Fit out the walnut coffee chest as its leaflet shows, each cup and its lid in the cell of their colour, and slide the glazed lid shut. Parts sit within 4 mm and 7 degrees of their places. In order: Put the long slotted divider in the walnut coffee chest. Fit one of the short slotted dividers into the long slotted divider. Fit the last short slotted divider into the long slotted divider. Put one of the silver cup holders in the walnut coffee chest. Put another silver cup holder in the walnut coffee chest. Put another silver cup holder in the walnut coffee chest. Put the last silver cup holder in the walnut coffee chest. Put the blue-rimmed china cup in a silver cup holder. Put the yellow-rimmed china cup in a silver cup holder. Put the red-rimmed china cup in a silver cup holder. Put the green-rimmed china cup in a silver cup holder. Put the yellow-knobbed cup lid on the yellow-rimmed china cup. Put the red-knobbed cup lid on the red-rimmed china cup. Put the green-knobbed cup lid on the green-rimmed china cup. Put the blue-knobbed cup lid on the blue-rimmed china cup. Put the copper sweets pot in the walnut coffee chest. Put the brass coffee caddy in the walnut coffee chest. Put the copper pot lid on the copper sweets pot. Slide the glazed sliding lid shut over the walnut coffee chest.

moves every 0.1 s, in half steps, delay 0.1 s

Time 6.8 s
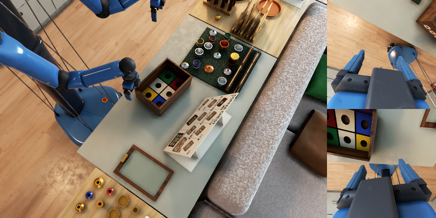C567 R463786400500600500467500405094e385746392 L494778524500600500467500405094e422744501

hold
R490500490500502500500
R474500469500504500500
R454500448500508500500
R440502433500512500500
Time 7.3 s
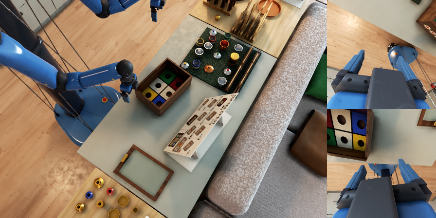C567 R457786393500600500464500407094e380748389 L494778524500600500467500405094e422744501

R433504425500512500500
R432502423500512500500 L498498500
R432502423500514500500
R432502423500514502500
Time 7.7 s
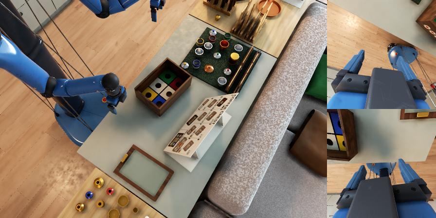C567 R442786376501600501455501411094e366751386 L494778523500600500467500405094e422744501

R434504423498512501500
R434504423498512501500
R432502421500514502500
R432502421500514500500
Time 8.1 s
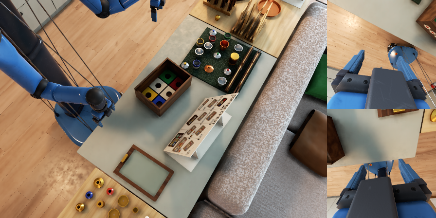C567 R427787359500600501446501416094e356752386 L494778524500600500467500405094e422744501

R434502423498512500500
R435502425498512501500
R445504438498510501500
R461502454498508501500
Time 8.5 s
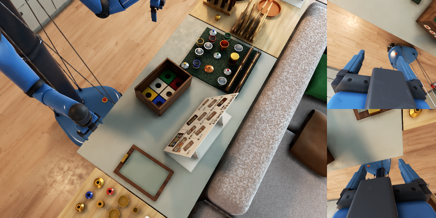C567 R413788343501600501439501421094e351753387 L494778523500600500467500405094e421744501

R478500472
R493500488
hold
hold
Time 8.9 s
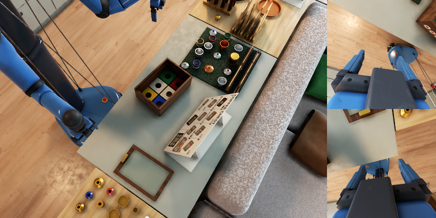C567 R411788339500600500437500422094e351753387 L494778524500600500467500405094e421744501

hold
B500502499
B501506495
B501512490
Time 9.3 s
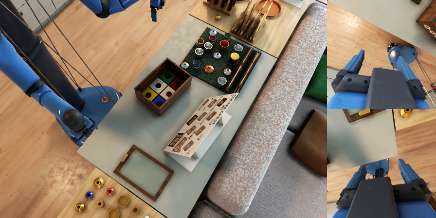C567 R410788340500600500437500422094e351753388 L495777523500600500467500406094e422744502

B502518485
B503524480
B504529475
B504534471
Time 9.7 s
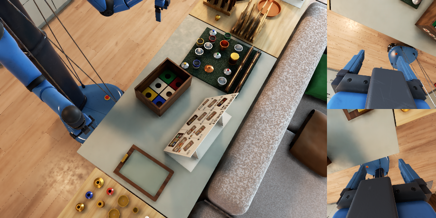C567 R408788345500600500432500426094e352753398 L504778524500600500461500408094e430744506

B505539467
B506544463
B507548460
B507551457
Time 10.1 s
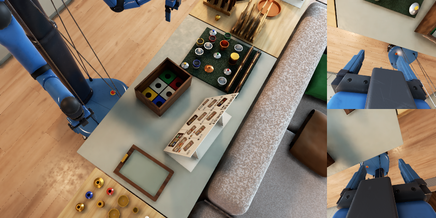C567 R406788356500600500424500435094e356753415 L521777523500600500451500413094e446744514

B508554454
B508556452
B509559450
B509560449
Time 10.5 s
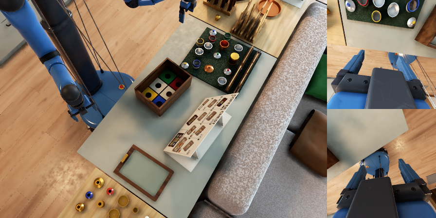C567 R404788372500600500415500447094e364753436 L543778519500600500438500421094e467744521

B509561448
B509561448
B509561448
B509560449
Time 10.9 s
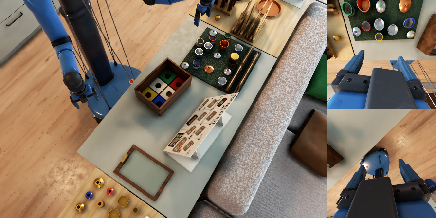C567 R405788388500600500408500461094e376753458 L566778511500600500426500432094e492744525

B509559450
B508557452
B508554454
B507551457
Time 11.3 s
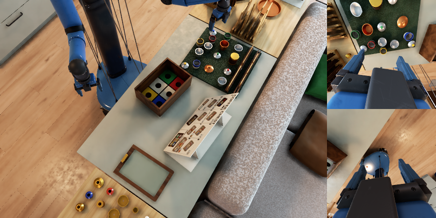C567 R409788403500600500403500475094e390753477 L586778500500600500417500444094e515744525

B506547460
B506543463
B506539467
B504535471
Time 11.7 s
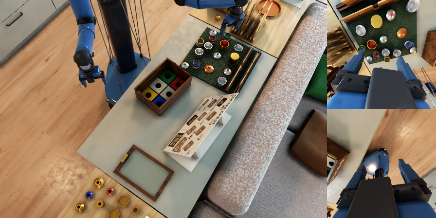C567 R413788414500600500401500487094e403753489 L600778489500600500411500454094e532744523

B503529475
B503524480
B502518485
B501513489
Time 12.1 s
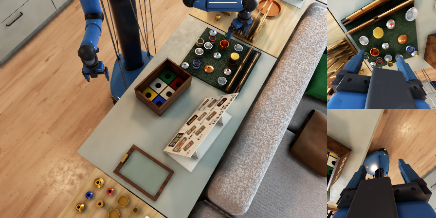C567 R416788420500600500400500493094e411753496 L608778483500600500408500460094e542744521

B501506494
hold
hold
hold
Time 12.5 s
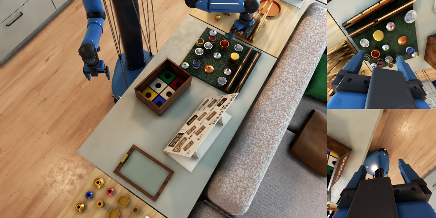C567 R416788420500600500400500494094e412753497 L608778481500600500408500461094e543744520

hold
hold
hold
hold
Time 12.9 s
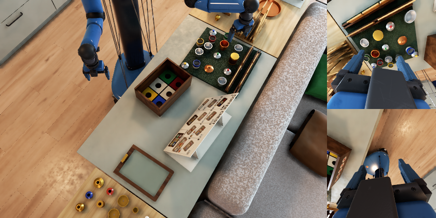C567 R416788420500600500400500494094e412753497 L608778482500600500408500461094e543744520

hold
hold
L508500492500508500460
L520502484500518500460
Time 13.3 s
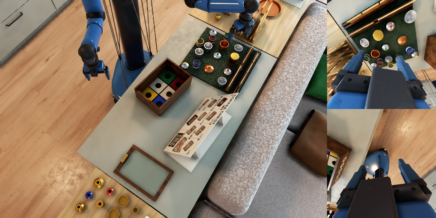C567 R416788420500600500400500494094e412753497 L609778481500600500407500463094e544744520

L530502478500528500460
L535504473500534500500
L540504470500534500460
L540504470500534500460
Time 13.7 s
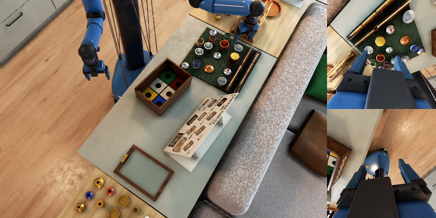C567 R416788420500600500400500494094e412753497 L617779475499600500401500486063e551740515

L538504470499536498463
L538502470499536498500
L537502472500536500500
L539504472500536500500
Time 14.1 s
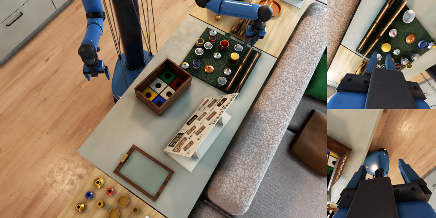C567 R416788420500600500400500494094e412753497 L625780468500600500401500515026e559733510

L540504470498536500500
L538504470499536498500
L535504471500534498500
L535502473500532500500
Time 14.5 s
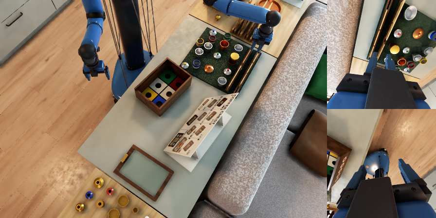C567 R416788420500600500400500494094e412753497 L634781462500600500409500541026e567725504

L528500478498524500500
L518500486499516498500
L510500494500510498500
hold
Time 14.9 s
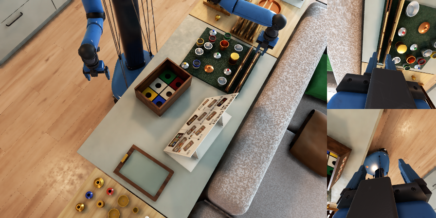C567 R416788420500600500400500494094e412753497 L639782458500600500416500554026e571718501

hold
hold
hold
R500502500 L500502500
R500512500e500512500 L500512500e500512500
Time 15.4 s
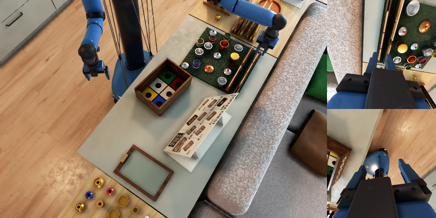C567 R416788420500600500400500494094e412753497 L639782458500600500416500554026e571718501

R500526500e500528500 L500526500e500528500
R500538500e500538500 L498538500e500538500
R500548500e500540502 L500546498e500538500
R500550500e499540504 L500550500e502538500
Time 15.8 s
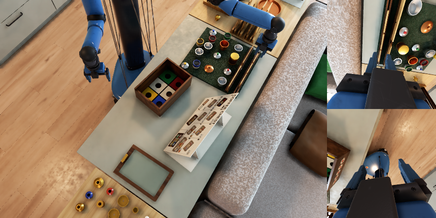C567 R416795420500600500400500494094e412760497 L639789458500600500416500554026e571725501

R500540502e500540502 L500540500e500538500
R500536502e500540500 L500536500e500540500
R500540500e500540500 L500540500e500540500
R500540500e500540500 L500540500e500540500
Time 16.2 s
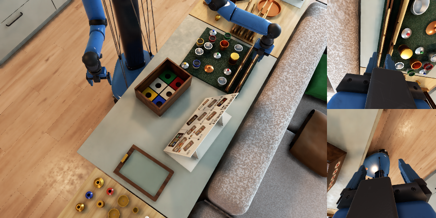C567 R416805420500600500400500494094e412769497 L639799458500600500416500554026e571734501

R500538500e500540500 L500538500e500540500
R500538500e500540500 L500538500e500540500
R500538500e500540500 L500538500e500540500
R500538500e500540500 L500538500e500540500
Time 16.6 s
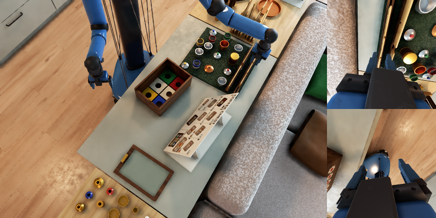C567 R416814420500600500400500494094e412778497 L639808458500600500416500554026e571743501

R500538500e500540500 L500536502e500540500
R500532502e500540498 L500530502e500540502
R500520502e501532496 L500520500e500534502
hold
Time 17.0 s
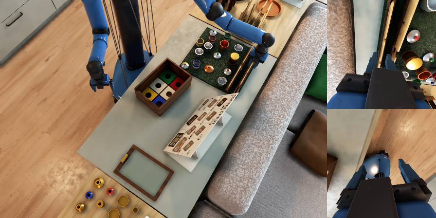C567 R416821420500600500400500494094e412786497 L639815458500600500416500554026e571752501

hold
hold
hold
hold
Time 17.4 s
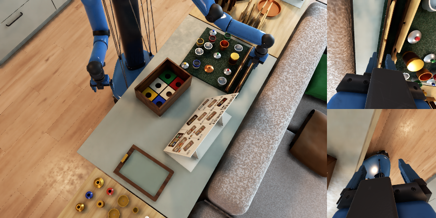C567 R416822420500600500400500494094e412786497 L639815458500600500416500554026e571752501

L499516506
L498530510500498502500
L498538508
L500538502
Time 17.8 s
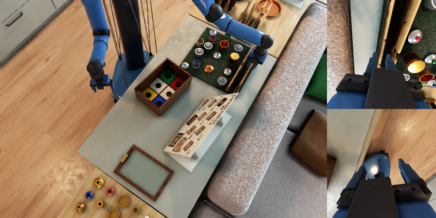C567 R416822420500600500400500494094e412786497 L638820459499600500415500553026e571752502

L500536500
L500528500
L500514500
L500504500
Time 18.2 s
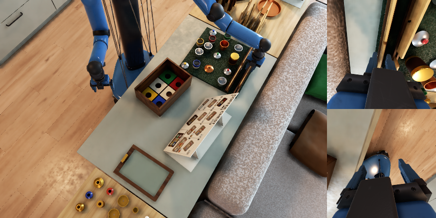C567 R416822420500600500400500494094e412786497 L638827460499600500415499553026e573750501

hold
L498500501500500500474
hold
L500500500
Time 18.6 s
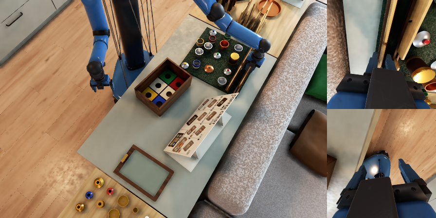C567 R416822420500600500400500494094e412786497 L638827460499600500415500553026e572750501

hold
hold
hold
hold
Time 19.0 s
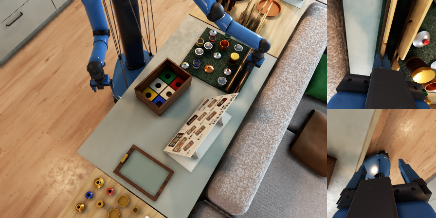C567 R416822420500600500400500494094e412786497 L638827460499600500415500553004e573750501

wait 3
R498496500 L500494500
R498484500e500484498 L500482500e498488501
R500466500e500468500 L500468500e498470500
R500454500e500460498 L500454500e498464501
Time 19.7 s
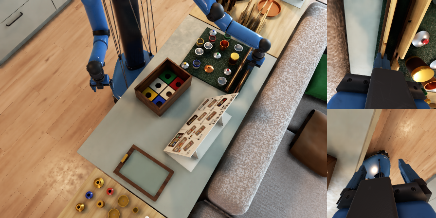C567 R416819420500600500400500494094e412783496 L638824459499600500415500553004e572747501

R500454502e500460498 L498452501e496466501
R500458500e500460498 L498456501e498464501
R500460500e500460500 L500460500e500460500
R500462500e500460500 L500462500e500460500
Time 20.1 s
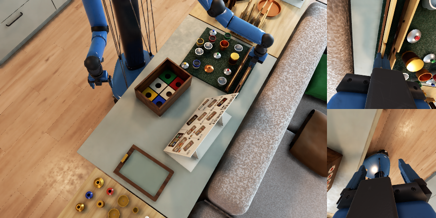C567 R416809420500600500400500494094e412774496 L638814460500600500415500553004e572739501

R500462500e500460500 L500462500e500460500
R500468500e500460502 L500468500e502458499
R500484502e499472504 L500482500e502466499
R500496502 Le500486500
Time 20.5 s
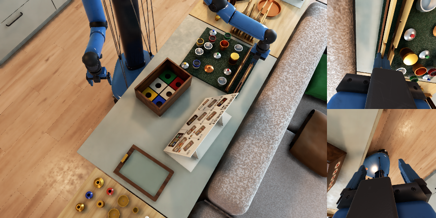C567 R416801420500600500400500494094e412766497 L638807459499600500415500553004e573730501

hold
hold
hold
L475494492
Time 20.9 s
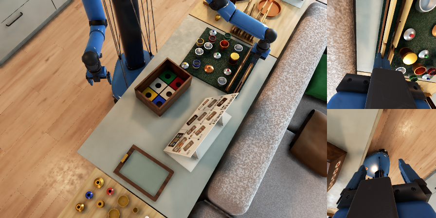C567 R416801420500600500400500494094e412766497 L638807459499600500415500553004e572730501

L448490484
L423488476
L408486471
L400486469500498500500
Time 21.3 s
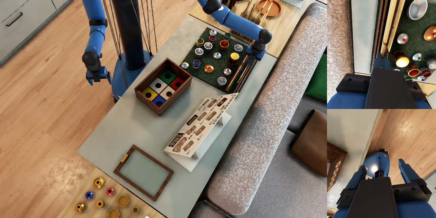C567 R416801420500600500400500494094e412766497 L626805455500600500415500553004e559743503

L400486469
L399486468
L399486466
L401486467
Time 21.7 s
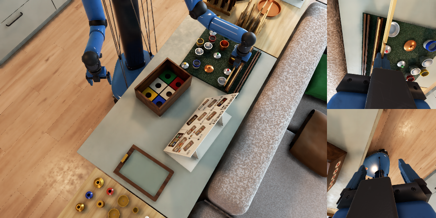C567 R416801420500600500400500494094e412766497 L603802448501600500415501553004e545752504

L401486467
L399486466
L399486466500498502500
L400486469
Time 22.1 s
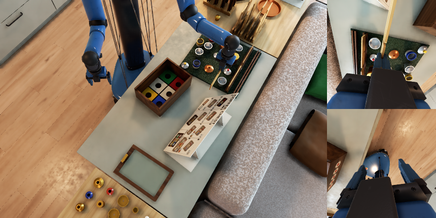C567 R416801420500600500400500494094e412766497 L581799440500600500415500552004e534756505

L400486469
L401486467
L401486467
L400486471
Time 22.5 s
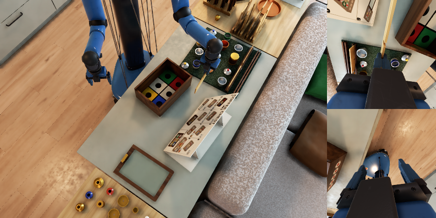C567 R416801420500600500400500494094e412766497 L559796433500600499414500552004e526757504

L398486472500498500500
L399490477
L397494482
L396500490
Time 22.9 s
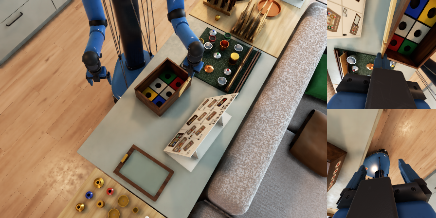C567 R416801420500600500400500494094e412766497 L536793427501600500414501551004e518758502

L396504497
L400508506
L407512511500498502500
L430516509
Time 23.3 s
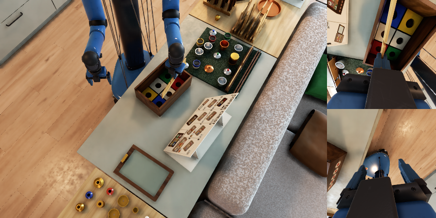C567 R416801420500600500400500494094e412766497 L513795427501600500414501551004e511759504

L455518506
L479512503
hold
hold
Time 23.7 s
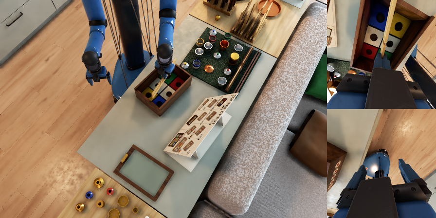C567 R416801420500600500400500494094e412766497 L504798428500600500413500550004e509760505

hold
L498508500
L496520499
L496542499
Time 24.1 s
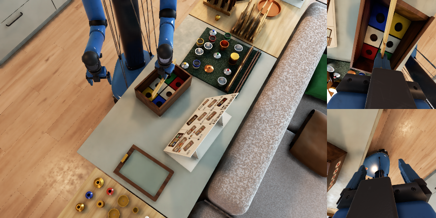C567 R416801420500600500400500494094e412766497 L504799428500600500413500550004e509760506

L498560500
L500568500
L500568500
L500558500498502500500
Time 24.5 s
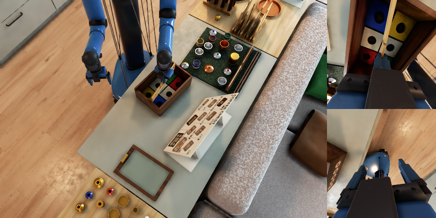C567 R416801420500600500400500494094e412766497 L504813428500600500413500550004e509760507

L500546500498506500500
L500532502500518500500
L500520502500526500500
L500512500500524500500
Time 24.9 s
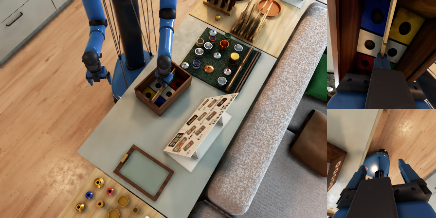C567 R416801420500600500400500494094e412766497 L504822428500600500419500558004e509761508

L500506500500518500500
hold
L500500500500502500500
hold
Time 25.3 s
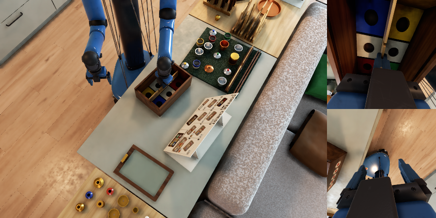C567 R416801420500600500400500494094e412766497 L504824428500600500426500567004e509760508

hold
L500506500
L501514502
L501518502
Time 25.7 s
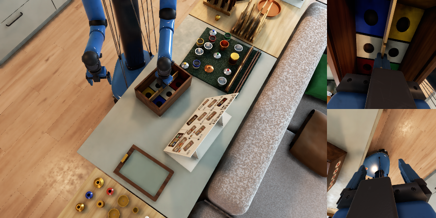C567 R416801420500600500400500494094e412766497 L504825428500600500426500567004e509760508

L500516500
L500510500
hold
hold
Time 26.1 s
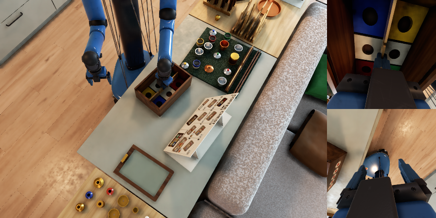C567 R416801420500600500400500494094e412766497 L504828428500600500426500567004e509760507

L500500500500500500512
hold
hold
hold
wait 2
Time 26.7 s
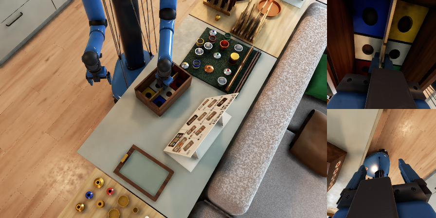C567 R416801420500600500400500494094e412766497 L504828428500600500426500567016e509760507

L500494500
L500474500
L500450500
L504428501
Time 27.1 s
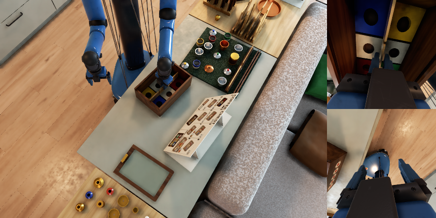C567 R416801420500600500400500494094e412766497 L504822428500600499426500567016e509761508

L516416504500500500510
L545428510
L575452515502498500500
L592474519502496500500
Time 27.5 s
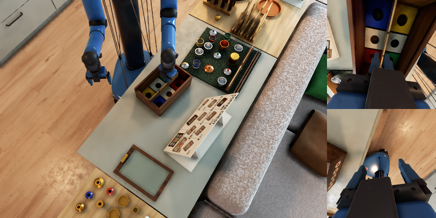C567 R416801420500600500400500494094e412766497 L513807430500600499425500566016e512761509

L600488521500494500500
L600498519
L600502519500496498500
L600506521500496498500
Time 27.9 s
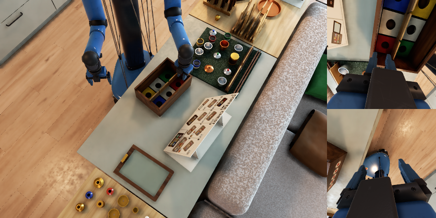C567 R416801420500600500400500494094e412766497 L536806434499600499423500564026e518761511

L598508521500496498500
L598512519500496498500
L600512519500496500500
L600512519500496500500
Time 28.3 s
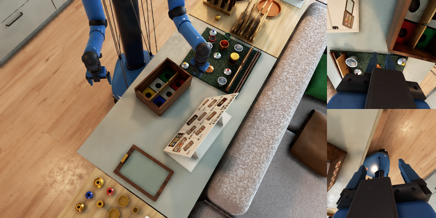C567 R416801420500600500400500494094e412766497 L558808439499600499421500561026e525761511

L598512521500496498500
L598510521500496498500
L598512519500496498500
L598512519500496498500
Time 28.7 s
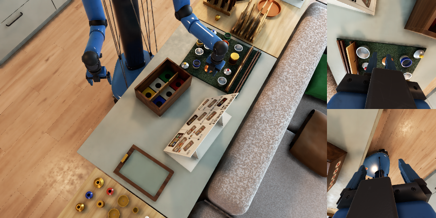C567 R416801420500600500400500494094e412766497 L580811443499600500419500559026e534758508

L598510519500496498500
L598510519500496498500
L598512521500496498500
L594512520500496500500
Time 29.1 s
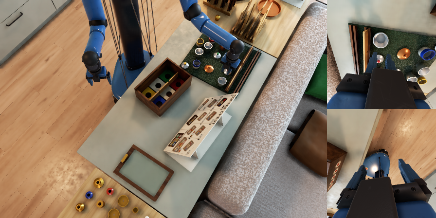C567 R416801420500600500400500494094e412766497 L602814448500600500417500556026e546752504

L586508518500496500500
L569506514
L547504509499498498500
L524500503
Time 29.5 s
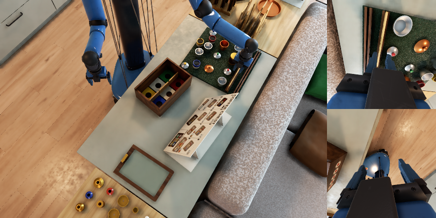C567 R416801420500600500400500494094e412766497 L618816451499600500416500554026e557744501

L506498501
hold
hold
L497514503
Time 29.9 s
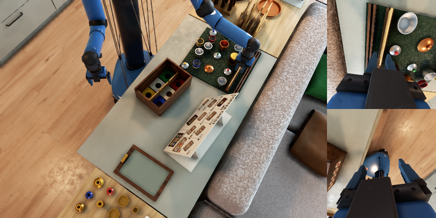C567 R416801420500600500400500494094e412766497 L618816451500600499416500554026e558744502

L496530507502498500500
L499538506
L500536502
L498534500
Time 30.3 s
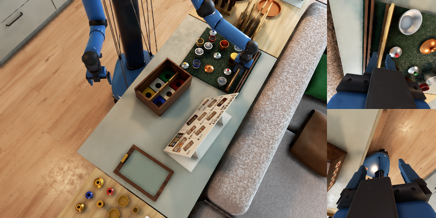C567 R416801420500600500400500494094e412766497 L618823452500600500416499554026e559742501

L500528500
L500514500
hold
hold
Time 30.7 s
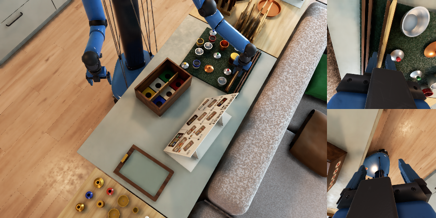C567 R416801420500600500400500494094e412766497 L618827452500600500416500554026e560741500

L500498500500500500474
hold
L500500500
hold
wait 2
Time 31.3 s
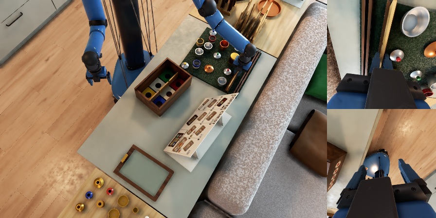C567 R416801420500600500400500494094e412766497 L618827452500600500416500554004e560741499

hold
hold
L498472500
L492444498
L466434494500490500500
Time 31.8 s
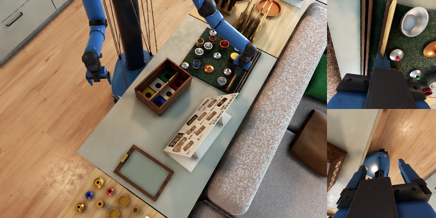C567 R416801420500600500400500494094e412766497 L618823452500600500416500553004e557744501

L439434488500480500500
L415448485500474500500
L400464481500470502500
L394474478501468502500
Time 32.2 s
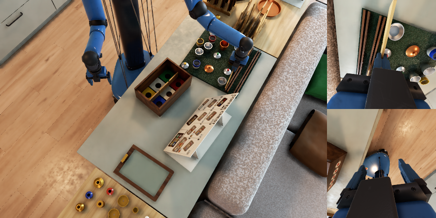C567 R416801420500600500400500494094e412766497 L603810449501600500408501539004e544753506

L395474476501466502500
L396472478500466502500
L394472480500468502500
L394472480500468502500
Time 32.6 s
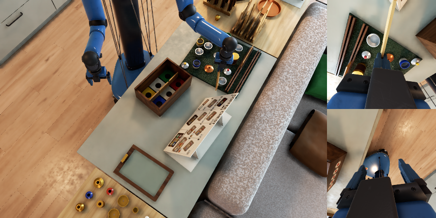C567 R416801420500600500400500494094e412766497 L580804444500600500401500515004e532758508

L394472478500466500500
L394474478502466500500
L394474478501466502500
L394476478500468502500
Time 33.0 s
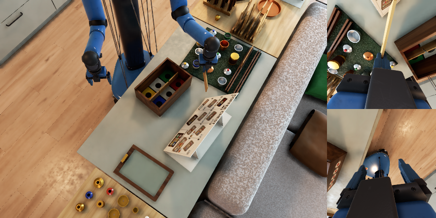C567 R416801420500600500400500494094e412766497 L557798439501600500401501489004e524760509

L392480477498468501500
L392484477498466501500
L392490477498466501500
L392496477498466501500
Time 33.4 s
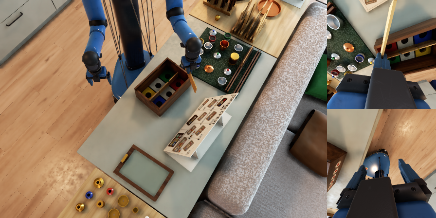C567 R416801420500600500400500494094e412766497 L533794434501600499407500464004e517761508

L392500477500468502500
L392504477501468502500
L392506477503468503500
L394508478501470502500
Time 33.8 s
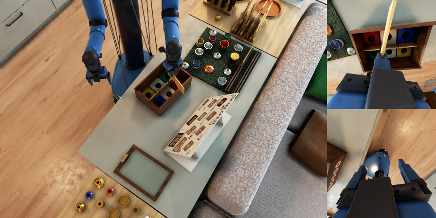C567 R416801420500600500400500494094e412766497 L509794429501600500418500442004e509759504

L404512480500472502500
L433514487500478502500
L463512493500484502500
L484508496500490502500
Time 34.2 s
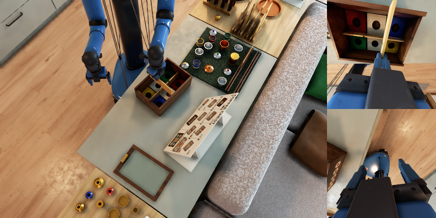C567 R416801420500600500400500494094e412766497 L491797425500600501431500428004e504757501

hold
hold
hold
L500508500
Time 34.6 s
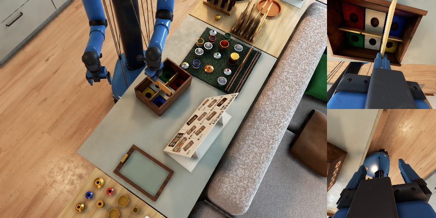C567 R416801420500600500400500494094e412766497 L490798425499600500433500425004e504757501

L500518500
L500534502
L500548502
L500558500
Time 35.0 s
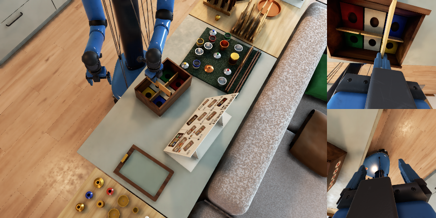C567 R416801420500600500400500494094e412766497 L490804425499600501433500426004e504758502

L500562500
L500556500
L500544500
L500532500
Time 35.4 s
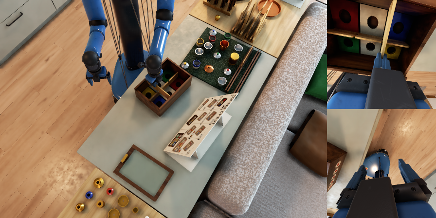C567 R416801420500600500400500494094e412766497 L490817425499600501433500426004e505758503

L501524502
L500518502
L500518500
L500520500
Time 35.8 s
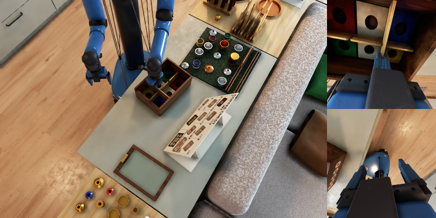C567 R416801420500600500400500494094e412766497 L490822425499600501433500426004e505758503

L500518500
L500518500
L500518500
hold
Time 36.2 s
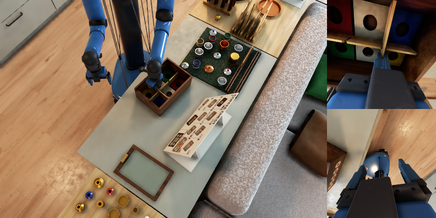C567 R416801420500600500400500494094e412766497 L490827425499600501433500426004e504758502

hold
L500500500
hold
L500500500500500498512
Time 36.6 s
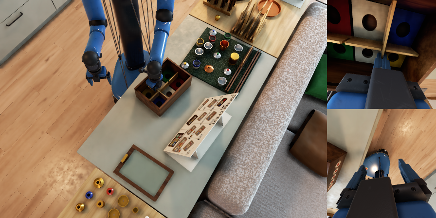C567 R416801420500600500400500494094e412766497 L490828425499600500433500426004e504758502

hold
hold
hold
hold
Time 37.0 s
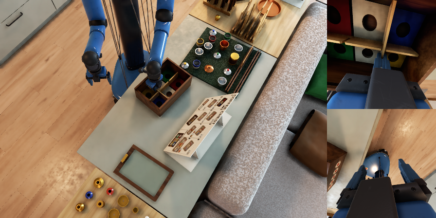C567 R416801420500600500400500494094e412766497 L490828425500600501433501426014e504758502

hold
L500496500
L500474500
L501448502
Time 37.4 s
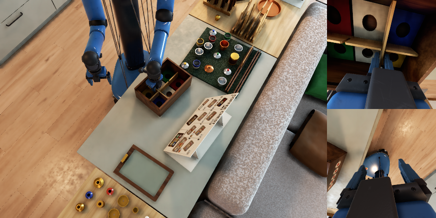C567 R416801420500600500400500494094e412766497 L490825425500600501433501426016e504758502

L505424503
L517414508500502500510
L548430521500512500500
L578456534502522500500
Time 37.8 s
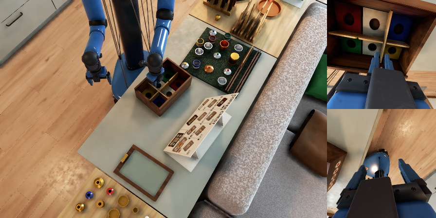C567 R416801420500600500400500494094e412766497 L496809427500600500430500428016e506760506

L591478540502526500500
L597488543500528500500
L597494543500528498500
L597498543500526498500
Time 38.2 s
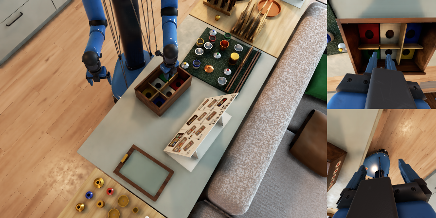C567 R416801420500600500400500494094e412766497 L516805436500600500417500444026e512763514

L597500543500526498500
L597502543500524498500
L597506543500524500500
L597508543502524500500
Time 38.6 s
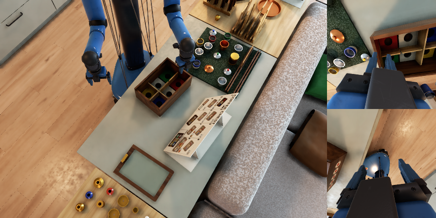C567 R416801420500600500400500494094e412766497 L538805446499600499408499461026e516764521

L599510541500524498500
L597510541500524498500
L597508543500524498500
L597508543500526498500
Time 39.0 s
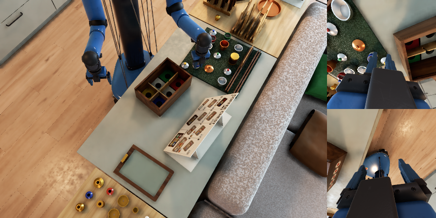C567 R416801420500600500400500494094e412766497 L559807455499600500402499479026e521764523

L597510543500526498500
L599510541500524498500
L597508541500524498500
L597508541500526498500
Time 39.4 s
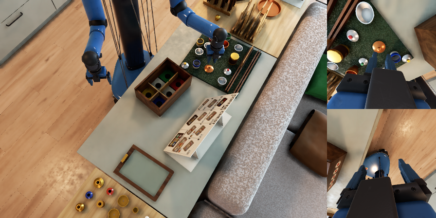C567 R416801420500600500400500494094e412766497 L581809465499600500400499498026e527763522

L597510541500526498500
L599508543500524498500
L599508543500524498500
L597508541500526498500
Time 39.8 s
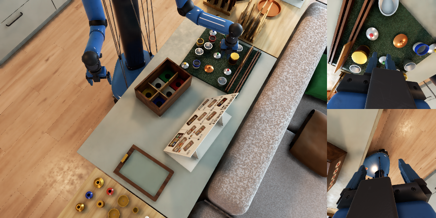C567 R416801420500600500400500494094e412766497 L602811474499600500402500518026e538760521

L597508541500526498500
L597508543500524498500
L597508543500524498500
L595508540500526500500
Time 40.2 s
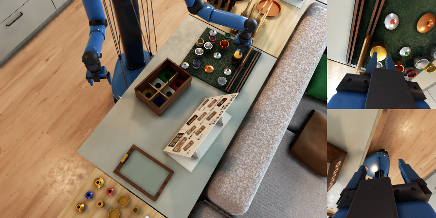C567 R416801420500600500400500494094e412766497 L624814484500600500407500537026e552754519

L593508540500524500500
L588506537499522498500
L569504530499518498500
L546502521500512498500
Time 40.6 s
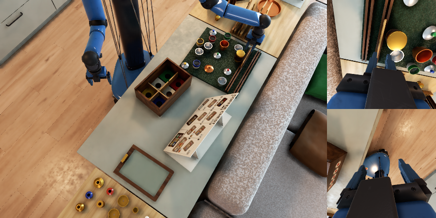C567 R416801420500600500400500494094e412766497 L642815492499600499415500552026e568743519

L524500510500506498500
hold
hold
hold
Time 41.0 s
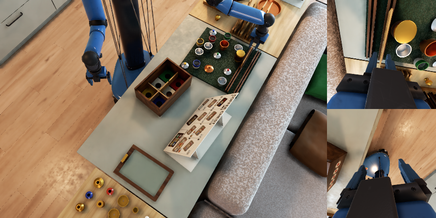C567 R416801420500600500400500494094e412766497 L645815493500600499416500554026e571740519

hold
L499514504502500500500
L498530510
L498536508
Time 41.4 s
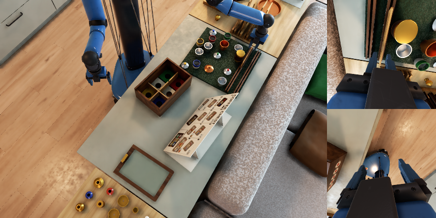C567 R416801420500600500400500494094e412766497 L645819494500600500416500554026e572739519

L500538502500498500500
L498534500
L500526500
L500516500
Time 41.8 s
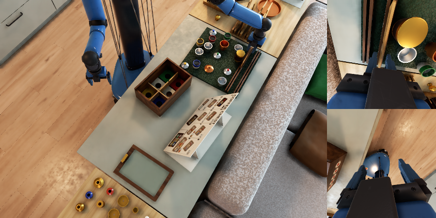C567 R416801420500600500400500494094e412766497 L645827494499600500416499554026e576735518

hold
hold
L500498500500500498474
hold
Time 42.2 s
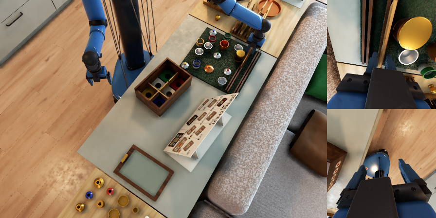C567 R416801420500600500400500494094e412766497 L645827494500600500416500554026e576735518

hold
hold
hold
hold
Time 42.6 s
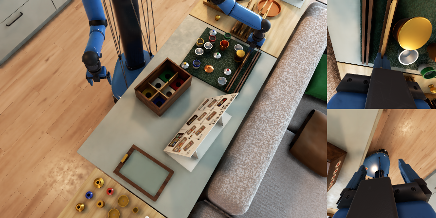C567 R416801420500600500400500494094e412766497 L645827494500600500416500554004e576735518

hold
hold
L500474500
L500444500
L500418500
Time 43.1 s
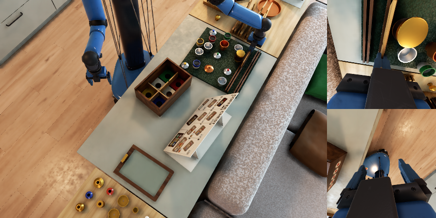C567 R416801420500600500400500494094e412766497 L645821494500600500416500554004e572739519

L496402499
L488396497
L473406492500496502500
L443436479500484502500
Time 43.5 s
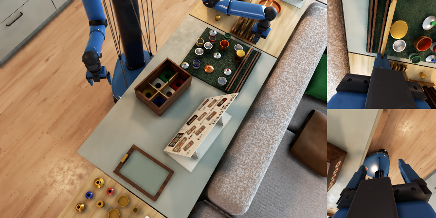C567 R416801420500600500400500494094e412766497 L642799493501600500415501552004e566745520

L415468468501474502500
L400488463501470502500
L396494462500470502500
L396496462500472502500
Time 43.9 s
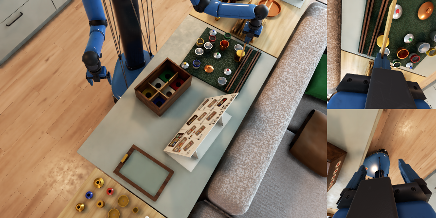C567 R416801420500600500400500494094e412766497 L622795486501600500406501533004e552754520

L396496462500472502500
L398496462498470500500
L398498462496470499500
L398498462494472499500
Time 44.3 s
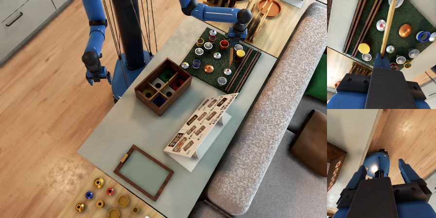C567 R416801420500600500400500494094e412766497 L600794477502600499401502511004e537761521

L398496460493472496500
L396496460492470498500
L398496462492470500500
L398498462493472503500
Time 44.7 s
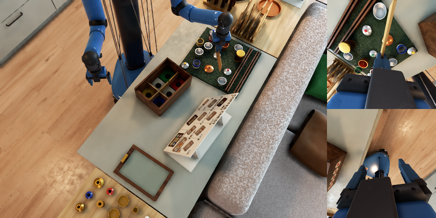C567 R416801420500600500400500494094e412766497 L577793468506600494401505489004e524764526

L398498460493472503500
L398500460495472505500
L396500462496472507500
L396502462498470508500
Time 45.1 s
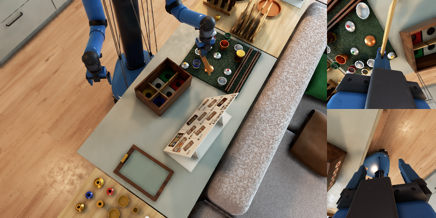C567 R416801420500600500400500494094e412766497 L555792459505600492405502468004e517765529

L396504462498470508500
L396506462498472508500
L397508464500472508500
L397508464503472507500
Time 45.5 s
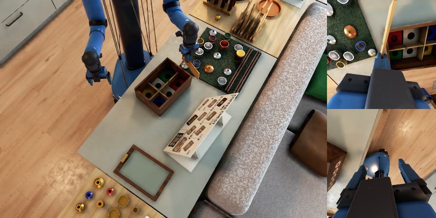C567 R416801420500600500400500494094e412766497 L532794451502600492415498447004e514765527

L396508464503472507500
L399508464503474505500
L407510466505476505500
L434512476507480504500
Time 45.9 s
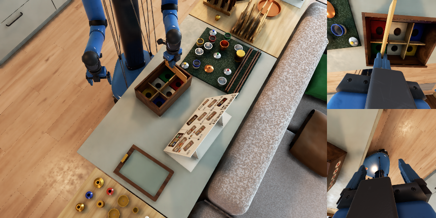C567 R416801420500600500400500494094e412766497 L511796443500600496427497431004e511764521

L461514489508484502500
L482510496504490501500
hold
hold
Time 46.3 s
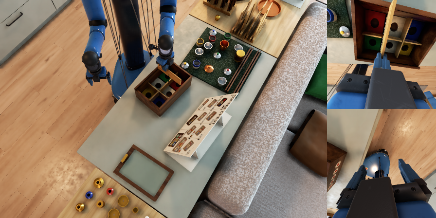C567 R416801420500600500400500494094e412766497 L506798441500600499433499426004e510764518

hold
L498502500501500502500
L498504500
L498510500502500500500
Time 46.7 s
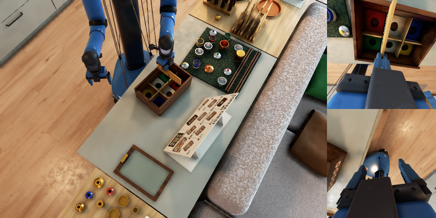C567 R416801420500600500400500494094e412766497 L505798441499600500433499426004e510764518

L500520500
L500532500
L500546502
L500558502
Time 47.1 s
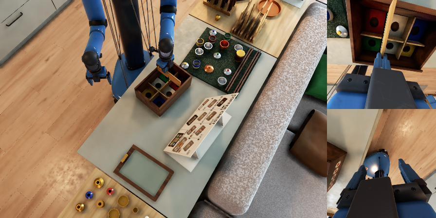C567 R416801420500600500400500494094e412766497 L505806441499600501433500426004e510764519

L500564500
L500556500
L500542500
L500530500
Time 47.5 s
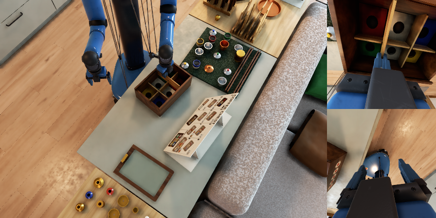C567 R416801420500600500400500494094e412766497 L505818441499600501433500426004e510764521

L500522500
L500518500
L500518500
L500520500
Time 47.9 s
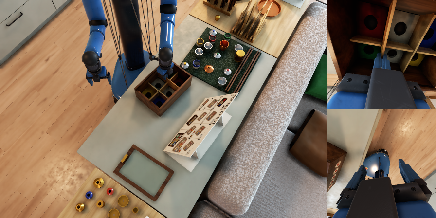C567 R416801420500600500400500494094e412766497 L505823441499600501433500426004e510764521

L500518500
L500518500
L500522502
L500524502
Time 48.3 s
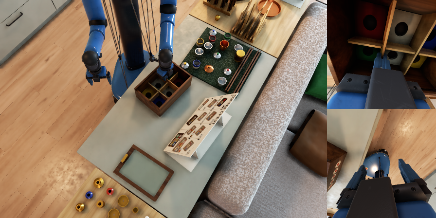C567 R416801421500600500400500494094e412766497 L505825441499600500433499426004e510764520

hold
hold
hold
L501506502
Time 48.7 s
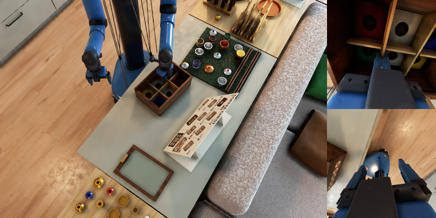C567 R416801421500600500400500494094e412766497 L505826441499600500433500426004e510764521

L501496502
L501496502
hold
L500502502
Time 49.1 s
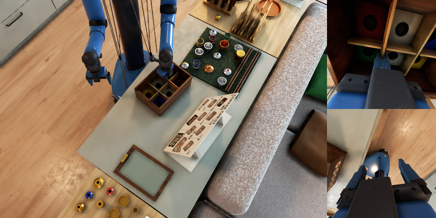C567 R416801420500600500400500494094e412766497 L505825441499600501433500426004e510764521

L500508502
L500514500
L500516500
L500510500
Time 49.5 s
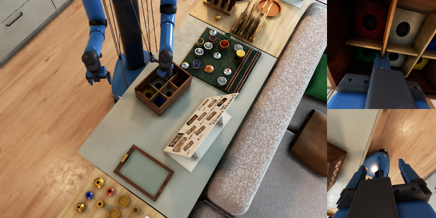C567 R416801420500600500400500494094e412766497 L505828442499600501433500426004e510764521

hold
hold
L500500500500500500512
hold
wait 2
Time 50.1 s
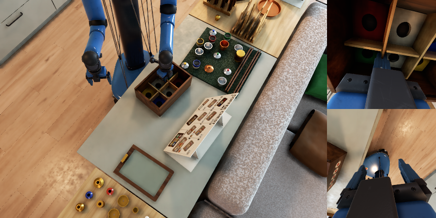C567 R416801420500600500400500494094e412766497 L505829442499600500433500426008e510764521

hold
hold
L500494502
L500474502
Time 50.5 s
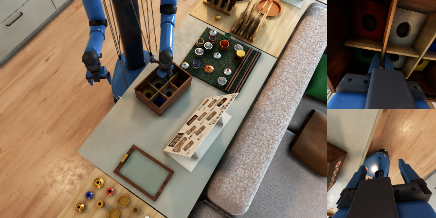C567 R416801420500600500400500494094e412766497 L505828442499600500433500426016e510764521

L500452500
L500428500
L505412505502498500540
L524420522502494500540
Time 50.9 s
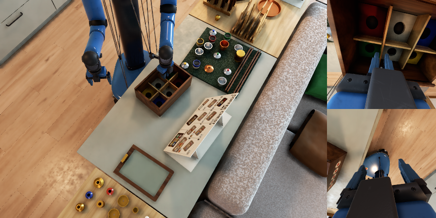C567 R416801420500600500400500494094e412766497 L506813442499600500433500425016e510764521

L546440539500488500540
L563468558500484498540
L573490566502482499537
L576500569502482500500
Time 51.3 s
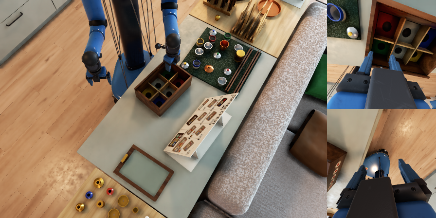C567 R416801420500600500400500494094e412766497 L519805453499600500442500418061e512766530

L576502569500480500500
L576506569500480498500
L575512569500480498500
L575518569500480498500
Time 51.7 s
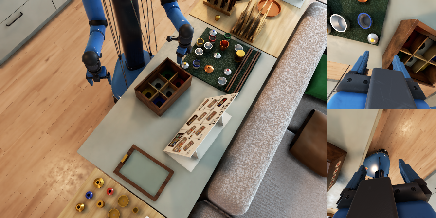C567 R416801420500600500400500494094e412766497 L535806469499600500455499411070e510766542

L575522569500480498500
L573528566500480498500
L571534566500482498500
L568540563500482498500
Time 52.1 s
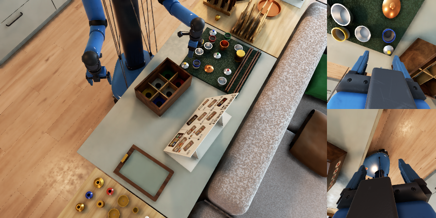C567 R416801420500600500400500494094e412766497 L551812484499600499469499405070e505766547

L561542555503482497500
L547534544503486497500
L532524530500492498500
L517514516500496500500
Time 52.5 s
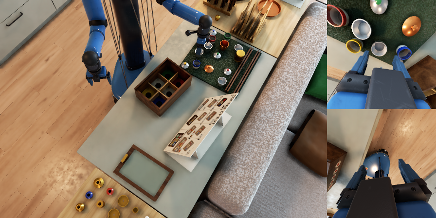C567 R416801420500600500400500494094e412766497 L562819493499600500478500402070e503766547

hold
hold
L500500500
L500504500
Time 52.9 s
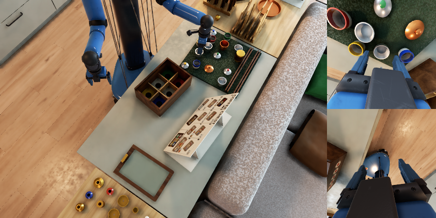C567 R416801420500600500400500494094e412766497 L562819494499600500479500402070e503766547

L498520500500500498500
L498538500
L498544500
L500538500
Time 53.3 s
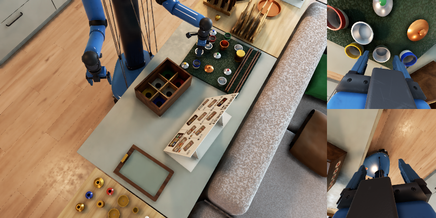C567 R416801420500600500400500494094e412766497 L562827494500600500479500402070e503766547

L500522500
hold
hold
L500500502500498500477
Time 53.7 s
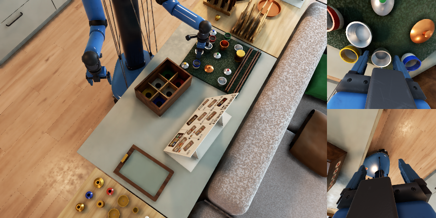C567 R416801420500600500400500494094e412766497 L562829494500600500479500402070e503766547

hold
L500500500
hold
hold
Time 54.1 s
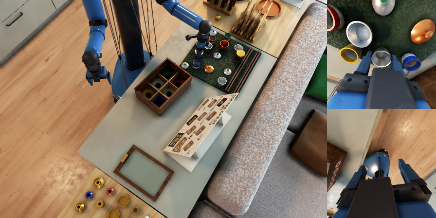C567 R416801420500600500400500494094e412766497 L562830494500600500480500402053e503766547

hold
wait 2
L485482486500500500490
L468462470500498500500
L455446457500496500500
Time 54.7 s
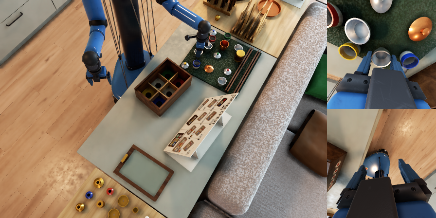C567 R416801420500600500400500494094e412766497 L559826491501600500481500402053e503766548

L444434448500494500500
L439430445500492500500
L437430444500492502500
L436436440500494502500
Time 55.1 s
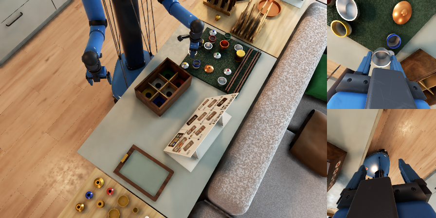C567 R416801420500600500400500494094e412766497 L545811479501600501486501401053e507766547

L432442437500494502500
L429450434496494501500
L426460430494492501500
L422474427496492501500
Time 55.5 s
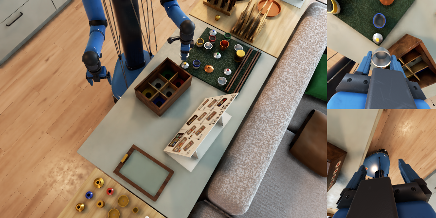C567 R416801420500600500400500494094e412766497 L530800464502600498491499400053e511766539

L421484426498494501500
L419494426500494502500
L419502426503494503500
L419504426503494503500
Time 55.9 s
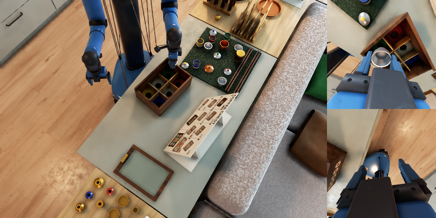C567 R416801420500600500400500494094e412766497 L512798448501600499496499400053e511765524

L419504426502492500500
L419504426500492500500
L421504426500494502500
L422504429500494502500
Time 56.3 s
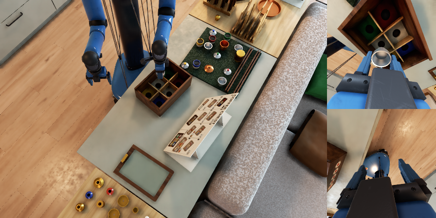C567 R416801420500600500400500494094e412766497 L494800431501600501501501400053e506760507

L425504431498494501500
R500500500 L441502445498494501500
L460500462
L480500481
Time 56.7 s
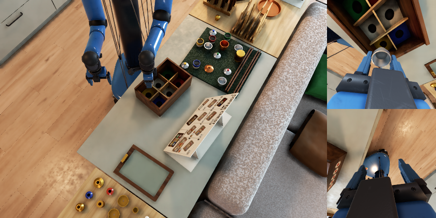C567 R416802420500600500400500494094e412766497 L481801419501600501505501400053e500754496

hold
hold
L502498500
hold
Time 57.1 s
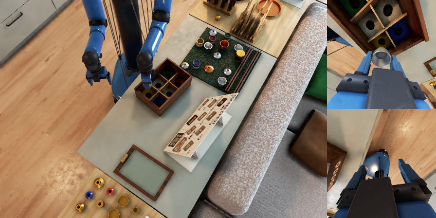C567 R416801420500600500400500494094e412766497 L480801419500600500505500400053e500754495

hold
L499520498
L499542498
L500556500
L500564500
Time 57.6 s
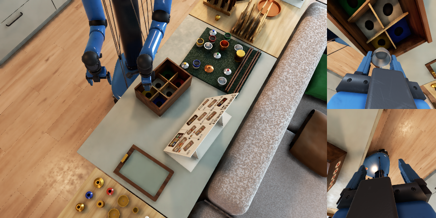C567 R416801420500600500400500494094e412766497 L480807418500600500505500400053e500754495

L500566500
L500564500
L500554500
L500540500
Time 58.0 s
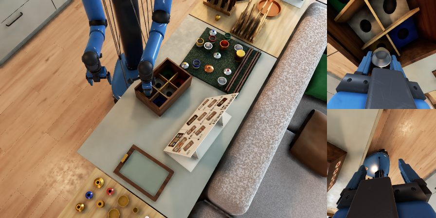C567 R416801420500600500400500494094e412766497 L480822418500600501505501400053e500754495

L500528500
L501522502
L501520502
L500518502
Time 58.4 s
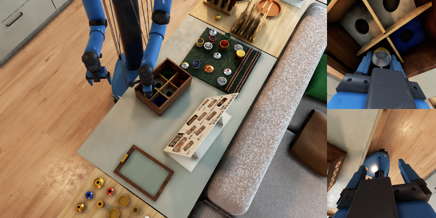C567 R416801420500600500400500494094e412766497 L480828418500600500505500400053e499753494

hold
L500502500
hold
hold
L500500500
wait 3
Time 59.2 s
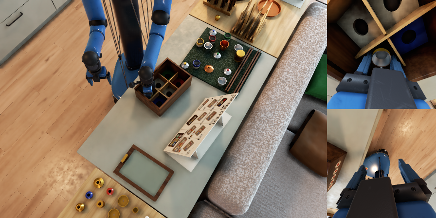C567 R416801420500600500400500494094e412766497 L480830418500600500505500400053e499753494

hold
hold
hold
hold
L500500500500500500510
L500500500500500500506
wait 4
L500494500
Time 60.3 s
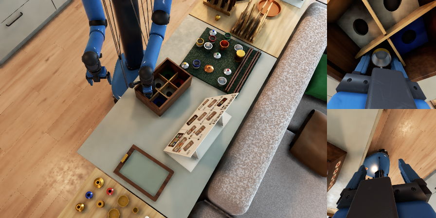C567 R416801420500600500400500494094e412766497 L480830418500600500505500400059e499753494

L500472500
L500448500
L500426500
L502408500
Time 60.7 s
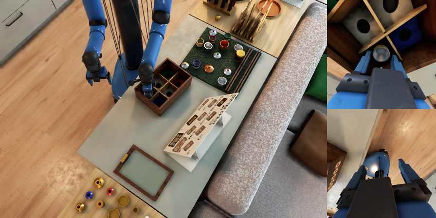C567 R416801420500600500400500494094e412766497 L480819418500600500505500400059e500754495

L506402501
L519408504502500500511
L551432510
L581458515
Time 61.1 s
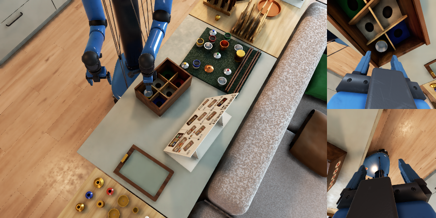C567 R416802420500600500400500494094e412766497 L486800419500600500505500400059e502755496

L596478518
L601488517500500498500
L602496519
L601500517
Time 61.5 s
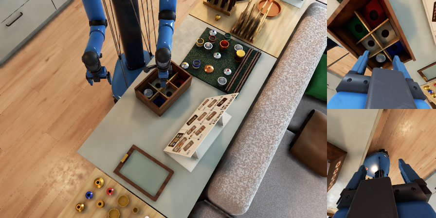C567 R416801420500600500400500494094e412766497 L508797423500600500505500400070e510758501

L598506519
L598512519
L599518517
L599522517
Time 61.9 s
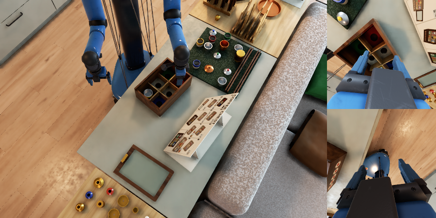C567 R416801420500600500400500494094e412766497 L530799427500600500505500400070e517759504

L596524518
L596528518
L595530516
L594530518
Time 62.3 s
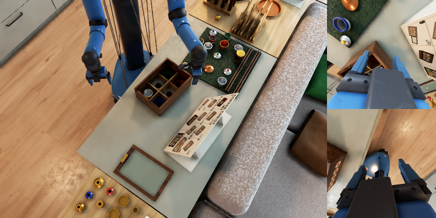C567 R416801420500600500400500494094e412766497 L552806431500600500505500400070e524758505

L594530518
L594530518
L595530516
L595530516
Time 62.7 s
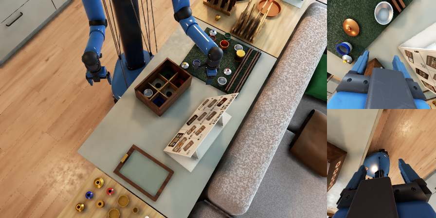C567 R416801420500600500400500494094e412766497 L573813435500600501505501400070e532756504

L592528517
L585526515
L565518511
L543512508
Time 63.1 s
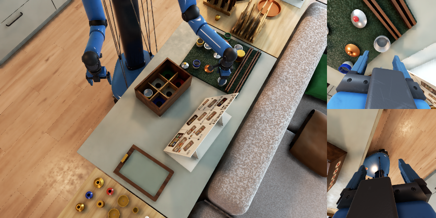C567 R416801420500600500400500494094e412766497 L591819439500600501505501400070e542752501

L519506504
hold
hold
hold
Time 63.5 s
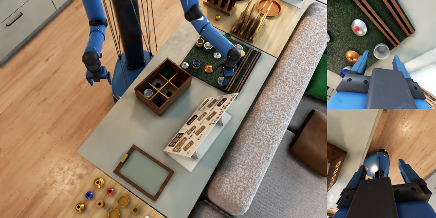C567 R416801420500600500400500494094e412766497 L594820439500600500505500400070e543751500

hold
L500502500
L500520500
L500538500500498502500
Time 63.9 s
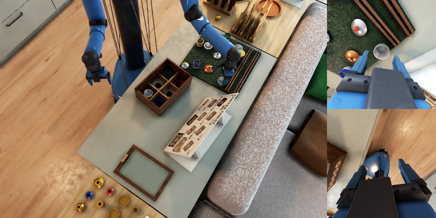C567 R416801420500600500400500494094e412766497 L594822439500600501505500400070e543751500

L500544498
L500538500
L500522500
hold
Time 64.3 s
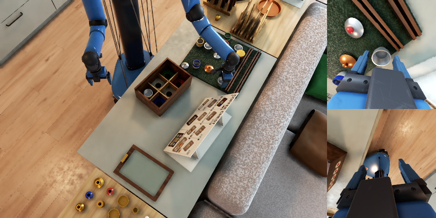C567 R416801420500600500400500494094e412766497 L594830439499600500506501400070e545749498

hold
L498498501500500500477
hold
L500500500
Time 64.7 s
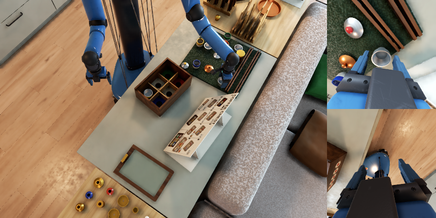C567 R416801420500600500400500494094e412766497 L594829439500600500506500400070e545749498

hold
hold
hold
hold
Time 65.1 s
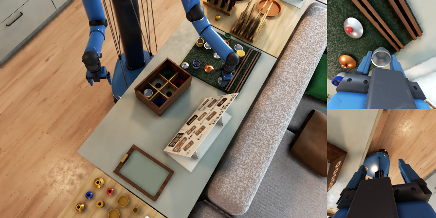C567 R416801420500600500400500494094e412766497 L594830439500600500506500400052e545749498

hold
L482488490500500500492
L460476478
L442468468
L427460463
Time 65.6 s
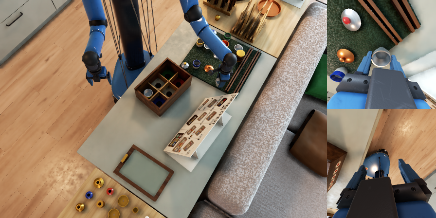C567 R416801420500600500400500494094e412766497 L586825435500600500506500400052e541751498

L421456459
L420456457
L420456457
L422456457
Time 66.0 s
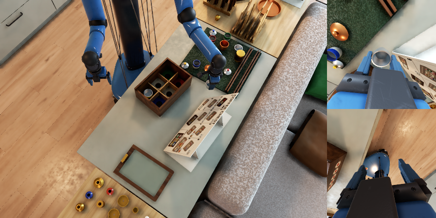C567 R416801420500600500400500494094e412766497 L568815425500600500506500400052e533752496

L422456457
L420456457
L419458459
L419460461
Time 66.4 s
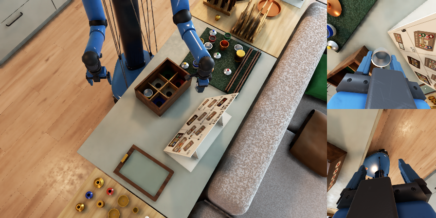C567 R416801420500600500400500494094e412766497 L550806415500600500506500400052e526751491

L414464462
L409472467
L406480472
L405486476
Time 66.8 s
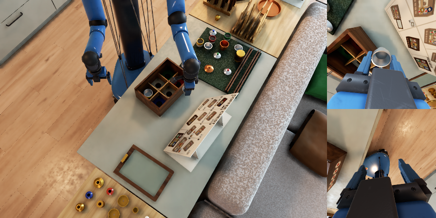C567 R416801420500600500400500494094e412766497 L530799408500600501506501400052e519749486

L402494481
L400500487
L406504491
L412506492
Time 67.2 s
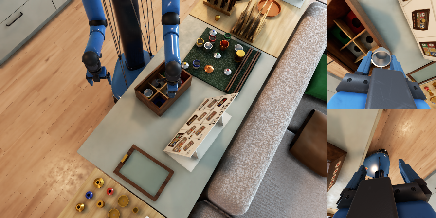C567 R416801420500600500400500494094e412766497 L509799404500600500506500400052e510747484

L431506496
L453504497
L476502499
hold
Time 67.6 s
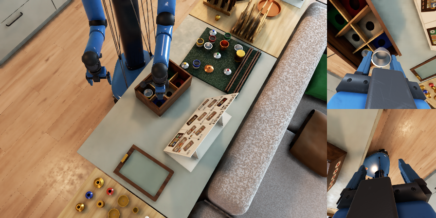C567 R416801420500600500400500494094e412766497 L497801403500600500506500400052e505746483

hold
hold
hold
L498518500500502500500
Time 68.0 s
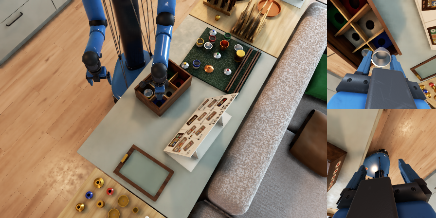C567 R416801420500600500400500494094e412766497 L497801403500600500506500400052e505746483

L498540501500502502500
L498556501
L500564500498500501500
L502566500
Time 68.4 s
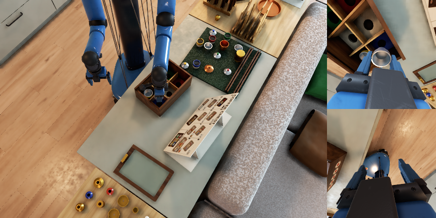C567 R416801420500600500400500494094e412766497 L497813403499600500505500400052e505746483

L502564500
L500554500
L500540500
L500528500
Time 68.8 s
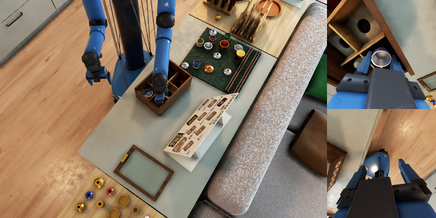C567 R416801420500600500400500494094e412766497 L497825403498600500505500400052e505744480

L500520500
L500518500
L500518502
hold
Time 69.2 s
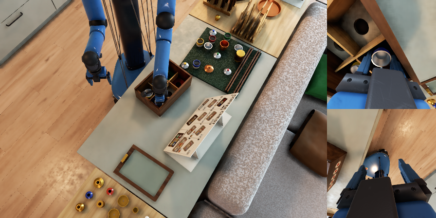C567 R416801420500600500400500494094e412766497 L497830404498600500505500400052e505742478

hold
L500500500
hold
hold
L500500500500500500510
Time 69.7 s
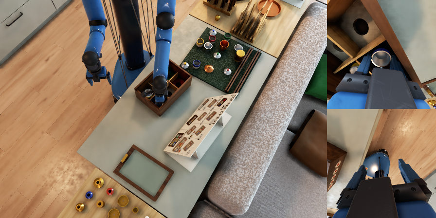C567 R416801420500600500400500494094e412766497 L497830404498600500505500400052e505742478

L500500500500500500507
hold
hold
L500496500
L500474500
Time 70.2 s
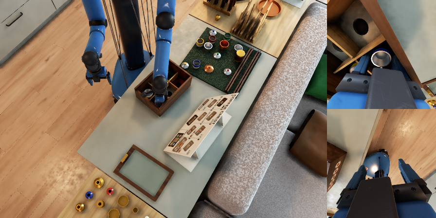C567 R416801420500600500400500494094e412766497 L497830403498600500505500400059e505742478

L500450500
L500426500
L500408502
L504402507
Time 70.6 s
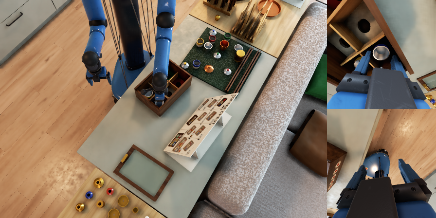C567 R416801420500600500400500494094e412766497 L497817403498600499505499400059e506746483

L513406515502502500511
L532434540502514499500
L551466563500526498500
L562488578500530500500
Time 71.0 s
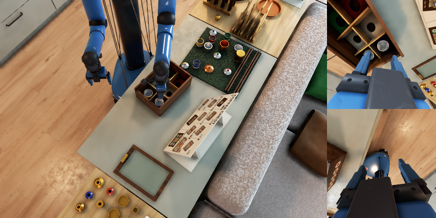C567 R416802420500600500400500494094e412766497 L502800409499600499498499400059e508752491

L565496583502530500500
L565502583502530499500
L566506581500530498500
L566508581500530500500
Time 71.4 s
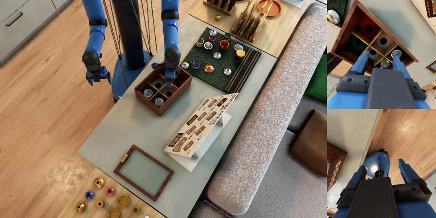C567 R416801420500600500400500494094e412766497 L516799427499600499475499403070e513760507

L565510583502530499500
L566514581502530499500
L566518581500530498500
L566520581500530498500
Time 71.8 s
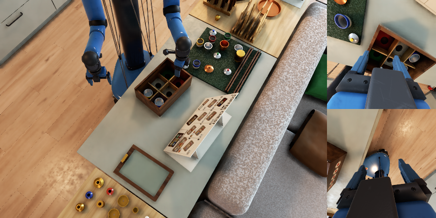C567 R416801420500600500400500494094e412766497 L530801445499600499453499412070e515765523

L564522580502530499500
L564524580502530500500
L562524578500528500500
L562526578500528498500
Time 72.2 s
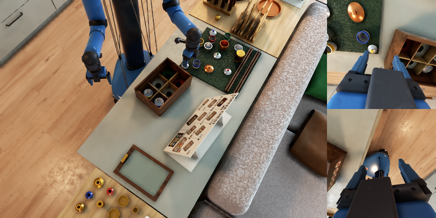C567 R416801420500600500400500494094e412766497 L544806463498600500434499425070e513766536

L564526578500530498500
L564524578500530498500
L564524578500530498500
L564526580500530498500
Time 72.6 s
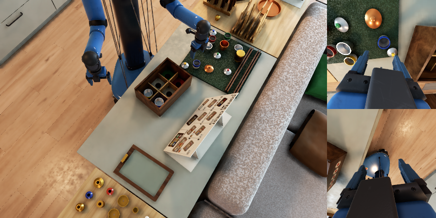C567 R416801420500600500400500494094e412766497 L558812481499600499419499441070e508766542

L564526578501528496500
L563524576501528496500
L558522571502526499500
L544518557502520499500
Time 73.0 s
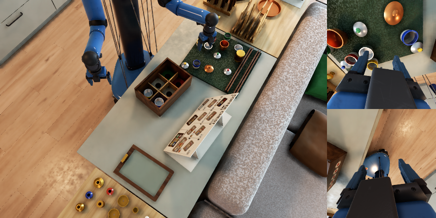C567 R416801420500600500400500494094e412766497 L572817498499600499408499461070e506766543

L532512540500514498500
L518508521500508498500
hold
hold
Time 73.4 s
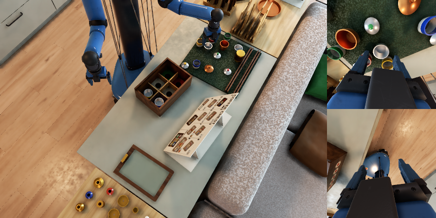C567 R416801420500600500400500494094e412766497 L578819505500600499405500469070e507766542

hold
L500520500
L500540500
L500544500
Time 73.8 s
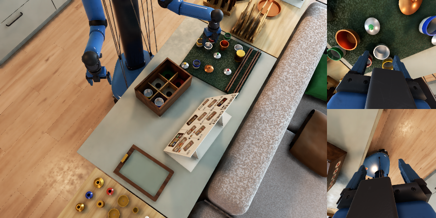C567 R416801420500600500400500494094e412766497 L578823505500600500405500469070e506766542

L500538500
L500522500500500500500
hold
L500500500
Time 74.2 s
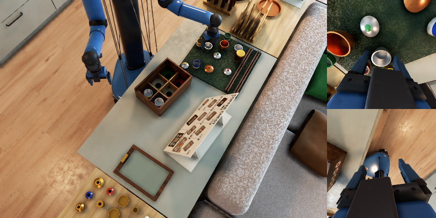C567 R416801420500600500400500494094e412766497 L578829505500600500405500469070e507766542

L500500500500500500477
hold
hold
hold
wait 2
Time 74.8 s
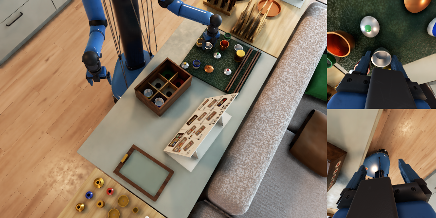C567 R416801420500600500400500494094e412766497 L578829505500600500405500469052e507766542

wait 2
L498500501500500500493
L498500501500500500504
L500500500
hold
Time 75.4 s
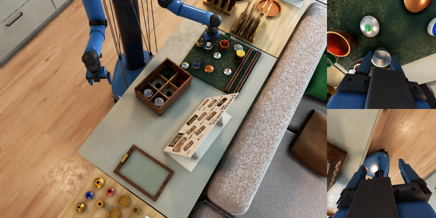C567 R416801420500600500400500494094e412766497 L577829505500600500405500469052e507766542

hold
hold
hold
L500476500
L499448498
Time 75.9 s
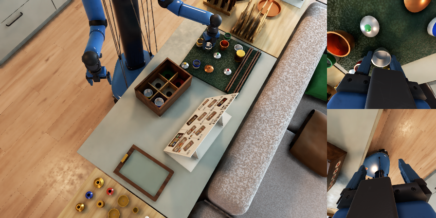C567 R416801420500600500400500494094e412766497 L578827505500600500405500469052e506766542

L488428491
L473420482500502500500
L451436462500506502500
L433458445500508502500
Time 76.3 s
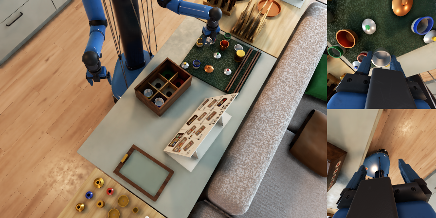C567 R416801420500600500400500494094e412766497 L571812500500600500404500471052e505766543

L424470439500508500500
L422476439500510502500
L422476439500510502500
L422476439500508502500
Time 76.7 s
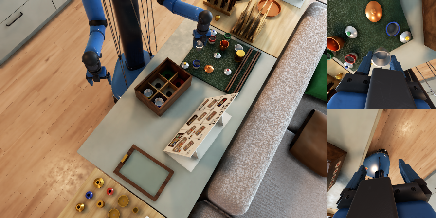C567 R416801420500600500400500494094e412766497 L554806487500600501402501478052e505766547

L422476437500508502500
L420476436498508501500
L420478436498508501500
L420482436496508501500
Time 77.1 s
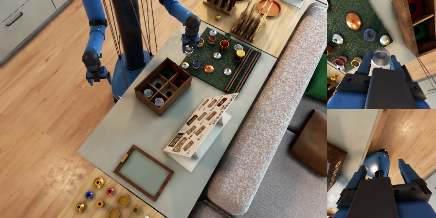C567 R416801420500600500400500494094e412766497 L537801473501600500401501484052e509766544

L421486434496510501500
L421490434496510501500
L420498438500508502500
L425504444501508502500
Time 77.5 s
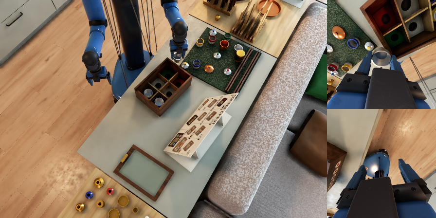C567 R416801420500600500400500494094e412766497 L520799459501600498400501491052e511766535

L443506454503508503500
L460506468
L479504485502502500500
hold
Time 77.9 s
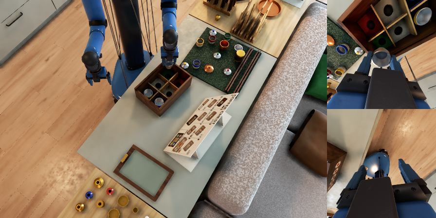C567 R416802420500600500400500494094e412766497 L510800452500600500400500495052e511766528

L500500500
hold
L500502500
L500520500498500500500
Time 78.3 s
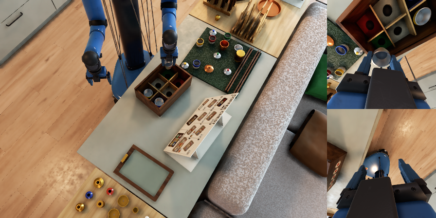C567 R416801420500600500400500494094e412766497 L510800452500600500400500495052e511766528

L500540500
L500554500
L500564500
L500568502
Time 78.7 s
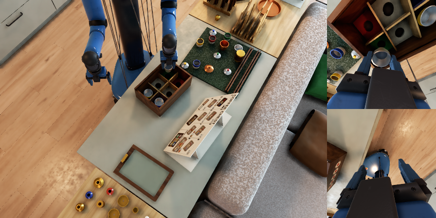C567 R416801420500600500400500494094e412766497 L510812452500600500400500495052e511766531

L500566502
L500554500
L500542500
L500530500
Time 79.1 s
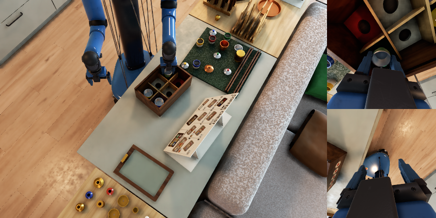C567 R416801420500600500400500494094e412766497 L510825452500600500400500495052e511766532

L500522500
L500518500
L500516500
L500510500
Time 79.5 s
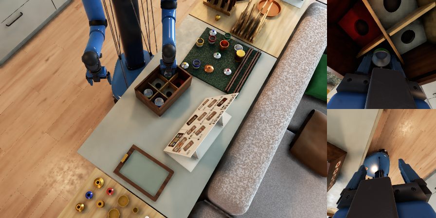C567 R416801420500600500400500494094e412766497 L510830452500600500400500495052e511766532

hold
hold
L500500500
hold
hold
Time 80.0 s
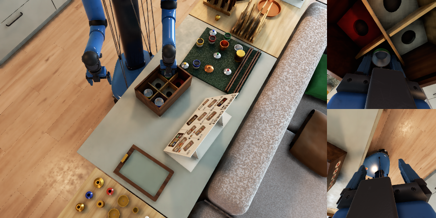C567 R416801420500600500400500494094e412766497 L510830452500600500400500495051e511766532

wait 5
L500500500500500500510
L500500500500500500507
hold
hold
hold
hold
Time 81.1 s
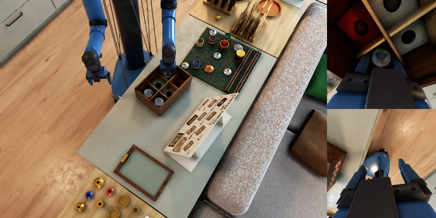C567 R416801420500600500400500494094e412766497 L510830452500600500400500495058e511766532

L500494500
L500474500
L500450502
L500426502
L500408500
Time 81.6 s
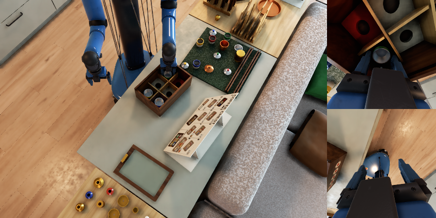C567 R416801420500600500400500494094e412766497 L510822452500600499400500495058e511766532

L502400500
L510404502500500500511
L536428512494500499500
L564454525492500500500
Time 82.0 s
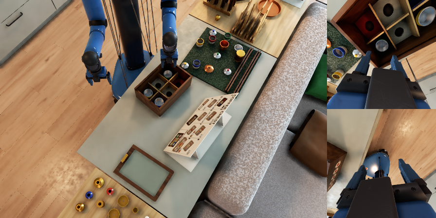C567 R416801420500600500400500494094e412766497 L512801452500600498400500495058e511766531

L584484536498500500500
L593506540502500499500
L595516540506500499500
L593516540506500499500
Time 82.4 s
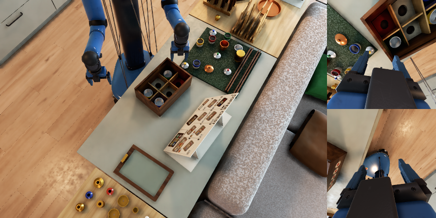C567 R416801420500600500400500494094e412766497 L531798460500600496400500495069e512766535

L593516540504500499500
L595516540
L595516540502500499500
L595516540
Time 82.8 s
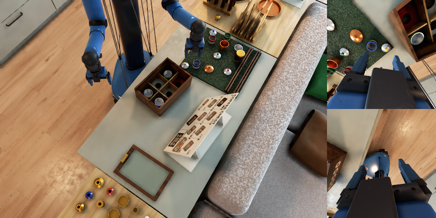C567 R416801420500600500400500494094e412766497 L552802469499600499400499495069e514766535

L595516540
L596516539
L596516539
L596514539
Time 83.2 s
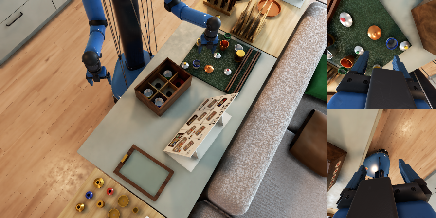C567 R416801420500600500400500494094e412766497 L573805478499600499400499495069e519766532

L595514540
L597516541
L595516540
L596516539
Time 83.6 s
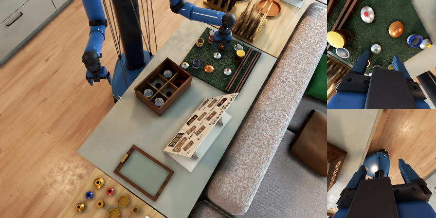C567 R416801420500600500400500494094e412766497 L594808487499600499400499495069e529764529

L596514539
L595514540
L591514540
L584514536
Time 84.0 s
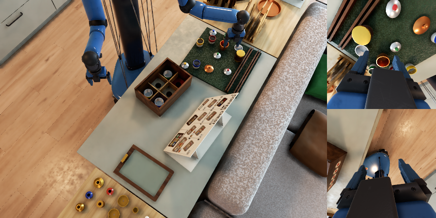C567 R416801420500600500400500494094e412766497 L614812496499600499400499495069e543759527

L566510527
L545506519
L522502509
hold
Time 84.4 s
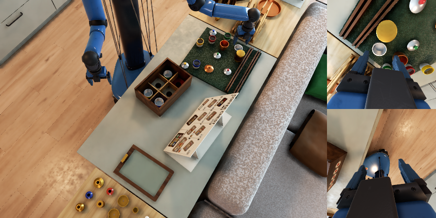C567 R416801420500600500400500494094e412766497 L627814501499600499400499495069e551756526

hold
L500504500
L500522500
L500542500
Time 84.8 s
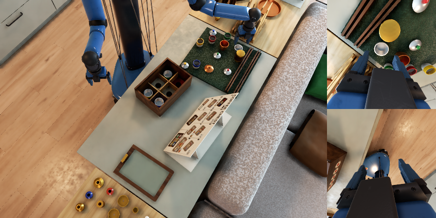C567 R416801420500600500400500494094e412766497 L627815501500600499400500495069e551756526

L500550500
L500550500500498498500
L500544500
L500534500
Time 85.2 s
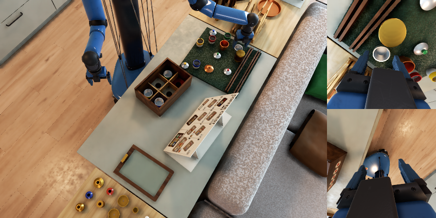C567 R416801420500600500400500494094e412766497 L627826501500600500400500494069e552755526

L500518500
hold
hold
L500500500500500500477
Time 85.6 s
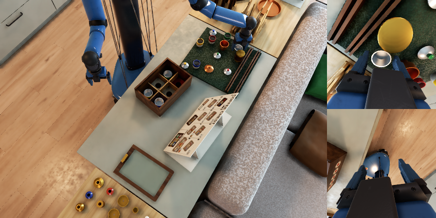C567 R416801420500600500400500494094e412766497 L627830501500600500400500494069e552755526

hold
hold
L500498500
hold
hold
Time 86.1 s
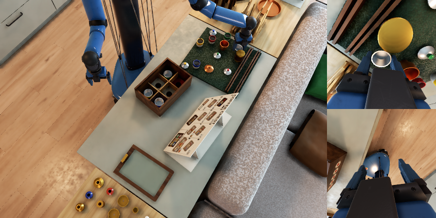C567 R416801420500600500400500494094e412766497 L627830501500600500400500494051e552755526

hold
hold
L500474500500500500494
L500446500
L498420500
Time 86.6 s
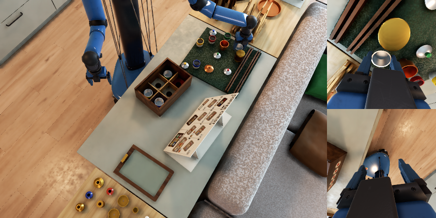C567 R416801420500600500400500494094e412766497 L627824501501600500400501494051e551756526

L493408496
L470416481
L443436464
L425462452
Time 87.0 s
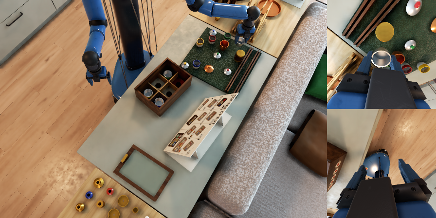C567 R416801420500600500400500494094e412766497 L621806497501600500400501494051e546758526

L414482445
L410490444
L410492444
L410492444
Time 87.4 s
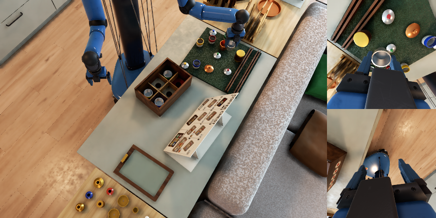C567 R416801420500600500400500494094e412766497 L602803484501600500400501494051e534762525

L410490444
L411490442
L411490442
L411490442
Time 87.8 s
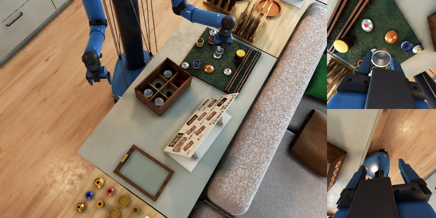C567 R416801420500600500400500494094e412766497 L582800472501600500400501494051e526764525

L411492442
L410492444
L411492442
L411494442
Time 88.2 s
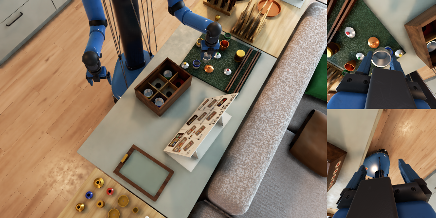C567 R416801420500600500400500494094e412766497 L562799459501600500400501494051e521764524

L411496442
L411500442
L411502442
L414506445
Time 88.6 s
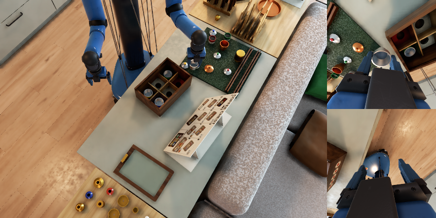C567 R416801420500600500400500494094e412766497 L542799446501600500400501494051e518764519

L419510449
L436508458
L455506471
L477504484
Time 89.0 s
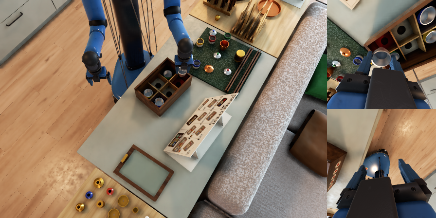C567 R416802420500600500400500494094e412766497 L528800437501600500400501494051e515762513

hold
hold
hold
L500520502500502502500
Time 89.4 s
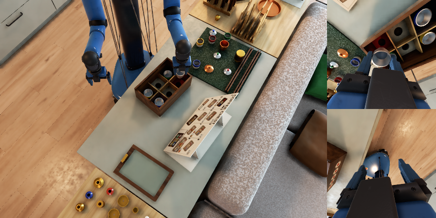C567 R416801420500600500400500494094e412766497 L527801437501600500400501494051e515762513

L498542501
L498556501
L500562500
L500566500500500500500
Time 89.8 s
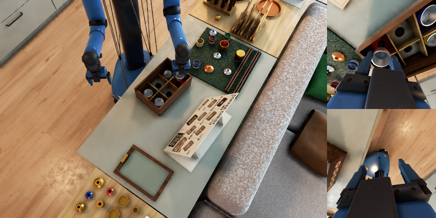C567 R416801420500600500400500494094e412766497 L527813437500600500400500495051e515763515

L500564500
L500552500
L500540502
L500528502
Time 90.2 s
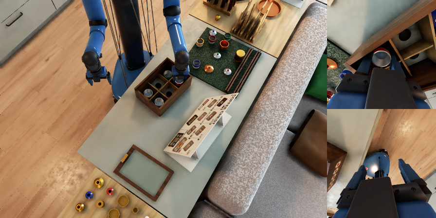C567 R416801420500600500400500494094e412766497 L527825437500600500400500495051e515763516

L500520502
L500518500
L500518500
L500510500
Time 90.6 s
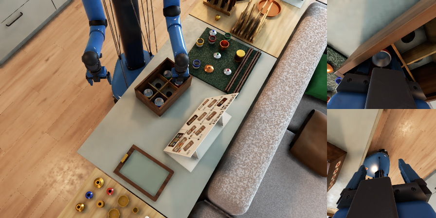C567 R416801420500600500400500494094e412766497 L527830437500600500400500495051e515763515

hold
L500500500
hold
L500500500500500500510
L500500500500500500507
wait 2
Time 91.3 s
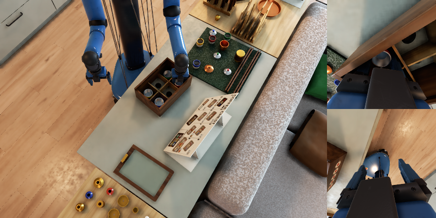C567 R416801420500600500400500494094e412766497 L527830437500600500400500495061e515763516

L500496500
L500478500
L500454500
L500430500
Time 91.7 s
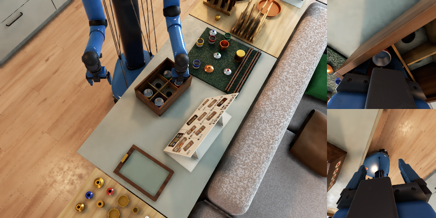C567 R416801420500600500400500494094e412766497 L527827437500600500400500495058e515763516

L500416500
L500412500
L500416500
L500432500
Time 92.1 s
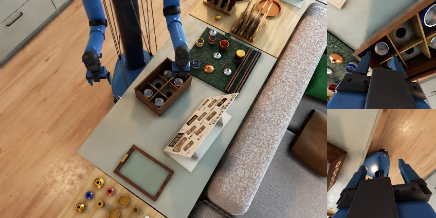C567 R416801420500600500400500494094e412766497 L527808437500600500400500495058e515763515

L500454500
L500478500
hold
hold
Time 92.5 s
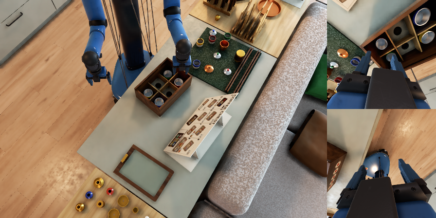C567 R416801420500600500400500494094e412766497 L527800437500600500400500495058e515762513

hold
R484500500500506500500
R467500501500512500500
R454500502500518500500
R448498502500520500500
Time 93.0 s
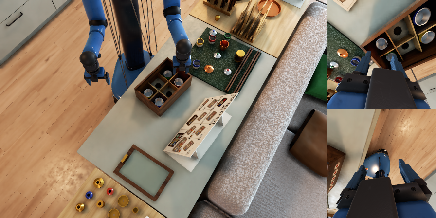C567 R411802420500600500400500501094e412766497 L527800437500600500400500495058e515762513

R456498502500516500500
R469500501500512500500
R484500500
hold
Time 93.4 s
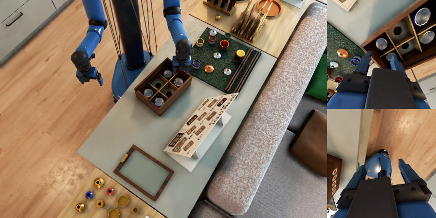C567 R402802421501600500401501512094e412766496 L527800437500600500400500495058e515762513

hold
B500499501
B500493511
B501483528
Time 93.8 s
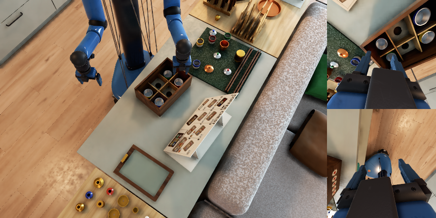C567 R402801420500600500401500512094e411766495 L527800437500600500400500494058e514762513

B503474541
B503472544
B502478535
B501489518
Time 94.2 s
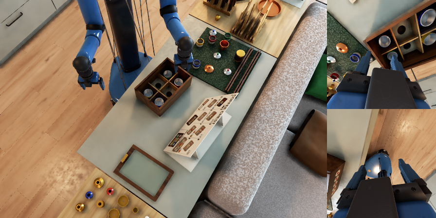C567 R407802409500600500400500500094e407766485 L529800441500600500402500482058e507762516

hold
hold
hold
hold
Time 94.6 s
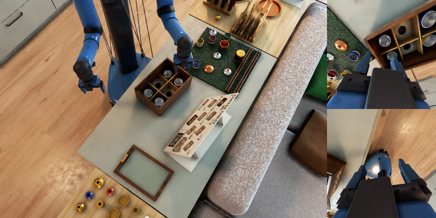C567 R409801408500600500400500498094e407766484 L530800442500600500402500481058e507762516

hold
L495498497
hold
hold
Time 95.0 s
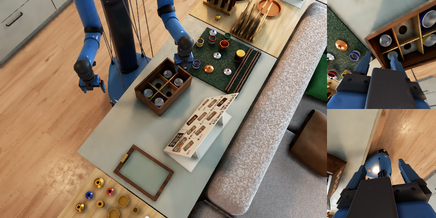C567 R408802408500600500400500498094e407766484 L529800442500600500402500481058e507762516

hold
L518504521500504500505
L535510537500506500500
L548524552500506500500
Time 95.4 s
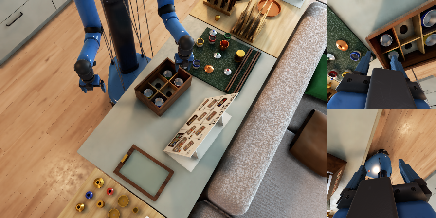C567 R409801408500600500400500498094e407766484 L533801445500600500402500483059e507763519

L557536563500508500500
L562544568500508500500
L563550566500508498500
L561552565500508498500
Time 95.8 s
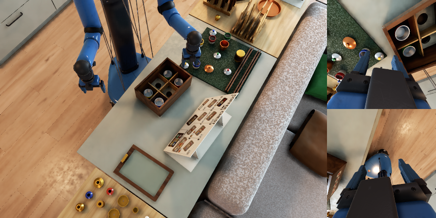C567 R408801408500600500400500498094e407766484 L545809459499600500401499488063e507765528

L554548560500506498500
L543538545500504498500
L530526531500504500500
L515514516
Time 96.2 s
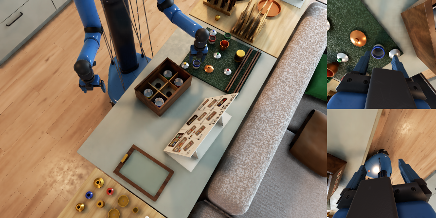C567 R408801408500600500400500498094e407766484 L556819471499600500400499493063e506766533

hold
L500498500500500498500
hold
L500502500
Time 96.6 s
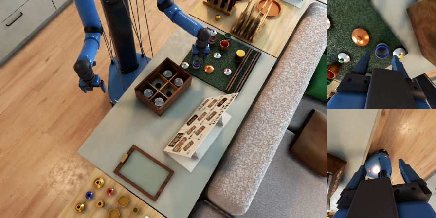C567 R408801408500600500400500498094e407766484 L557820472500600500400500494063e506766533

L498520500
L496538501
L498542501
L500538500
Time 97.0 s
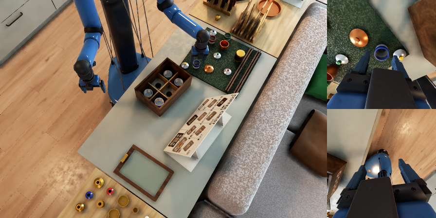C567 R408801408500600500400500498094e407766484 L557825472500600500400500494063e506766533

L500522500
hold
hold
L500500500500500500477
L500500500
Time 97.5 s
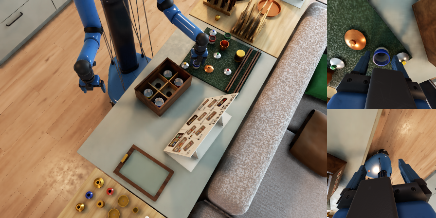C567 R408801408500600500400500498094e407766484 L557830472500600500400500494063e506766533

hold
hold
hold
hold
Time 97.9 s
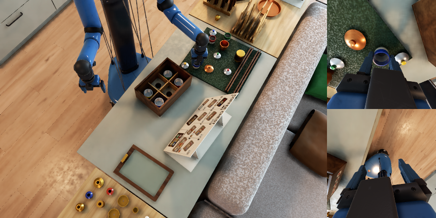C567 R408801408500600500400500498094e407766484 L557830472500600500400500494045e506766533

hold
L500498500500500500492
hold
L500500500
hold
L498494500
L497472497
L494448492
L484428482
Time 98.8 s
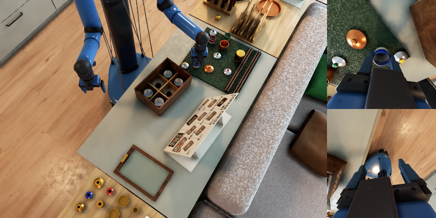C567 R408801408500600500400500498094e407766484 L556823471500600500400500494045e506766533

L472414469
L461412456
L453422446
L443438436
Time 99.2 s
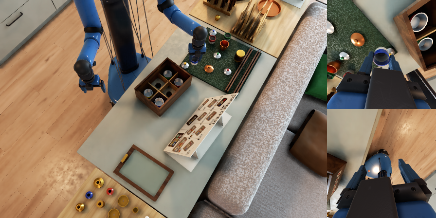C567 R408801408500600500400500498094e407766484 L548805462500600500400500494045e507765528

L437454428
L432472423500502500500
L430486420
L428496420
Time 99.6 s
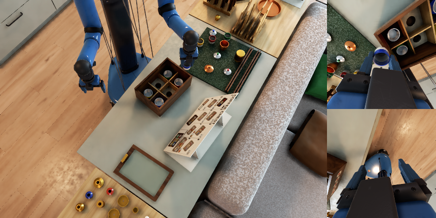C567 R408801408500600500400500498094e407766484 L533798445501600501400501495045e508762517

L428502420
L429504418
L429504418
L428506420
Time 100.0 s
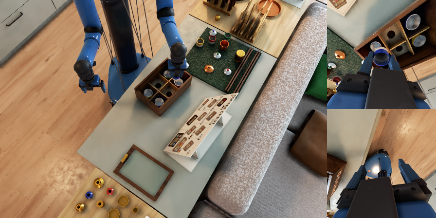C567 R408801408500600500400500498094e407766484 L517799426501600501400501495045e505758503

L430506420
L430504420
L435504425
L448502441
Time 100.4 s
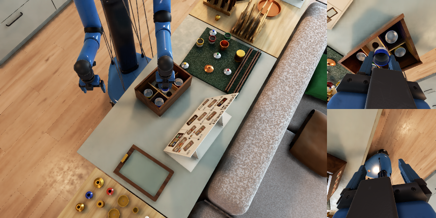C567 R408801408500600500400500498094e407766484 L502800409501600501400501495045e500749488

L464502459
L484502480
hold
hold
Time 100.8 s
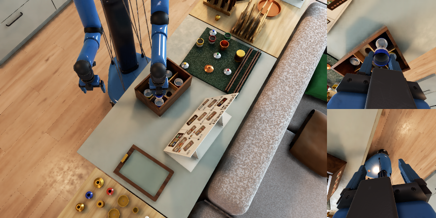C567 R408801408500600500400500498094e407766484 L497800403500600500400500494045e498745483

L500520500
L500542500498502501500
L500558500
L500566500
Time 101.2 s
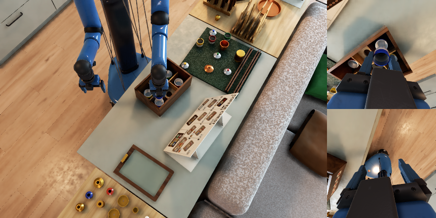C567 R408801408500600500400500498094e407766484 L497809404500600499400500495045e498746484

L500566500
L500558500
L500542502
L500528502
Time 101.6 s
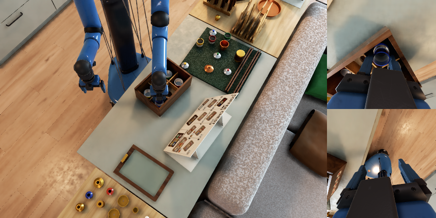C567 R408801408500600500400500498094e407766484 L497822404500600499400500495045e498744482

L500522500
L500518500
L500510500
hold
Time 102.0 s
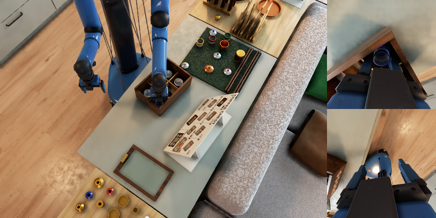C567 R408801408500600500400500498094e407766484 L497826403500600499400500495045e498743480

hold
L500500502500500500510
L500500502500500500508
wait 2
L500496500
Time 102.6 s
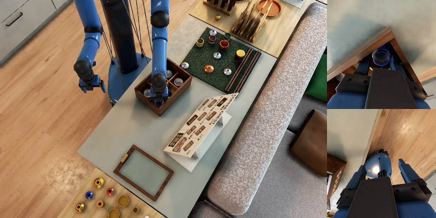C567 R408801408500600500400500498094e407766484 L497826404500600499400500495055e498743480

L500474500
L500448500
L500424500
L501408502
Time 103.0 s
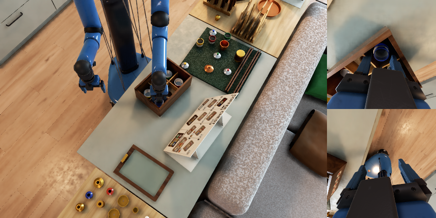C567 R408801408500600500400500498094e407766484 L497815403500600499400500495053e498745483

L504400507
L510406517502500500510
L527434545
L545466572
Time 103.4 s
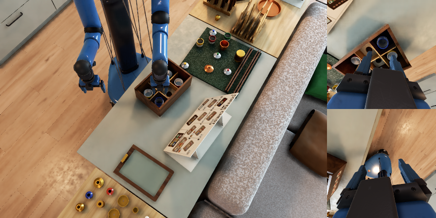C567 R408802408500600500400500498094e407766484 L500796408500600499400500495053e499749488

L556490587
L557504589
L555512589
L554516588
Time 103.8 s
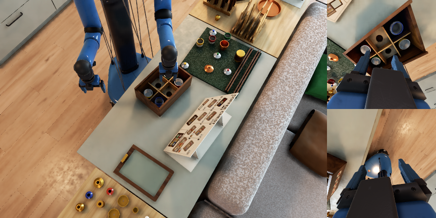C567 R408801408500600500400500498094e407766484 L512796428499600499400499495063e503759505

L554520586
L554524586
L554524586
L554524586
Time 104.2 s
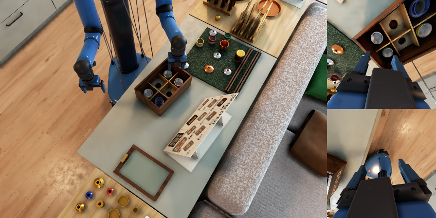C567 R408801408500600500400500498094e407766484 L524801447499600499400499495063e504764522

L554524586
L554524586
L552524586
L552524586
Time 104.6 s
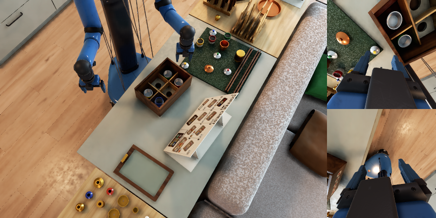C567 R408801408500600500400500498094e407766484 L536806467499600499400499495063e501766537

L554524584
L554524584
L554526586
L554526586
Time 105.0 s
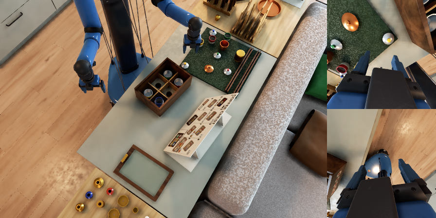C567 R408801408500600500400500498094e407766484 L547811486499600499400499495063e496766545

L554524586
L552524584
L551524582
L550522577
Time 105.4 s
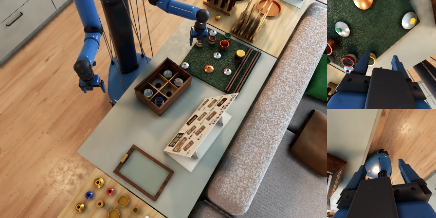C567 R408801408500600500400500498094e407766484 L559817505499600499400499495063e491766546

L541516561
L527512541
L515506522
hold
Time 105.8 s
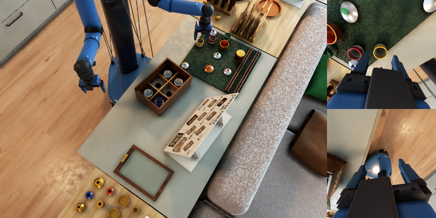C567 R408801408500600500400500498094e407766484 L565820515499600499400499495063e491766544

hold
hold
hold
L500520500500498498500
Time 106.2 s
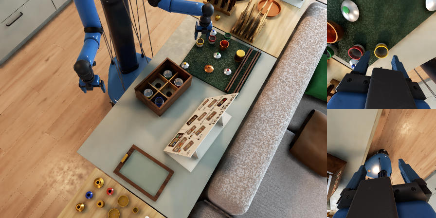C567 R408801408500600500400500498094e407766484 L565820515499600499400499495063e491766544

L500542500
L500546500
L500538500
L500522500
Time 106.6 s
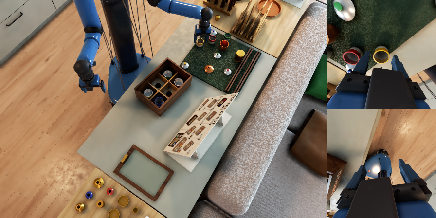C567 R408801408500600500400500498094e407766484 L565829515500600500400500495063e491766545

hold
hold
L500498500500500500477
hold
hold
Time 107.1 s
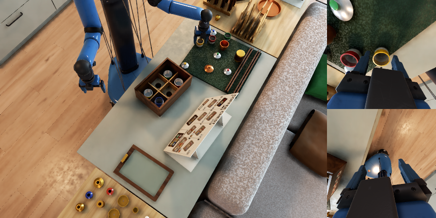C567 R408801408500600500400500498094e407766484 L565830515500600500400500495063e491766545

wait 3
L500500500500500500492
hold
hold
L487486487
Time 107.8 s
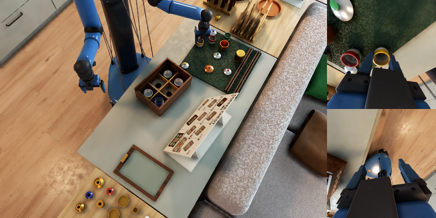C567 R408801408500600500400500498094e407766484 L565830515500600500400500495045e491766545

L472468469
L459454454
L449444445
L444440440
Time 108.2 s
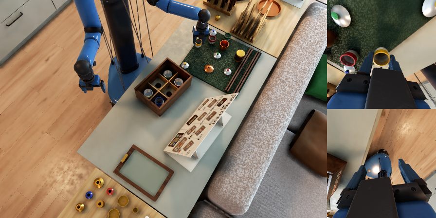C567 R408801408500600500400500498094e407766484 L558822507501600500400501495045e489765548

L445440438
L445442436
L443442436
L442448433
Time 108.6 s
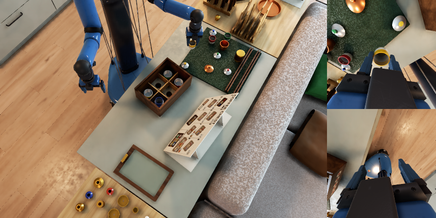C567 R408801408500600500400500498094e407766484 L546808493501600500400501495045e492766549

L438456430
L435464425496500499500
L436474424494500499500
L434484421494500501500
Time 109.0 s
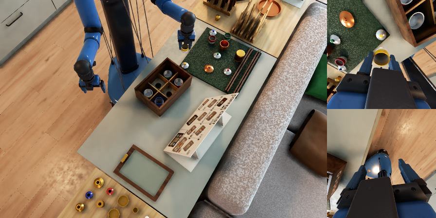C567 R408801408500600500400500498094e407766484 L532799477502600499400502495045e498766545

L432492421
L432498423
L432502423501500504500
L432504423503500505500
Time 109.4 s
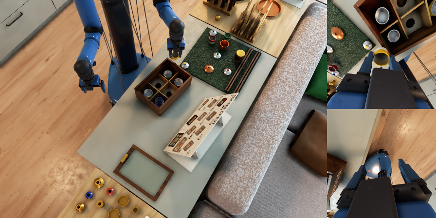C567 R408801408500600500400500498094e407766484 L517798460502600497400502495045e501766533

L432504423503500503500
L432504423504500501500
L430502422
L430502420
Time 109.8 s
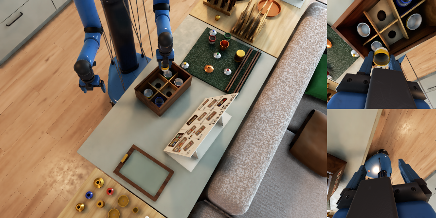C567 R408801408500600500400500498094e407766484 L501799442501600501400501495045e499763517

L432504421
L435504425
L440502431
L451502444
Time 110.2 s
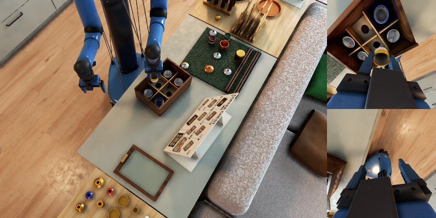C567 R408801408500600500400500498094e407766484 L487800426501600501400501494045e494757501

L466502459
L484500480
hold
hold
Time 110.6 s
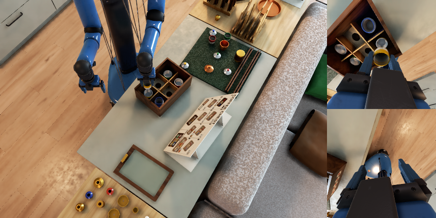C567 R408802408500600500400500498094e407766484 L480801418501600500400501495045e492754496

hold
hold
L500520500
L500544500
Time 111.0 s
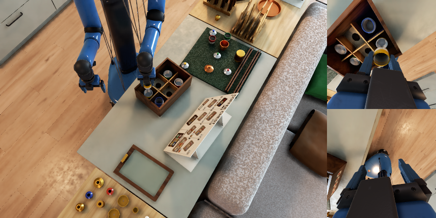C567 R408801408500600500400500498094e407766484 L480801418500600500400500494045e492754497

L500558500
L500566500
L500566500
L500558500
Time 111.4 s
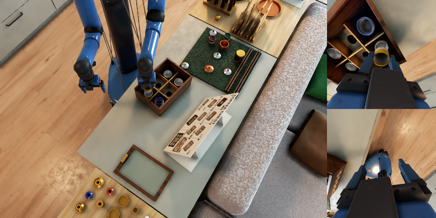C567 R408801408500600500400500498094e407766484 L480815418500600501400500494045e492754497

L500542500
L500528502
L500520502
L500518500
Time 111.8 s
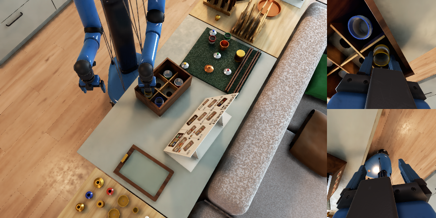C567 R408801408500600500400500498094e407766484 L480824418500600500400500494045e492754497

L500510500
hold
hold
L500500500500500500510
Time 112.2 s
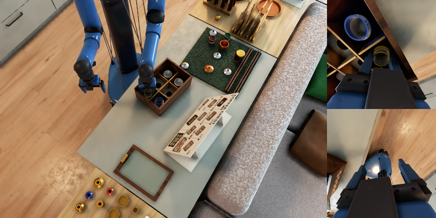C567 R408801408500600500400500498094e407766484 L480826418500600500400500494045e492754496

L500500500500500500508
hold
hold
L500484500
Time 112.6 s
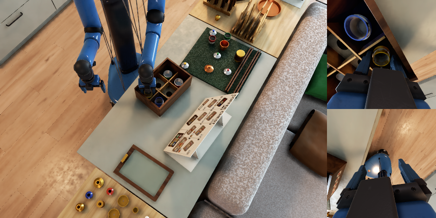C567 R408801408500600500400500498094e407766484 L480826418500600500400500494054e492754496

L500460500
L500432500
L500410502
L501398502
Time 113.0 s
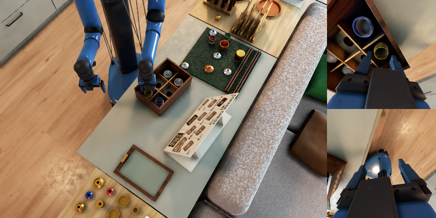C567 R408801408500600500400500498094e407766484 L480812418500600500400500494053e492755498

L503394503
L520414519500500500509
L549452546
L569486567502500500500
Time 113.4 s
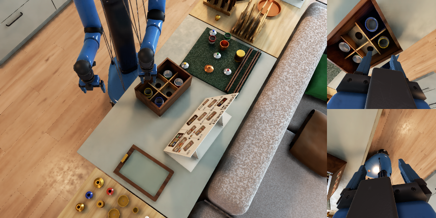C567 R408802408500600500400500498094e407766484 L486794423500600499400500494053e494757501

L577508575
L579518576
L577522575
L575522575
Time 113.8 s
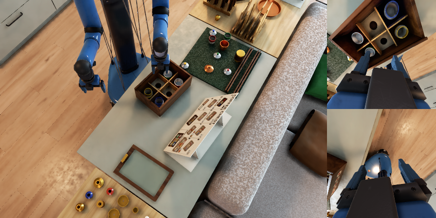C567 R408801408500600500400500498094e407766484 L503797440500600499400500494062e500763516

L576522573
L578522573
L577522575
L577522575
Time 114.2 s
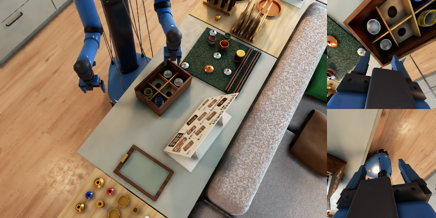C567 R408801408500600500400500498094e407766484 L520802456499600499400499494062e502766531

L578520573
L578520573
L578522573
L578522573
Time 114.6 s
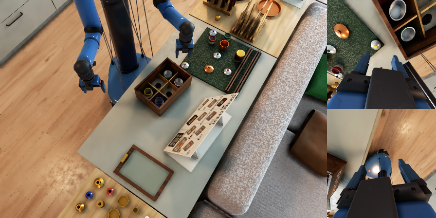C567 R408801408500600500400500498094e407766484 L537806473499600499400499494062e499766541

L577522575
L577520575
L577520575
L579522574
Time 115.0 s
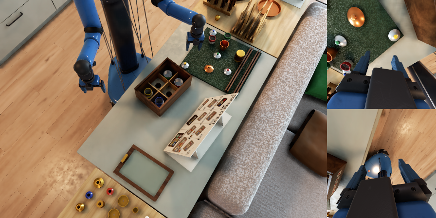C567 R408801408500600500400500498094e407766484 L554811490499600499400499494062e496766544

L579522574
L579520574
L579520574
L578522573
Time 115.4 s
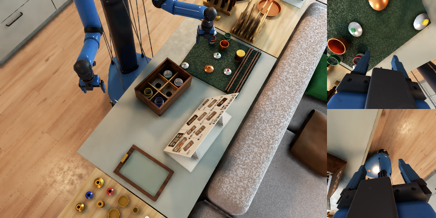C567 R408801408500600500400500498094e407766484 L571815506499600499400499494062e500766541

L576520571
L566516562
L549512546
L531508528
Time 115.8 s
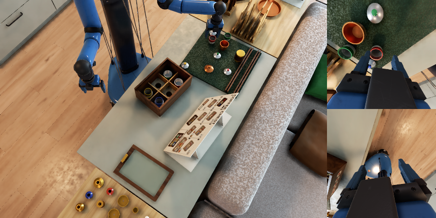C567 R408801408500600500400500498094e407766484 L584819520499600499400499495062e507766539

L514502511
hold
hold
hold
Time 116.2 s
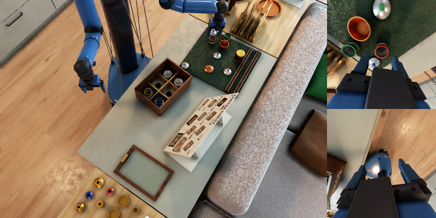C567 R408801408500600500400500498094e407766484 L586820521500600500400500494062e508766539

hold
L500522500
L500542500
L500546500
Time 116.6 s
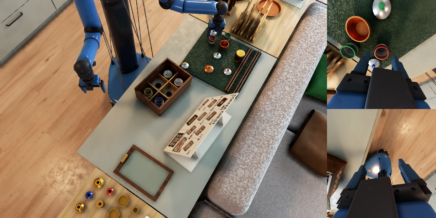C567 R408801408500600500400500498094e407766484 L586824521500600500400500494062e508766539

L500538500
L500522500
hold
hold
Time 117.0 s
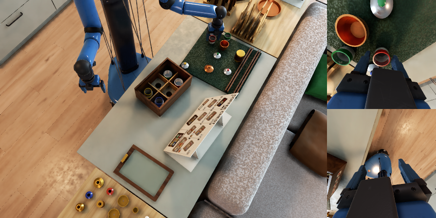C567 R408801408500600500400500498094e407766484 L586830521500600500400500494062e508766539

L498498500500500500477
hold
L500500500
hold
hold
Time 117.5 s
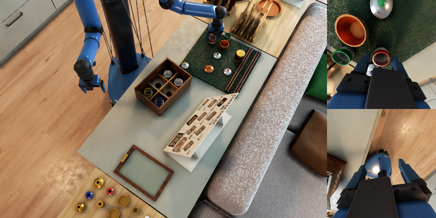C567 R408801408500600500400500498094e407766484 L586830521500600500400500494050e508766539

hold
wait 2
L500500502500500498493
L500500502500500500504
hold
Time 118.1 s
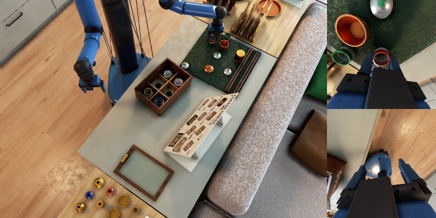C567 R408801408500600500400500498094e407766484 L586830521500600500400500494045e508766539

L500500500500500500500
hold
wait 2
L486488480
L471474456
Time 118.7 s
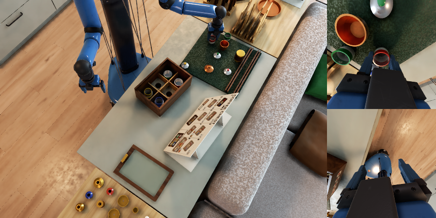C567 R408801408500600500400500498094e407766484 L586829521500600500400500494045e507766539

L457464439
L447458426
L442456421
L443454419
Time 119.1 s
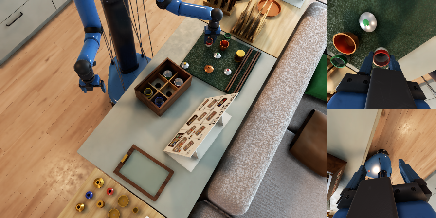C567 R408801408500600500400500498094e407766484 L575821506501600500400501494045e502766540

L443454419
L445454420
L445454420
L443454417
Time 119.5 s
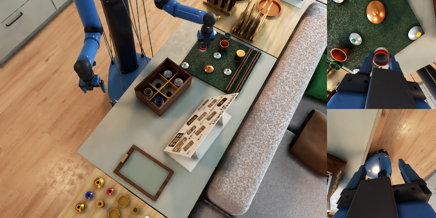C567 R408801408500600500400500498094e407766484 L563811488501600500400501494045e503766538

L442458415
L440462414
L440468414
L440474412
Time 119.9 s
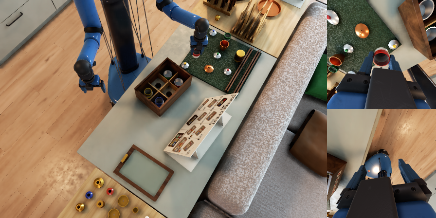C567 R408801408500600500400500498094e407766484 L550802469501600500400501494045e506765531

L439482410
L439490410
L440496412
L443500417
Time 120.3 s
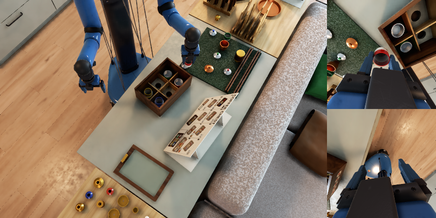C567 R408801408500600500400500498094e407766484 L536799450501600500400501494045e507763519

L456506434
L471510456
L487508478
hold
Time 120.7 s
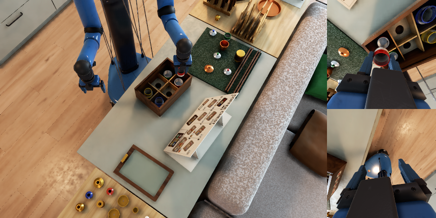C567 R408801408500600500400500498094e407766484 L527801437500600500400500494045e507761512

hold
hold
L500520500
L498542500
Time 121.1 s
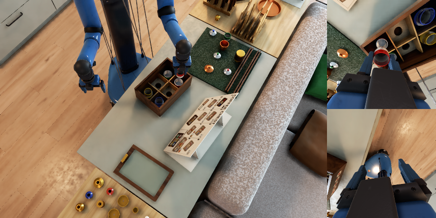C567 R408801408500600500400500498094e407766484 L527801437500600500400500494045e507761512

L498558500
L500566500
L500566502
L500558502
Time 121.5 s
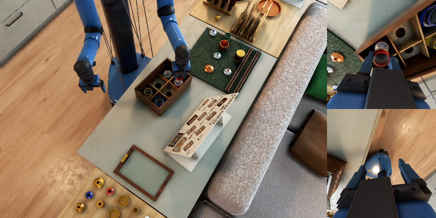C567 R408801408500600500400500498094e407766484 L527815437500600500400500494045e506762514

L500542500
L500528500
L500522500
L500518502
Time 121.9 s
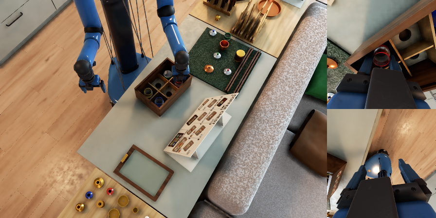C567 R408801408500600500400500498094e407766484 L527824437500600500400500494045e506762514

L500510500
hold
hold
L500500500500500500510
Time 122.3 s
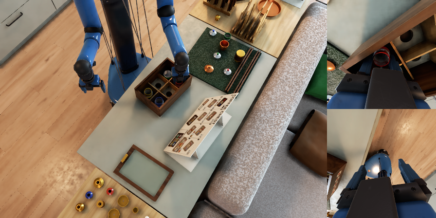C567 R408801408500600500400500498094e407766484 L527826437500600500400500494045e506762514

L500500500500500500509
hold
hold
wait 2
L500486500
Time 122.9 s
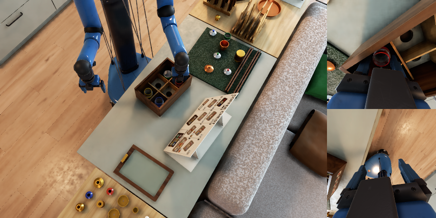C567 R408801408500600500400500498094e407766484 L527826437500600500400500494054e506762514

L500460500
L500430500
L500408500
L501396502
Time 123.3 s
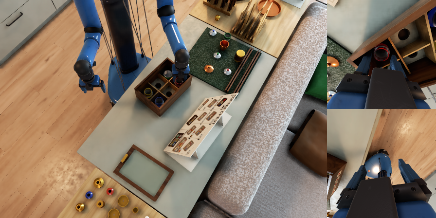C567 R408801408500600500400500498094e407766484 L527815437500600500400500494054e506762514

L503394505
L520416519500500500509
L549454546494500499500
L568490569
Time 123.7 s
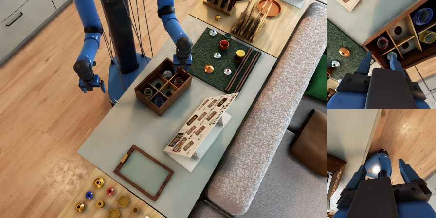C567 R408802408500600500400500498094e407766484 L531795440501600498400501495054e508762515

L574514579500500500500
L574522579504500499500
L572524578506500499500
L572526578506500501500
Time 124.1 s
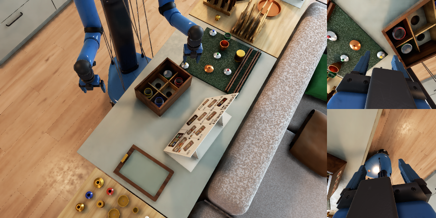C567 R408801408500600500400500498094e407766484 L547797457501600498400501495063e509764525

L573526576
L575526577
L576524579
L574524579
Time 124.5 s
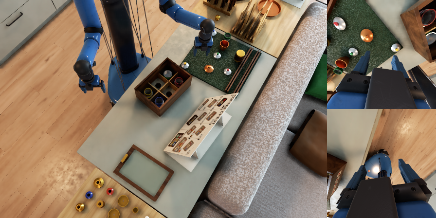C567 R408801408500600500400500498094e407766484 L563803474499600499400499495063e510765531

L574526579
L575526577
L575524577
L575524577
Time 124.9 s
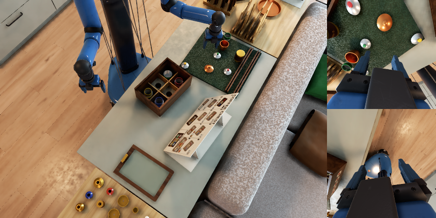C567 R408801408500600500400500498094e407766484 L579808492499600499400499495063e513765533

L575524577
L576524579
L574524579
L573524576
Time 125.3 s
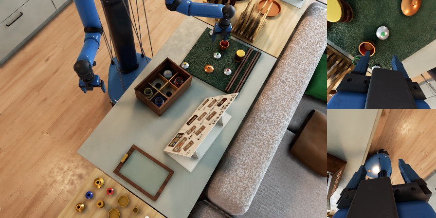C567 R408801408500600500400500498094e407766484 L595814509499600499400499495063e522763535

L573524574
L563520564
L548514548
L530508530
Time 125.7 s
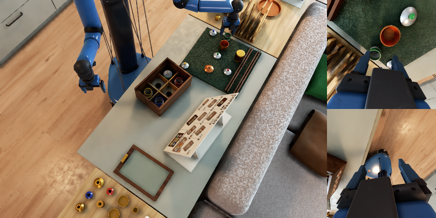C567 R408801408500600500400500498094e407766484 L610819524499600499400499495063e532760537

L511502513
hold
hold
hold
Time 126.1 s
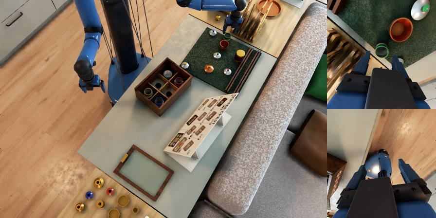C567 R408801408500600500400500498094e407766484 L612819527500600500400500495063e533760537

hold
L500522500
L500542500
L500546500
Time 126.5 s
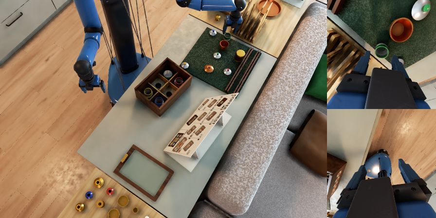C567 R408801408500600500400500498094e407766484 L612823527500600500400500495063e533760537

L500538500
L500522500
hold
hold
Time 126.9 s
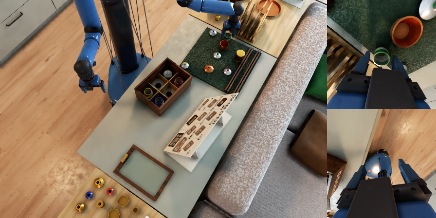C567 R408801408500600500400500498094e407766484 L612830527500600500400500495063e534759537

L498498501500500500477
hold
L500500500
hold
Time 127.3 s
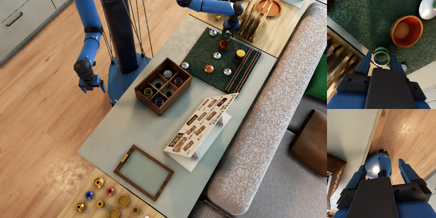C567 R408801408500600500400500498094e407766484 L612830527500600500400500495046e534759537

hold
hold
L500500500500500500492
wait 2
L500474500
L499446498
L486428489
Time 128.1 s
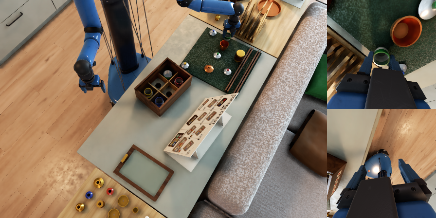C567 R408801408500600500400500498094e407766484 L612825527500600500400500495046e533760537

L466422478
L443440460
L424468446
L416480437
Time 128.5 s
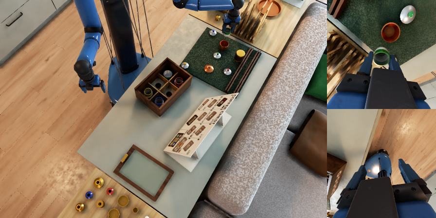C567 R408801408500600500400500498094e407766484 L603812520500600500400500494046e523763536

L414482437
L414484439
L414486439
L414484437
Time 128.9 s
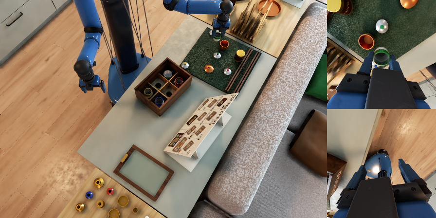C567 R408801408500600500400500498094e407766484 L584807506500600500400500494046e510765536

L414484437
L414484437
L414484437
L414484439
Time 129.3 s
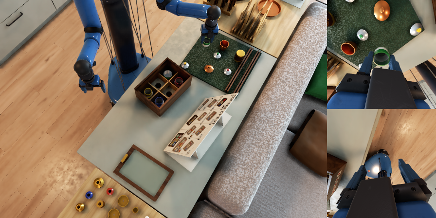C567 R408801408500600500400500498094e407766484 L565804492500600500400501494046e503766539

L415484439
L416484437498500500500
L414484435496500499500
L412488435496500501500
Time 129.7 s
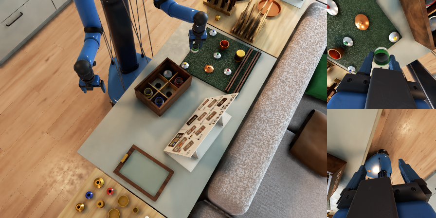C567 R408801408500600500400500498094e407766484 L547800478502600500400502494046e500766540

L414492437496500501500
L414498437
L414502437
L415504439501502504500
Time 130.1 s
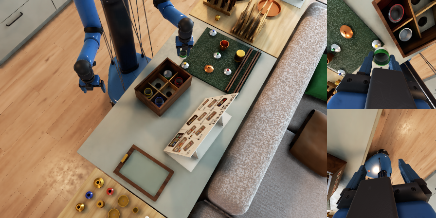C567 R408801408500600500400500498094e407766484 L528799465502600498400502494046e501766536

L421508443503502505500
L437510455503500503500
L456508469
L477502482
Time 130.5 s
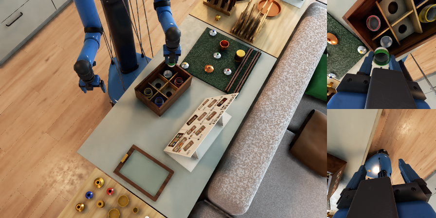C567 R408801408500600500400500498094e407766484 L512800453500600500400500495046e501765529

L493500494
hold
hold
L500520500
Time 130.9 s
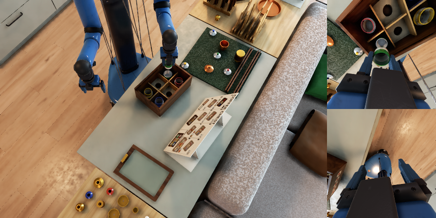C567 R408801408500600500400500498094e407766484 L511801452500600500400500495046e501765528

L498544500
L498558500
L500566500
L500566502
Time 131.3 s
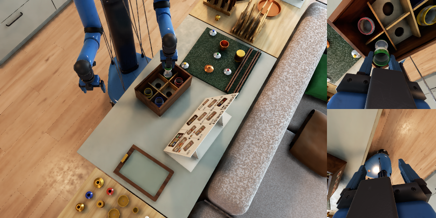C567 R408801408500600500400500498094e407766484 L510811452500600500400500495046e500766530

L500558502
L500542500
L500528500
L500522500
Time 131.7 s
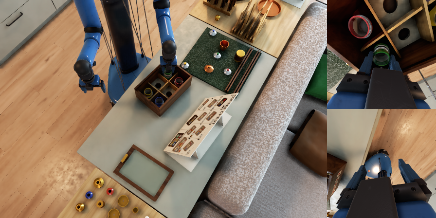C567 R408801408500600500400500498094e407766484 L510823452500600500400500495046e500766531

L500520500
hold
L500502500
hold
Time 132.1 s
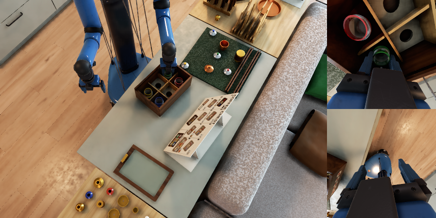C567 R408801408500600500400500498094e407766484 L510826452500600500400500495046e500766531

hold
L500500500
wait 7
L500500500500500500510
L500500500500500500508
hold
hold
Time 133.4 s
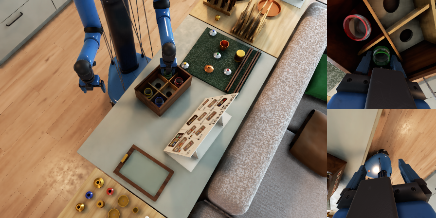C567 R408801408500600500400500498094e407766484 L510826452500600500400500495056e500766531

L500494500
L500476500
L500454500
L500432500
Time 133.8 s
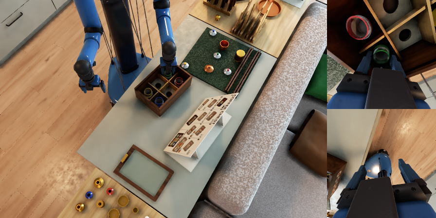C567 R408801408500600500400500498094e407766484 L510820452500600500400500495054e500766531

L500416502
L505408503
L516416510500500500477
L540456530
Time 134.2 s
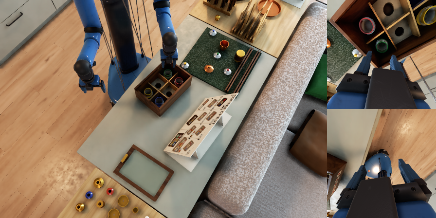C567 R408801408500600500400500498094e407766484 L512801453500600499400500495054e501765529

L563496547502500500500
L574520554
L574532554
L572538554
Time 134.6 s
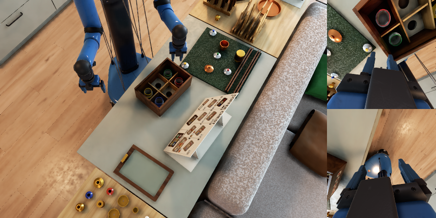C567 R408801408500600500400500498094e407766484 L527804464499600500400499495031e501766537

L565546548
L549560536
L531568524
L516558512
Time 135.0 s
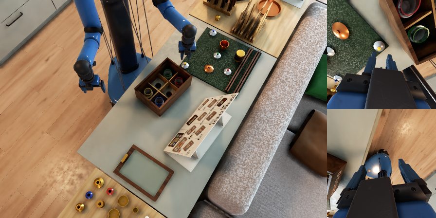C567 R408801408500600500400500498094e407766484 L538817472499600500400499495031e499766541

L505542505
L500522502500500498500
L500506500
hold
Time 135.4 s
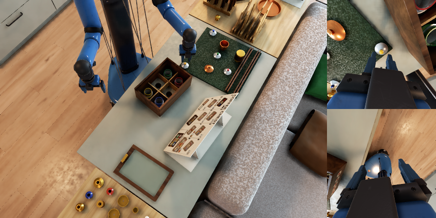C567 R408801408500600500400500498094e407766484 L539822473500600500400500495031e499766542

hold
L500518500
L500538500
L500542500
L500536500
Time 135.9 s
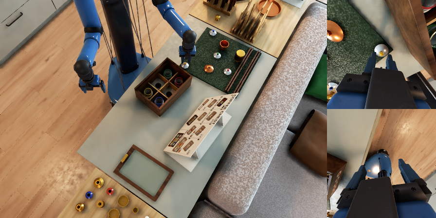C567 R408801408500600500400500498094e407766484 L539828473500600500400500495031e499766542

L500520500
hold
L500500500
L500500500500500500478
hold
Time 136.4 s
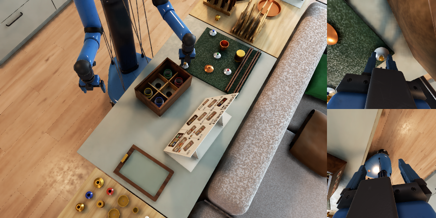C567 R408801408500600500400500498094e407766484 L539832473500600500400500495031e499766542

hold
hold
hold
hold
hold
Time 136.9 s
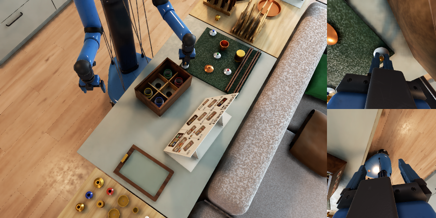C567 R408801408500600500400500498094e407766484 L539832473500600500400500495014e499766542

hold
L500474500500500500494
L500446500
L496422499
L491408494
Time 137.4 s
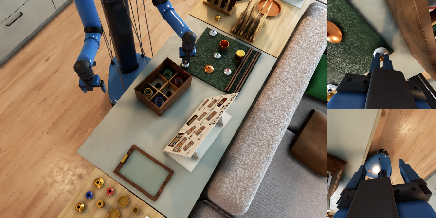C567 R408801408500600500400500498094e407766484 L539824473500600500400500495014e499766542

L476408478
L461418462
L446434449500500500500
L434450438498500500500
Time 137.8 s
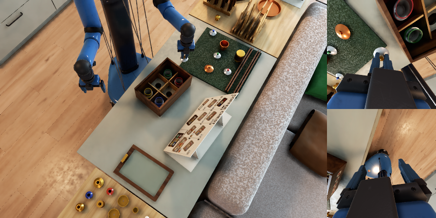C567 R408801408500600500400500498094e407766484 L532804467501600500400501495014e501766536

L427470434496500501500
L425484431
L424494429501500502500
L422500429503500503500
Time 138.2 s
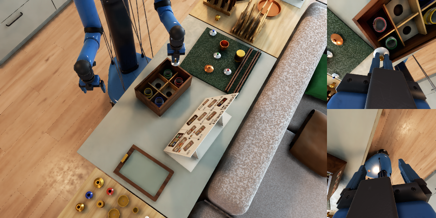C567 R408801408500600500400500498094e407766484 L516798452501600498400501495014e502765525

L422504429
L422506429
L422506429
L422506429
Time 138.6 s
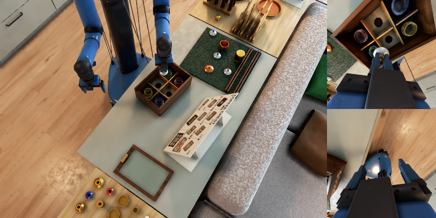C567 R408801408500600500400500498094e407766484 L499799436500600500400500495014e498761511

L425506431
L431508435
L446512451
L464516467
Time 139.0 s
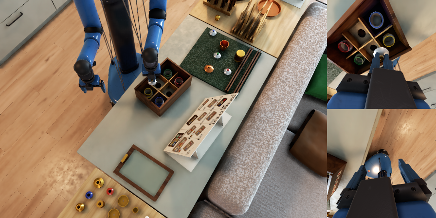C567 R408801408500600500400500498094e407766484 L484801421500600500400500495014e493755498

L483510484
L495502497
L500500502500500500500
hold
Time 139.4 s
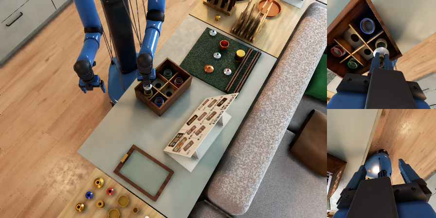C567 R408801408500600500400500498094e407766484 L480803418500600500400500495014e492754497

L500502500
L500518500
L502536500
L502548500
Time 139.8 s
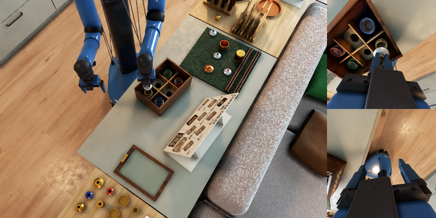C567 R408801408500600500400500498094e407766484 L480806418500600500400500495014e492755497

L502552500
L500542500
L500528500
L500520502
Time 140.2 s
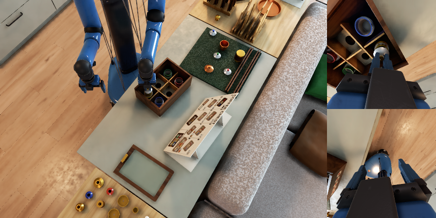C567 R408801408500600500400500498094e407766484 L481816418500600500400500495014e492755497

L500516502
L500508500
L500502500
hold
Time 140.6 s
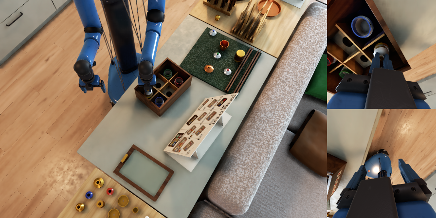C567 R408801408500600500400500498094e407766484 L481819418500600500400500495014e492755497

hold
L500500500500500500510
L500500500500500500508
hold
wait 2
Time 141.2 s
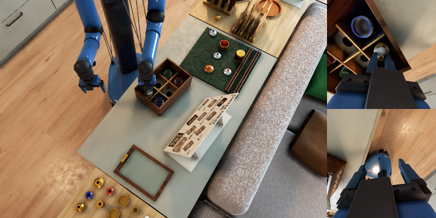C567 R408801408500600500400500498094e407766484 L480819418500600500400500495021e492755497

hold
L500486500
L501460502
L521444507500500500509
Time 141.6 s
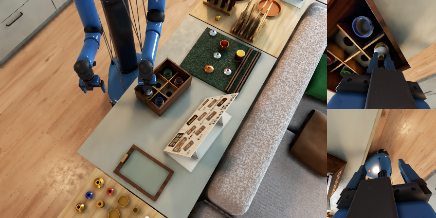C567 R408801408500600500400500498094e407766484 L481815418500600500400500495022e492755498

L552446516
L578462526
L597482533
L603496534
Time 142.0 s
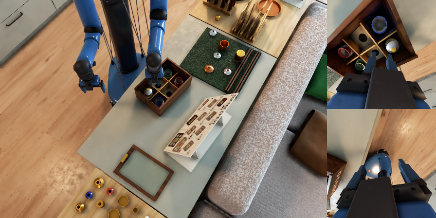C567 R408801408500600500400500498094e407766484 L496806424500600500400500495031e498758503

L603500534
L603500534
L603500534
L603502536
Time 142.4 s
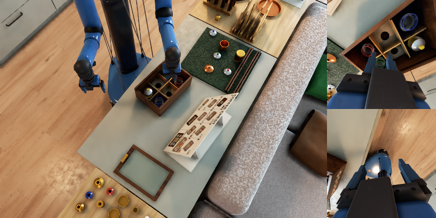C567 R408801408500600500400500498094e407766484 L520806431499600500400499495031e505760509

L603500534
L603500534
L603500534
L603502534
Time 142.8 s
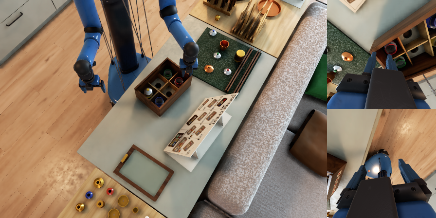C567 R408801408500600500400500498094e407766484 L543806439499600500400499495031e512760512

L603506534
L601510534
L601516534
L599520533
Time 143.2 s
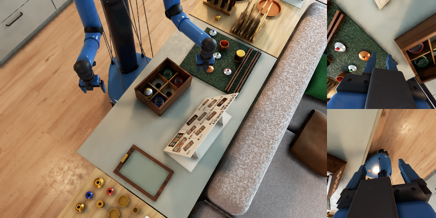C567 R408801408500600500400500498094e407766484 L565809447499600500400499495031e520759512

L599524533
L599528533
L598532531
L596532530
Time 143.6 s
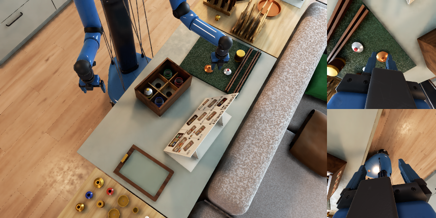C567 R408801408500600500400500498094e407766484 L588815455499600500400499495031e531755510

L594532530
L580526525
L559520520
L534512512
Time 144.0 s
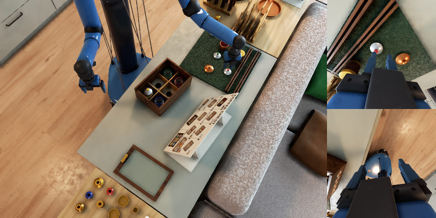C567 R408801408500600500400500498094e407766484 L605822461499600500400499495031e543748508

L514504503
L502498499
hold
hold
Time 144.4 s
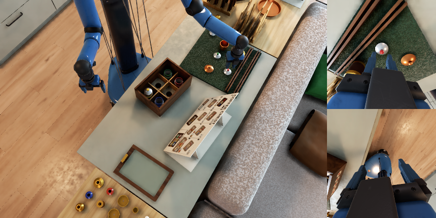C567 R408801408500600500400500498094e407766484 L607822461500600500400500495031e544747508

L498520500
L498540500
L500544500
L500536500
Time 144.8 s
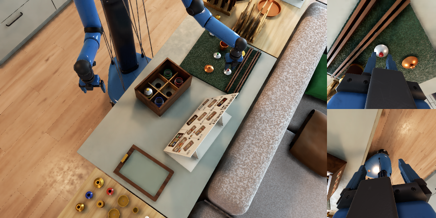C567 R408801408500600500400500498094e407766484 L607829461500600500400500495031e546745506

L500520500
hold
hold
L500498500500500500478
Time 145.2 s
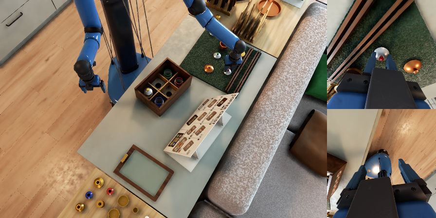C567 R408801408500600500400500498094e407766484 L607832461500600500400500495031e547744506

hold
L500500500
hold
hold
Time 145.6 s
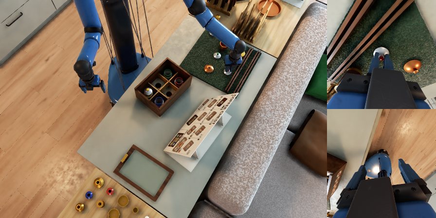C567 R408801408500600500400500498094e407766484 L607832461500600500400500495014e547744505

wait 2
L500498500500500500494
hold
L500500500
hold
L496496499
L479488493
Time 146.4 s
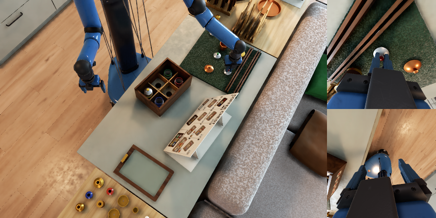C567 R408801408500600500400500498094e407766484 L606831461500600500400500495013e547744506

L456476488
L434466483
L419456477
L411452475500500500500
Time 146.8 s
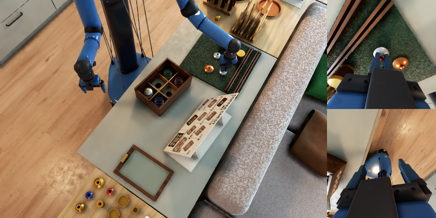C567 R408801408500600500400500498094e407766484 L593824457500600500400500495013e534753510

L409452475
L412454473
L412454473
L410452473
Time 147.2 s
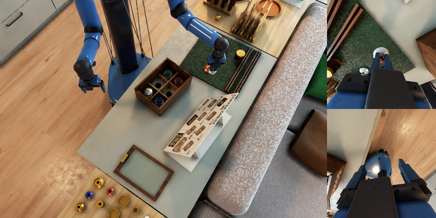C567 R408801408500600500400500498094e407766484 L573813451501600500400501495013e522759513

L409452475
L410454473
L410456473
L408462473
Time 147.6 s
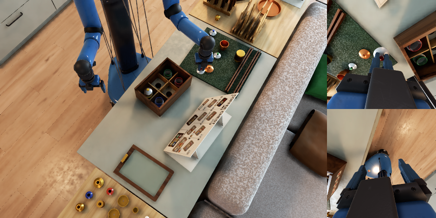C567 R408801408500600500400500498094e407766484 L553803445501600500400501495013e515760513

L404470472
L406488472
L412504473
L433516480
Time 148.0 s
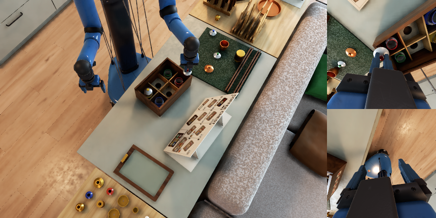C567 R408801408500600500400500498094e407766484 L533800439501600500400501495013e508761512

L458520488
L481514496
hold
hold
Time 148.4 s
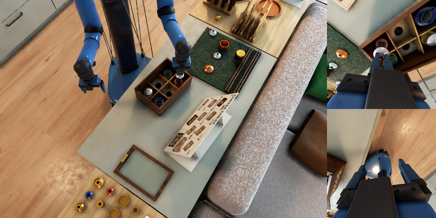C567 R408801408500600500400500498094e407766484 L527803437500600500400500495013e507761513

L500498500
hold
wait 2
L500498498
hold
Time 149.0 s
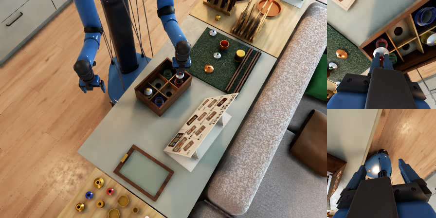C567 R408801408500600500400500498094e407766484 L527803437500600500400500495013e507761512

hold
hold
L498518501
L498538501
L500550500
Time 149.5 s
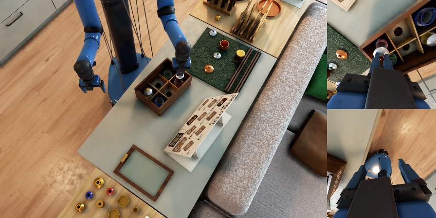C567 R408801408500600500400500498094e407766484 L527805437500600500400500495013e507761513

L500552500
L500542500
L500528500
L500520500
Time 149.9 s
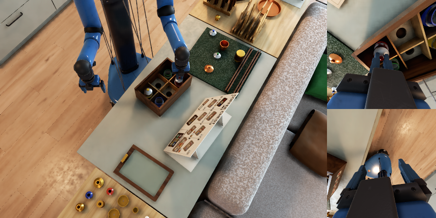C567 R408801408500600500400500498094e407766484 L527816437500600500400500495013e506762514

L500518502
hold
L500502500
hold
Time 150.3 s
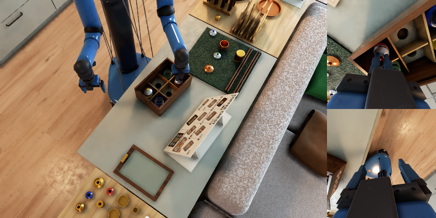C567 R408801408500600500400500498094e407766484 L527819437500600500400500495013e506762514

hold
L500500500500500500510
L500500500500500500508
hold
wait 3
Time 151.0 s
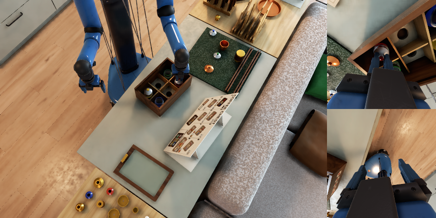C567 R408801408500600500400500498094e407766484 L527819437500600500400500495024e506762514

L500486500
L500462500
L503436503500500500509
L510416510
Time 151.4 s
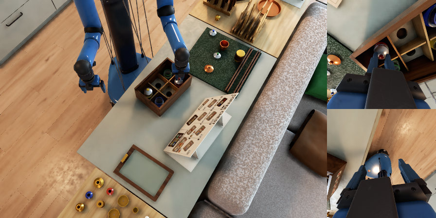C567 R408801408500600500400500498094e407766484 L527813437500600500400500495021e506762514

L529430525
L557472548
L576508563
L579522566
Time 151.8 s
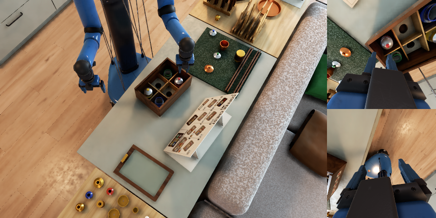C567 R408802408500600500400500498094e407766484 L536802444500600500400500495030e509763518

L579528567
L579528567
L577526565
L577528565
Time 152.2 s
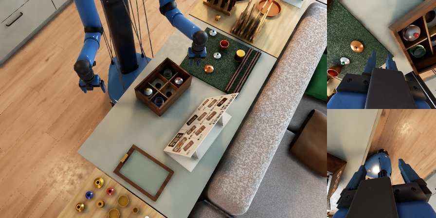C567 R408801408500600500400500498094e407766484 L554808459500600500400500495030e510764525

L577528565
L579528566
L579528566
L579526566
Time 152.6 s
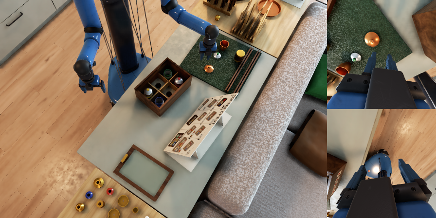C567 R408801408500600500400500498094e407766484 L571814474499600500400499495030e514764529

L578526563
L574526560
L564522554
L548516540
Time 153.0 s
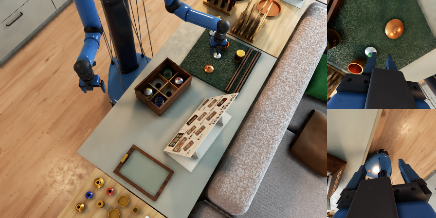C567 R408801408500600500400500498094e407766484 L587820488499600500400499495030e520763529

L530510523
L514502509
hold
hold
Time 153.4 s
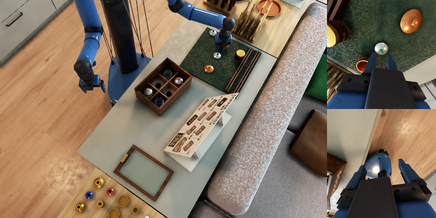C567 R408801408500600500400500498094e407766484 L593822493500600500400500495030e522763529

L499520498
L499540498
L500544500
L500536500
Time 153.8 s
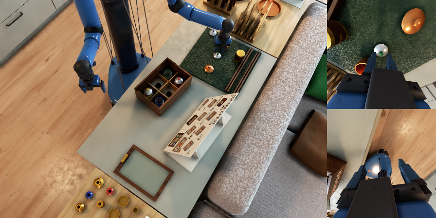C567 R408801408500600500400500498094e407766484 L593828492500600500400500495030e522762529

L500520500
L500506500
hold
L500498500500500500478
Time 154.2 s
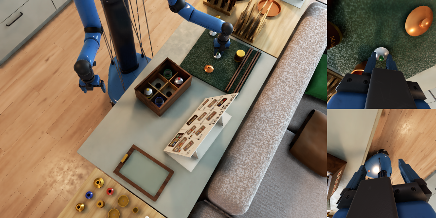C567 R408801408500600500400500498094e407766484 L593832492500600500400500495030e523762529

hold
L500500500
hold
hold
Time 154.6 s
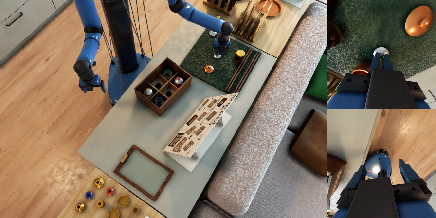C567 R408801408500600500400500498094e407766484 L593832492500600500400500495014e523762529

hold
L500500500500500500494
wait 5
L500502500
hold
hold
L481490492
L459478482
L441466472
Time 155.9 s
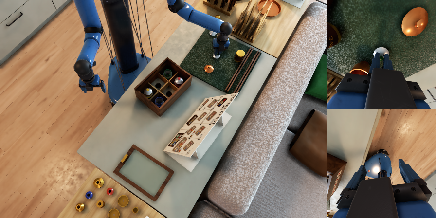C567 R408801408500600500400500498094e407766484 L589829490500600500400500495014e519763530

L428458465
L420454463
L419454461
L421454461
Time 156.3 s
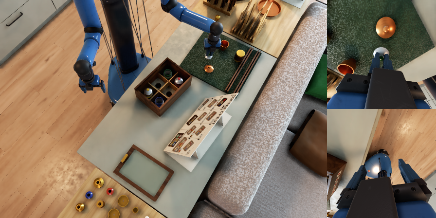C567 R408801408500600500400500498094e407766484 L572819482501600500400501495014e510765533

L421454461
L421456461
L419456461
L417458460
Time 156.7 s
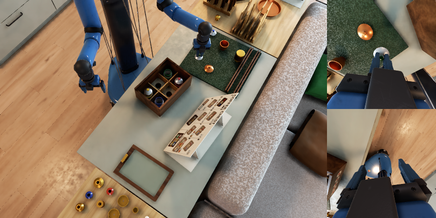C567 R408801408500600500400500498094e407766484 L554809473501600500400501495014e504766535

L415462458
L413468457
L413474457
L414482455
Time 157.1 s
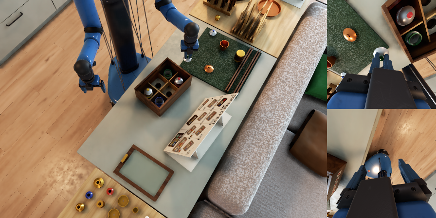C567 R408801408500600500400500498094e407766484 L535802464501600500400501495014e502766534

L412490455
L411496457
L419502461
L440508468
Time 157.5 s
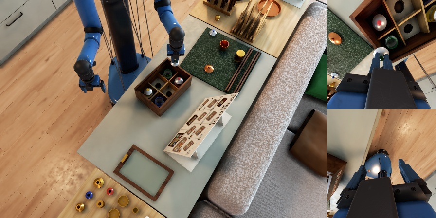C567 R408801408500600500400500498094e407766484 L516801455501600500400501495014e501766530

L462510479
L482508490
L495502497
hold
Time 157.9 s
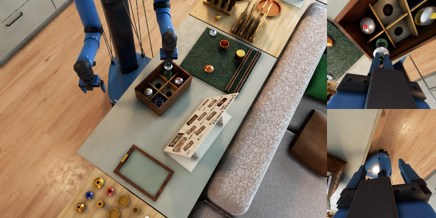C567 R408801408500600500400500498094e407766484 L510803452500600500400500495014e501765528

hold
L500518500
L500538500
L500548500
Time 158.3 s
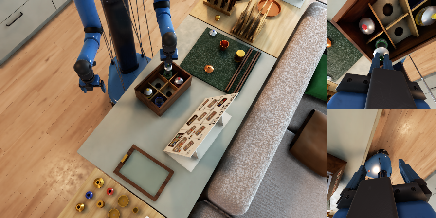C567 R408801408500600500400500498094e407766484 L510807452500600500400500495014e501765529

L500550500
L500542502
L500528502
L500520500
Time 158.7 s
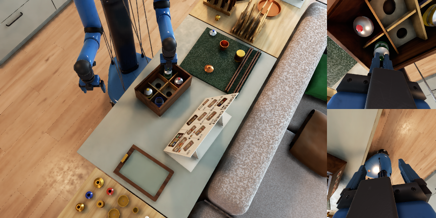C567 R408801408500600500400500498094e407766484 L510816452500600500400500495014e500766531

L500516500
L500510500
hold
hold
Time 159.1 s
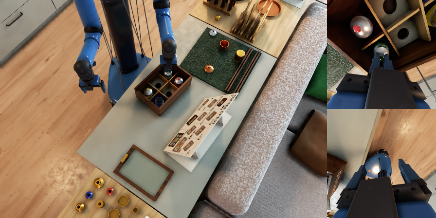C567 R408801408500600500400500498094e407766484 L510819452500600500400500495014e500766531

L500500500
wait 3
L500500500500500500510
L500500500500500500508
hold
hold
L500490500
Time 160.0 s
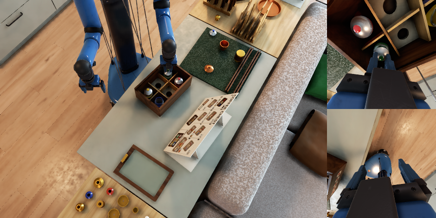C567 R408801408500600500400500498094e407766484 L510819452500600500400500495022e500766531

L500468500
L503446505500500500509
L513428513
L528428531
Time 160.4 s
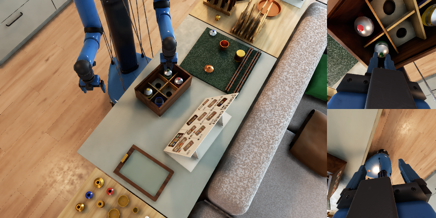C567 R408801408500600500400500498094e407766484 L511810453500600500400500495022e501766531

L548450552498500500500
L562474568
L569492575
L568504577502500500500
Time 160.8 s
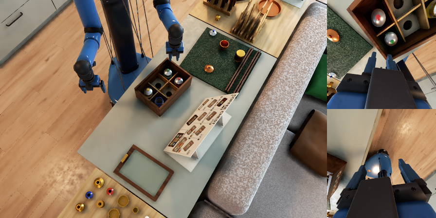C567 R408801408500600500400500498094e407766484 L522800465500600498400500495031e500766540

L568512577
L569516575502500499500
L567520575
L567524575
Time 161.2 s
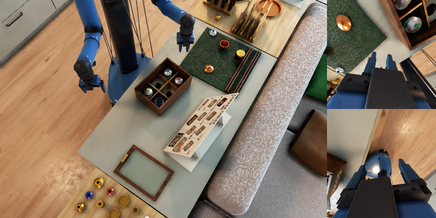C567 R408801408500600500400500498094e407766484 L537803481499600499400499495031e495766547

L567526575
L567526575
L567526573
L567526575
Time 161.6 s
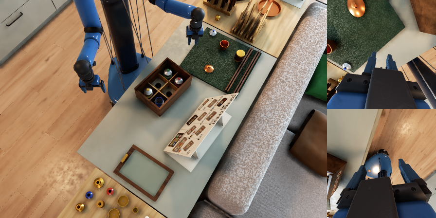C567 R408801408500600500400500498094e407766484 L552808498499600499400499495031e491766547

L567526575
L569526575
L569526573
L567526575
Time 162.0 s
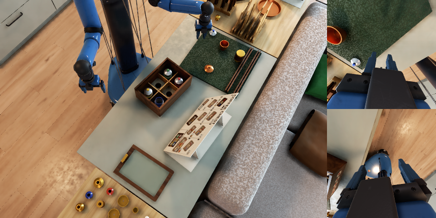C567 R408801408500600500400500498094e407766484 L567814514499600499400499495031e494766543

L567524575
L567524573
L566524571
L555522562
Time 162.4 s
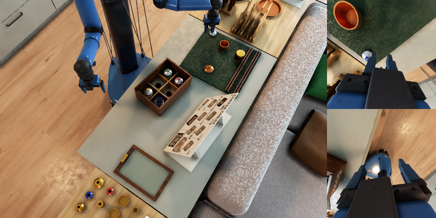C567 R408801408500600500400500498094e407766484 L581819530500600499400499495031e504766541

L542516549
L527510533
L513504515
hold
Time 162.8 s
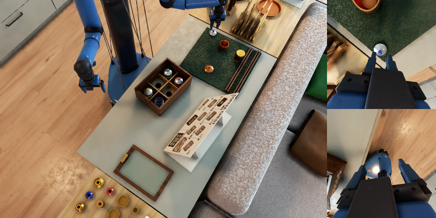C567 R408801408500600500400500498094e407766484 L590822540500600499400500495031e510766541

hold
L500520500
L502540500
L502544500
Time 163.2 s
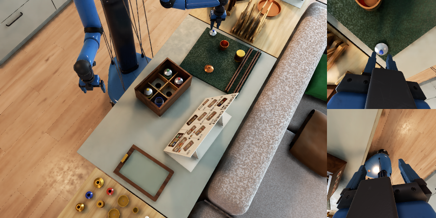C567 R408801408500600500400500498094e407766484 L590825540500600500400500495031e510766541

L500536500
L500520500
hold
hold
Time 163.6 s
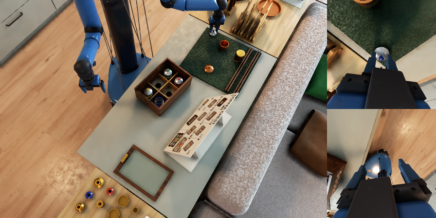C567 R408801408500600500400500498094e407766484 L590832540500600500400500495031e510766541

L498500500502500500478
hold
L500500500500500500500
hold
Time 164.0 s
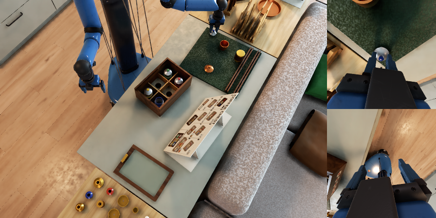C567 R408801408500600500400500498094e407766484 L590832540500600500400500495016e510766541

hold
hold
L500498500500500500494
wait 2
L487492478
L470482454
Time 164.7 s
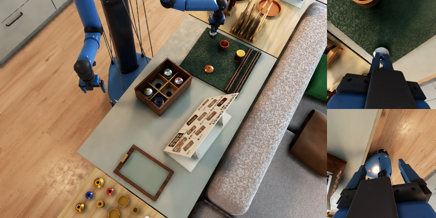C567 R408801408500600500400500498094e407766484 L589831539500600500400500495014e509766541

L455474436
L444468421
L439466416
L439468416
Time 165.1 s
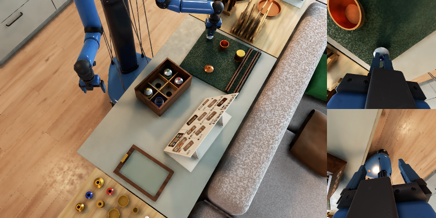C567 R408801408500600500400500498094e407766484 L579825524500600501400500495014e500766541

L442468415
L442468415
L440466414
L442466413
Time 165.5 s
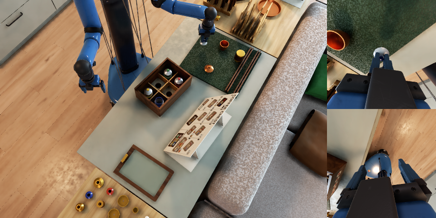C567 R408801408500600500400500498094e407766484 L566818505501600501400501495014e496766543

L442466413
L440466414
L442466415
L442466413
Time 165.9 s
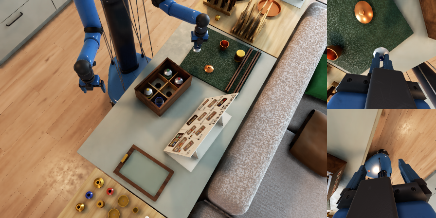C567 R408801408500600500400500498094e407766484 L553810485501600501400501495014e499766541

L442466413
L440466412
L440470412
L441474410
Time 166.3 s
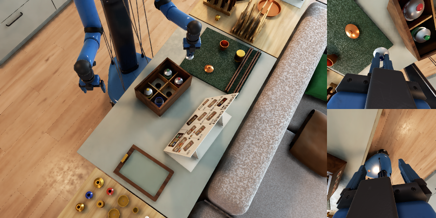C567 R408801408500600500400500498094e407766484 L540803466501600501400501495014e504766532

L439478410
L439482410
L439488410
L439494408
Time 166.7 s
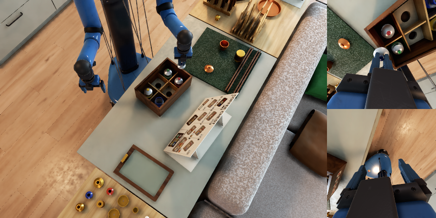C567 R408801408500600500400500498094e407766484 L526799446500600501400500495014e505763517

L439500408
L437502408
L437504408
L439506410
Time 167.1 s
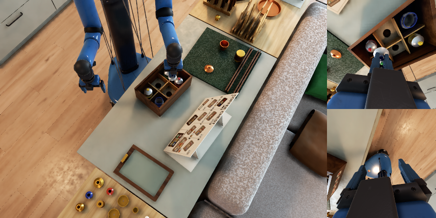C567 R408801408500600500400500498094e407766484 L512799426500600501400500495014e503757501

L440506412
L445506418
L458510435
L471514456
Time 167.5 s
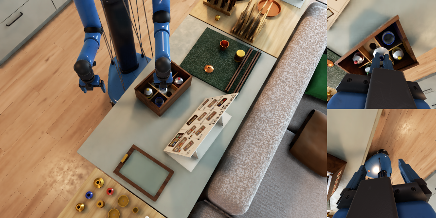C567 R408801408500600500400500498094e407766484 L500801407500600501400500495014e499747485

L487510478
hold
hold
hold
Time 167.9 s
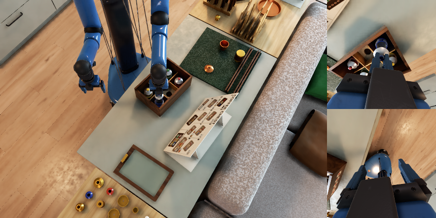C567 R408801408500600500400500498094e407766484 L497803403500600500400500495014e498745483

L500518498
L501536496
L502548499
L502550500498500500500
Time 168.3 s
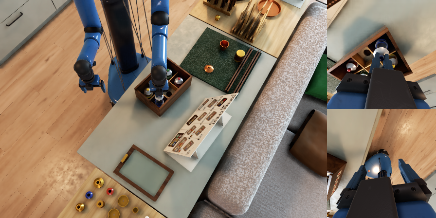C567 R408801408500600500400500498094e407766484 L497808403500600501400500495014e498745482

L500540502
L500528502
L500520500
L500516500
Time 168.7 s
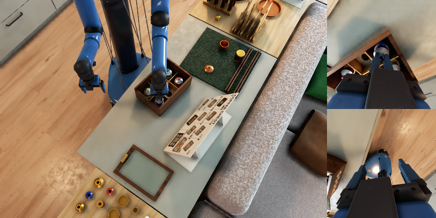C567 R408801408500600500400500498094e407766484 L497817403500600500400500495014e498744482

L500510500
L500502500
hold
hold
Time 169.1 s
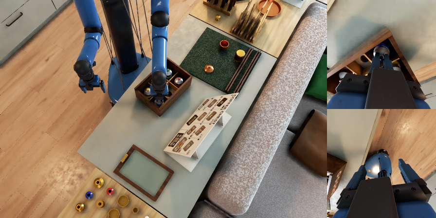C567 R408801408500600500400500498094e407766484 L497819403500600500400500495014e498744482

L500500500500500500510
L500500500500500500508
L500498500
hold
L500496500
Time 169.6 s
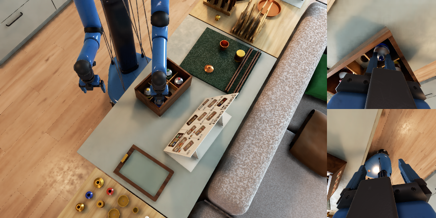C567 R408801408500600500400500498094e407766484 L497819403500600500400500495022e498744482

L500476500
L500450502
L500424502
L505412505502500500540
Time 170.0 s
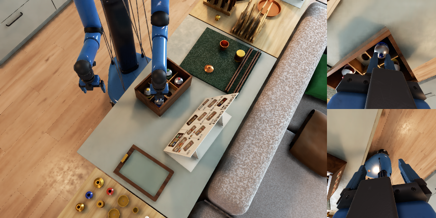C567 R408801408500600500400500498094e407766484 L497811403500600500400500495022e498745483

L525426524502500500540
L549450546500500500540
L566482562500500500540
L572506570502500500538
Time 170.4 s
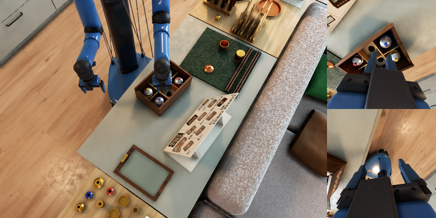C567 R408802408500600500400500498094e407766484 L504797410500600499400500495043e502751491

L575516575
L574518572
L572518570
L574516570
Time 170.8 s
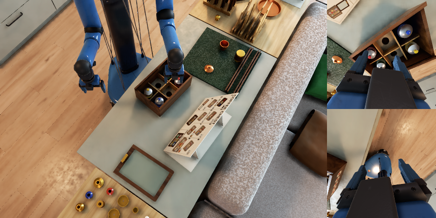C567 R408801408500600500400500498094e407766484 L521800426500600500400500495074e507758505

L574514572
L574516572
L574516570
L572514570
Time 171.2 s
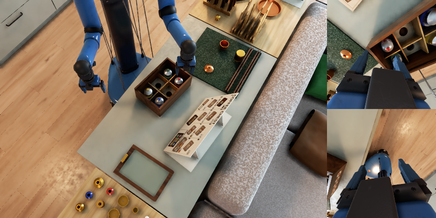C567 R408801408500600500400500498094e407766484 L537803442499600500400499495074e510762516

L572514570
L572516570
L572516570
L574516570
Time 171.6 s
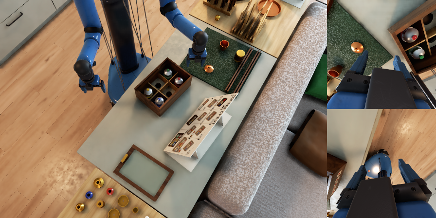C567 R408801408500600500400500498094e407766484 L553807458499600500400499495074e511764524

L574516570
L572514570
L572514570500500498500
L574516570
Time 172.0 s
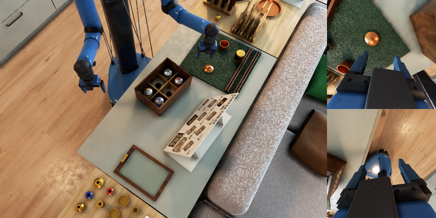C567 R408801408500600500400500498094e407766484 L570810474499600500400499495074e513764529

L573514568
L573514568
L574514570
L574514570
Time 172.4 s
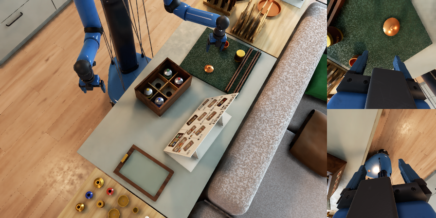C567 R408801408500600500400500498094e407766484 L586814490499600499400499495074e519764531

L573514566
L566512562
L552508549
L536506533
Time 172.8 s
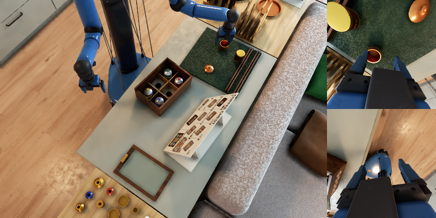C567 R408801408500600500400500498094e407766484 L601817504499600499400499495074e527761532

L519504517
hold
hold
hold
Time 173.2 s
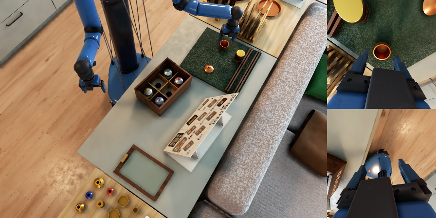C567 R408801408500600500400500498094e407766484 L604818508500600500400500495074e528761532

L498514500
L498528501
L498534501
L500536500
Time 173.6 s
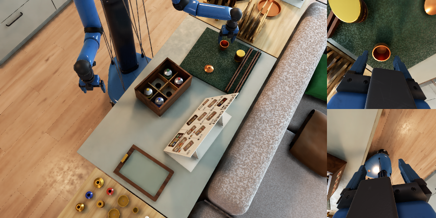C567 R408801408500600500400500498094e407766484 L604822508500600500400500495074e528761532

L500532500
L500524500
L500514500
hold
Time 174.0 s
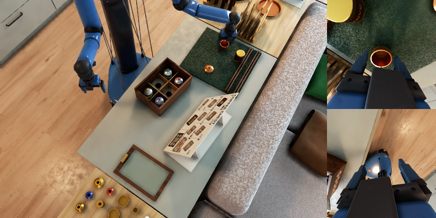C567 R408801408500600500400500498094e407766484 L604828508500600500400500495074e528761532

hold
L500498500500500500477
hold
hold
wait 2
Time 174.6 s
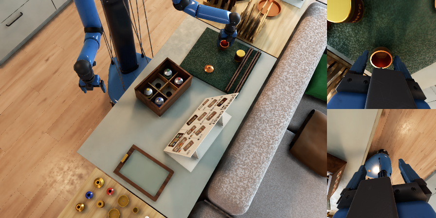C567 R408801408500600500400500498094e407766484 L604828508500600500400500495068e528761532

hold
hold
hold
hold
L500500500500500500490
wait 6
L480492487
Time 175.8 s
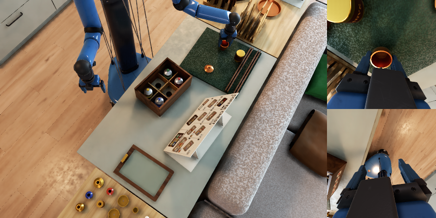C567 R408801408500600500400500498094e407766484 L604828508500600500400500495057e528761532

L459482474
L439470461
L427464452
L421462449
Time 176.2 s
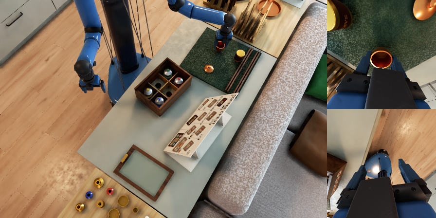C567 R408801408500600500400500498094e407766484 L592823499500600500400500495057e519764532

L420462447
L420464447
L419464449
L421464449
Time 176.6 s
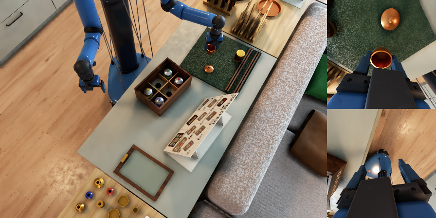C567 R408801408500600500400500498094e407766484 L574814488501600500400501495057e509765534

L420462447
L420462447
L420462447
L420464447
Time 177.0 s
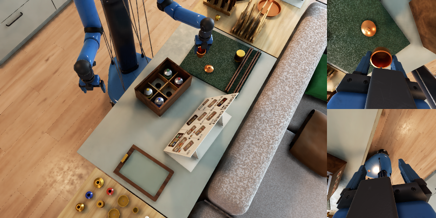C567 R408801408500600500400500498094e407766484 L556806476501600500400501495057e505766534

L420466447
L418468444498500501500
L418472444496500499500
L417480444494500499500
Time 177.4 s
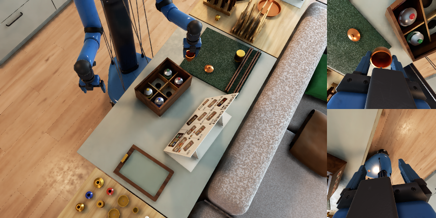C567 R408801408500600500400500498094e407766484 L538799464501600499400501495057e504766532

L415486441
L415490441
L415496443
L415502443501500504500
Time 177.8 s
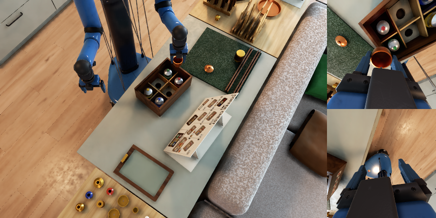C567 R408801408500600500400500498094e407766484 L519797451502600497400502495057e502765526

L415506443505500503500
L417506444
L424506448
L440504459500500502500
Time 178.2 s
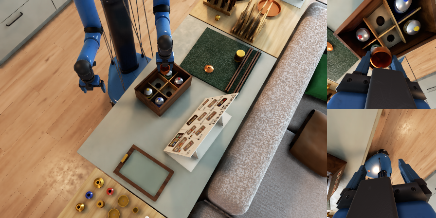C567 R408801408500600500400500498094e407766484 L501799439501600500400501495057e499763516

L457502472
L479500485
hold
L500500500
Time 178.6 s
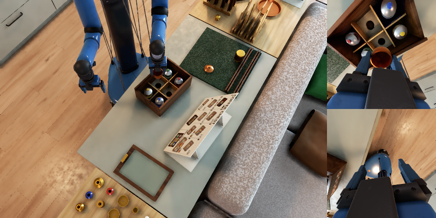C567 R408801408500600500400500498094e407766484 L495799435500600500400500495057e498761512

hold
L500502500
L500518500
L500540502
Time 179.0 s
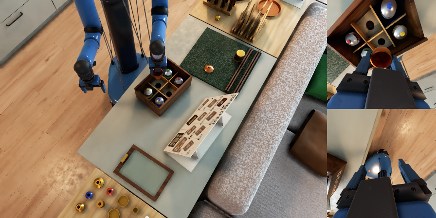C567 R408801408500600500400500498094e407766484 L495801435500600500400500495057e498762513

L500556502
L500564500
L500566500
L500564500
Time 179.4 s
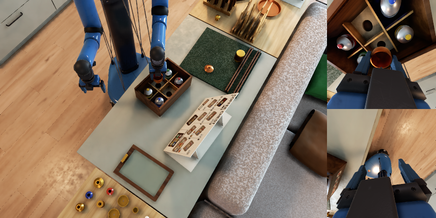C567 R408801408500600500400500498094e407766484 L495815435500600500400500495057e498762515

L500554500
L500540500
L500528502
L500520502
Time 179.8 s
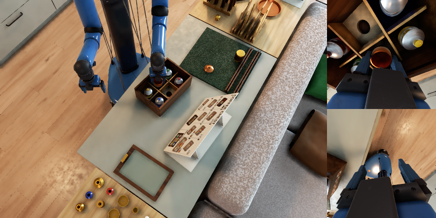C567 R408801408500600500400500498094e407766484 L495825435500600500400500495057e498762515

L500518500
L500518500
L500510500
hold
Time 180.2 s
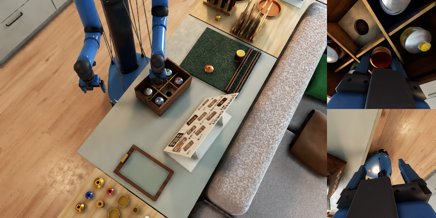C567 R408801408500600500400500498094e407766484 L495829435500600500400500495057e498762515

hold
L500500500500500500510
L500500500500500500506
hold
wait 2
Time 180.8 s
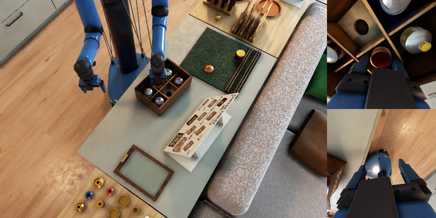C567 R408801408500600500400500498094e407766484 L495829435500600500400500495064e498762515

hold
L500486500
L500462500
L500436500
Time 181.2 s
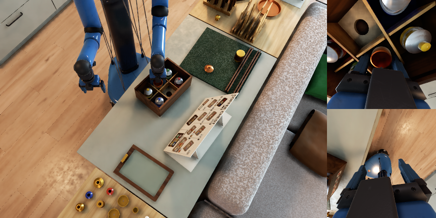C567 R408801408500600500400500498094e407766484 L495827435500600500400500495063e498762515

L500416502
L501404502
L502398500
L519412506500500500507
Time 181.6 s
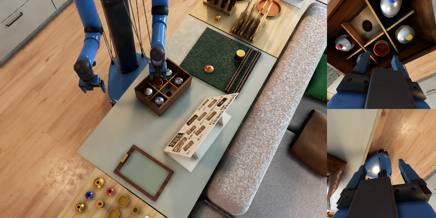C567 R408801408500600500400500498094e407766484 L495807435500600499400500495063e498762514

L550436516496500499500
L578466526
L593494534
L596510537502500500500
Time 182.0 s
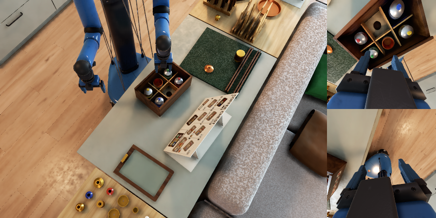C567 R408801408500600500400500498094e407766484 L508796440500600497400500495067e502763517

L596512537504500501500
L594512536504500499500
L595512534
L597512535
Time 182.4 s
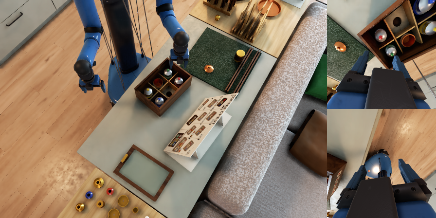C567 R408801408500600500400500498094e407766484 L529798448499600499400499495070e506764521

L598512537
L598514537
L597512535
L597512535
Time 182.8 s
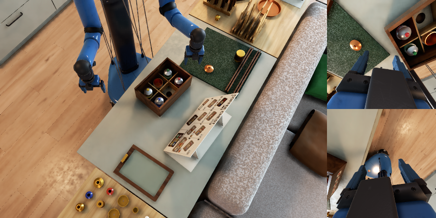C567 R408801408500600500400500498094e407766484 L551801456499600500400499495070e512763522

L597512535
L597512535
L597512533
L597512535
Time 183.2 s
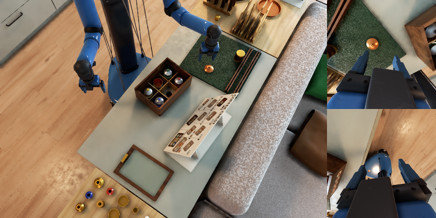C567 R408801408500600500400500498094e407766484 L572804464499600499400499495070e520761521

L597510535
L599510535
L597512535
L597512535
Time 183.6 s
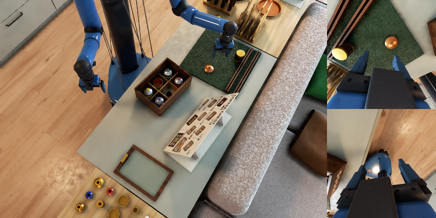C567 R408801408500600500400500498094e407766484 L594807472499600500400499495070e532757519

L597510535
L595510534
L591510533
L578508528
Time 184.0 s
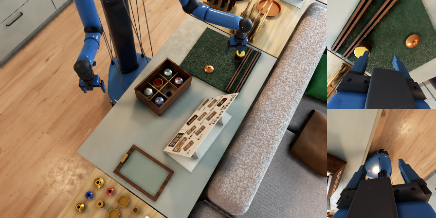C567 R408801408500600500400500498094e407766484 L615809480499600500400499495070e547749517

L557506521
L534502512
L515500506
hold
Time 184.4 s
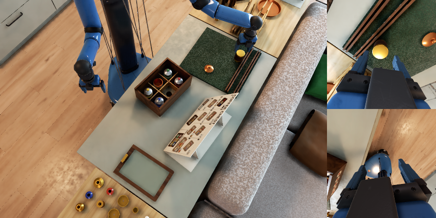C567 R408801408500600500400500498094e407766484 L626811484500600500400500495070e554744517

hold
hold
hold
L499516498
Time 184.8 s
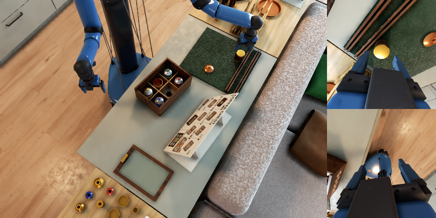C567 R408801408500600500400500498094e407766484 L626811484500600500400500495070e553744517

L498532500
L498538500
L500540500
L500536500
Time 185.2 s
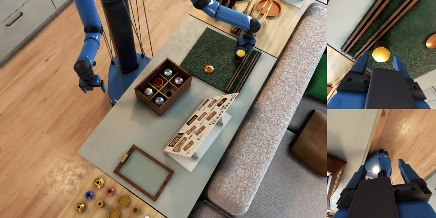C567 R408801408500600500400500498094e407766484 L626818484500600500400500495070e555743516

L500530500
L500516500
hold
hold
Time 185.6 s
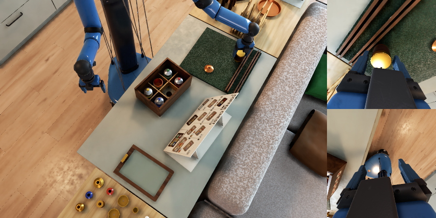C567 R408801408500600500400500498094e407766484 L626823484500600500400500495070e556742516

L500500500502500500477
L500500500
hold
hold
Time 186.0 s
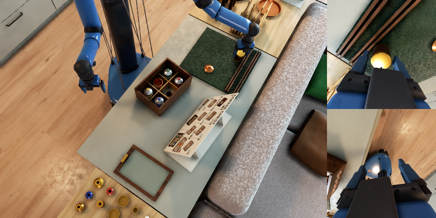C567 R408801408500600500400500498094e407766484 L626823484500600500400500495070e556741515

hold
hold
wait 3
L500498502500500500490
hold
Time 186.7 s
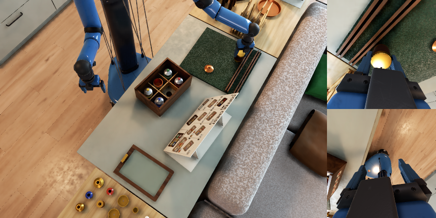C567 R408801408500600500400500498094e407766484 L626823484500600500400500495053e556741515

L500498500
hold
hold
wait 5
L480488489
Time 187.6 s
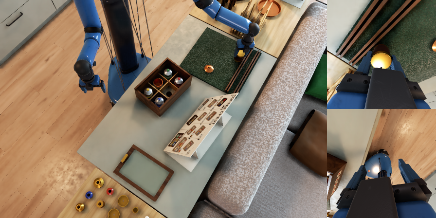C567 R408801408500600500400500498094e407766484 L626823484500600500400500495053e556741515

L456478476
L436472467
L423464460
L418462454
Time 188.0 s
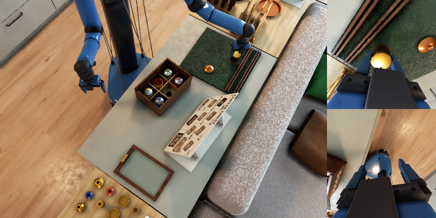C567 R408801408500600500400500498094e407766484 L613817477500600500400500495053e543751516

L418464454
L416464454
L416464454
L416464454
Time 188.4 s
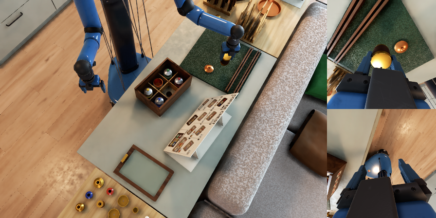C567 R408801408500600500400500498094e407766484 L594809466500600500400500495053e532756516

L417462452
L417462452
L416464454
L417464452
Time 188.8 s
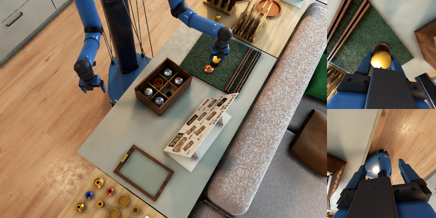C567 R408801408500600500400500498094e407766484 L576801456500600500400500495053e523759514

L417464452
L415468452
L415474452
L413478449498500500500
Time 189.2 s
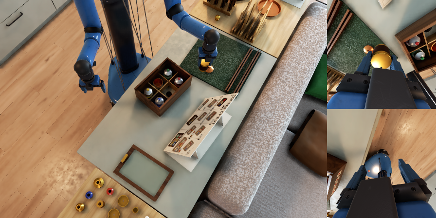C567 R408801408500600500400500498094e407766484 L557794445500600501400500495053e517759510

L411484449496500499500
L411490449
L411496449500500502500
L411502451501500502500
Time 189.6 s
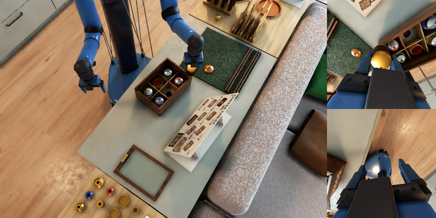C567 R408801408500600500400500498094e407766484 L537792434501600499400501495053e511758506

L412506453
L414506454
L420506455
L438504465
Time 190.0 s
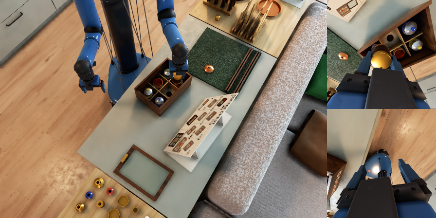C567 R408801408500600500400500498094e407766484 L518793423501600500400501495053e506756499

L458502478
L478500489
L495498497
hold
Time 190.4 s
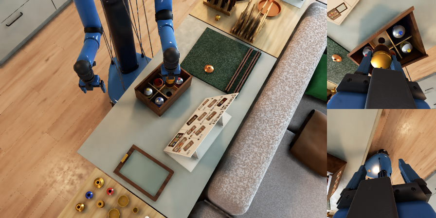C567 R408801408500600500400500498094e407766484 L512794420500600500400500495053e504755497

hold
hold
hold
L498520501
L498542501
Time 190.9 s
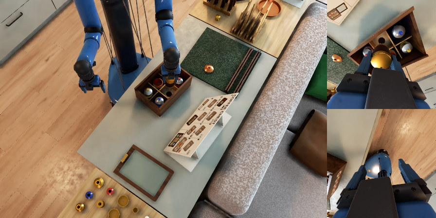C567 R408801408500600500400500498094e407766484 L512794420500600500400500495053e504755497

L500556500
L500562500
L500566500
L500564500
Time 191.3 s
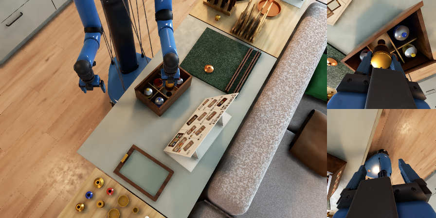C567 R408801408500600500400500498094e407766484 L512808420500600500400500495053e503756499

L500552500
L500540502
L500528502
L500522502
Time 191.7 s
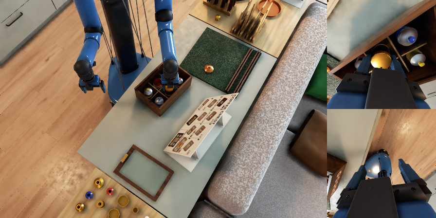C567 R408801408500600500400500498094e407766484 L512819420500600500400500495053e503756499

L500518500
L500516500
L500510500
hold
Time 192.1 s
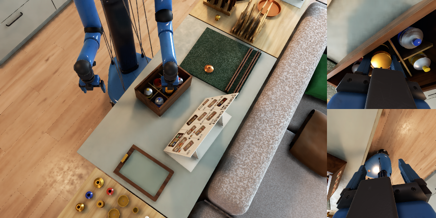C567 R408801408500600500400500498094e407766484 L512824420500600500400500495053e503756499

L500498500
hold
L500500500500500500510
L500500500500500500508
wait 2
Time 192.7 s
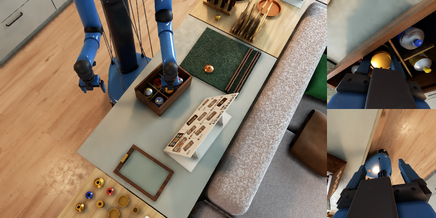C567 R408801408500600500400500498094e407766484 L512824420500600500400500495054e504756499

hold
hold
L500494502
L500472502
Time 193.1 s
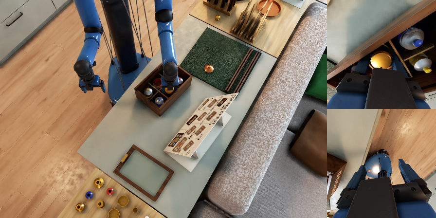C567 R408801408500600500400500498094e407766484 L512823420500600500400500495061e503756499

L500448500
L502422500
L507406506502500500470
L530416521
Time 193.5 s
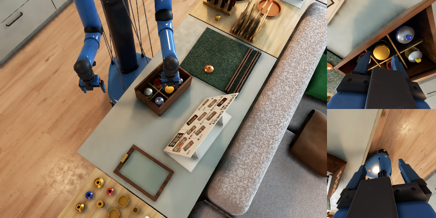C567 R408801408500600500400500498094e407766484 L513807420500600500400500495061e504756500

L555438539
L574464552
L585486559
L588504563
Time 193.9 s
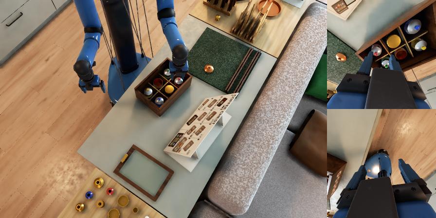C567 R408801408500600500400500498094e407766484 L528798431500600500400500495032e508759506

L586516563
L585528559
L581536558
L579542557
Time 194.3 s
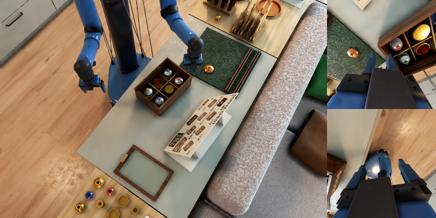C567 R408801408500600500400500498094e407766484 L546804445499600500400499495031e512761515

L580544555
L578546555
L578546555
L576546552
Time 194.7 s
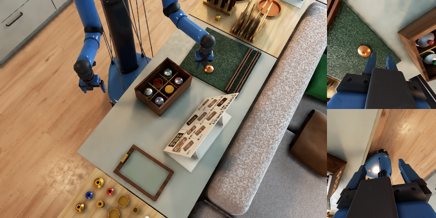C567 R408801408500600500400500498094e407766484 L564814457499600500400499495031e516762520

L571542549
L555532539
L539522527
L520510513
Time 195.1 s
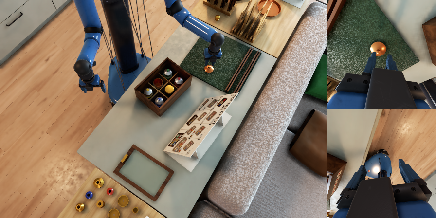C567 R408801408500600500400500498094e407766484 L577822466499600500400499495031e519762522

L505502503
hold
hold
L498520500
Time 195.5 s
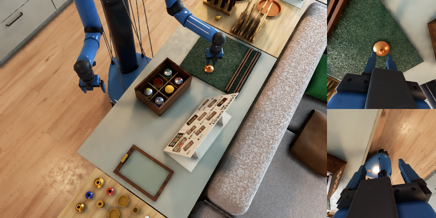C567 R408801408500600500400500498094e407766484 L577822467500600500400500495031e520762522

L500540500
L500542500
L500536500498500500500
L500522500
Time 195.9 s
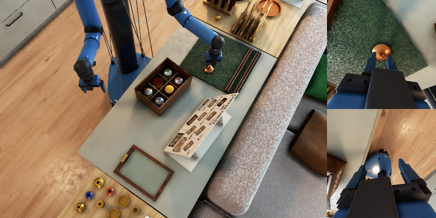C567 R408801408500600500400500498094e407766484 L577831466500600500400500495031e520762521

hold
hold
L498498501500500500478
hold
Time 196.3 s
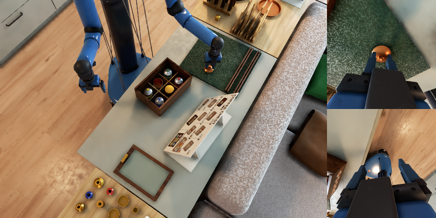C567 R408801408500600500400500498094e407766484 L577832467500600500400500495031e520762521

L500500500
hold
hold
hold
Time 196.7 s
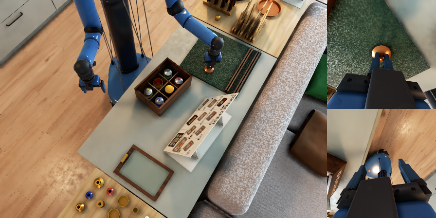C567 R408801408500600500400500498094e407766484 L577832467500600500400500495014e520762521

hold
L500500500500500500494
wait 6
L485484494
L468464488
L453446483
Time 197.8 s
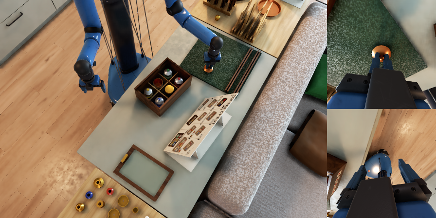C567 R408801408500600500400500498094e407766484 L574828465500600500400500495014e518762522

L441434478
L436430477
L434430475
L430436474
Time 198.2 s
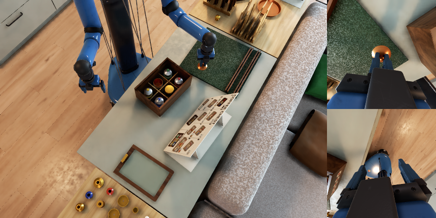C567 R408801408500600500400500498094e407766484 L560813460501600500400501495014e512764524

L425442470
L419454469
L413464468
L409476467
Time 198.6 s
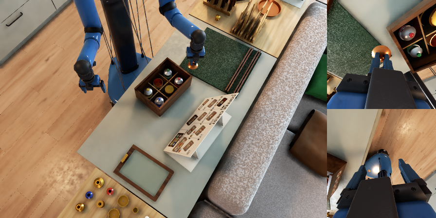C567 R408801408500600500400500498094e407766484 L542802453501600500400501495014e508764523

L407488466
L406498464
L406502464
L408506464
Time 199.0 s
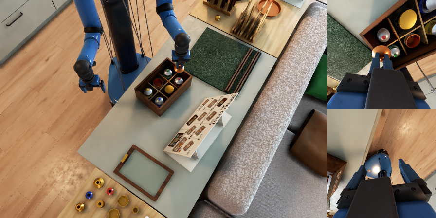C567 R408801408500600500400500498094e407766484 L521801445501600500400501495014e504764520

L408506464
L410506465
L415506468
L434504475
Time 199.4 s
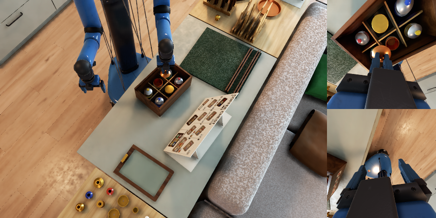C567 R408801408500600500400500498094e407766484 L501802438501600500400501495014e500762515

L455502483
L478502491
L495500497
hold
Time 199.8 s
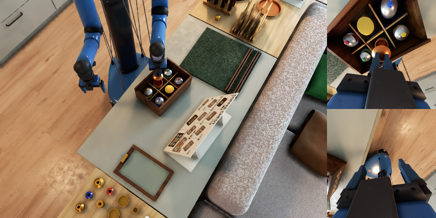C567 R408801408500600500400500498094e407766484 L495803435500600500400500495014e498762513

hold
L500520500
L500540500
L500554502
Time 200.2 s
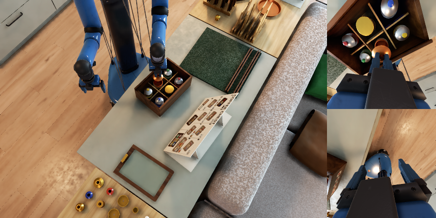C567 R408801408500600500400500498094e407766484 L495807435500600500400500495014e498762514

L501558502
L502548500
L500534500
L500526500
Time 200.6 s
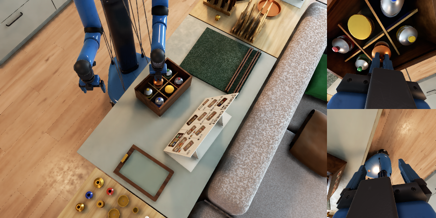C567 R408801408500600500400500498094e407766484 L495818435500600500400500495014e498762515

L500520500
L500510502
hold
hold
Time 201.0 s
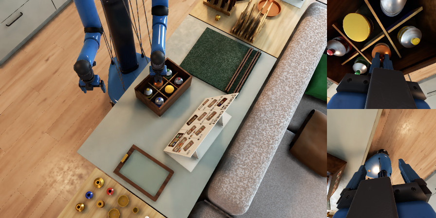C567 R408801408500600500400500498094e407766484 L495821435500600500400500495014e498762515

hold
L500500500500500500510
L500500500500500500508
hold
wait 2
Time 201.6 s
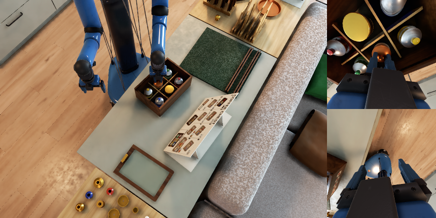C567 R408801408500600500400500498094e407766484 L495821435500600500400500495022e498762515

hold
L501486502
L505462505
L516446520500498500512
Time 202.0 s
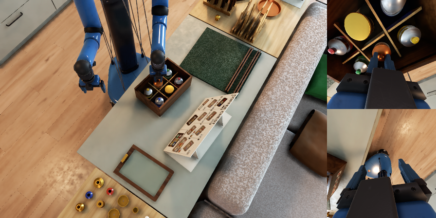C567 R408801408500600500400500498094e407766484 L496817436500600500400500495022e498763516

L531440542500496500500
L546442560500492500500
L556454570500490500500
L560466578502490500500
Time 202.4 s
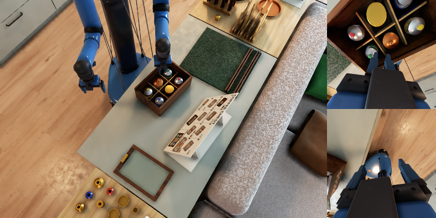C567 R408801408500600500400500498094e407766484 L505805448500600499401500489034e500765526

L562476580502490499500
L564486580502490499500
L563492582502492500500
L563496582500492500500
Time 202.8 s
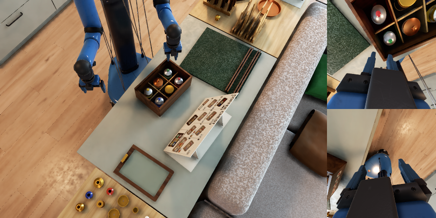C567 R408801408500600500400500498094e407766484 L519801466499600500402499482034e500766540

L563498582500490498500
L565500583502490499500
L565500583502492499500
L563500582500492498500
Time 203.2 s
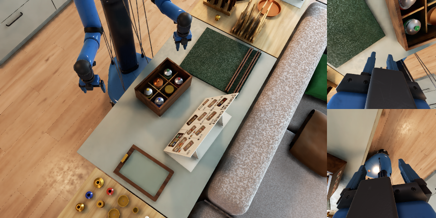C567 R408801408500600500400500498094e407766484 L533801484499600500403499475034e494766550

L565502583500490498500
L565502583502490499500
L565500583502490499500
L565500583500490498500
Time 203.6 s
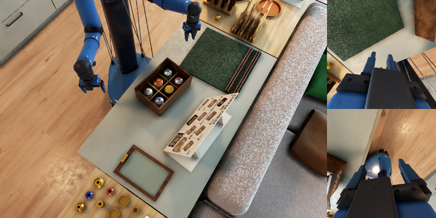C567 R408801408500600500400500498094e407766484 L547801502499600499405499468034e488765550

L565500583500492498500
L563500582502492499500
L564500580502490499500
L554502568502492499500
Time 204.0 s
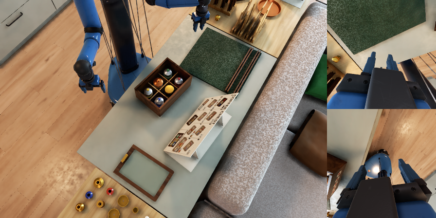C567 R408801408500600500400500498094e407766484 L561801520499600499408499462034e489766545

L540502550502494499500
L523500532
L511500515
hold
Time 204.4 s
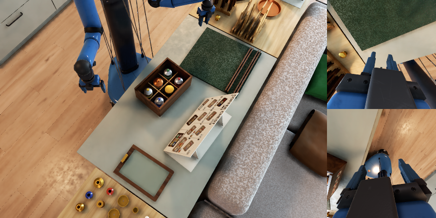C567 R408801408500600500400500498094e407766484 L567801528500600499409499459034e492766543

hold
hold
B502496500
B505488500
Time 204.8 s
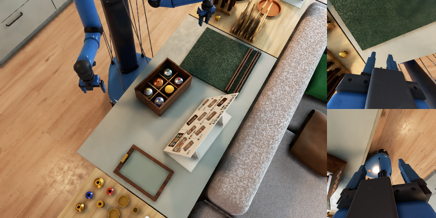C567 R408801408500600500400500498094e406766484 L566801528500600500409500459034e491766542

L499498498 B509480500
B512473500
B515465500
B518458501
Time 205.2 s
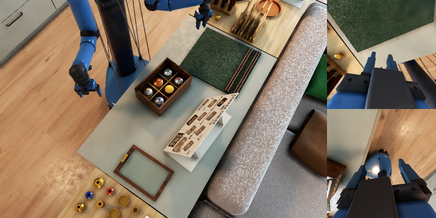C567 R401801397500600500400500498094e399766473 L559801517500600500409500459034e484766532

B521453501
B523449500
B524445500
B526441501
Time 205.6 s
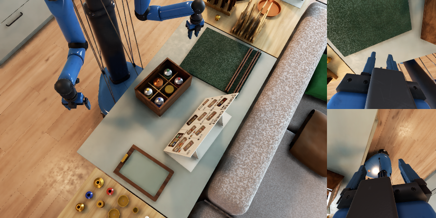C567 R387801377500600500400500498094e385766453 L545801497500600500409500459034e470766511

B527439501
B527438501
B526439500
B526439500
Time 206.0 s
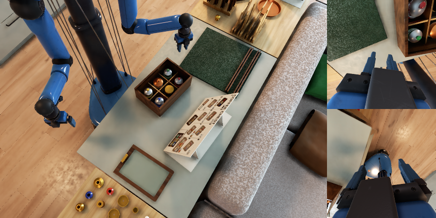C567 R369802351500600500400500497094e367766428 L527801472500600500409500459034e452766487

B526442501
B524446501
B522450500
B520455500
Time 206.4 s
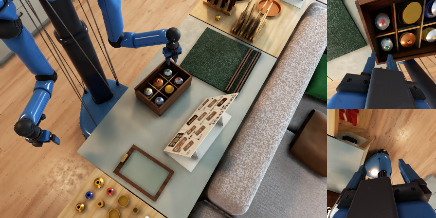C567 R354802329500600500400500497094e352766406 L511801450500600500409500459034e437766465

B518460501
B514467501
B511474500
B508483500
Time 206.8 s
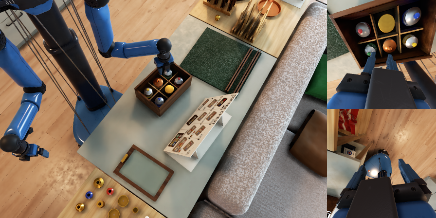C567 R344802315500600500400500497094e343766392 L502801436500600500409500459034e427766451

B504491500
hold
hold
hold
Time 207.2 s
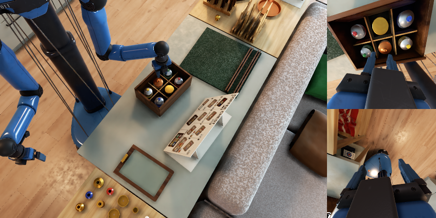C567 R343801314500600500400500497094e341766390 L501801435500600500409500459034e426766449

hold
hold
L487498475500506500500
L477500449500512500500
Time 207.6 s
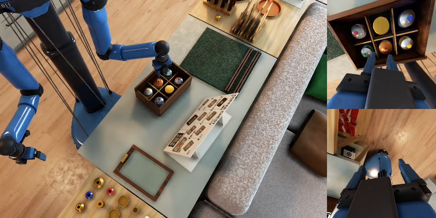C567 R343801314500600500400500497094e341766390 L500801433500600500408500460034e425766450

L467504431500518500500
L462506417500522500500
L458508408500524500500
L457512404498524500500
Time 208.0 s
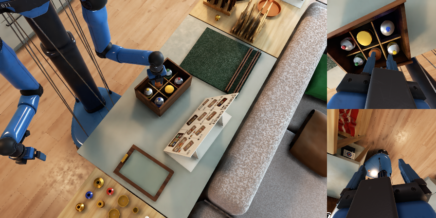C567 R343801314500600500400500497094e341766390 L492802415500600501403500475034e425766453

L457514404498524501500
L457518404498524501500
L458522406498524500500
L458524406498524500500
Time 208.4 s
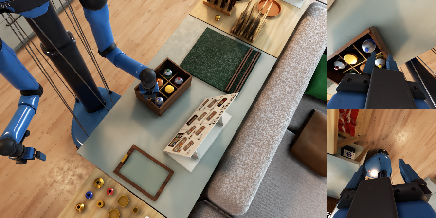C567 R343801314500600500400500497094e341766390 L482806394501600501400501494034e430766452

L458524406498524501500
L458526406500524502500
L458526406500524502500
L458526406498524501500
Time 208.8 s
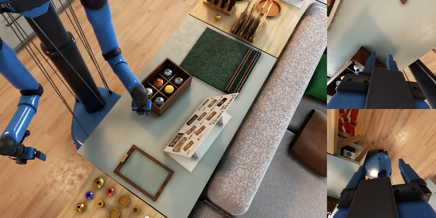C567 R343801314500600500400500497094e341766390 L473812373500600501401500512034e436766442

L458526406498524500500
L458524406498524500500
L456524406498524501500
L458524408498524501500
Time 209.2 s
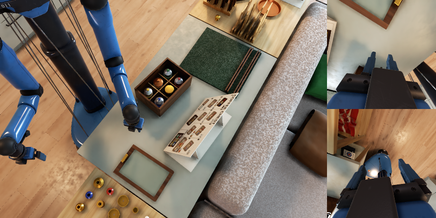C567 R343801314500600500400500497094e341766390 L463818352500600500405500530034e439764428

L458524406500524500500
L458526404500524500500
L460524409498524500500
L462522415498522501500
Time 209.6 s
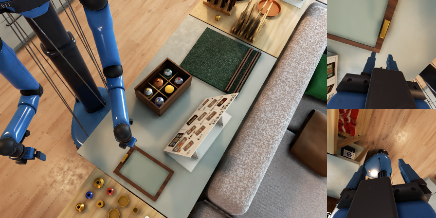C567 R343801314500600500400500497094e341766390 L454824332501600501412500547034e440758410

L469516431498518501500
L480510452498512500500
L491504477
L497500493
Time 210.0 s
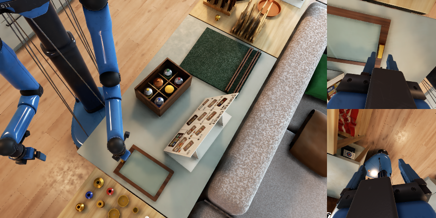C567 R343801314500600500400500497094e341766390 L449827321501600500417500555034e439752399

hold
hold
L504516501
L504530501500502502500
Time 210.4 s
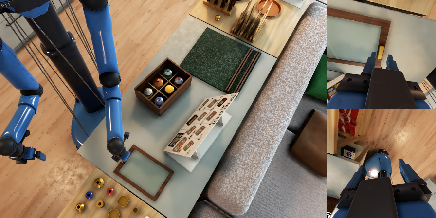C567 R343801314500600500400500497094e341766390 L449828321500600500417500555034e439751398

L504536501
L504536501
L502532500
L500526500
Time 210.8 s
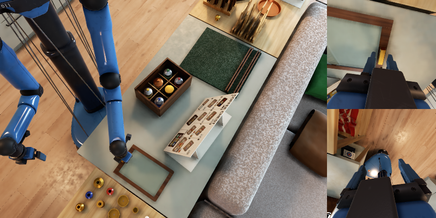C567 R343801314500600500400500497094e341766390 L450836321500600500417500556034e440749395

L500514500
hold
hold
L500500502500500500466
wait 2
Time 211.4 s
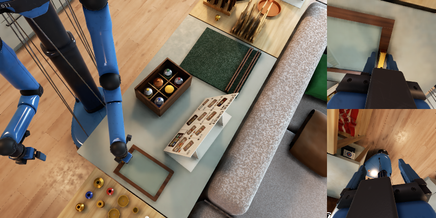C567 R343801314500600500400500497094e341766390 L450838321500600500417500556034e440749394

hold
hold
hold
hold
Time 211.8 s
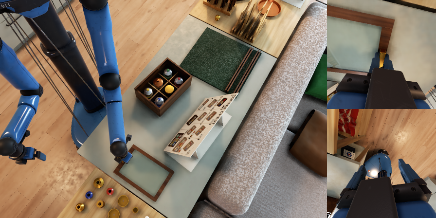C567 R343801314500600500400500497094e341766390 L450838321500600500417500556014e440749394

hold
L500472500
L500442500
L500416498
L500398500
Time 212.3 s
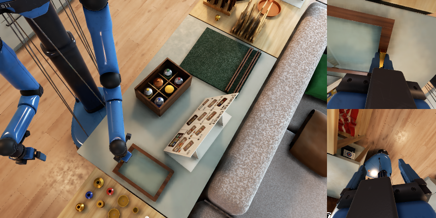C567 R343801314500600500400500497094e341766390 L450827321499600500417499556014e440752399

L498390501
L494396501500498498500
L483424502500488498500
L473454502500476498500
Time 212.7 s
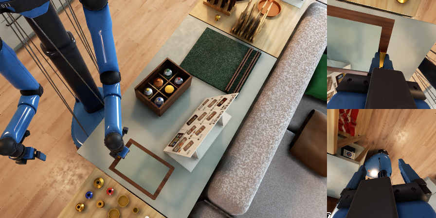C567 R343801314500600500400500497094e341766390 L448806322499600500415500552014e439753401

L470478503498468500500
L474490504498466500500
L479498510498464500500
L483498512499464498500
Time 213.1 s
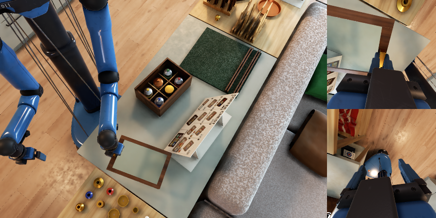C567 R343801314500600500400500497094e341766390 L442803323499600499404499527014e437754402

L484500517500464498500
L485500521500464498500
L485500527499464498500
L487500532499464498500
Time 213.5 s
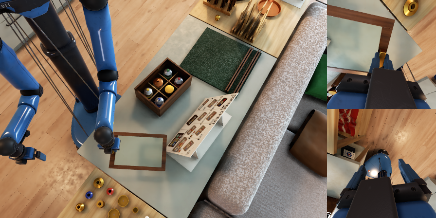C567 R343801314500600500400500497094e341766390 L439804327500600499400500498014e435757407

L490500537500464500500
L490500543500464500500
L489502547500464498500
L488502551500466498500
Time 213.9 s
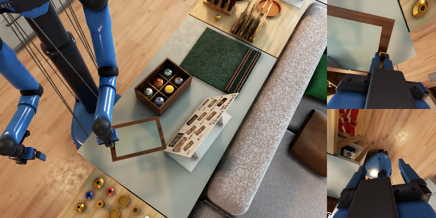C567 R343801314500600500400500497094e341766390 L436804337500600499405500469014e434760416

L490502553500466498500
L492502554500464498500
L495502548500464498500
L496500542500468498500
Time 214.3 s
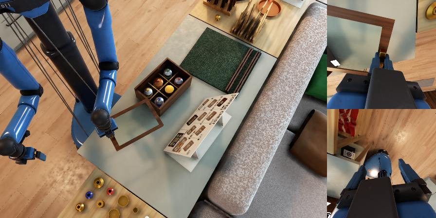C567 R343801314500600500400500497094e341766390 L434805348501600499417500444014e433764427

L497500530500474498500
L497500520502482499500
L498500510502492499500
L499498504
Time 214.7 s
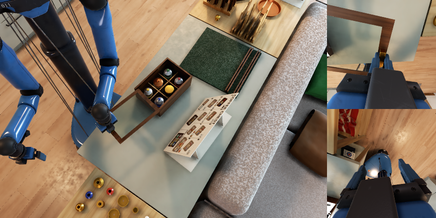C567 R343801314500600500400500497094e341766390 L433805353501600499427500432014e433765431

hold
hold
L500508500
L500518500502498499500
L500522500
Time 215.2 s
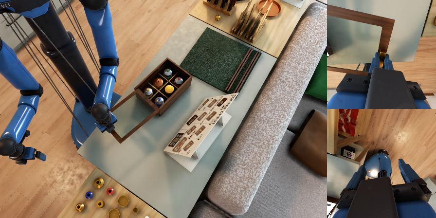C567 R343801314500600500400500497094e341766390 L433807353501600499426500432014e433765432

L500524500500500498500
L500520502
L497512503500500500500
L494504507
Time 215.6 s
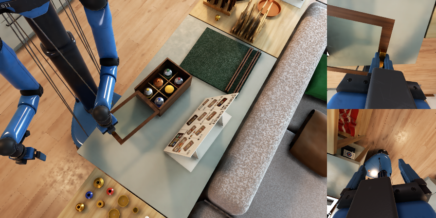C567 R343801314500600500400500497094e341766390 L433812353501600499427500432014e433765433

L490500510
L487500513498500500500
L489500514498500501500
L496498509
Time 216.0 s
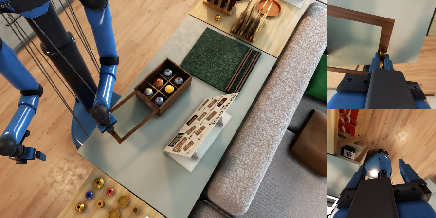C567 R343801314500600500400500497094e341766390 L431812356501600499426500432014e433765435

L505500505500496502500
L514500503500494502500
L518500500500494502500
L521500499500492500500
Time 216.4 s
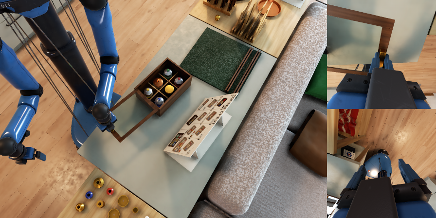C567 R343801314500600500400500497094e341766390 L433812356500600499428499431014e433765436

L525498498500490500500
L529498500502492499500
L526498502502494499500
L516498502
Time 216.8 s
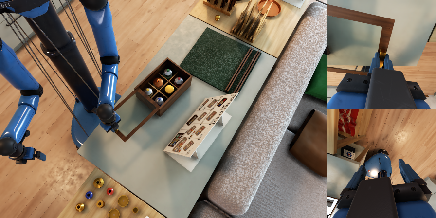C567 R343801314500600500400500497094e341766390 L438812356500600500432500427014e434765435

hold
hold
L516498518
L533498536502500499500
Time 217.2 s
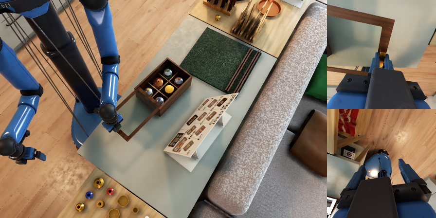C567 R343801314500600500400500497094e341766390 L440812357500600500433500426014e434766437

L546498552
L554498560
L556498560
L554498560
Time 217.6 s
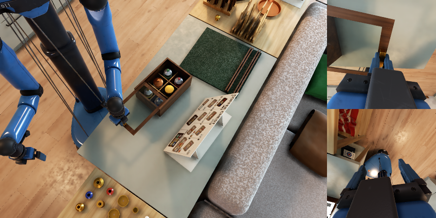C567 R343801314500600500400500497094e341766390 L451812368500600500433500426014e433766447

L554500560
L554500560
L554500560
L556500560
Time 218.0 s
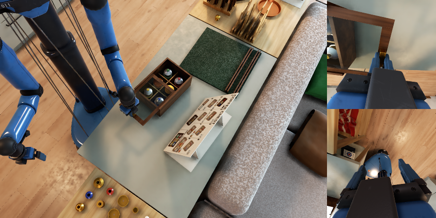C567 R343801314500600500400500497094e341766390 L462812382500600500433500426014e430766455

L556498560
L554498560
L551500555503500497500
L545500547
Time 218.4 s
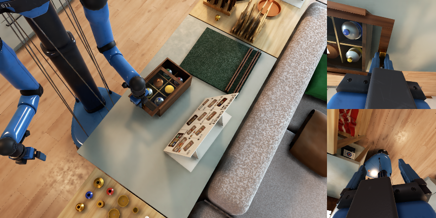C567 R343801314500600500400500497094e341766390 L474812395500600500433500426014e425765458

L533498534
L522498521
L513498513
L510498510
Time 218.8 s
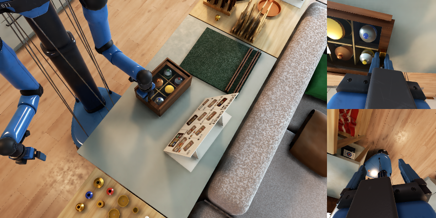C567 R343801314500600500400500497094e341766390 L481812402501600500433501426014e424765457

hold
L501498502502500499500
hold
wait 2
L500500500500500500519
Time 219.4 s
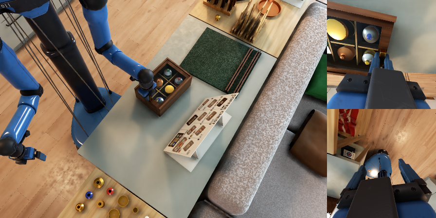C567 R343801314500600500400500497094e341766390 L482812403501600501433501426014e424765457

hold
hold
hold
L500496500
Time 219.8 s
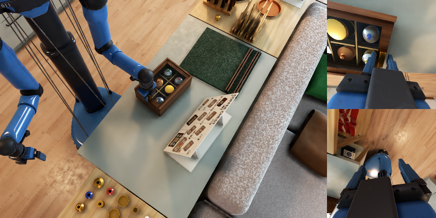C567 R343801314500600500400500497094e341766390 L482812403501600500433501426033e424765457

L498478500
L498458500
L500444500499500498500
L502436500497500495500
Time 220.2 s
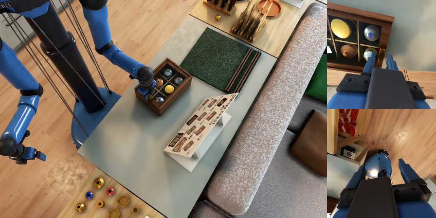C567 R343801314500600500400500497094e341766390 L482804403502600500433501426033e424765456

L502444499495500495500
L503460497494500492500
L502478499
hold
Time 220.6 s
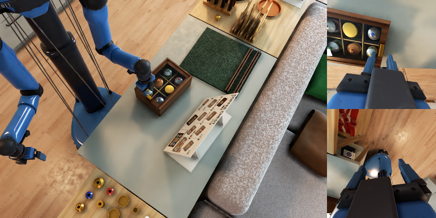C567 R343801314500600500400500497094e341766390 L482795403506600496433502426033e424765456

hold
hold
hold
hold
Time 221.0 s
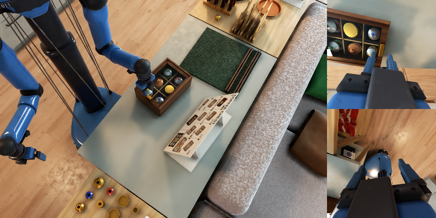C567 R343801314500600500400500497094e341766390 L482795403506600496433502426033e425766456

hold
hold
hold
hold
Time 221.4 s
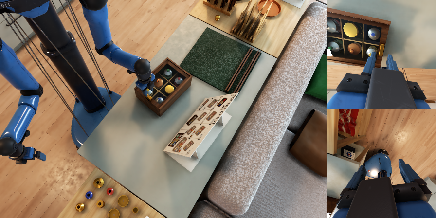C567 R343801314500600500400500497094e341766390 L482795403506600496433502426033e425766456

done
